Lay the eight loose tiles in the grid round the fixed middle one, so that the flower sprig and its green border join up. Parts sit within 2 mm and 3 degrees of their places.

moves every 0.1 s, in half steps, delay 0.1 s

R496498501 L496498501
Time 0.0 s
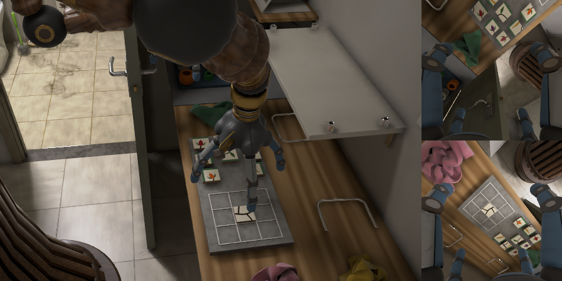C542 R527684428500600500477500597195t500390679i609500679m500609679r391500679e496547353 L492665531500600500523500403195t500610679i610500679m500390679r390500679e398630500

L495498495e506498491
L489500486e501498475
L483502477e497500464
R498498500 L479502474e493500463
L477502474e491500465
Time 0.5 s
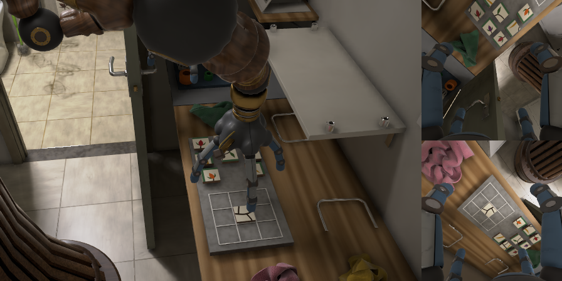C542 R527684428500600500477500597195t500390679i609500679m500609679r391500679e496547353 L490666527500600500523500403195t500610679i610500679m500390679r390500679e396630496

L477502474e492500467
L479502474e490500469
L479502474e490500471
L476502472e488500472
L472502473e484500471
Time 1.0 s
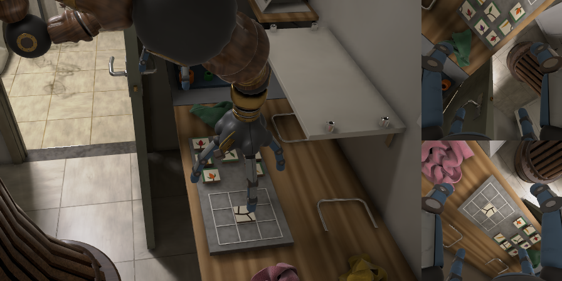C542 R527684428500600500477500597195t500390679i609500679m500609679r391500679e496547353 L484667519500600500523500403195t500610679i610500679m500390679r390500679e391631489

L470502471e482500471
L468504472e480500473
L468504472e480500473
L468504472e479498476
L468504474e479498478
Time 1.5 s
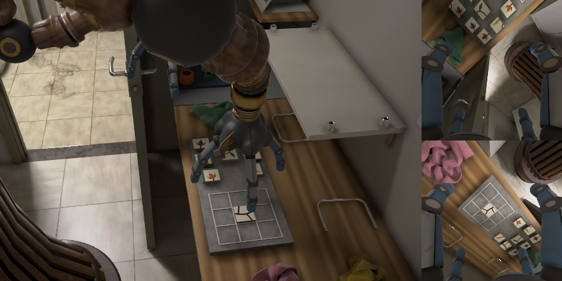C542 R527684428500600500477500597195t500390679i609500679m500609679r391500679e496547353 L477667512501600500523500403195t500610679i610500679m500390679r390500679e382632484

L467504476e479498474
L465502478e479496465
L463502479e481492455
L463504479e483490446
L461504479e482486438
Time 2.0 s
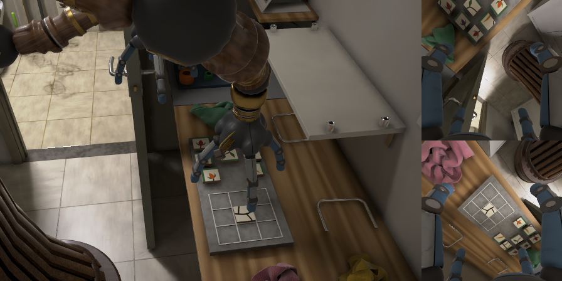C542 R527684428500600500477500597195t500390679i609500679m500609679r391500679e496547353 L468668505501600500523500403195t500610679i610500679m500390679r390500679e374631475

L458502482e485474415
L454504483e492458396
L452504483e497450391
L446504486e497442393
L439504492e498436396
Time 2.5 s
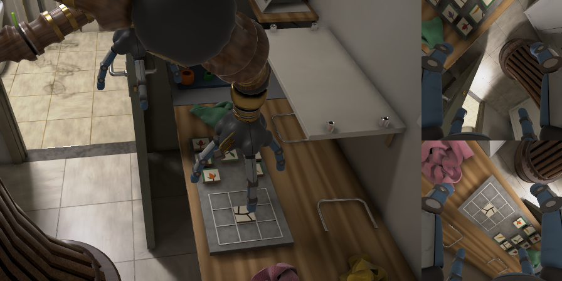C542 R527684428500600500477500597195t500390679i609500679m500609679r391500679e496547353 L456670500501600499523499403195t500610679i610500679m500390679r390500679e369622449

L432506495e497432403
L419508502e498428409
L409506512e504424416
L410506518e515430432
L423506521e525444450
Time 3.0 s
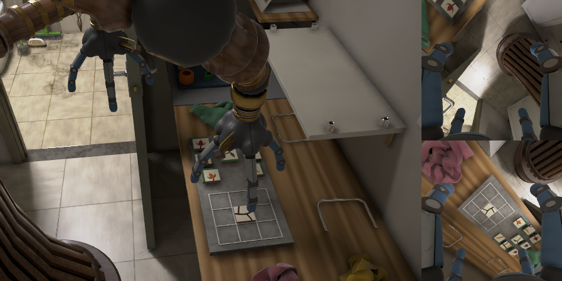C542 R527684428500600500477500597195t500390679i609500679m500609679r391500679e496547354 L435672500501600499523499403195t500610679i610500679m500390679r390500679e367602422

L449504518e527464470
L474502513e524480485
L491500508
hold
hold
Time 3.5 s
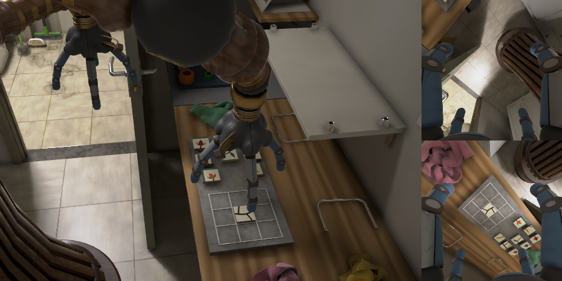C542 R527684428500600500477500597195t500390679i609500679m500609679r391500679e496547354 L425673503500600500523500403195t500610679i610500679m500390679r390500679e371593414

hold
hold
hold
L496498503
L495498505
hold
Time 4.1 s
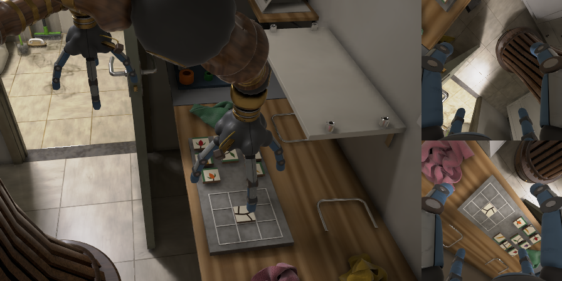C542 R527684428500600500477500597195t500390679i609500679m500609679r391500679e496547354 L425673503500600500523500403195t500610679i610500679m500390679r390500679e371593414

hold
L496500501
hold
L498504500
Re500504500 L498506502e504508501
L496508503e504514501
L496512503e504516501
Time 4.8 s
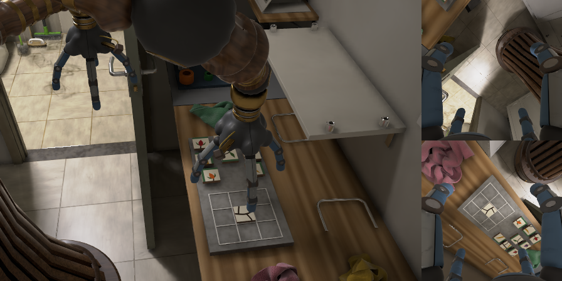C542 R527684428500600500477500597195t500390679i609500679m500609679r391500679e496547354 L425674503500600500523500403195t500610679i610500679m500390679r390500679e371593414

Re502506498 L498514500e504516501
R496496501e501506496 L498518500e502518502
R496496501e501508496 L496520501e502522502
Re501510496 L496522503e504526501
Re501512496 L496526503e504530501
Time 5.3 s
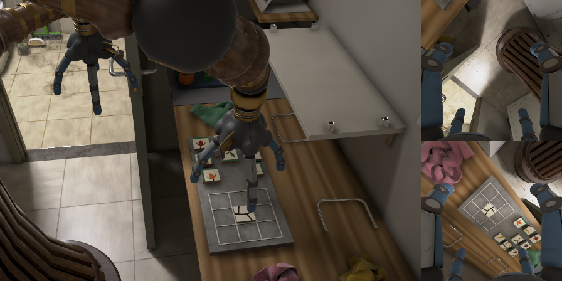C542 R527684428500600500477500597195t500390679i609500679m500609679r391500679e497548352 L425678503500600500523500403195t500610679i610500679m500390679r390500679e371598414

Re501512496 L496528503e504530501
R498496502e501512494 L498530500e502532502
Re501512494 L498532500e502534502
Re501514494 L496534501e504538501
Re501514494 L496536503e504540501
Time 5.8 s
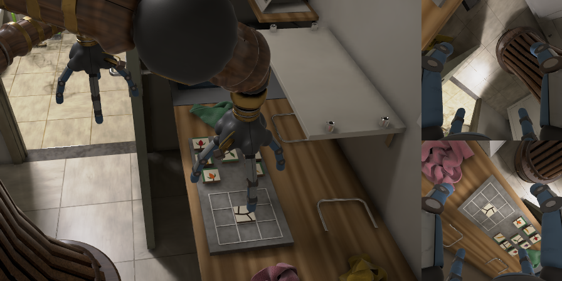C542 R527684428500600500477500597195t500390679i609500679m500609679r391500679e497551350 L425687503500600500523500403195t500610679i610500679m500390679r390500679e371606414

Re501516494 L498538502e502542502
Re501516494 L498540502e502542502
Re499516494 L496542501e504542501
Re498516492 L496542501e504542501
Re498518492 L496542501e502544502
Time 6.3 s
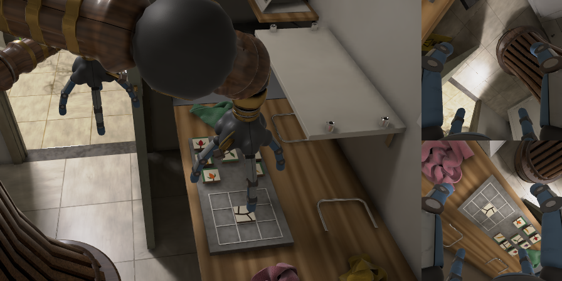C542 R527684428500600500477500597195t500390679i609500679m500609679r391500679e497554348 L425698503500600500523500403195t500610679i610500679m500390679r390500679e371618414

Re498518492 L498544502e502544502
Re499518494 L498544502e505542503
Re499518494 L496544501e504542501
Re497518494 L496544501e502544502
Re497518494 L498544502e502544502
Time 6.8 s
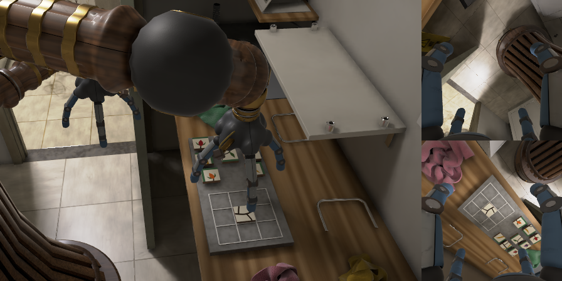C542 R527684428500600500477500597195t500390679i609500679m500609679r391500679e496557345 L425710503500600500523500403195t500610679i610500679m500390679r390500679e371629414

Re497518494 L498542502e503542504
Re497518494 L496538501e502540502
Re497518494 L496540501e504542501
Re497518494 L498542502e504544501
Re495520495 L498542502e504544501
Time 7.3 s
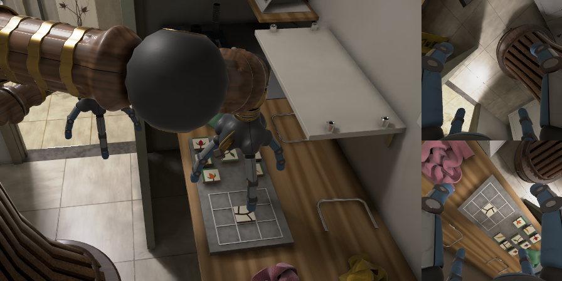C542 R527683428500600500477500597195t500390679i609500679m500609679r391500679e495561343 L425722503500600500523500403195t500610679i610500679m500390679r390500679e371641414

Re495520497 L498540500e502544502
Re495520497 L498538500e502544502
Re495520497 L496536503e502542502
Re495518497 L496536503e502540502
R496500501e495520497 L498534500e502540502
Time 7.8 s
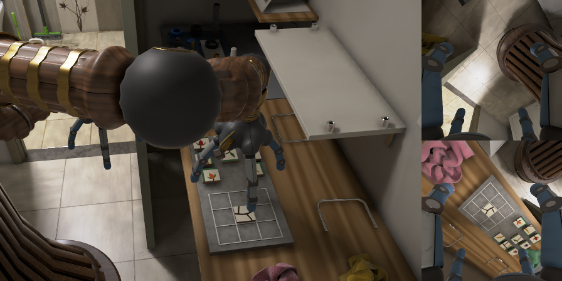C542 R527683428500600500477500597195t500390679i609500679m500609679r391500679e493565341 L425733503500600500523500403195t500610679i610500679m500390679r390500679e371652414

Re495520497 L498532500e504540499
Re496518499 L498528500e504534501
Re498516498 L498526500e502528502
Re498514498 L498526502e502524502
R496500503e498514500 L496524503e502524502
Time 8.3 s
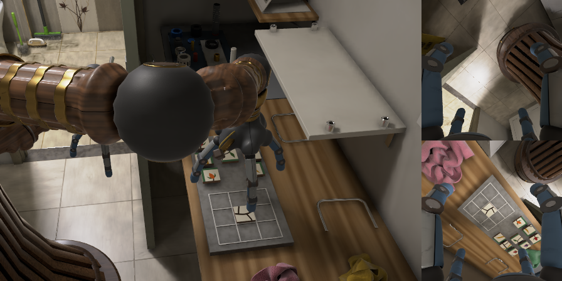C542 R527684428500600500477500597195t500390679i609500679m500609679r391500679e492569340 L425742503500600500523500403195t500610679i610500679m500390679r390500679e371662414

Re498512500 L496518501e502520502
Re498512500 L498516500e502516502
L498514500e502514502
L498510502e502512502
L498506502e502508502
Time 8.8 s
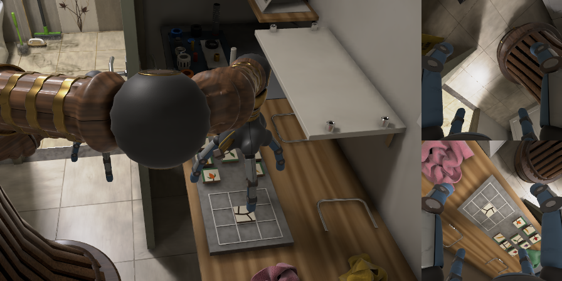C542 R527684428500600500477500597195t500390679i609500679m500609679r391500679e491571340 L425747503500600500523500403195t500610679i610500679m500390679r390500679e371667414

L498504500e502504502
hold
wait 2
Rt500501499i496500500r504500500
Rt500524507i483500505r517500505
Rt500526508i483500505r517500505
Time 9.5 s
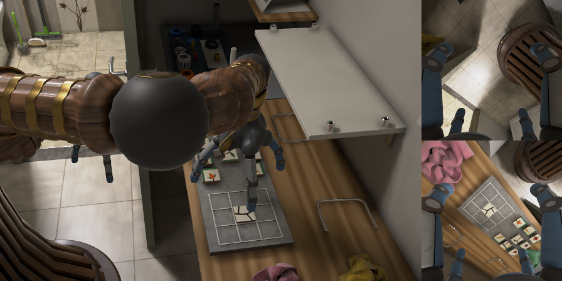C542 R527684428500600500477500597195t500391679i609500679m500609679r391500679e491572340 L425748503500600500523500403195t500610679i610500679m500390679r390500679e371668414

Rt500526506i483500504r517500504
Rt500529503i483500503r517500503
Rt500534498i483500502r517500502
Rt500534496i483500502r517500502
Rt500533492i483500501r517500501
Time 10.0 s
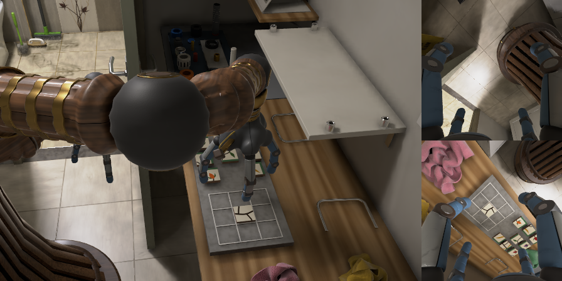C542 R527684428500600500477500597155t500435687i583500685m500609679r417500685e491572340 L425748503500600500523500403195t500610679i610500679m500390679r390500679e371668414

Rt500531488i483500500r517500500
Rt500530486i483500499r517500499
Rt500526485i484500498r516500498
Rt500520489i488500498r512500498
Rt500517491i491500498r509500498
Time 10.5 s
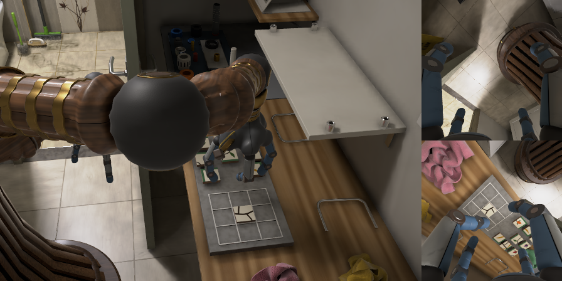C542 R527684428500600500477500597105t500485670i558500685m500609679r442500685e491572340 L425748503500600500523500403195t500610679i610500679m500390679r390500679e371668414

Rt500515492i493500497r507500497
R496498503t500515492i494500498r506500498
Rt500515490i495500497r505500497
Rt500516484i495500497r505500497
Rt500517479
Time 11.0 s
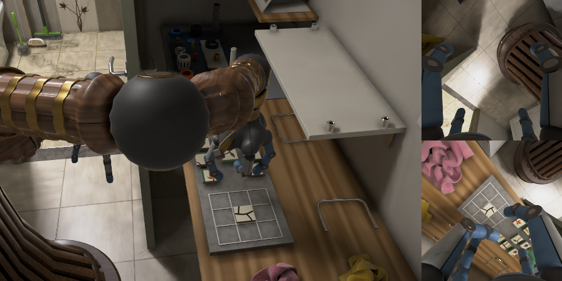C542 R527684428500600500477500597079t500510656i546500681m500609679r454500681e491572340 L425748503500600500523500403195t500610679i610500679m500390679r390500679e371668414

R496498501t500516481
Rt500513482
R496498503t500508486m500494501
Rm500483505
Rt500501495m500483505
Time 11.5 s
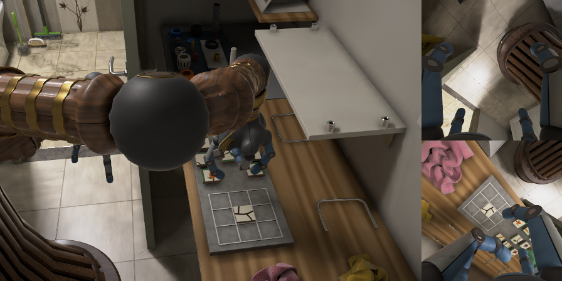C542 R526684428500600500477500597056t500533627i542500679m500608679r458500679e491572340 L425748503500600500523500403195t500610679i610500679m500390679r390500679e371668414

Rt500500497m500483504
Rm500483503
Rm500483502
Rm500483501
Rm500483501
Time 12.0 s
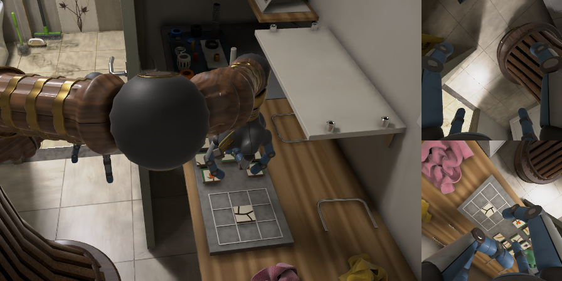C542 R526684428500600500477500597029t500534621i542500679m500582685r458500679e491572340 L425748503500600500523500403195t500610679i610500679m500390679r390500679e371668414

Rm500483500
Rm500483499
Rm500483498
Rt500500501m500483498
Rm500483497
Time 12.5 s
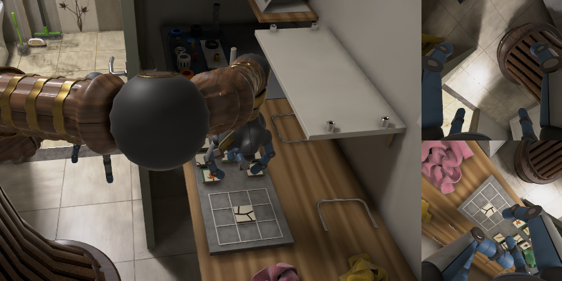C542 R526684428500600500477500597003t500534621i542500679m500557685r458500679e491572340 L425748503500600500523500403195t500610679i610500679m500390679r390500679e371668414

R499502504m500484496
R500508512m500484496
R504526532m500484495
R513550558500502500500m500485494
R520568580m500485494e538554578
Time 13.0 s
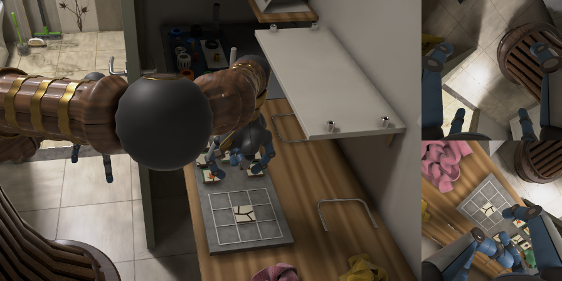C542 R527687431499600500477500597000t500534622i542500679m500533680r458500679e493574343 L425748503500600500523500403195t500610679i610500679m500390679r390500679e371668414

R522574591500502498500m500485493
R524574599m500486492
R524572601500502498500m500486492e527572605
R524568603502504498500m500487491e520566610
R525562607m500487491e510564612 Le502502502
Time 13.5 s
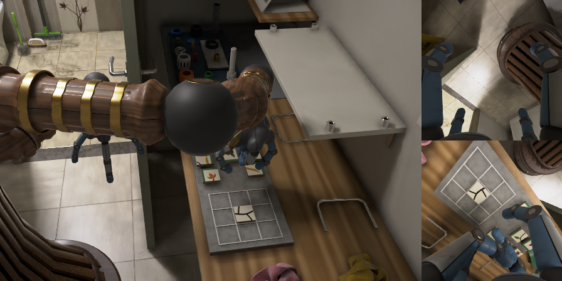C542 R534707456498600499479500598000t500534622i542500679m500511669r458500679e502592368 L425748503500600500523500403195t500610679i610500679m500390679r390500679e371668414

R528558611501502496500m500488490e503568618
R528552613501502496500m500488490e493564622
R528544611501502496500m500488490e485562623
R526536603501502496500t500501501m500489489e476554619
R518526580502502498500t500501501m500489489
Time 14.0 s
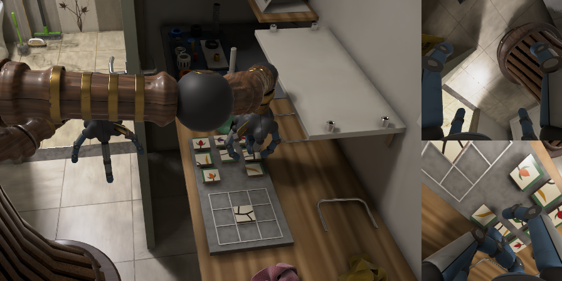C542 R543723486499600499481500598000t500533621i542500679m500501660r458500679e502609400 L425748503500600500523500403195t500610679i610500679m500390679r390500679e371668414

R512510549m500489489
R504502522
R501498506
hold
Rt500501501m500491493
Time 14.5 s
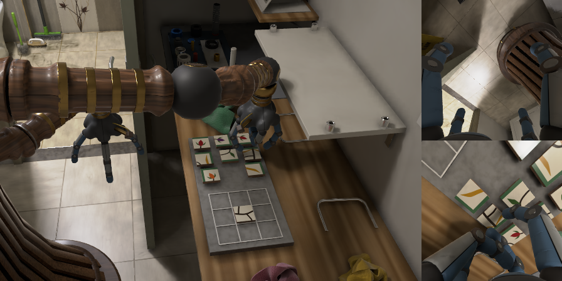C542 R546727498499600500482500598000t500533620i542500679m500498655r458500679e498615414 L425748503500600500523500403195t500610679i610500679m500390679r390500679e371667414

Rt500501500
R498504500t500501499m500493494
R498516498500502498500t500501500m500493494
R498520498t500501501
R498516498t500501502
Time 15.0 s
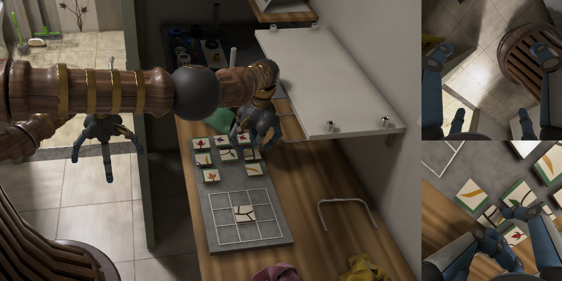C542 R546729498500600500483500598000t500533619i542500679m500497654r458500679e498617414 L425748503500600500523500403195t500610679i610500679m500390679r390500679e371667414

R498510500t500501503
R498510500
R498508500t500501503
Rt500501500
Rt500501499
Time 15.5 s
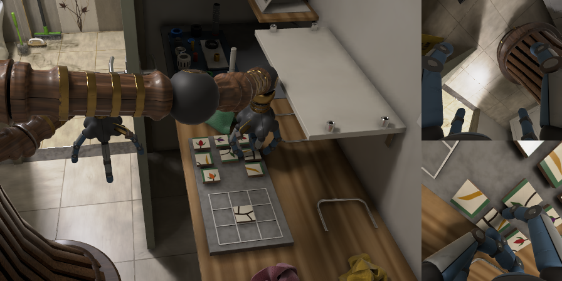C542 R546732497500600500483500599000t500533619i542500679m500497654r458500679e497619415 L425748503500600500523500403195t500610679i610500679m500390679r390500679e371667414

hold
Rt500501500
Rt500501501i495500501m500493495r505500501
Rt500501502
Rt500501503r505500501
Ri497500500r507500500
Ri497500500r508500499
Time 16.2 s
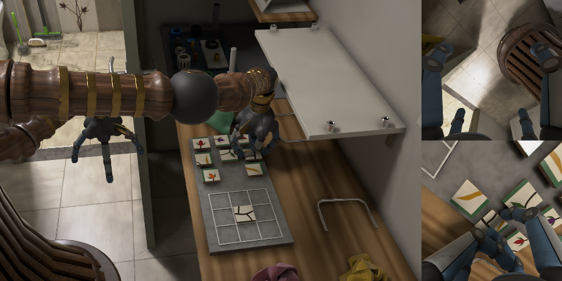C542 R546733497500600500483500599000t500533619i538500680m500496654r462500680e497619415 L425748503500600500523500403195t500610679i610500679m500390679r390500679e371667414

Rt500501500
Ri497500500r508500498
Rr510500497
Rt500501501r510500497
Rt500501502r511500496
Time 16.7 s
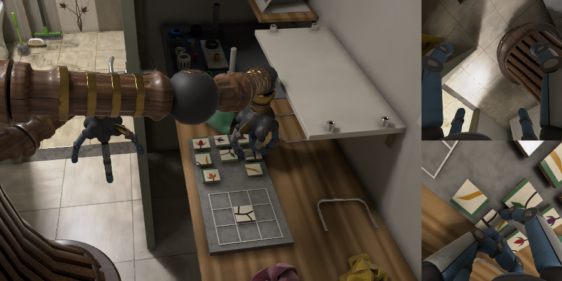C542 R546732497500600500483500599000t500533618i538500681m500496654r468500680e497619415 L425748503500600500523500403195t500610679i610500679m500390679r390500679e371667414

Rr512500495
Rt500501503
hold
Ri489500497r501500499
Rt500501500
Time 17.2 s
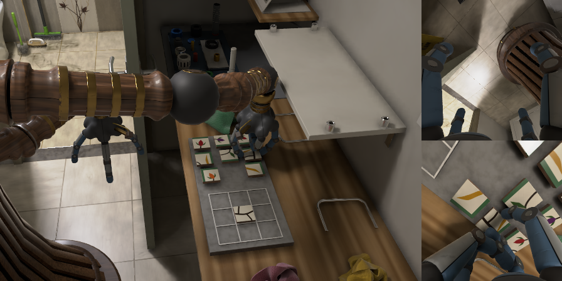C542 R546732497500600500483500599000t500533619i540500681m500496654r470500679e497619415 L425748503500600500523500403195t500610679i610500679m500390679r390500679e371667414

hold
Rr505500497
Rt500501501r510500496
Rt500501502r511500496
hold
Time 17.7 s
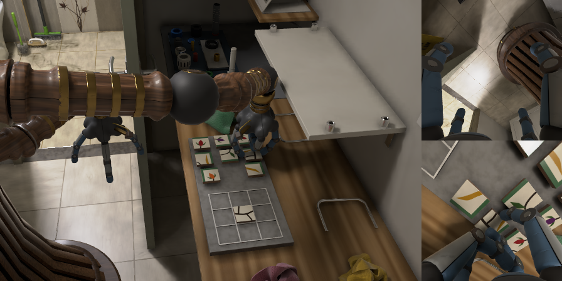C542 R546733497500600500483500599000t500533618i537500681m500496654r467500679e497619415 L425748503500600500523500403195t500610679i610500679m500390679r390500679e371667414

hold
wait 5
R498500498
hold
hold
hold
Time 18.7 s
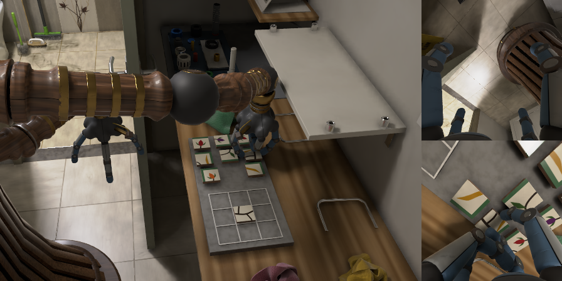C542 R546733497500600500483500599000t500533618i537500681m500496654r467500680e497619415 L425748503500600500523500403195t500610679i610500679m500390679r390500679e371667414

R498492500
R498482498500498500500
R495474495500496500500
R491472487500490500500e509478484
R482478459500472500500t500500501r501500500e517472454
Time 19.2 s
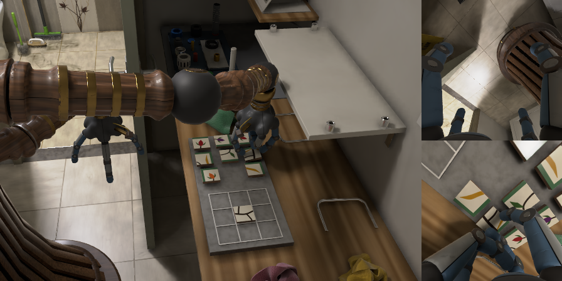C542 R545729497500600500480500598000t500533618i532500680m500496654r473500677e498618414 L425748503500600500523500403195t500610679i610500679m500390679r390500679e371667414

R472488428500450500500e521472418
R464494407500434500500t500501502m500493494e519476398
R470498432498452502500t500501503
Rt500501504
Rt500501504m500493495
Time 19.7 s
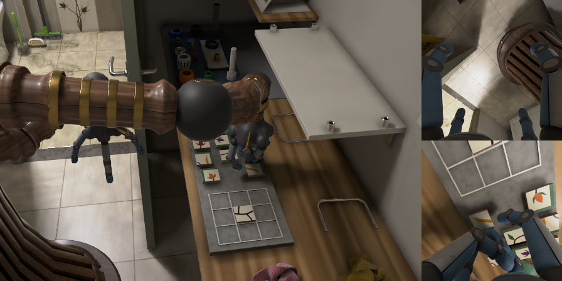C542 R539727479501600500443500582000t500533618i529500678m500495653r471500679e502610394 L425748503500600500523500403195t500610679i610500679m500390679r390500679e371667414

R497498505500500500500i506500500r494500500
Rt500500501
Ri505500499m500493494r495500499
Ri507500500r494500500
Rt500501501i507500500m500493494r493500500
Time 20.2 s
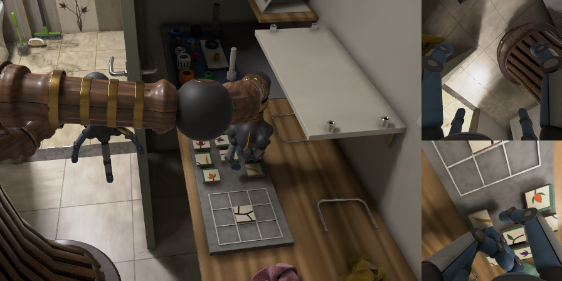C542 R539727480500600500443500582000t500532618i534500678m500495653r466500678e502610393 L425748503500600500523500403195t500610679i610500679m500390679r390500679e371667414

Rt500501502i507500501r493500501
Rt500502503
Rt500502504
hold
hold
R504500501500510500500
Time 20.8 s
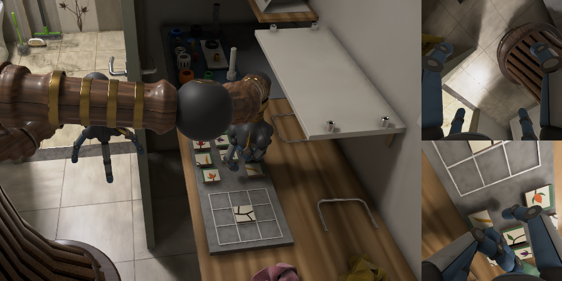C542 R539727480500600500443500582000t500534617i542500679m500495653r458500679e502610393 L425748503500600500523500403195t500610679i610500679m500390679r390500679e371667414

R511504502500522500500t500500501m500493494
R523508504500542500500
R531508504500556500500e498516529
R525506503500548500500
R515504503500530498500t500501502
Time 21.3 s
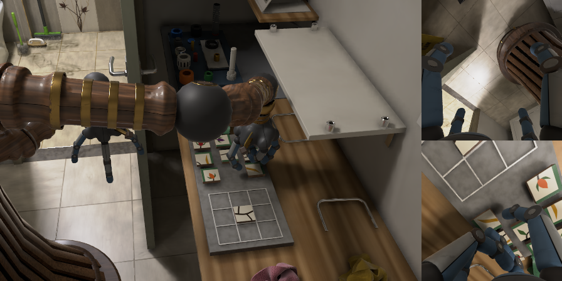C542 R544729480500600500469500595000t500533617i542500679m500494652r458500679e502612396 L425748503500600500523500403195t500610679i610500679m500390679r390500679e371668414

R504500501500514498500t500501503m500493495
Rt500501504
Rt500501505
hold
R498500500t500500501m500493494
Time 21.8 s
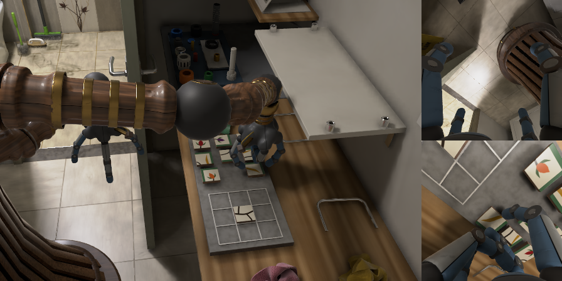C542 R546729480500600500483500599000t500533618i542500679m500495653r458500679e502613398 L425748503500600500523500403195t500610679i610500679m500390679r390500679e371668414

R498506500
R498514500500498500500
R496516501m500493494
R498512500t500501502
Rt500502503
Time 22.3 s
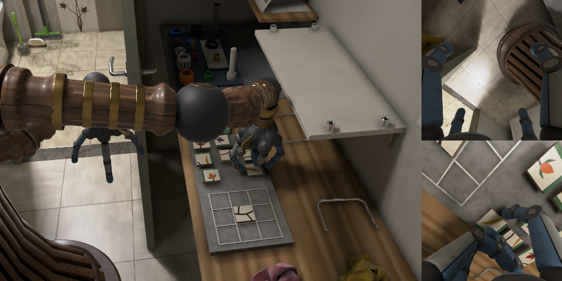C542 R546732480500600500482500598000t500532617i542500679m500494652r458500679e501615398 L425748503500600500523500403195t500610679i610500679m500390679r390500679e371668414

Rt500502504m500493494
R496498501t500501505
Rt500501505m500493494
Ri495500501r505500501
Rt500500501m500493494
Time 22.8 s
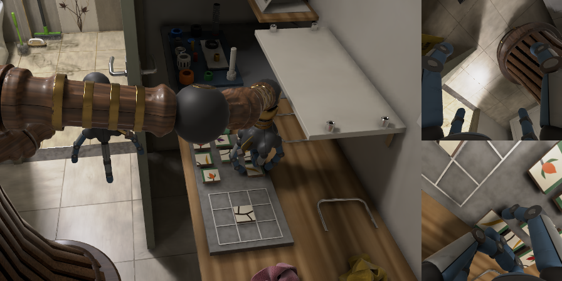C542 R546733480500600500482500598000t500533618i542500679m500495653r458500679e501616398 L425748503500600500523500403195t500610679i610500679m500390679r390500679e371668414

Ri495500501m500493494r505500501
Ri493500500r507500500
Rt500501502i493500499r508500499
Ri492500499m500493495r508500499
Rt500501503i491500498r510500497
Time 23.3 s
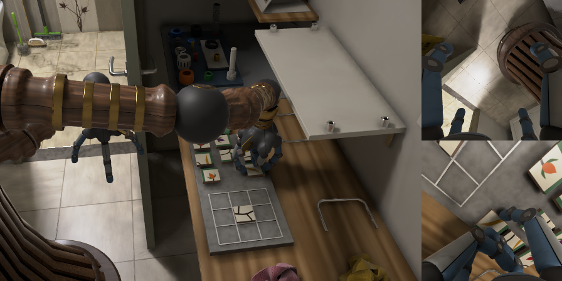C542 R546733480500600500482500598000t500533617i536500680m500494652r465500681e501616398 L425748503500600500523500403195t500610679i610500679m500390679r390500679e371668414

Rt500501504i490500497r511500496
Rt500501505i489500496m500493494r512499495
Ri488500496
Rt500501501i488500495
Rr512500495
hold
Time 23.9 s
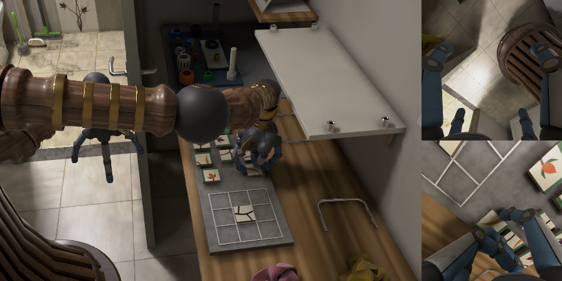C542 R546733480500600500482500598000t500533617i535500681m500494653r466500680e501616398 L425748503500600500523500403195t500610679i610500679m500390679r390500679e371668414

hold
R498492502
R498482500
R496474499500498500500
R491472494500490500500
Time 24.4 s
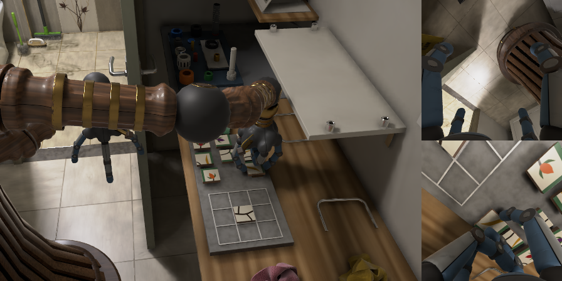C542 R546731480500600500482500598000t500533617i535500681m500494652r465500680e501615398 L425748503500600500523500403195t500610679i610500679m500390679r390500679e371668414

R480478480500470500500e506480478
R466488464498450500500e504478460
R456494452500432500500e506486446
R448498443500420502500e504486436
R445500439498414502500e499486435
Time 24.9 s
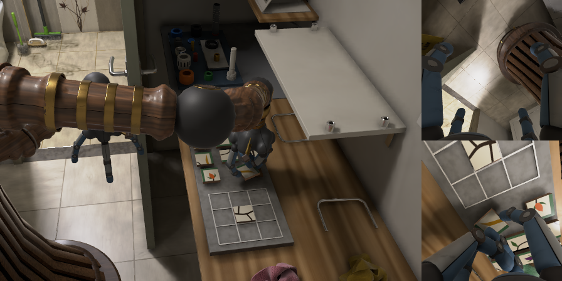C542 R538727471501600500441500581000t500533617i535500681m500494652r465500680e503609387 L425748503500600500523500403195t500610679i610500679m500390679r390500679e371667414

R446498441498414500500e498486437
R444500442502414498500e498480435
R444506442503416493500e494480436
R449506447504422487500e492478438 Le503498504
R454508454503432485500e492482447
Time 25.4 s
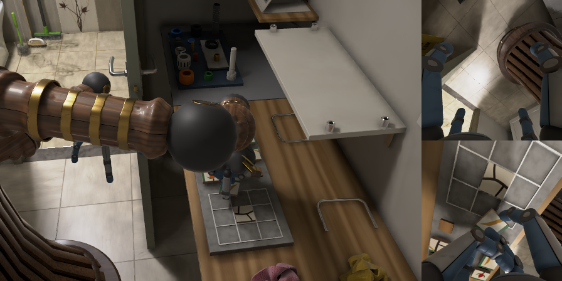C542 R524728455505600503401504512000t500533617i535500681m500494652r465500680e502603368 L425747503500600500523500403195t500610679i610500679m500390679r390500679e371667414

R465510468504454489500e492494459
R483502485504476491500e495494476 Le504500501
R491504494
hold
R498496502500500500500
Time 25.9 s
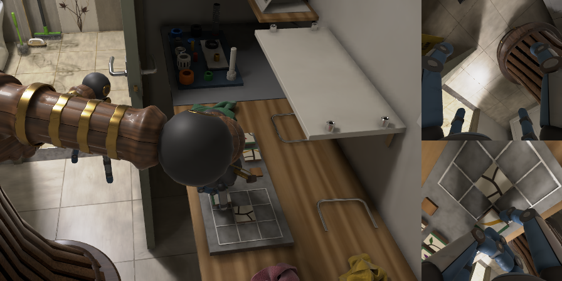C542 R518730448512599508403513482000t500533617i535500681m500494652r466500680e500600359 L425748503500600500523500403195t500610679i610500679m500390679r390500679e371668414

hold
hold
R498506500
R498514500
R498512502
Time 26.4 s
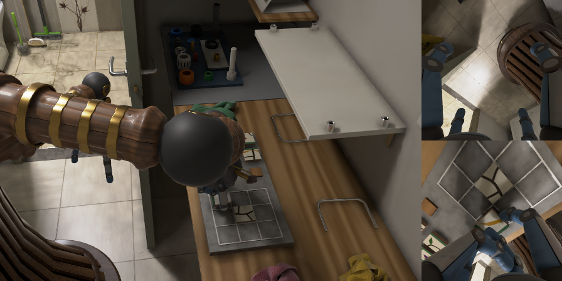C542 R518731448512599508403513482000t500533617i535500681m500494652r466500680e500600359 L425748503500600500523500403195t500610679i610500679m500390679r390500679e371667414

R498506502502500500500
R498502500
R496498499500500500500
hold
hold
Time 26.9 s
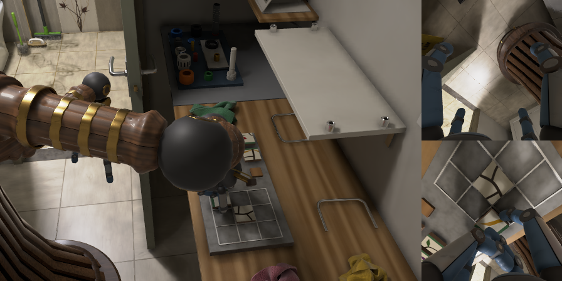C542 R518733448511599509403513482000t500533617i535500681m500494652r466500680e500602358 L425748503500600500523500403195t500610679i610500679m500390679r390500679e371667414

hold
hold
hold
R498498500
Ri506500500r494500500
Ri505500499r495500499
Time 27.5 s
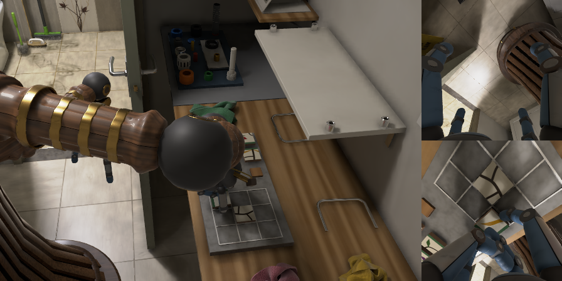C542 R518733448511599509403513482000t500533617i535500681m500494652r465500680e500602358 L425748503500600500523500403195t500610679i610500679m500390679r390500679e371667414

Rt500501502i505500499r495500499
Rt500501503i505500500r494500500
Rt500501504i503500500r497500500
hold
Rt500501505i500500499
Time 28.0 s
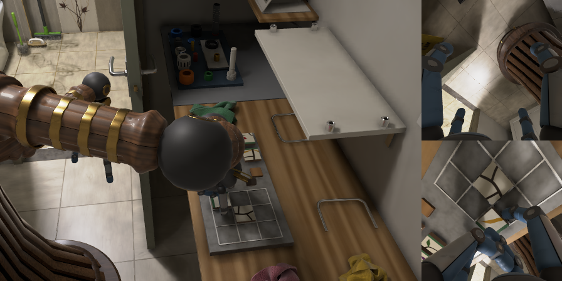C542 R518733448511599509403513482000t500533617i542500680m500494652r458500680e500602358 L425748503500600500523500403195t500610679i610500679m500390679r390500679e371667414

Ri500500499
Rt500501501r499500499
Rt500500501m500493494
hold
Rt500501502
Rt500501503m500493494
Rt500501504
hold
Rt500501505
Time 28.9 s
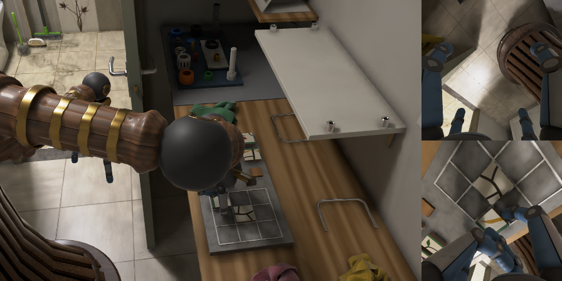C542 R518733448511599509403513482000t500533617i542500679m500493652r458500679e500602358 L425748503500600500523500403195t500610679i610500679m500390679r390500679e371667414

R496498503
Rt500501502
R498498502t500500501m500493494
hold
Rt500501502
R498492502497500505500t500501503
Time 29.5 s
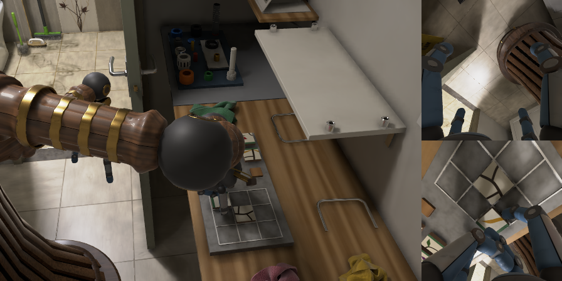C542 R518733449511599509403513482000t500532617i542500679m500493651r458500679e500602359 L425748503500600500523500403195t500610679i610500679m500390679r390500679e371667414

R498484502492500510500
R502478508488502513500t500501504
R503478518489510514500t500502505
R514484548492530512500e510506559
R523490577495550505500t500501502e509518580
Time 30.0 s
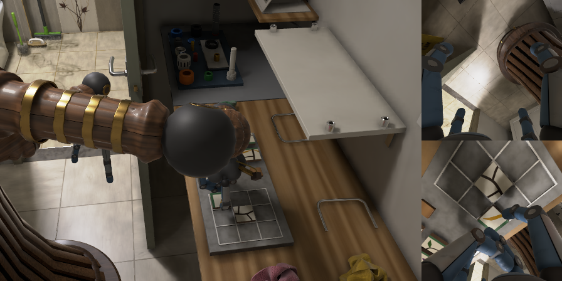C542 R519729450503600502401503484000t500533617i542500679m500493652r458500679e501600364 L425748503500600500523500403195t500610679i610500679m500390679r390500679e371667414

R533494606498568502500t500500501m500493494e509530596 Le502502502
R538498621500582500500e503536609
R539500629500586498500t500500502e495538621
R543496628499586496500t500501503e487536623
R541500625502584498500t500501504m500493495e480538626
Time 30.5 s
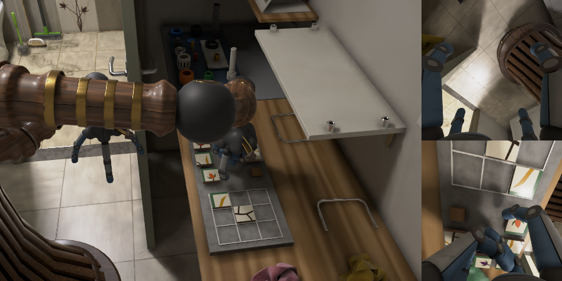C542 R529728478499600499413499549000t500533617i542500679m500493652r458500679e503607391 L425748503500600500523500403195t500610679i610500679m500390679r390500679e371667414

R538502621502582498500t500501505e468536629
R535500607501572496500t500501505
R531502594501562496500m500493494
R524502571501548496500t500501501
R515502544499530496500t500500501
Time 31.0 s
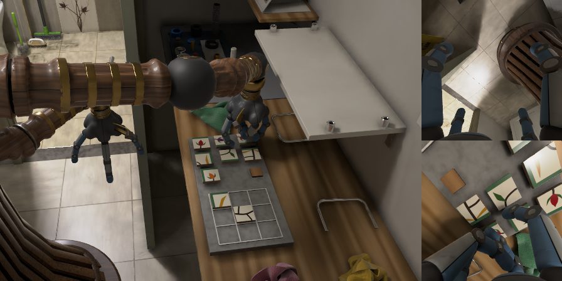C542 R539729509499600500468500595000t500533617i542500679m500494653r458500679e494617425 L425748503500600500523500403195t500610679i610500679m500390679r390500679e371667414

R508502519501514496500
R501500506502504498500t500501502
Rt500501503m500493494
Rt500501504
hold
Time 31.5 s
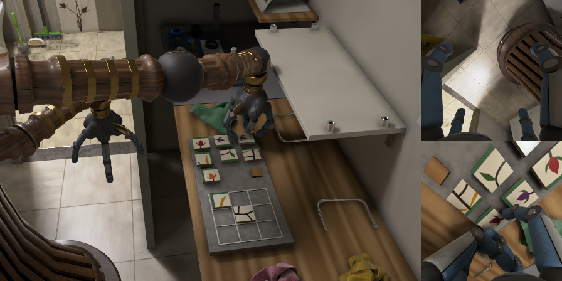C542 R541729516500600500482500598000t500533617i542500679m500493652r458500679e489621434 L425748503500600500523500403195t500610679i610500679m500390679r390500679e371667414

Rt500501505
R498496498
R497496496t500501502
Rt500500501m500493494
hold
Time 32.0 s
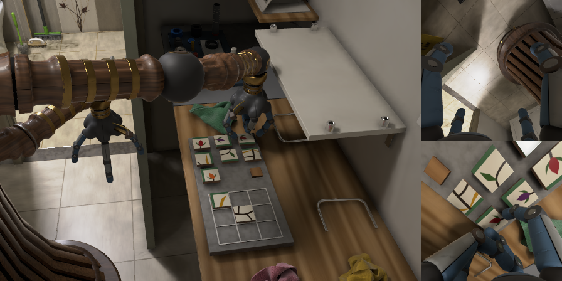C542 R541729516500600500482500598000t500533617i542500679m500494652r458500679e489620434 L425748503500600500523500403195t500610679i610500679m500390679r390500679e371667414

Rt500501502
Rt500501503m500493494
R498500498t500502504
R498506498
R498512498t500502505
R498514500500502500500m500493494
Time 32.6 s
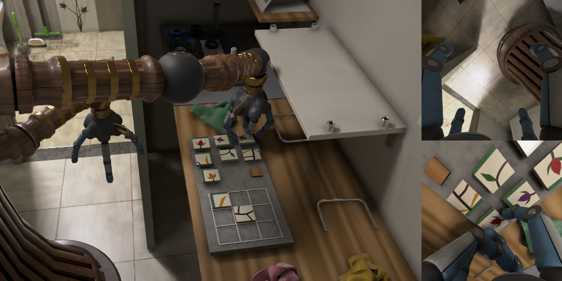C542 R541730516500600500482500598000t500533616i542500679m500493652r458500679e489621434 L425748503500600500523500403195t500610679i610500679m500390679r390500679e371667414

R498512500t500501505m500493494
R496508499t500500502m500493494
Rt500500501
hold
Rt500501502i501500500
Rt500501503i495500501r505500501
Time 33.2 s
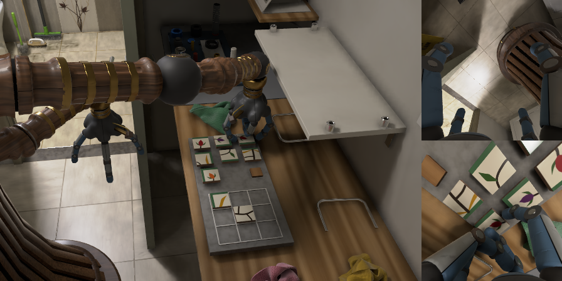C542 R541733516500600500483500598000t500533617i542500679m500493652r458500679e488623435 L425748503500600500523500403195t500610679i610500679m500390679r390500679e371667414

Rt500501504
Rt500501505r505500501
Ri493500500r506500500
Ri493500499r507500499
Rt500500502i492500499r507500499
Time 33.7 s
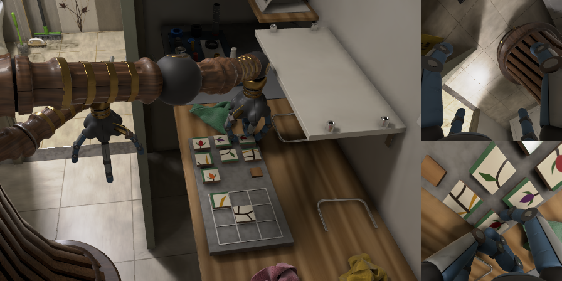C542 R541733516500600500483500598000t500533617i536500680m500494652r463500680e488623435 L425748503500600500523500403195t500610679i610500679m500390679r390500679e371667414

Rt500500501i492500498r508500499
Ri491500498r508501499
R498498498t500501502i490500497r509501498
Rt500501503i489500496r511501496
Rt500501504i488500495m500493494r512501495
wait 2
R498490500
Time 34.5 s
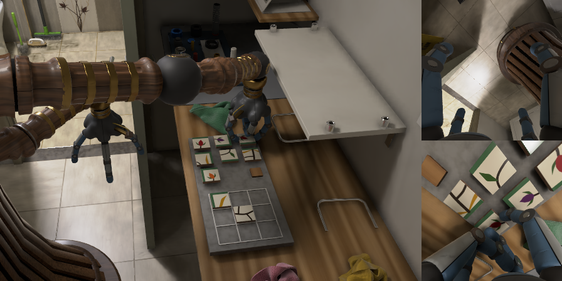C542 R542733516500600500483500598000t500533617i535500681m500493652r465500681e488623435 L425748503500600500523500403195t500610679i610500679m500390679r390500679e371667414

R498482498
R497474493e510480490
R496472480e518474476
R496478450e531470441
R495488413e542470404
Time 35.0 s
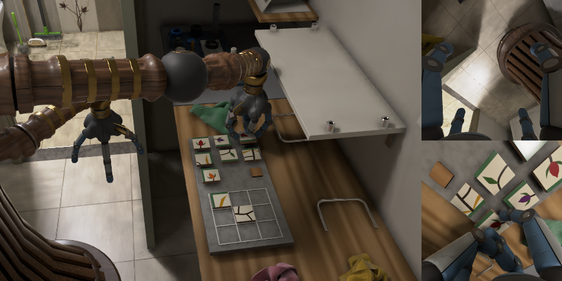C542 R541728513500600500483500598000t500533617i535500681m500493652r465501681e491618431 L425748503500600500523500403195t500610679i610500679m500390679r390500679e371667414

R497494380e545470377
R495496358e540472362
R494496352e528468360
R492498353e517472368
R492498355e508478372
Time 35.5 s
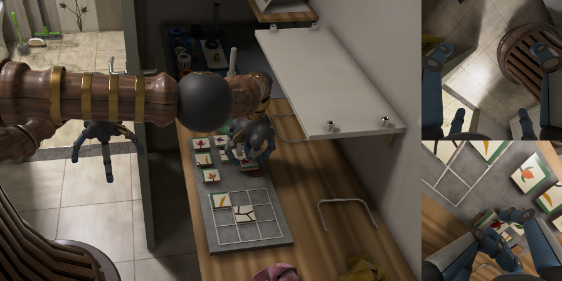C542 R540727478501600500483500598000t500533617i535500681m500493652r465501681e502608397 L425748503500600500523500403195t500610679i610500679m500390679r390500679e371667414

R492500355e498478374
R494500356496500499500e493478389
R494502356491500496500e490474406
R491508369489500494500e487474425 Le504504501
R492506387486500492500e490478447
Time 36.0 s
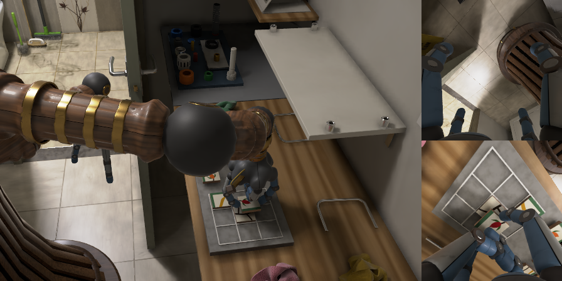C542 R539728437504600497483504598000t500533617i535500681m500493652r465501681e501599364 L425748503500600500523500403195t500610679i610500679m500390679r390500679e371669414

R496504427486500492500e492488471
R495508464489500494500e498510490
R498502488e500512500
hold
R496498503498500498500
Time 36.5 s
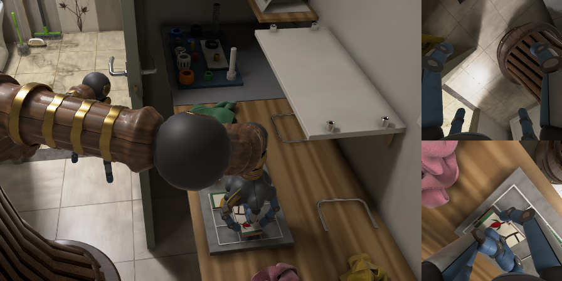C542 R538730423509599489483513598000t500533617i535500681m500493652r465501681e499597354 L425748503500600500523500403195t500610679i610500679m500390679r390500679e371668414

R496498503
hold
hold
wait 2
R497498505
hold
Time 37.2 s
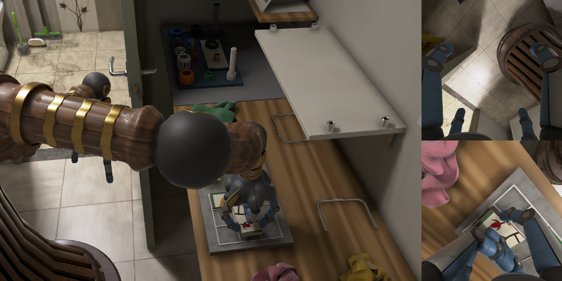C542 R538730423509599488483514598000t500533617i535500681m500493652r465501681e499597355 L425748503500600500523500403195t500610679i610500679m500390679r390500679e371668414

hold
R498498500
hold
R498504500500502500500
R498512498500504498500
R498514498
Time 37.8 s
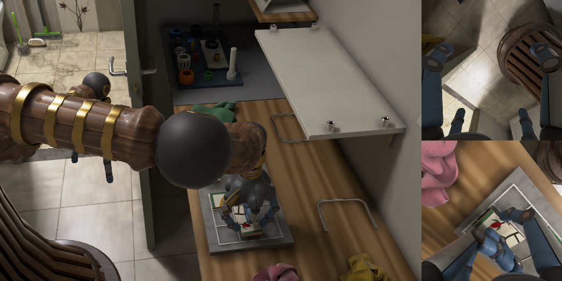C542 R538730423509599488484514598000t500533617i535500681m500493652r465501681e500597355 L425748503500600500523500403195t500610679i610500679m500390679r390500679e371668414

R498510498502502498500
R496504501
hold
hold
hold
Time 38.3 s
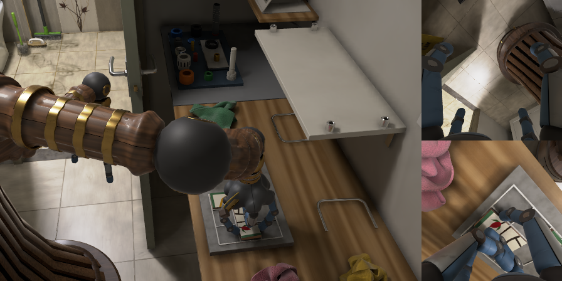C542 R538733423510599488486513598000t500533617i535500681m500493652r465501681e499599355 L425748503500600500523500403195t500610679i610500679m500390679r390500679e371668414

Rt500501502i506500500r494500500
Ri505500499r495500499
Rt500501503i505500499r495500499
Ri506500500r495500500
Rt500501505i503500500r497499500
Rr498499499
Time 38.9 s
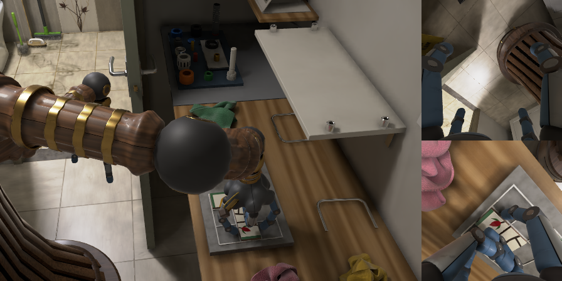C542 R538733423510599488486513598000t500533616i541500680m500493652r459501680e499599355 L425748503500600500523500403195t500610679i610500679m500390679r390500679e371668414

Ri500500499
Rt500500502
Rt500500501i501500499m500493494
hold
Rt500501502
Rt500501503
Rt500501504
R498492502503500504500t500501505
R498484502510500508500
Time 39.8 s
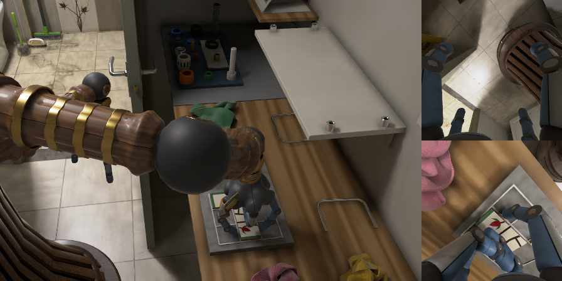C542 R538733423510599488486513598000t500533616i542500679m499493651r458500679e499599355 L425748503500600500523500403195t500610679i610500679m500390679r390500679e371668414

R499476504514504511500t500501505
R501476514516510511500t500501502
R503482548512528508500t500500501e502514512
R504492583507550505500e515518558 Le502500502
R509496618502568502500t500501502e522522590
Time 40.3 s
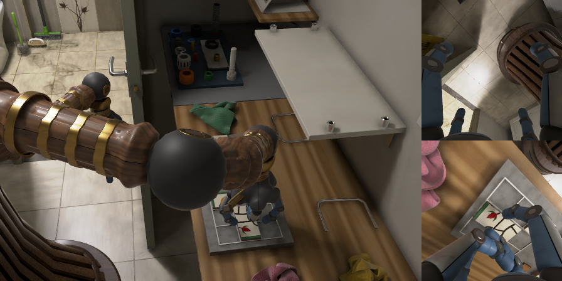C542 R539728427501600499496501600000t500533617i542500679m499494652r458500679e498601351 L425748503500600500523500403195t500610679i610500679m500390679r390500679e371667414

R508498637500578500500t500501503e522530614
R510494643500582500500t500501504m501493494e516524621
R509498639500584500500e509530627
R509498639500584498500t500501505e499530629
R508500637502584498500e491528632
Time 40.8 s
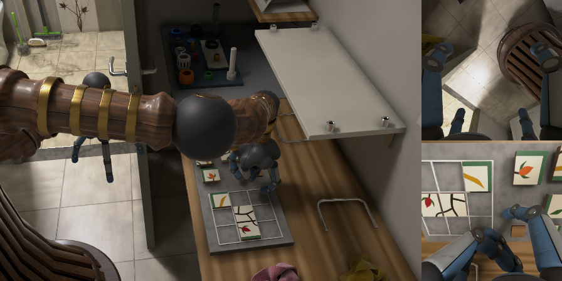C542 R542728464499600500564501577000t500533616i542500679m500493651r458500679e503607381 L425748503500600500523500403195t500610679i610500679m500390679r390500679e371668414

R509502629502578498500t500501502
R508504613500566498500t500500501m500493494
R504502575501544496500
R501500538501524496500t500501502
R500498512502510498500t500502503
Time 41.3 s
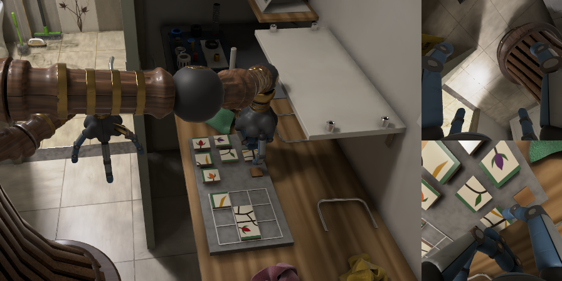C542 R544729495499600499598501522000t500532616i542500679m500493651r458500679e498615412 L425748503500600500523500403195t500610679i610500679m500390679r390500679e371667414

Rt500502504
hold
Rt500501505
hold
Rt500500502
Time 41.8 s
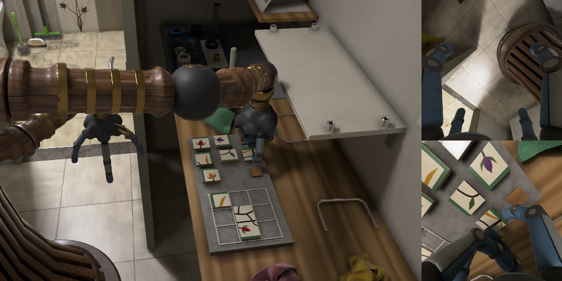C542 R544729497500600500598500517000t500533617i542500679m500494652r458500679e498615414 L425748503500600500523500403195t500610679i610500679m500390679r390500679e371667414

R500498498t500500501m500493494
hold
Rt500501502
Rt500501503
Rt500501504
Rt500501505
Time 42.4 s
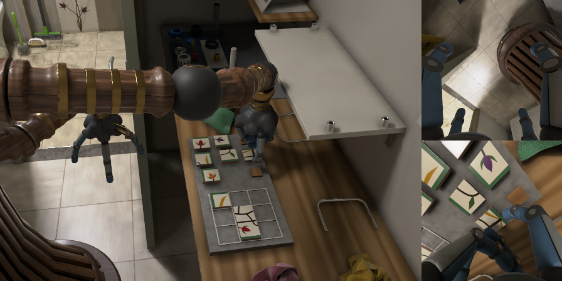C542 R545729496500600500598500517000t500533616i542500679m499493651r458500679e498615413 L425748503500600500523500403195t500610679i610500679m500390679r390500679e371667414

R498502500
R496510501t500501505
R496514501t500501502e494508513
R498514500t500500501
R498508500
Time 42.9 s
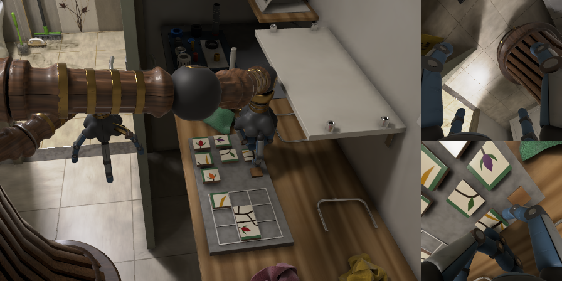C542 R545732496500600500598500517000t500533617i542500679m499494652r458500679e498616414 L425748503500600500523500403195t500610679i610500679m500390679r390500679e371667414

Rt500501502
Rt500501503
R498498500t500501504
Rt500501505
Ri495500501r505500501
Rt500501505
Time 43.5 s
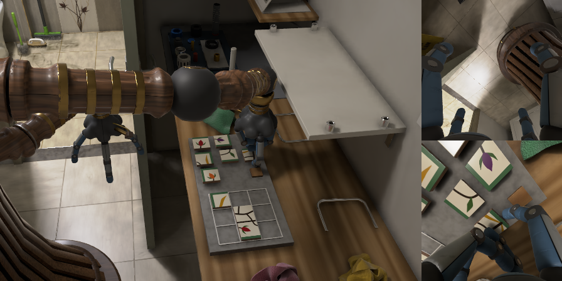C542 R545733496500600500598500517000t500533617i542500679m499493651r458500679e497617415 L425748503500600500523500403195t500610679i610500679m500390679r390500679e371667414

Rt500501502i495500501r505500501
Rt500500501i494500500r507500499
Ri493500499r508500499
Rt500501502i492500499
Rt500501503i492500499r508500499
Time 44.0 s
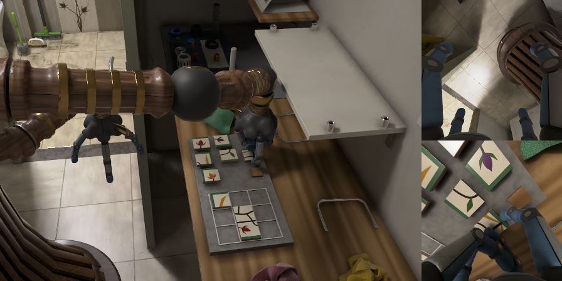C542 R545733496500600500598500517000t500532616i536500680m499493651r465500680e497617415 L425748503500600500523500403195t500610679i610500679m500390679r390500679e371667414

Rt500501504r509500498
Rt500501505i490500497r510500497
Ri488500495r512500495
hold
Rt500501501r512499495
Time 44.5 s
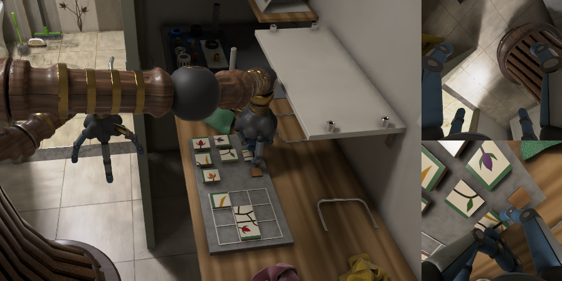C542 R545733496500600500598500517000t500533617i535500681m499494652r466500681e497617415 L425748503500600500523500403195t500610679i610500679m500390679r390500679e371667414

hold
R496494501
R496486501
R497478496500498500500
R495472493500494500500
R489474474500480500500
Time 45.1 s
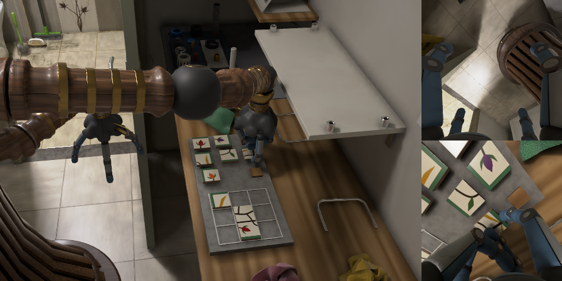C542 R545730496500600500598500518000t500533616i535500681m499493652r466499681e498615414 L425748503500600500523500403195t500610679i610500679m500390679r390500679e371667414

R477482443500460500500
R467492415500440500500e521474410
R458498392500426500500e518470395
R454498381498418502500e510472386
R454496381498414502500e502474385
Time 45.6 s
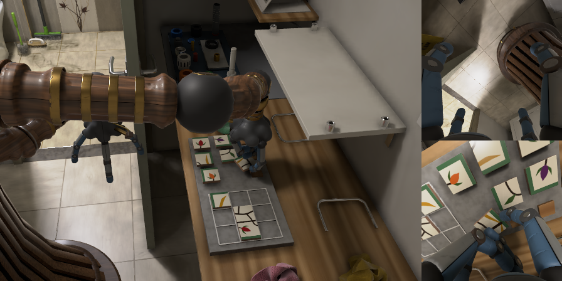C542 R538727479501600500581499558000t500533617i535500681m499493651r466499681e503607393 L425748503500600500523500403195t500610679i610500679m500390679r390500679e371668414

R452500381500414500500e496476385
R454502381503414495500e489472382
R453506385508418490500e480476378
R457506394511426486500e472478377
R466506419511444484500e473486401
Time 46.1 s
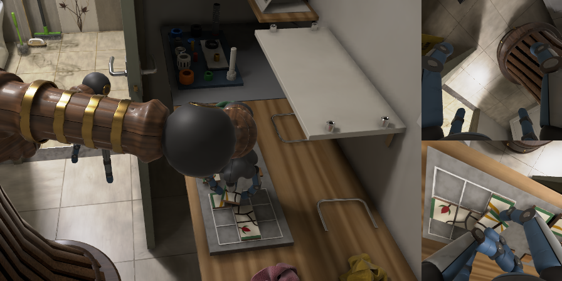C542 R526727446504600505513494599000t500533616i535500681m499493651r466499681e500598359 L425748503500600500523500403195t500610679i610500679m500390679r390500679e371668414

R479506453510468488500e479496437
R488504482505486495500
R493502497502496498500
R498498500
hold
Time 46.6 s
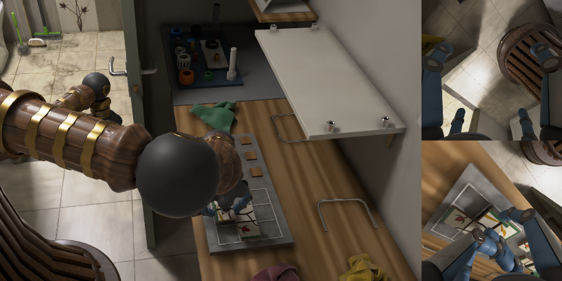C542 R521729434511598515482487598000t500533616i535500681m499493651r466499681e495596343 L425748503500600500523500403195t500610679i610500679m500390679r390500679e371667415

R498498500500500500500
hold
hold
R498506500500498498500
R498514500502496498500
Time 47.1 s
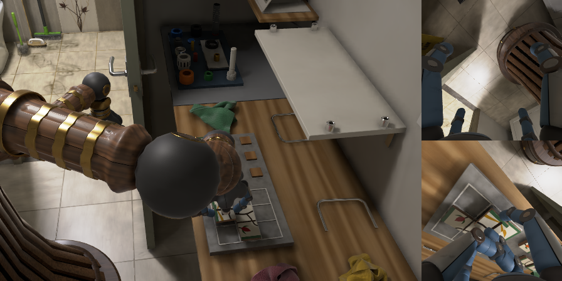C542 R521729434511598515482487598000t500533616i535500681m499493651r466499681e495596342 L425748503500600500523500403195t500610679i610500679m500390679r390500679e371667415

R496514501
R496506501
R496500501
hold
R498498500
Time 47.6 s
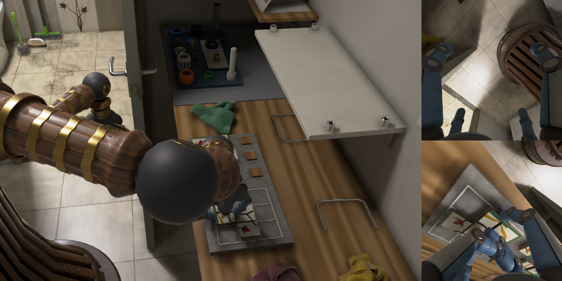C542 R521732433512598516480486597000t500533616i535500681m499493651r466499681e495599342 L425748503500600500523500403195t500610679i610500679m500390679r390500679e371667415

hold
hold
hold
Rt500501505i507500500r493500500
Rt500501502i505500499r495500499
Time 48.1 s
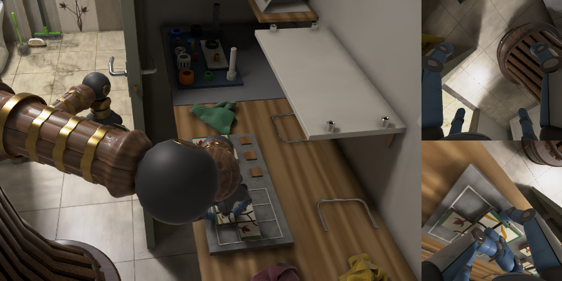C542 R521732433512598516480486597000t500533617i535500681m499493651r466499681e495599342 L425748503500600500523500403195t500610679i610500679m500390679r390500679e371667415

Ri505500499r495500499
Ri505500500r495500500
Ri503500500r497501500
Rt500501503
Rt500501504i500500499r499501499
Rt500501505
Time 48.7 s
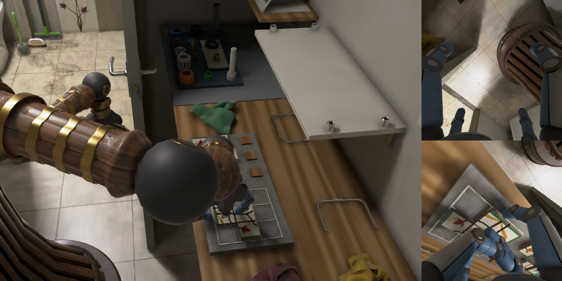C542 R521732433512598516480486597000t500533616i542500680m499493651r459500680e495599342 L425748503500600500523500403195t500610679i610500679m500390679r390500679e371667415

hold
hold
R498492502494498503500t500500502
R499486504487498509500t500500501m501493495
R500482510480500514500
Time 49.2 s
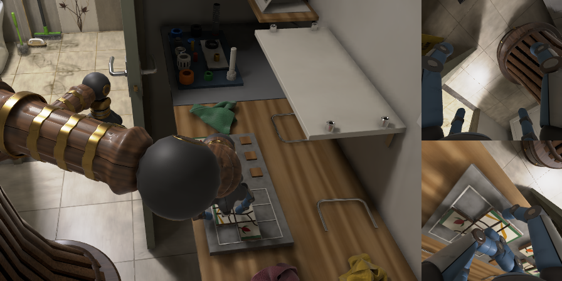C542 R521731433510599514480489597000t500533617i542500679m499494652r458500679e495598343 L425748503500600500523500403195t500610679i610500679m500390679r390500679e371667415

R502480522478502514500t500501502m501493494
R503484555484500511500t500501503e524500583
R505492589491500506500t500501504e524512593
R507496619t500501505e521524608
R508498637498502500500e515534617 Le502504502
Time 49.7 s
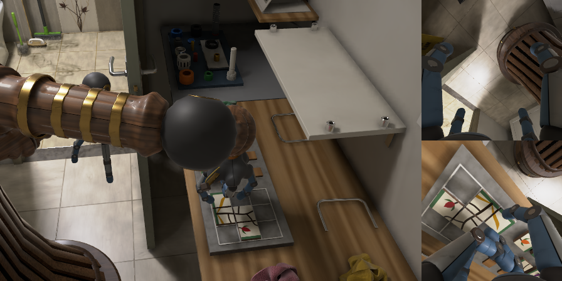C542 R522728447500600500481500598000t500533616i542500679m500493651r458500679e501596362 L425748503500600500523500403195t500610679i610500679m500390679r390500679e371666415

R510496647t500501505e508536623
R510500645t500501502e498536627 Le502496502
R508504633t500500501m500493494e491536620
R509502617502502498500e486532605
R503506577t500501502e488526572
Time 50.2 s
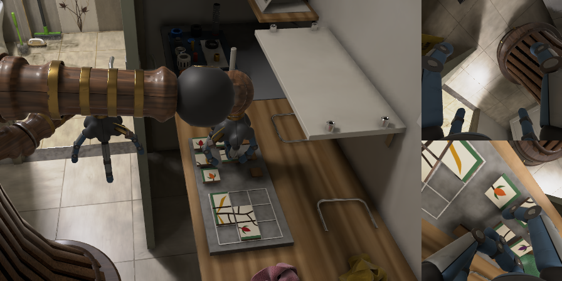C542 R526728486499600499482501598000t500533616i542500679m500493651r458500679e502604396 L425748503500600500523500403195t500610679i610500679m500390679r390500679e371666414

R501502538t500501503
R503498514t500501504
Rt500501505
hold
Rt500501505
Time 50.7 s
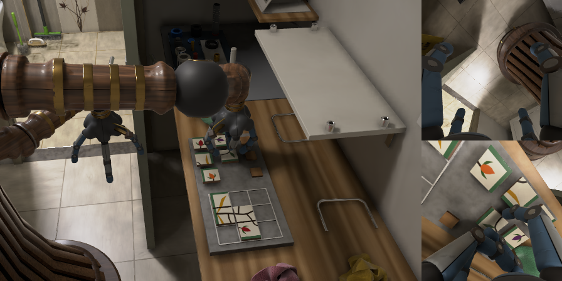C542 R526729494500600500483500598000t500533617i542500679m499493651r458500679e500608407 L425748503500600500523500403195t500610679i610500679m500390679r390500679e370666414

Rt500501502
R498506500t500500501
R498512498
R498516498t500501502
R498512500t500501503
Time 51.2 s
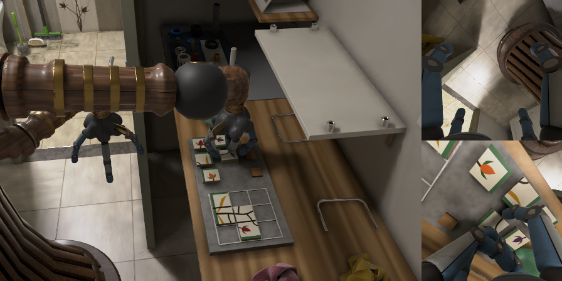C542 R526731494500600500483500598000t500532616i542500679m499493651r458500679e500609406 L425748503500600500523500403195t500610679i610500679m500390679r390500679e371666414

R498506502t500502504
Rt500501505
hold
Rt500501505
Rt500501502i495500501r505500501
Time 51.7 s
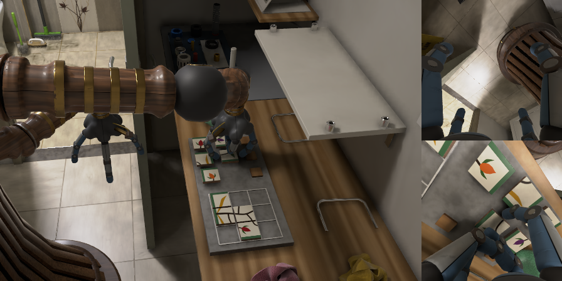C542 R526733494500600500483500598000t500533617i542500679m499494652r458500679e500611407 L425748503500600500523500403195t500610679i610500679m500390679r390500679e371666414

Rt500500501
Ri495500501m501493495r505500501
Rt500501503i493500500r507500500
Ri492500499m501493494r508500499
Ri492499499
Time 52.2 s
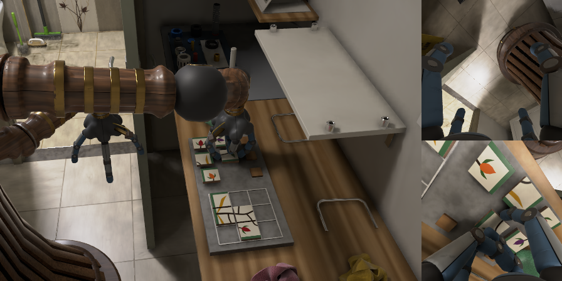C542 R526733494500600500483500598000t500533617i536500680m500493652r464500680e500611407 L425748503500600500523500403195t500610679i610500679m500390679r390500679e371666414

Rt500501504i490499497r510500497
Rt500501505i489499496r511500496
Ri488499495r512500495
Rt500501502m500493494
Rt500500501m500493494
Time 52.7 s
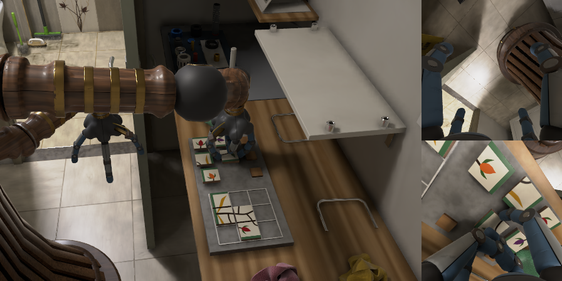C542 R526733494500600500483500598000t500533617i535499681m500494652r465500680e500610407 L425748503500600500523500403195t500610679i610500679m500390679r390500679e371666414

Ri488500495r512500495
hold
hold
R498490500
R498482498
R498474498500502500500
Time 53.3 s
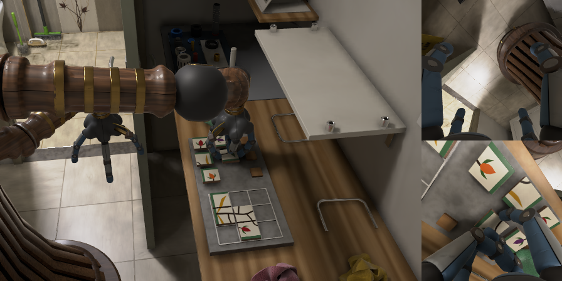C542 R526732494500600500483500598000t500532616i535499680m499492651r465500680e500610407 L425748503500600500523500403195t500610679i610500679m500390679r390500679e371666414

R497474496500510500500
R499480486500530500500e504484491
R501490475500550500500e505488483
R504494469500566500500e504488479
R507496462500578500500e505494475
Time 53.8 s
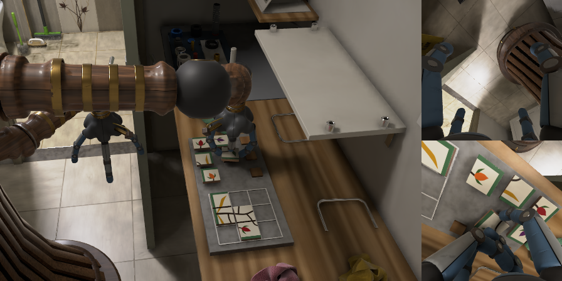C542 R527727490500600500511500599000t500532616i535499680m499492651r465500680e501606403 L425748503500600500523500403195t500610679i610500679m500390679r390500679e371667414

R504498460500584500500e505492473
R504500460500584502500e504496471
R507496462500584502500e503490475
R504498460500584500500
R504498460500584500500
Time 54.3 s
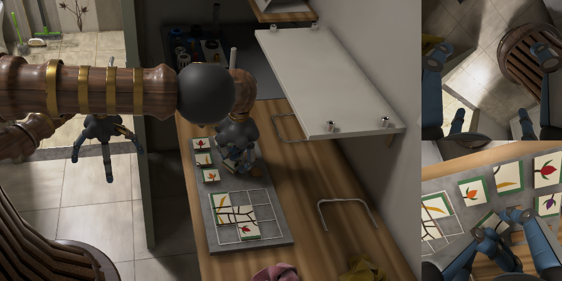C542 R529727479500600500579500561000t500532616i535499680m499492651r465500680e503602395 L425748503500600500523500403195t500610679i610500679m500390679r390500679e371666414

R503500461500584500500e502496471
R507498462500584500500e502486477
R505496462500582500500e502490477
R507496462498584500500e502490477
R505498462500584500500e500492478 Le505502503
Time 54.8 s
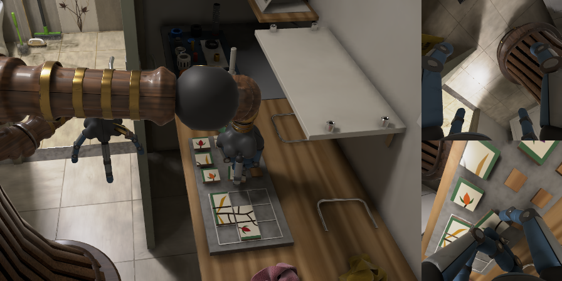C542 R531727468500600500599500485000t500532616i535499680m499492651r465500680e503598386 L425748503500600500523500403195t500610679i610500679m500390679r390500679e371667414

R505498462500584500500e501490473
R504498460500584502500e499492474
R503502461501584506500e500506469
R507502462504582509500e499510462
R505506464505576517500e498524460
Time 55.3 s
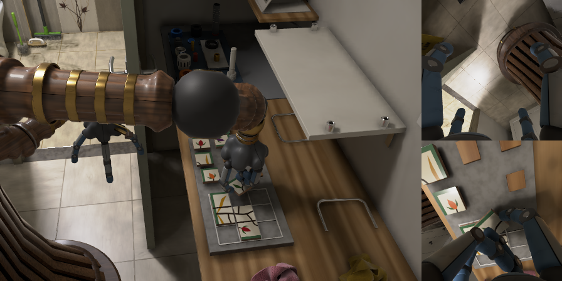C542 R533727457497600501557503418000t500532616i535499680m499492651r465500680e503595378 L425748503500600500523500403195t500610679i610500679m500390679r390500679e371666414

R506506468506566521500e496534458 Le504502501
R504504479506544519500e495536466
R502502489505522515500e497528484
R498504498503508507500e499522496
hold
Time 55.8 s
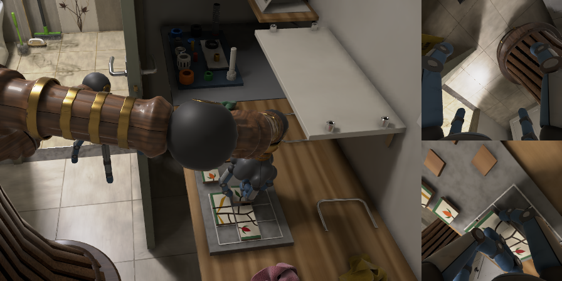C542 R534729451483598510515513402000t500532616i535499680m499492651r465500680e502602369 L425748503500600500523500403195t500610679i610500679m500390679r390500679e371667414

hold
hold
R496508501498500500500
R496516503496502503500
R496514503
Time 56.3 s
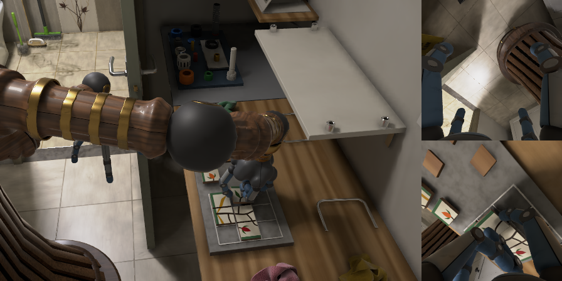C542 R534731451483598510515512402000t500532616i535499680m499492651r465500680e502603369 L425748503500600500523500403195t500610679i610500679m500390679r390500679e371667414

R498506502
R498500500
hold
hold
R498498500
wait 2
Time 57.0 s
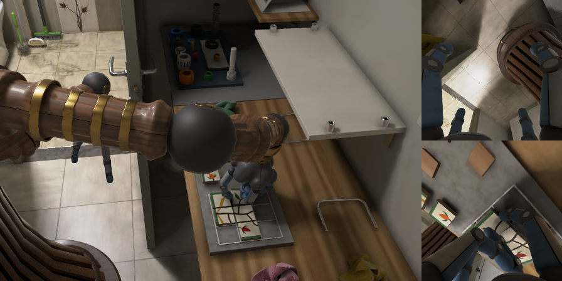C542 R534732451482598509514512402000t500532616i535499680m499492651r465500680e502605370 L425748503500600500523500403195t500610679i610500679m500390679r390500679e371667414

Rt500502504i507500500m501493494r493500500
Rt500502505i505500499r495500499
Rt500502506i505500499r495500499
Ri505500500m500493495r495500500
Rt500500502i503500500m500493494r497500500
Rt500500501i502501500m500493494
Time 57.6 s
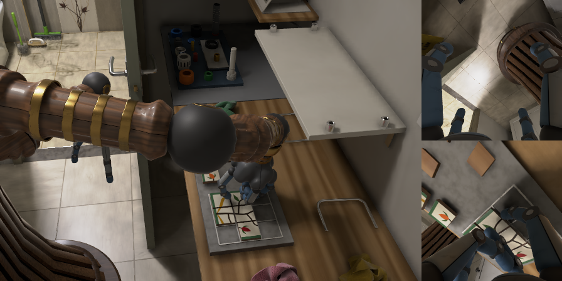C542 R534732451482598509514512402000t500533617i540499680m500494652r460500679e502605370 L425748503500600500523500403195t500610679i610500679m500390679r390500679e371667414

hold
Rt500501502i500501499
Rt500501503
Rt500501504m501493494
Rt500501505
hold
R498496500500500498500t500501505
R498492500497500493500t500501502m500493494
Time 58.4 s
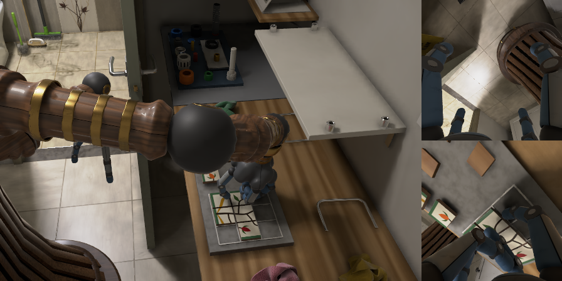C542 R534732451482598509514512402000t500533617i542500679m500493652r458500679e502605370 L425748503500600500523500403195t500610679i610500679m500390679r390500679e371667414

R496486503493500485500t500500501
R494480509490496480500
R491478516490490478500t500501502
R486482543493470483500t500501503e505472556
R481492569494450491500t500501504e503498567
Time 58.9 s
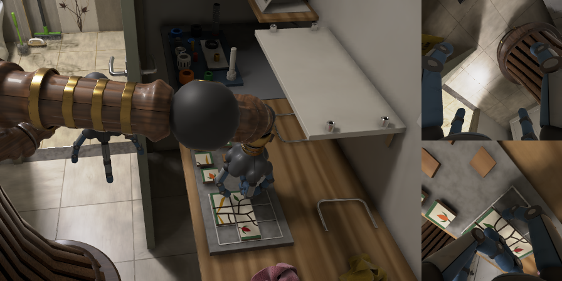C542 R534729452496600503519503402000t500532616i542500679m499493651r458500679e503595374 L425748503500600500523500403195t500610679i610500679m500390679r390500679e371667414

R478496596497432496500e501518579
R475498611500418498500t500502505e497528586
R474496615500414498500e494532585
R472500616500414500500t500501502e489538590
R472500616500414500500t500500501m501493494e484534593
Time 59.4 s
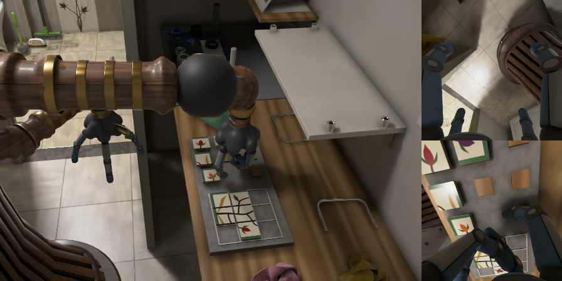C542 R529728478500600500575500434000t500533617i542500679m499494652r458500679e503598396 L425748503500600500523500403195t500610679i610500679m500390679r390500679e371667414

R474498615502414500500e479534592
R472504605500420500500t500501502e475540589
R477504592500432498500t500501503e473536581
R486504562502454498500t500501504e480524553
R490502531502476500500t500501505
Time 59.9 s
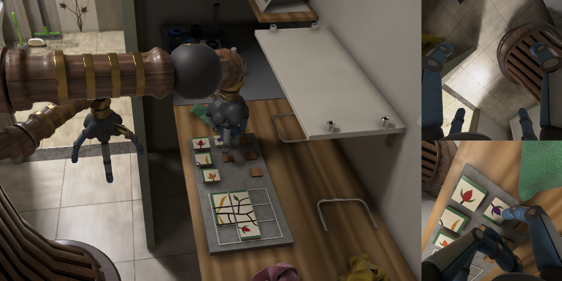C542 R522729507500600499600500505000t500533616i542500679m500493652r458500679e497607420 L425748503500600500523500403195t500610679i610500679m500390679r390500679e371666414

R496498509502490500500
hold
Rt500500502
Rt500500501
R498500500
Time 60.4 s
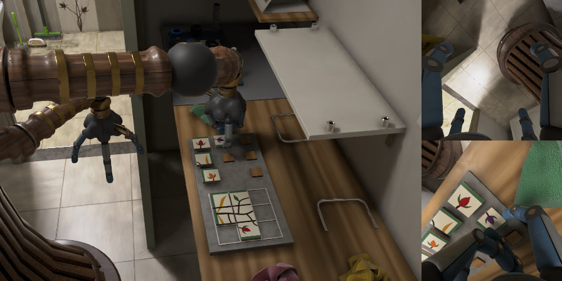C542 R521729511500600500599500517000t500533617i542500679m500494652r458500679e496609423 L425748503500600500523500403195t500610679i610500679m500390679r390500679e371667414

R498508500t500501502
R496514501t500501503
R498514498t500501504
R498512498
Rt500501505
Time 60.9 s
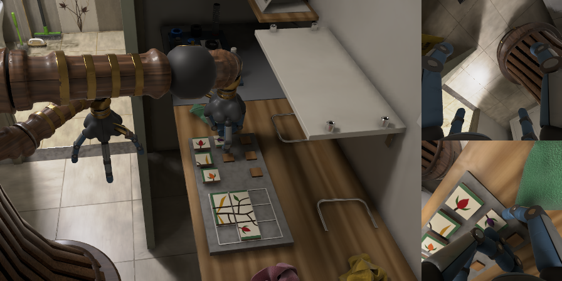C542 R521732512500600500599500517000t500533616i542500679m500493651r458500679e495611424 L425748503500600500523500403195t500610679i610500679m500390679r390500679e371667414

hold
R498498500t500501502
Rt500500501
Ri495500501r505500501
Rt500501502
Rt500501503i495500501r506500500
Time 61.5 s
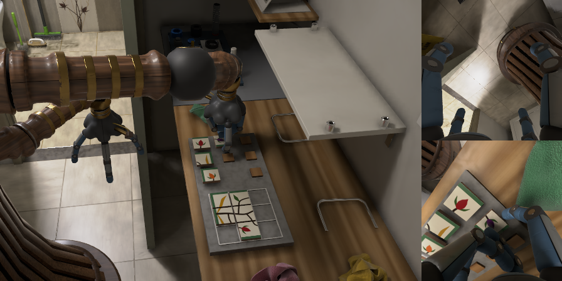C542 R521733512500600500599500517000t500533616i540500679m500493651r460500680e495612424 L425748503500600500523500403195t500610679i610500679m500390679r390500679e371667414

Rt500501504i493500500m500493495r508500499
Ri493500499r508500498
Rt500501506i492500499r508500499
Rt500501505i491499498r509500498
Rt500501501i490499497
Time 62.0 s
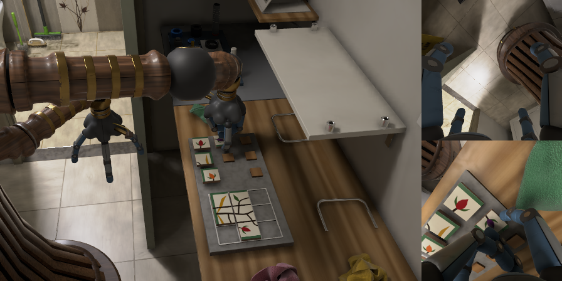C542 R521733512500600500599500517000t500533617i535500681m500494653r465500681e495612424 L425748503500600500523500403195t500610679i610500679m500390679r390500679e371667414

Ri488499496m500493493r512500496
Ri488499495r512500495
Rt500501502
Rt500501503
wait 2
R498492500
R498482498
R501474494
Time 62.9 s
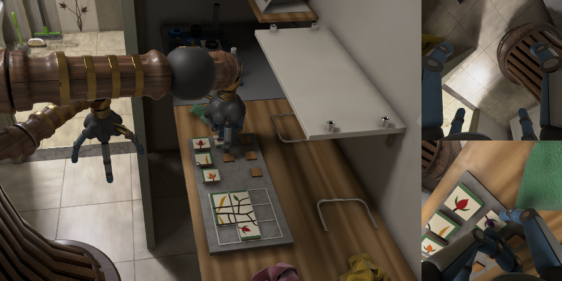C542 R521732512500600500599500517000t500533617i535499681m500493651r465500681e495611424 L425748503500600500523500403195t500610679i610500679m500390679r390500679e371667414

R505472483
R515478452e517478460
R527488419e523478439
R541494388e525480411
R546498371e524488393
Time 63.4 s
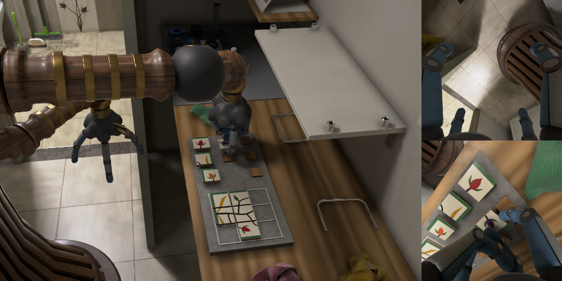C542 R526727498500600500599500517000t500533616i535499681m500493651r465500681e499605414 L425748503500600500523500403195t500610679i610500679m500390679r390500679e371667414

R548498362e519490390
R546498363e512490394
R547496366e504488397
R547498366e499492400
R545502367497500496500e494490405
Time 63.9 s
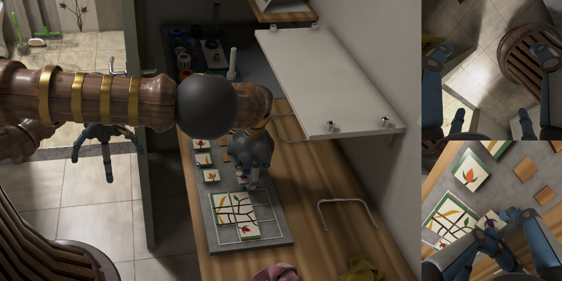C542 R540727461500600501599500517000t500533617i535499681m500493651r465500681e503600383 L425748503500600500523500403195t500610679i610500679m500390679r390500679e371666414

R546504369496500491500e492490416
R541506378495500487500e487508415
R534508393495500485500e485514421
R521506431495500487500
R510502467496500489500
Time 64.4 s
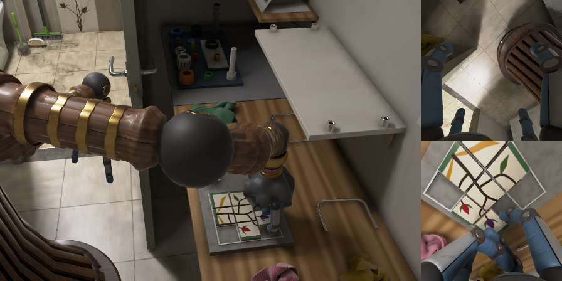C542 R552729427510599498598490517000t500533616i535499681m499493651r465500681e500599358 L425748503500600500523500403195t500610679i610500679m500390679r390500679e371667414

R502502489
hold
hold
hold
R498506502500500498500
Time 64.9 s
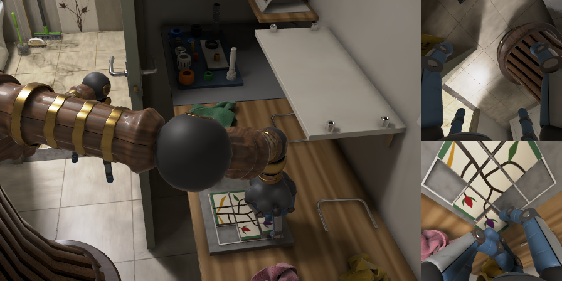C542 R553730425514599497598487517000t500533617i535499681m499493651r465500681e499598355 L425748503500600500523500403195t500610679i610500679m500390679r390500679e371667414

R498514502502502498500
R496512503
R496506501
hold
R496498503
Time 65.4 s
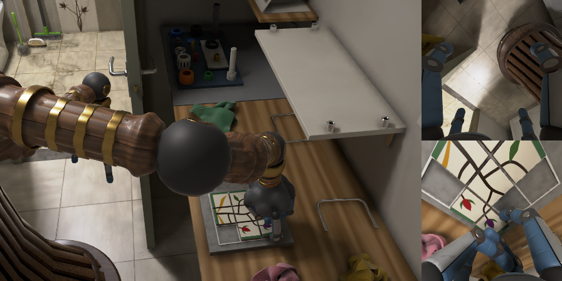C542 R553733425515599497598486516000t500533616i535499681m499493651r465500681e499600355 L425748503500600500523500403195t500610679i610500679m500390679r390500679e371667414

hold
hold
R496498501
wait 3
Rt500501504i506500500r494500500
Ri505500499r495500499
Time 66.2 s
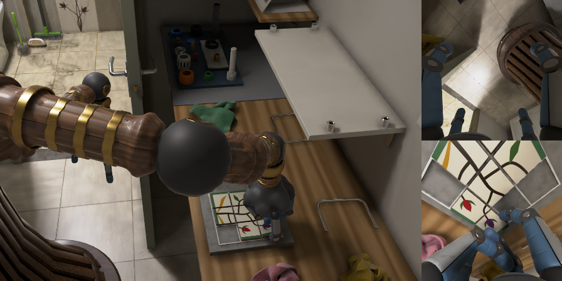C542 R553733425515599497598486516000t500533616i535499681m499493651r465500681e499600355 L425748503500600500523500403195t500610679i610500679m500390679r390500679e371667414

Rt500501505i505500499r495500499
Ri505500500r494500500
Rt500500502i503501500r497500500
Rm501493495
Ri501501499r500500499
hold
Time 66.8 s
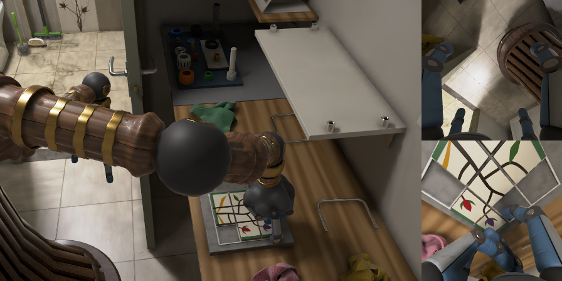C542 R553733425515599497598486516000t500533617i542500680m500493652r458500680e499600355 L425748503500600500523500403195t500610679i610500679m500390679r390500679e371667414

Rt500501503m500493494
Rt500501504
hold
Rt500501505
R498496500
R498490500501500506500t500501502
R498484502502500512500t500500501
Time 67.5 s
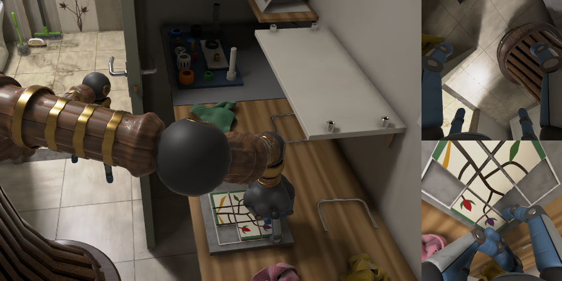C542 R552732425514599497598487516000t500533617i542500679m500494652r458500679e499600355 L425748503500600500523500403195t500610679i610500679m500390679r390500679e371667414

R497480507503498516500
R492478514503492518500t500501502e502506508
R477482539501478514500t500501503e505504524
R458490567500464508500t500502504e510504543
R443496595500452502500e513506557
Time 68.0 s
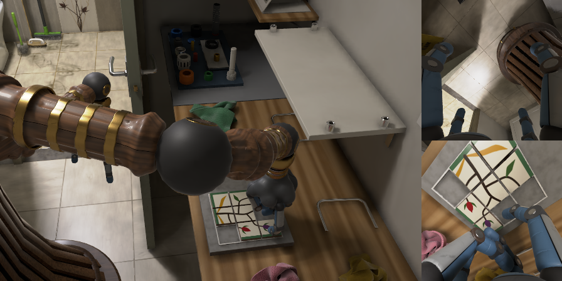C542 R549728431501600500596499528000t500533616i542500679m500493651r458500679e500601356 L425748503500600500523500403195t500610679i610500679m500390679r390500679e371666415

R435498606500444500500t500502505e513508567
R432496611500440500500t500501505e510508571
R430498612500440500500t500500502m501493494e509512578 Le502502502
R430500612500440500500t500500501e506512582
R430500612500440500500e503514587
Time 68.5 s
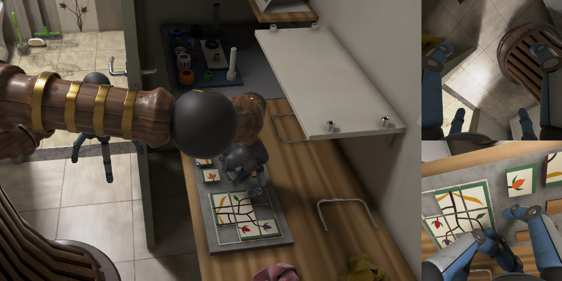C542 R531728460500600500567500574000t500533617i542500679m500494652r458500679e503602374 L425748503500600500523500403195t500610679i610500679m500390679r390500679e371666415

R432496611500440500500t500501502m500493494e499512588
R430500612500440500500t500501503e495520589
R432498611500440500500t500501504e490516596
R434500609500440500500t500501505e485514599
R436504602502444500500e481518591
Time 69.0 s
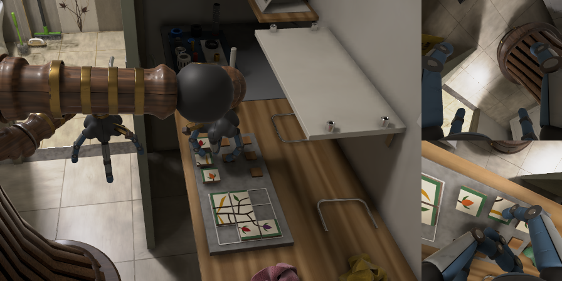C542 R513728491500600499515501599000t500533616i542500679m500493652r458500679e502605399 L425748503500600500523500403195t500610679i610500679m500390679r390500679e371667414

R444504588502452500500t500501505
R463502560502468498500t500500502
R481502530500484498500t500500501
R492500510
Rt500501502
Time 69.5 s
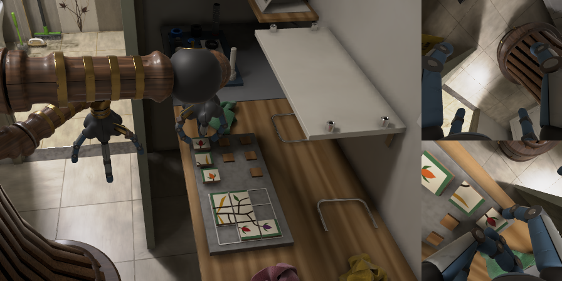C542 R503729508500600499482501598000t500532617i542500679m500493652r458500679e498608417 L425748503500600500523500403195t500610679i610500679m500390679r390500679e371666414

Rt500501503
Rt500501504
R498500500t500501505
R498508500t500502505
R498514498
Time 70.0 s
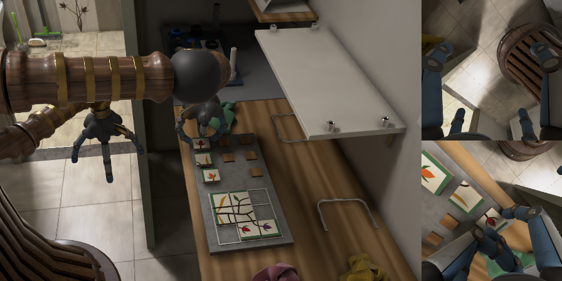C542 R503730508500600500483501598000t500533617i542500679m500493652r458500679e498609417 L425748503500600500523500403195t500610679i610500679m500390679r390500679e371666414

R498514498t500501502
R498512500t500500501m500493494
R498508500502498500500
Rt500500502
R498498498500500500500t500501503
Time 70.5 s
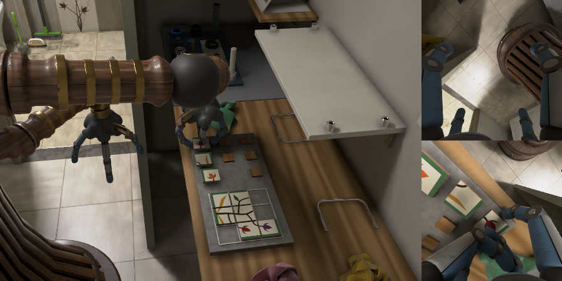C542 R503733508500600500482500598000t500533616i542500679m499493652r458500679e497611417 L425748503500600500523500403195t500610679i610500679m500390679r390500679e371666414

Rt500501504
Rt500501505i495500501m501493495r505500501
hold
Rt500501505i495500501r505500501
Rt500501502i493500500r507500500
Rt500500501i492500499m500493493r508500499
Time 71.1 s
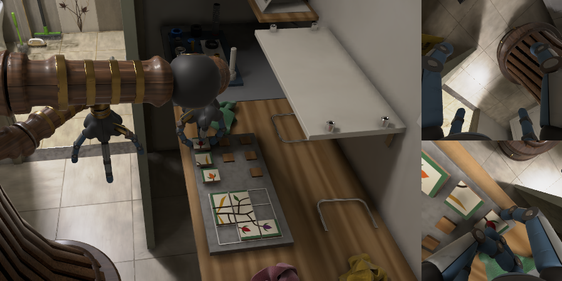C542 R503733508500600500482500598000t500533617i538500680m500494653r462500680e497611417 L425748503500600500523500403195t500610679i610500679m500390679r390500679e371666414

Ri492500498r508500498
Rt500501502i491500498r510500497
Rt500501503i490500497r511500496
Rt500501504i489500496r512500495
Ri488500495
Rt500501505
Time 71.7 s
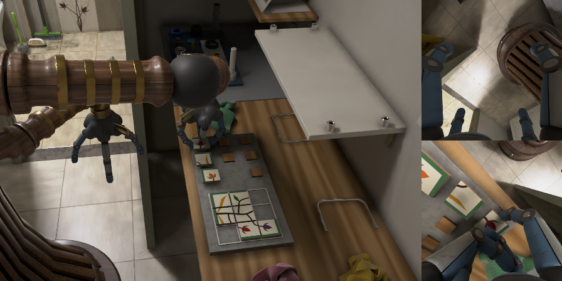C542 R503733508500600500482500598000t500533616i535500681m499493651r466500680e497611417 L425748503500600500523500403195t500610679i610500679m500390679r390500679e371666414

Rr512500495
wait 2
R498490500
R498482498
R501476496500502500500e504482497
R508474488500508500500
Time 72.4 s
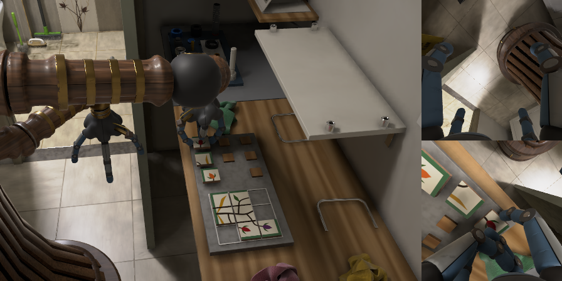C542 R503731508500600500482500598000t500533617i535500680m499494652r466500680e498610417 L425748503500600500523500403195t500610679i610500679m500390679r390500679e371666414

R525480462500526500500
R542490435500542500500
R558494413500556500500e518492423
R568496399500566500500e516488415
R573498392500570500500e512486416
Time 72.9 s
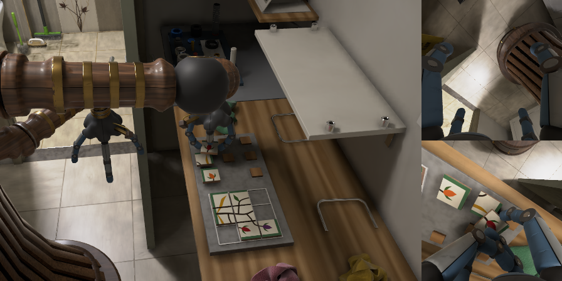C542 R512727495500600500513500599000t500533617i535500680m499494652r466500680e501606404 L425748503500600500523500403195t500610679i610500679m500390679r390500679e371667414

R571498392500570502500e508490417
R571498394500570500500e504496418
R571500394498570498500e501502424
R571498396497570494500e498494435
R567502397494568491500e498490447 Le503498504
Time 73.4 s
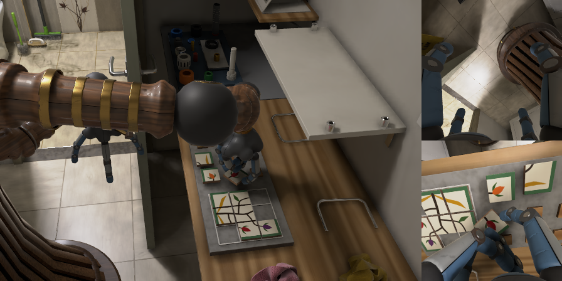C542 R533727465501600500572500569000t500533617i535500680m499494652r466500680e503603381 L425748503500600500523500403195t500610679i610500679m500390679r390500679e371667414

R563506406493564483500e497484464
R553510418490556480500e498490478
R537500448490536482500e498492490
R515502475493518485500e500506498
R503500493496508491500
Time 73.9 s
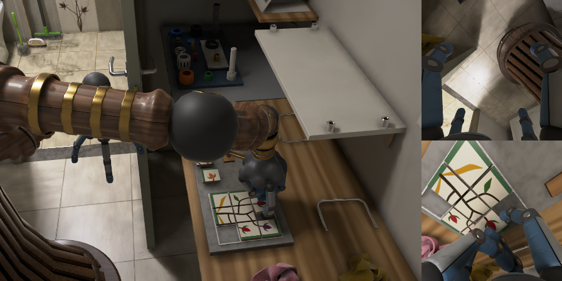C542 R549729441512599491597490522000t500533617i535500680m499494652r466500680e502600371 L425748503500600500523500403195t500610679i610500679m500390679r390500679e371667414

R498498500
hold
hold
R498508500
R498516500
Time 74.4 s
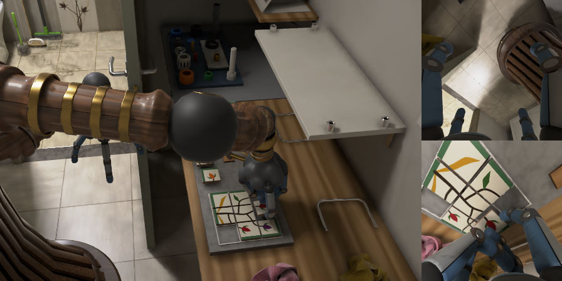C542 R550729440515598489597487519000t500534617i535500680m499494652r466500680e502600370 L425748503500600500523500403195t500610679i610500679m500390679r390500679e371667415

R496514501
R496506503
hold
R494498501
hold
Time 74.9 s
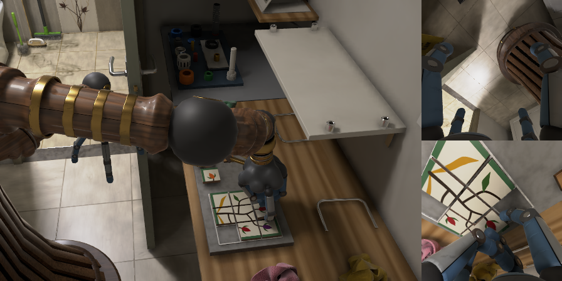C542 R550733440516598489597487519000t500533617i535500680m499494652r466500680e502602371 L425748503500600500523500403195t500610679i610500679m500390679r390500679e371667415

hold
hold
Ri506500500m501493495r494500500
Rt500501505i505500499r495500499
Ri505500499r495500499
Rt500500502i505500500r495500500
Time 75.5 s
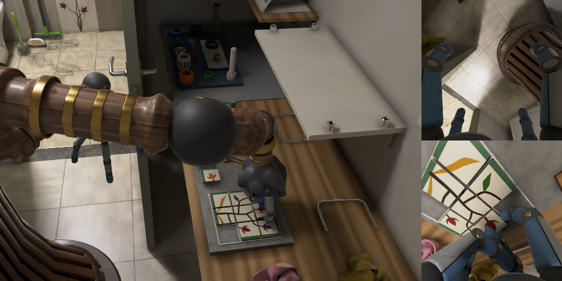C542 R550733439516598489597487519000t500533617i538500680m500494653r463500680e502602371 L425748503500600500523500403195t500610679i610500679m500390679r390500679e371667415

Rt500500501i503500500m500493494
Rr498500500
Rt500501502i500500499m500493493
Rt500501503
hold
Rt500501505r499500500
hold
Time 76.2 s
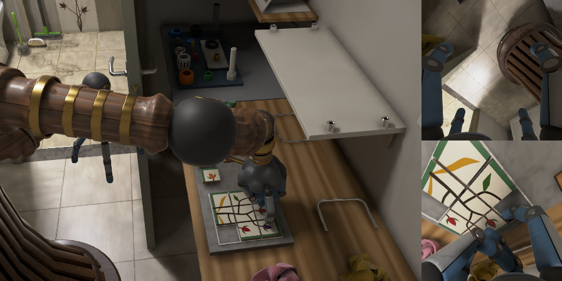C542 R550733440516598489597487519000t500533616i542500679m499493651r459500679e502602371 L425748503500600500523500403195t500610679i610500679m500390679r390500679e371667415

hold
R498492502505500505500t500500502m501493495
R498484500509500513500t500500501m501493495
R498480500512496518500
R493478507514490520500t500501502m500493494
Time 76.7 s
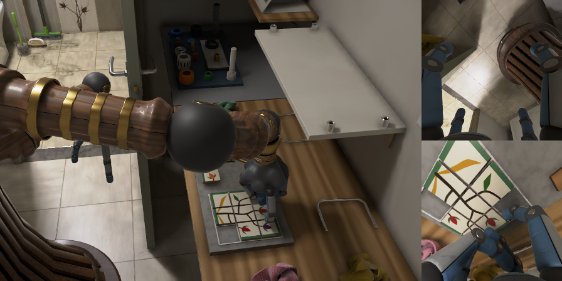C542 R549731440509599493598492519000t500533617i542500679m500493652r458500679e502603368 L425748503500600500523500403195t500610679i610500679m500390679r390500679e371667415

R476484521509472515500t500501503e498508492
R454490537503450507500t500501504e502500510
R437494551501430504500e504502522
R428496559500420502500t500501505e503498528
R424498562500416500500e505500536 Le504498501
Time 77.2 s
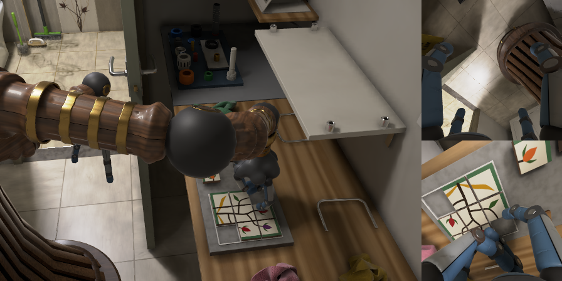C542 R539728449500600500581500559000t500533617i542500679m499493652r458500679e502603367 L425748503500600500523500403195t500610679i610500679m500390679r390500679e371667414

R424500562500416500500t500501502e506500540
R422502562500416500500t500500501e505504544 Le502508502
R426498561500416500500e503502548
R430502557500422500500t500501502e503502546
R438506549500432500500t500501503e500508543 Le504504501
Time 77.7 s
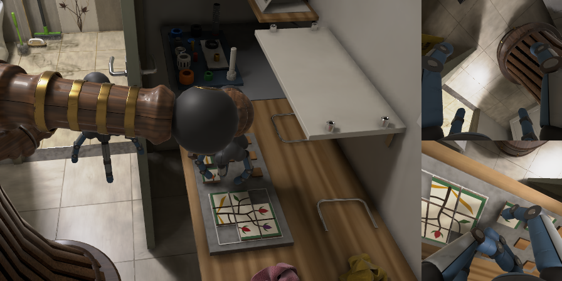C542 R518728466500600500513500599000t500532616i542500679m499493651r458500679e503602377 L425748503500600500523500403195t500610679i610500679m500390679r390500679e371666415

R459502532498454500500t500502504
R479500518500478500500
R489502508500492502500t500501505
Rt500501505
R498498500500500500500t500500502
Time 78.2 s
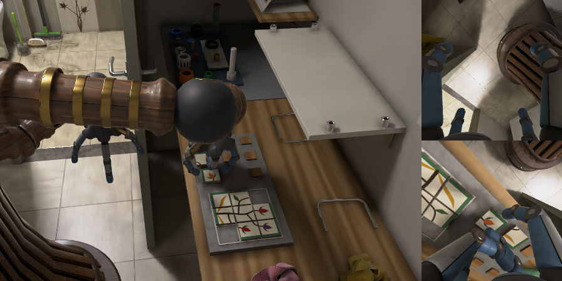C542 R511729472500600500482500598000t500533617i542500679m499494652r458500679e503603384 L425748503500600500523500403195t500610679i610500679m500390679r390500679e371667414

Rt500500501
R498500500
R498506500t500501502
R498512500t500501503
R498514502t500501504
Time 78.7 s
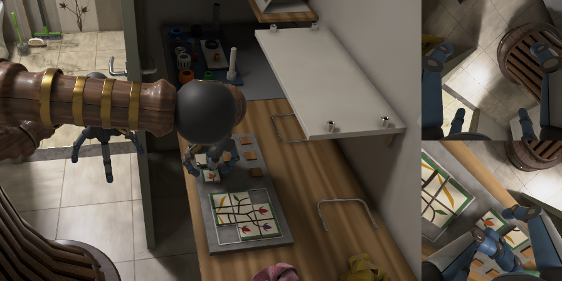C542 R511730472500600500482500598000t500533616i542500679m499493651r458500679e503604384 L425748503500600500523500403195t500610679i610500679m500390679r390500679e371667414

R498514502
Rt500502505
hold
Rt500501502
Rt500500501m501493494
Ri495500501r505500501
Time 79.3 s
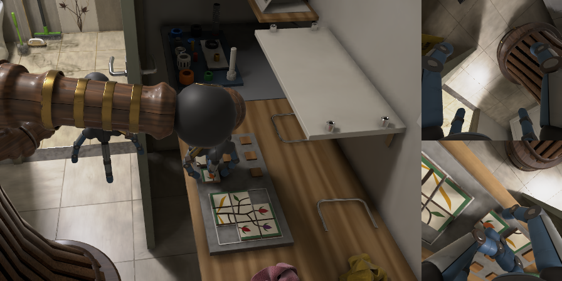C542 R511733472500600500483500598000t500533617i542500679m499494652r458500679e503606385 L425748503500600500523500403195t500610679i610500679m500390679r390500679e371667414

Rt500501502
Rt500501503i495500501r506500501
Rt500501504i493500500r508500499
Rt500501505i492500499r508500499
Ri492500499r508500498
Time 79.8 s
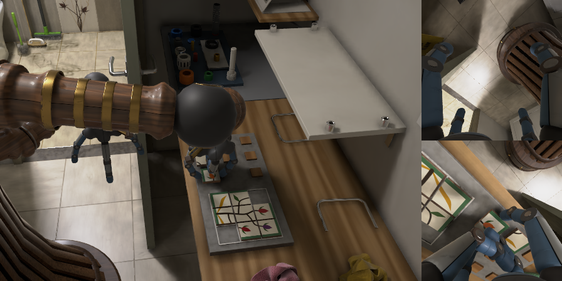C542 R511733472500600500483500598000t500533616i536500680m500493652r464500680e503606385 L425748503500600500523500403195t500610679i610500679m500390679r390500679e371667414

Ri490500497r510500497
Rt500500502i489500497r512500496
R498500500t500500501i488500495r512500495
hold
Rt500501502
Rt500501503
hold
R498498500
R498492500
R498484500
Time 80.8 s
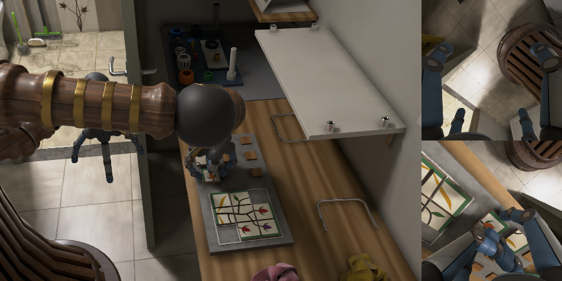C542 R511733472500600500483500598000t500533617i535500680m500493651r465500680e503606385 L425748503500600500523500403195t500610679i610500679m500390679r390500679e371667414

R500476500500502500500e501480496
R506472499500510500500
R521478492500530500500
R537488483500550500500
R554496473500568500500e498506480
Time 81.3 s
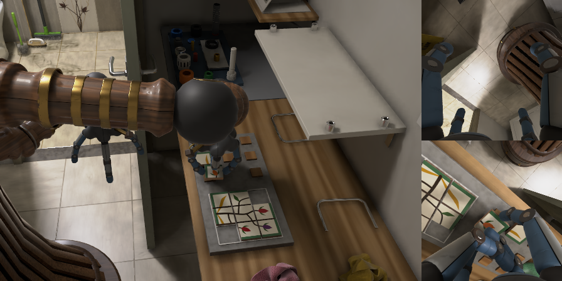C542 R515727470500600500499500600000t500533617i535500680m500493652r465500680e503602383 L425748503500600500523500403195t500610679i610500679m500390679r390500679e371667414

R563498469500580500500e499506482 Le503500504
R567498469500584498500e499510482
R565500467500586498500e499510482
R567498469499586494500e499502494
R564502471496584489500e501502506
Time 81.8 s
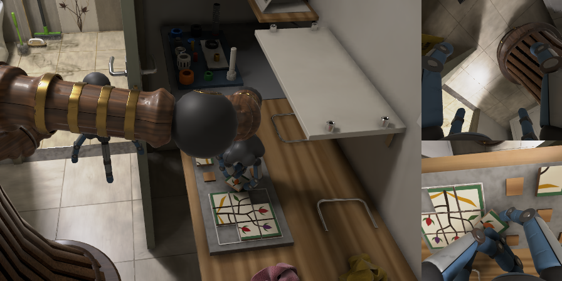C542 R533728461500600500570500572000t500533617i535500680m500493652r465500680e503604377 L425748503500600500523500403195t500610679i610500679m500390679r390500679e371666414

R558504474492576481500e501498518 Le504506501
R548506476492566479500e501496524
R534502485492546479500e501496526
R513506493493524485500e500500522
R502500500496508491500
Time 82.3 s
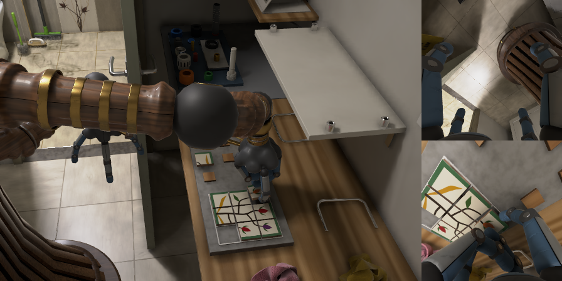C542 R547730454513599490597489521000t500533617i535500680m500493652r465500680e503603381 L425748503500600500523500403195t500610679i610500679m500390679r390500679e371666415

R500496500499502496500
hold
hold
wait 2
R496498503
R496498503
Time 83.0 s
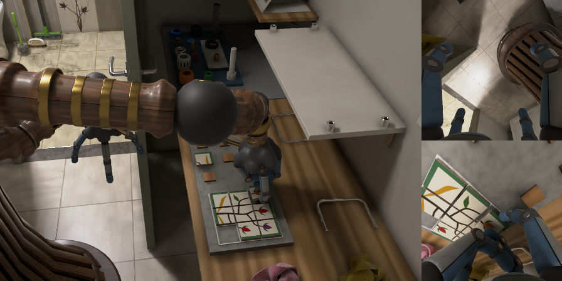C542 R547730454515598489597487518000t500533617i535500680m500493652r465500680e503602382 L425748503500600500523500403195t500610679i610500679m500390679r390500679e371666414

hold
hold
R498506502
R498514502
R496514501
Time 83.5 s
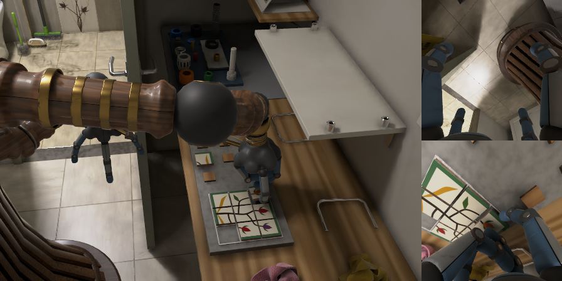C542 R547731454515598489597487518000t500533617i535500680m500493652r465500680e503603382 L425748503500600500523500403195t500610679i610500679m500390679r390500679e371666414

R496506501500500498500
R496500503
R494496503
hold
hold
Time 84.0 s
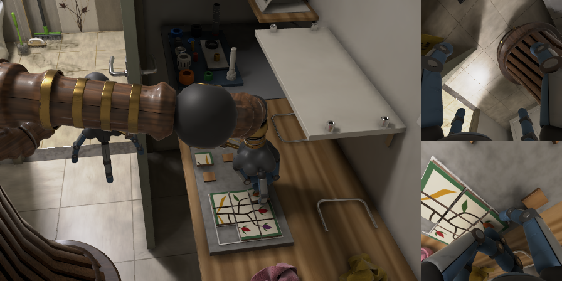C542 R547732454516598489597486518000t500533617i535500680m500493652r465500680e503604383 L425748503500600500523500403195t500610679i610500679m500390679r390500679e371666414

hold
Rt500501505i506500500r494500500
Ri505500499r495500499
Ri505500499r495500499
Rt500500502i505500500r495500500
Ri503500500r497500500
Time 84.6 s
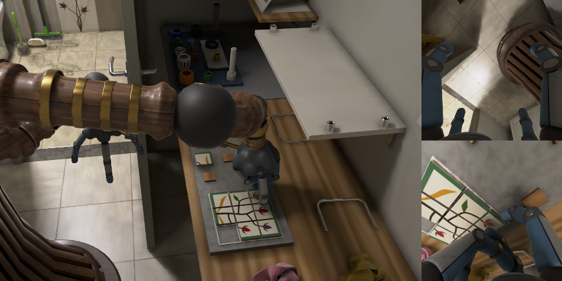C542 R547732455516598489597486518000t500533617i539500680m500494652r460500679e503604383 L425748503500600500523500403195t500610679i610500679m500390679r390500679e371666414

hold
Rt500501502i501500499
Rt500501503r500500499
Rt500501504m500493495
Rt500501505
hold
Rt500501505m500493494
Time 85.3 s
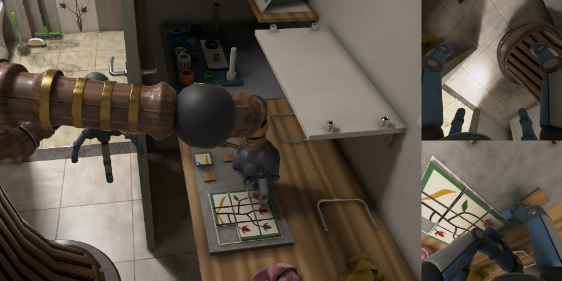C542 R547732454516598489597486518000t500533617i542500679m500494652r458500679e503604383 L425748503500600500523500403195t500610679i610500679m500390679r390500679e371666414

R498498502500500502500t500501501
R498494500503500507500t500500501
R498486500509500513500
R496480501513500516500t500501502
R489478508514500520500t500501503m500493494
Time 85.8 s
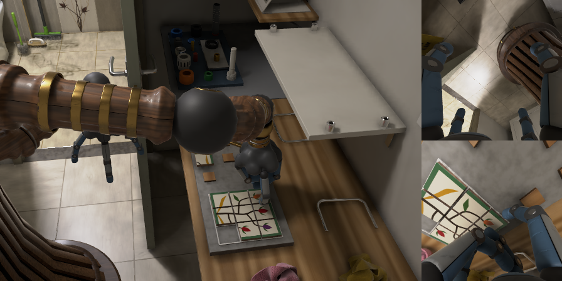C542 R547731455509599493598492518000t500532616i542500679m500493652r458500679e503605380 L425748503500600500523500403195t500610679i610500679m500390679r390500679e371666414

R465486529511500514500e499508496
R439492551505500507500t500501505e502502520
R416494571t500502505e501496536
R404496582e502500551
R398500585t500501502e500502563
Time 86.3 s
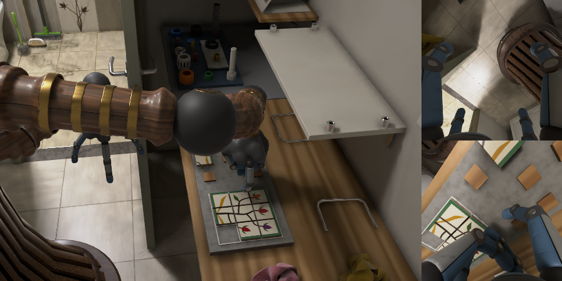C542 R532728467501600500598500518000t500533617i542500679m500494652r458500679e503605380 L425748503500600500523500403195t500610679i610500679m500390679r390500679e371666415

R400504583t500500501m500493494e498506562
R409502577e495506560
R419504567t500501502e493510560
R446500547t500501503e494508542
R468504525t500501504m500493494e496510521
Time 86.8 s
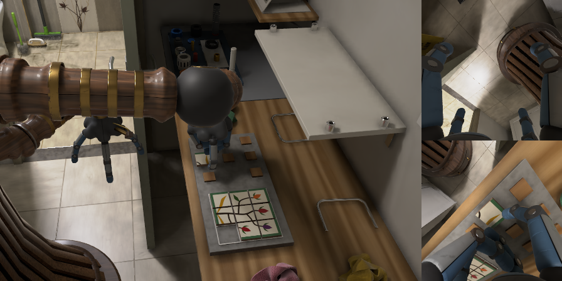C542 R508729488501600499598499518000t500533616i542500679m500493652r458500679e502605397 L425748503500600500523500403195t500610679i610500679m500390679r390500679e371667414

R487502509t500501505e499506504
Re500504498
hold
Rt500500502
Rt500500501m500493494
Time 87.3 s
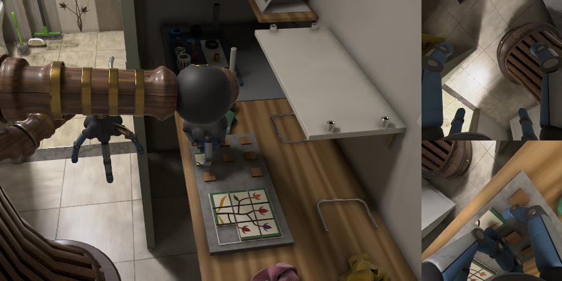C542 R506729490500600500598500518000t500533617i542500679m500494652r458500679e502606400 L425748503500600500523500403195t500610679i610500679m500390679r390500679e371667414

hold
R498502500t500501502
R498510500t500501503
R496514501t500501504m500493494
R498514500t500501505
R498510500
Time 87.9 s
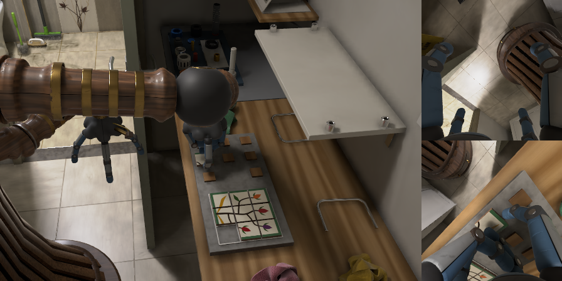C542 R506731490500600500598500518000t500533616i542500679m499493651r458500679e502608400 L425748503500600500523500403195t500610679i610500679m500390679r390500679e371667414

Rt500501505
Rt500501502
Rt500500501m501493494
hold
Rt500501502i495500501r505500501
Rt500501503m500493494
Rt500502504i495500501r505500501
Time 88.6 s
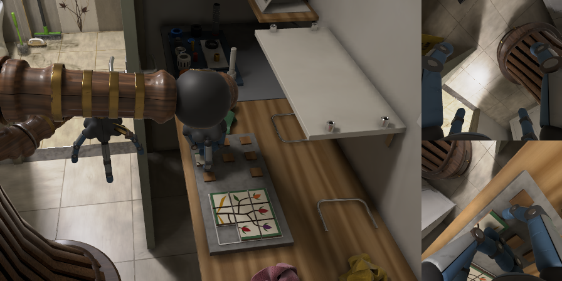C542 R506733490500600500598500518000t500532616i542500679m500493651r459500679e501609401 L425748503500600500523500403195t500610679i610500679m500390679r390500679e371667414

Rt500502505i493500500r507500500
Ri493500499r507500499
Ri492500499r508500499
Ri491500498m500493494r509500498
Rt500500502i490500497r510500497
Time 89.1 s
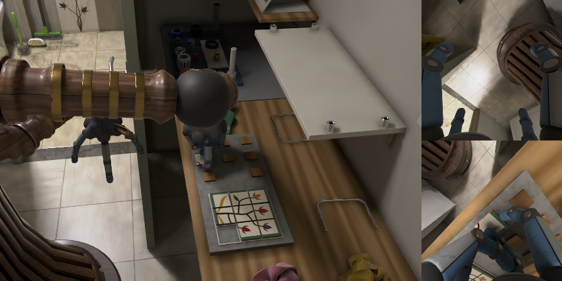C542 R506733490500600500598500518000t500533617i536500680m500494652r465500680e501609401 L425748503500600500523500403195t500610679i610500679m500390679r390500679e371667414

Rt500500501i489500496m500493494r511500496
Ri488500495r512499495
Rt500501502
Rt500501503
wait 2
R498492500
R498484500
R498476498500498500500e502482498
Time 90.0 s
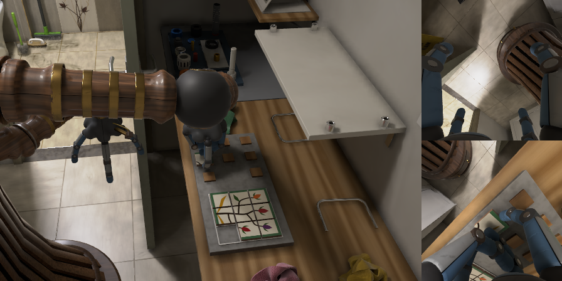C542 R506732490500600500598500518000t500533617i535500681m499493652r465499681e502609400 L425748503500600500523500403195t500610679i610500679m500390679r390500679e371667414

R500472492500492500500
R504478477500472500500
R507490462500450502500
R512496447500432500500e505488454
R514498438500422500500e505482452
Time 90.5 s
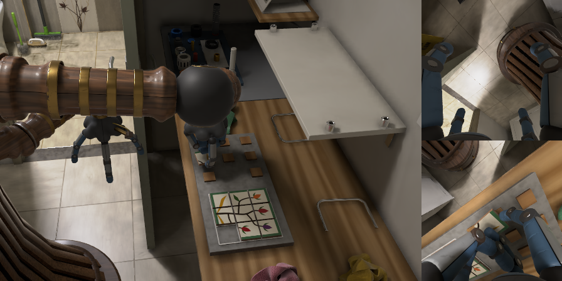C542 R507727485500600500592500539000t500533617i535500681m499493652r465499681e503605395 L425748503500600500523500403195t500610679i610500679m500390679r390500679e371666415

R516496436498418500500e503482453
R514498436498416500500e502486447
R512498437500416500500e500488447 Le504506501
R514498434498416500500e499488451
R516496436498416500500e497484454
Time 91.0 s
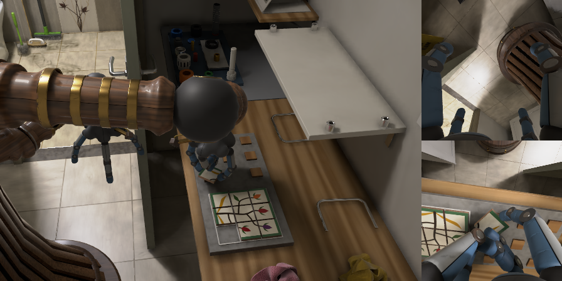C542 R511727467500600501538499593000t500533617i535500681m499493652r465499681e503600380 L425748503500600500523500403195t500610679i610500679m500390679r390500679e371668414

R514502436498416500500e497488454
R514498436500416500500e495488452
R514498436498418500500e494490450
R514496436498418500500e493486454 Le503496504
R514500436500416500500e492488457
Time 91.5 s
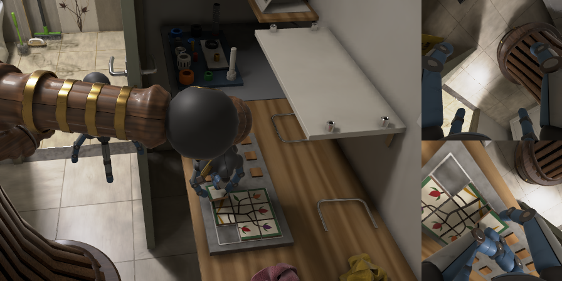C542 R516727449500600500460500591000t500533616i535500681m499493652r465499681e502595366 L425748503500600500523500403195t500610679i610500679m500390679r390500679e371666415

R514500436500416500500e489486453
R514496438500416498500e489486453 Le504506501
R514498436503416495500e486490448
R516502436507418493500
R510508439512424487500e467526407
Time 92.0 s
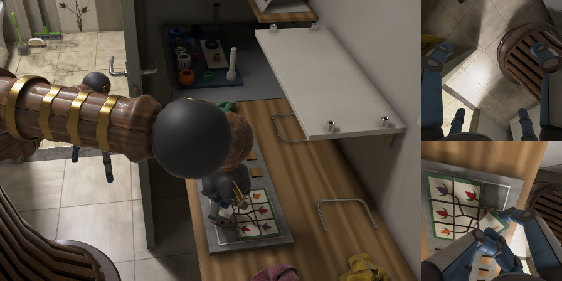C542 R521727431501600502406501534000t500533617i535500681m499493652r465499681e498590352 L425748503500600500523500403195t500610679i610500679m500390679r390500679e371667414

R508506447515434485500e463524403
R505504464514456487500e470514432 Le502500502
R501502484510476490500e480510459
R497502496e490508480
R500496500502498498500e497498493
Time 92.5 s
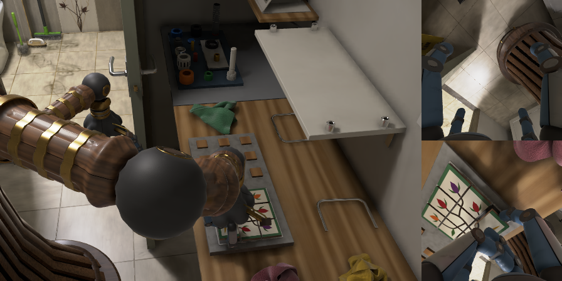C542 R523730419508598515402511484000t500533616i535500681m499493652r465499681e491594333 L425748503500600500523500403195t500610679i610500679m500390679r390500679e371667415

hold
hold
R498508500500498500500
R498516500
R496514503e500520500
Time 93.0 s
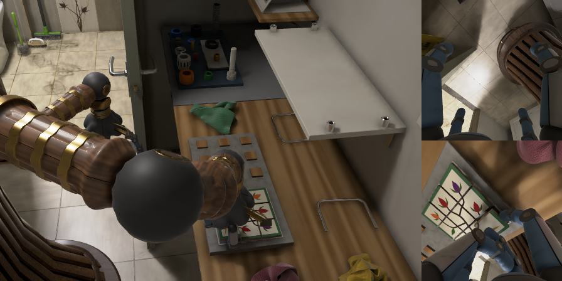C542 R524730419509598516402512482000t500533617i535500681m499493652r465499681e490594332 L425748503500600500523500403195t500610679i610500679m500390679r390500679e371667415

R496506503e494526489
R496500501e491528483
Re491522485
hold
R498498500
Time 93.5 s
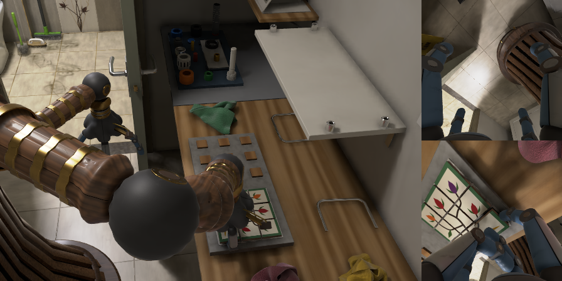C542 R523733419509598516402512482000t500533616i535500681m499493652r465499681e489600329 L425748503500600500523500403195t500610679i610500679m500390679r390500679e371666415

hold
hold
Rt500501501i507500500r493500500
Rt500501502i505500499r495500499
Rt500501503i505500499r495500499
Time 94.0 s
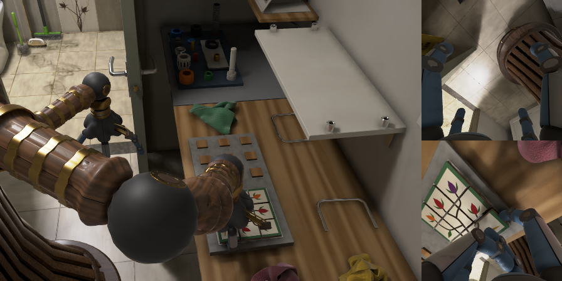C542 R523733419509598516402512482000t500533617i536500680m499493652r465499680e489601329 L425748503500600500523500403195t500610679i610500679m500390679r390500679e371666415

Rt500501504i505500500r495500500
Rt500501505i503500500r497501500
hold
Ri500500499r499501499
Rt500500502
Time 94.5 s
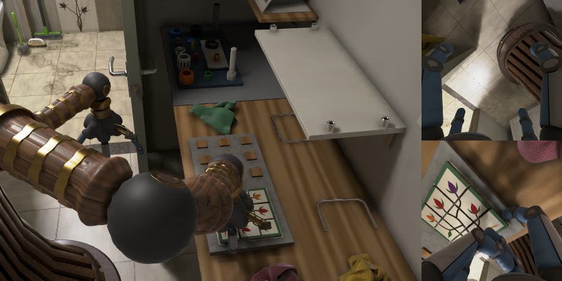C542 R523733419509598516402512482000t500533617i542500680m499494652r458500680e489601329 L425748503500600500523500403195t500610679i610500679m500390679r390500679e371666415

Rt500500501
hold
Rt500501502
Rt500501503m501493494
R496496503t500501504
R496488503498498500500t500501505
R499474504494498503500
R506442511482500510500t500501505
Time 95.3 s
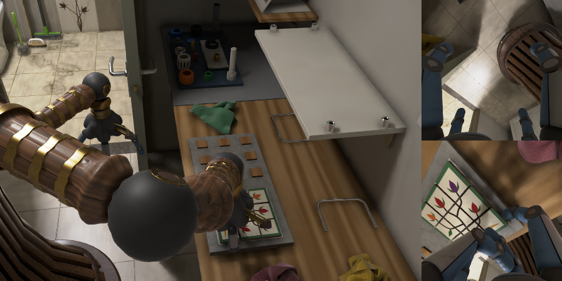C542 R523731419508598515402511481000t500533617i542500679m500493652r458500679e489600329 L425748503500600500523500403195t500610679i610500679m500390679r390500679e371666415

R513414524471500516500t500501502m500493494
R520400539476500513500t500500501m500493494e531434573
R523404546e515440548
R519430533t500501502
R510462518t500501503
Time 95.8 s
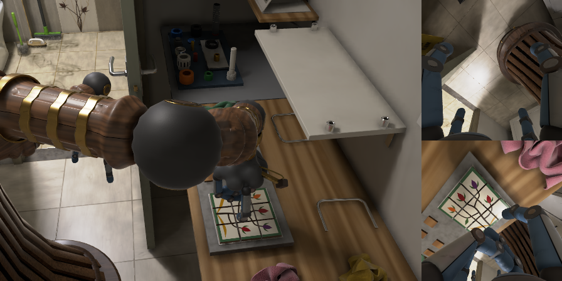C542 R528708426500600500402500480000t500532616i542500679m499493651r458500679e495584343 L425748503500600500523500403195t500610679i610500679m500390679r390500679e371666415

R503486507t500501504
Rt500501505
hold
Rt500501505
Rt500501502
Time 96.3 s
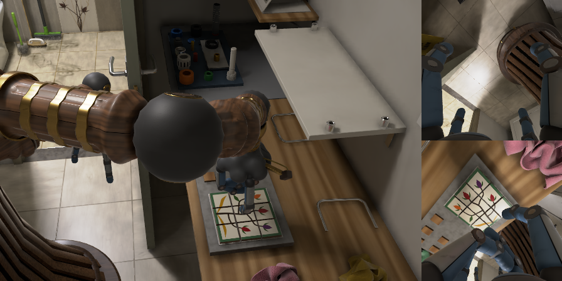C542 R529706428500600500402500480000t500533617i542500679m499494652r458500679e495582345 L425748503500600500523500403195t500610679i610500679m500390679r390500679e371666415

Rt500500501
hold
Rt500501502
Rt500501503
Rt500501504
Rt500501505
hold
Rt500501505
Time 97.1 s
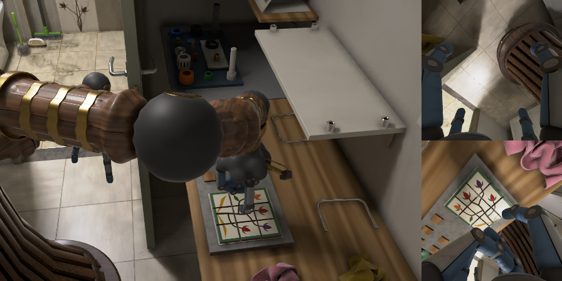C542 R529706428500600500402500480000t500533617i542500679m499493651r458500679e495582345 L425748503500600500523500403195t500610679i610500679m500390679r390500679e371666415

Rt500501502
Rt500500501
hold
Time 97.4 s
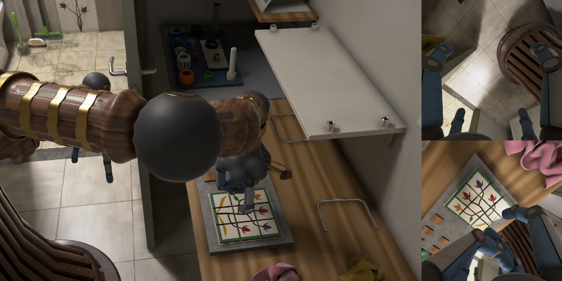C542 R529706428500600500402500480000t500533617i542500679m499494652r458500679e495582345 L425748503500600500523500403195t500610679i610500679m500390679r390500679e371666415

Rt500501502
Rt500501503
Rt500501504
Rt500501505
hold
Rt500501505
Rt500501502
Rt500500501
hold
Rt500501502
Rt500501503
Rt500501504
Rt500501505
hold
Rt500501505
Rt500501502
Rt500500501
hold
Rt500501502
Rt500501503
Rt500501504
Rt500501505
hold
Rt500501505
Rt500501502
Rt500500501
hold
Rt500501502
Rt500501503
Rt500501504
Rt500501505
hold
Rt500501505
Rt500501502
Rt500500501
hold
Rt500501502
Rt500501503
Rt500501504
Rt500501505
hold
Rt500501505
Rt500501502
Rt500500501
hold
Rt500501502
Rt500501503
Rt500501504
Rt500501505
hold
Rt500501505
Rt500501502
Rt500500501
hold
Rt500501502
Rt500501503
Rt500501504
Rt500501505
hold
Rt500501505
Rt500501502
Rt500500501
hold
Rt500501502
Rt500501503
Rt500501504
Rt500501505
hold
Rt500501505
Rt500501502
Rt500500501
hold
Rt500501502
Rt500501503
Rt500501504
Rt500501505
hold
Rt500501505
Rt500501502
Rt500500501
hold
Rt500501502
Rt500501503
Rt500501504
Rt500501505
hold
Rt500501505
Rt500501502
Rt500500501
hold
Rt500501502
Rt500501503
Rt500501504
Rt500501505
hold
Rt500501505
Rt500501502
Rt500500501
hold
Rt500501502
Rt500501503
Rt500501504
Rt500501505
hold
Rt500501505
Rt500501502
Rt500500501
hold
Rt500501502
Rt500501503
Rt500501504
Rt500501505
hold
Rt500501505
Rt500501502
Rt500500501
hold
Rt500501502
Rt500501503
Rt500501504
Rt500501505
hold
Rt500501505
Rt500501502
Rt500500501
hold
Rt500501502
Rt500501503
Rt500501504
Rt500501505
hold
Rt500501505
Rt500501502
Rt500500501
hold
Rt500501502
Rt500501503
Rt500501504
Rt500501505
hold
Rt500501505
Rt500501502
Rt500500501
hold
Rt500501502
Rt500501503
Rt500501504
Rt500501505
done
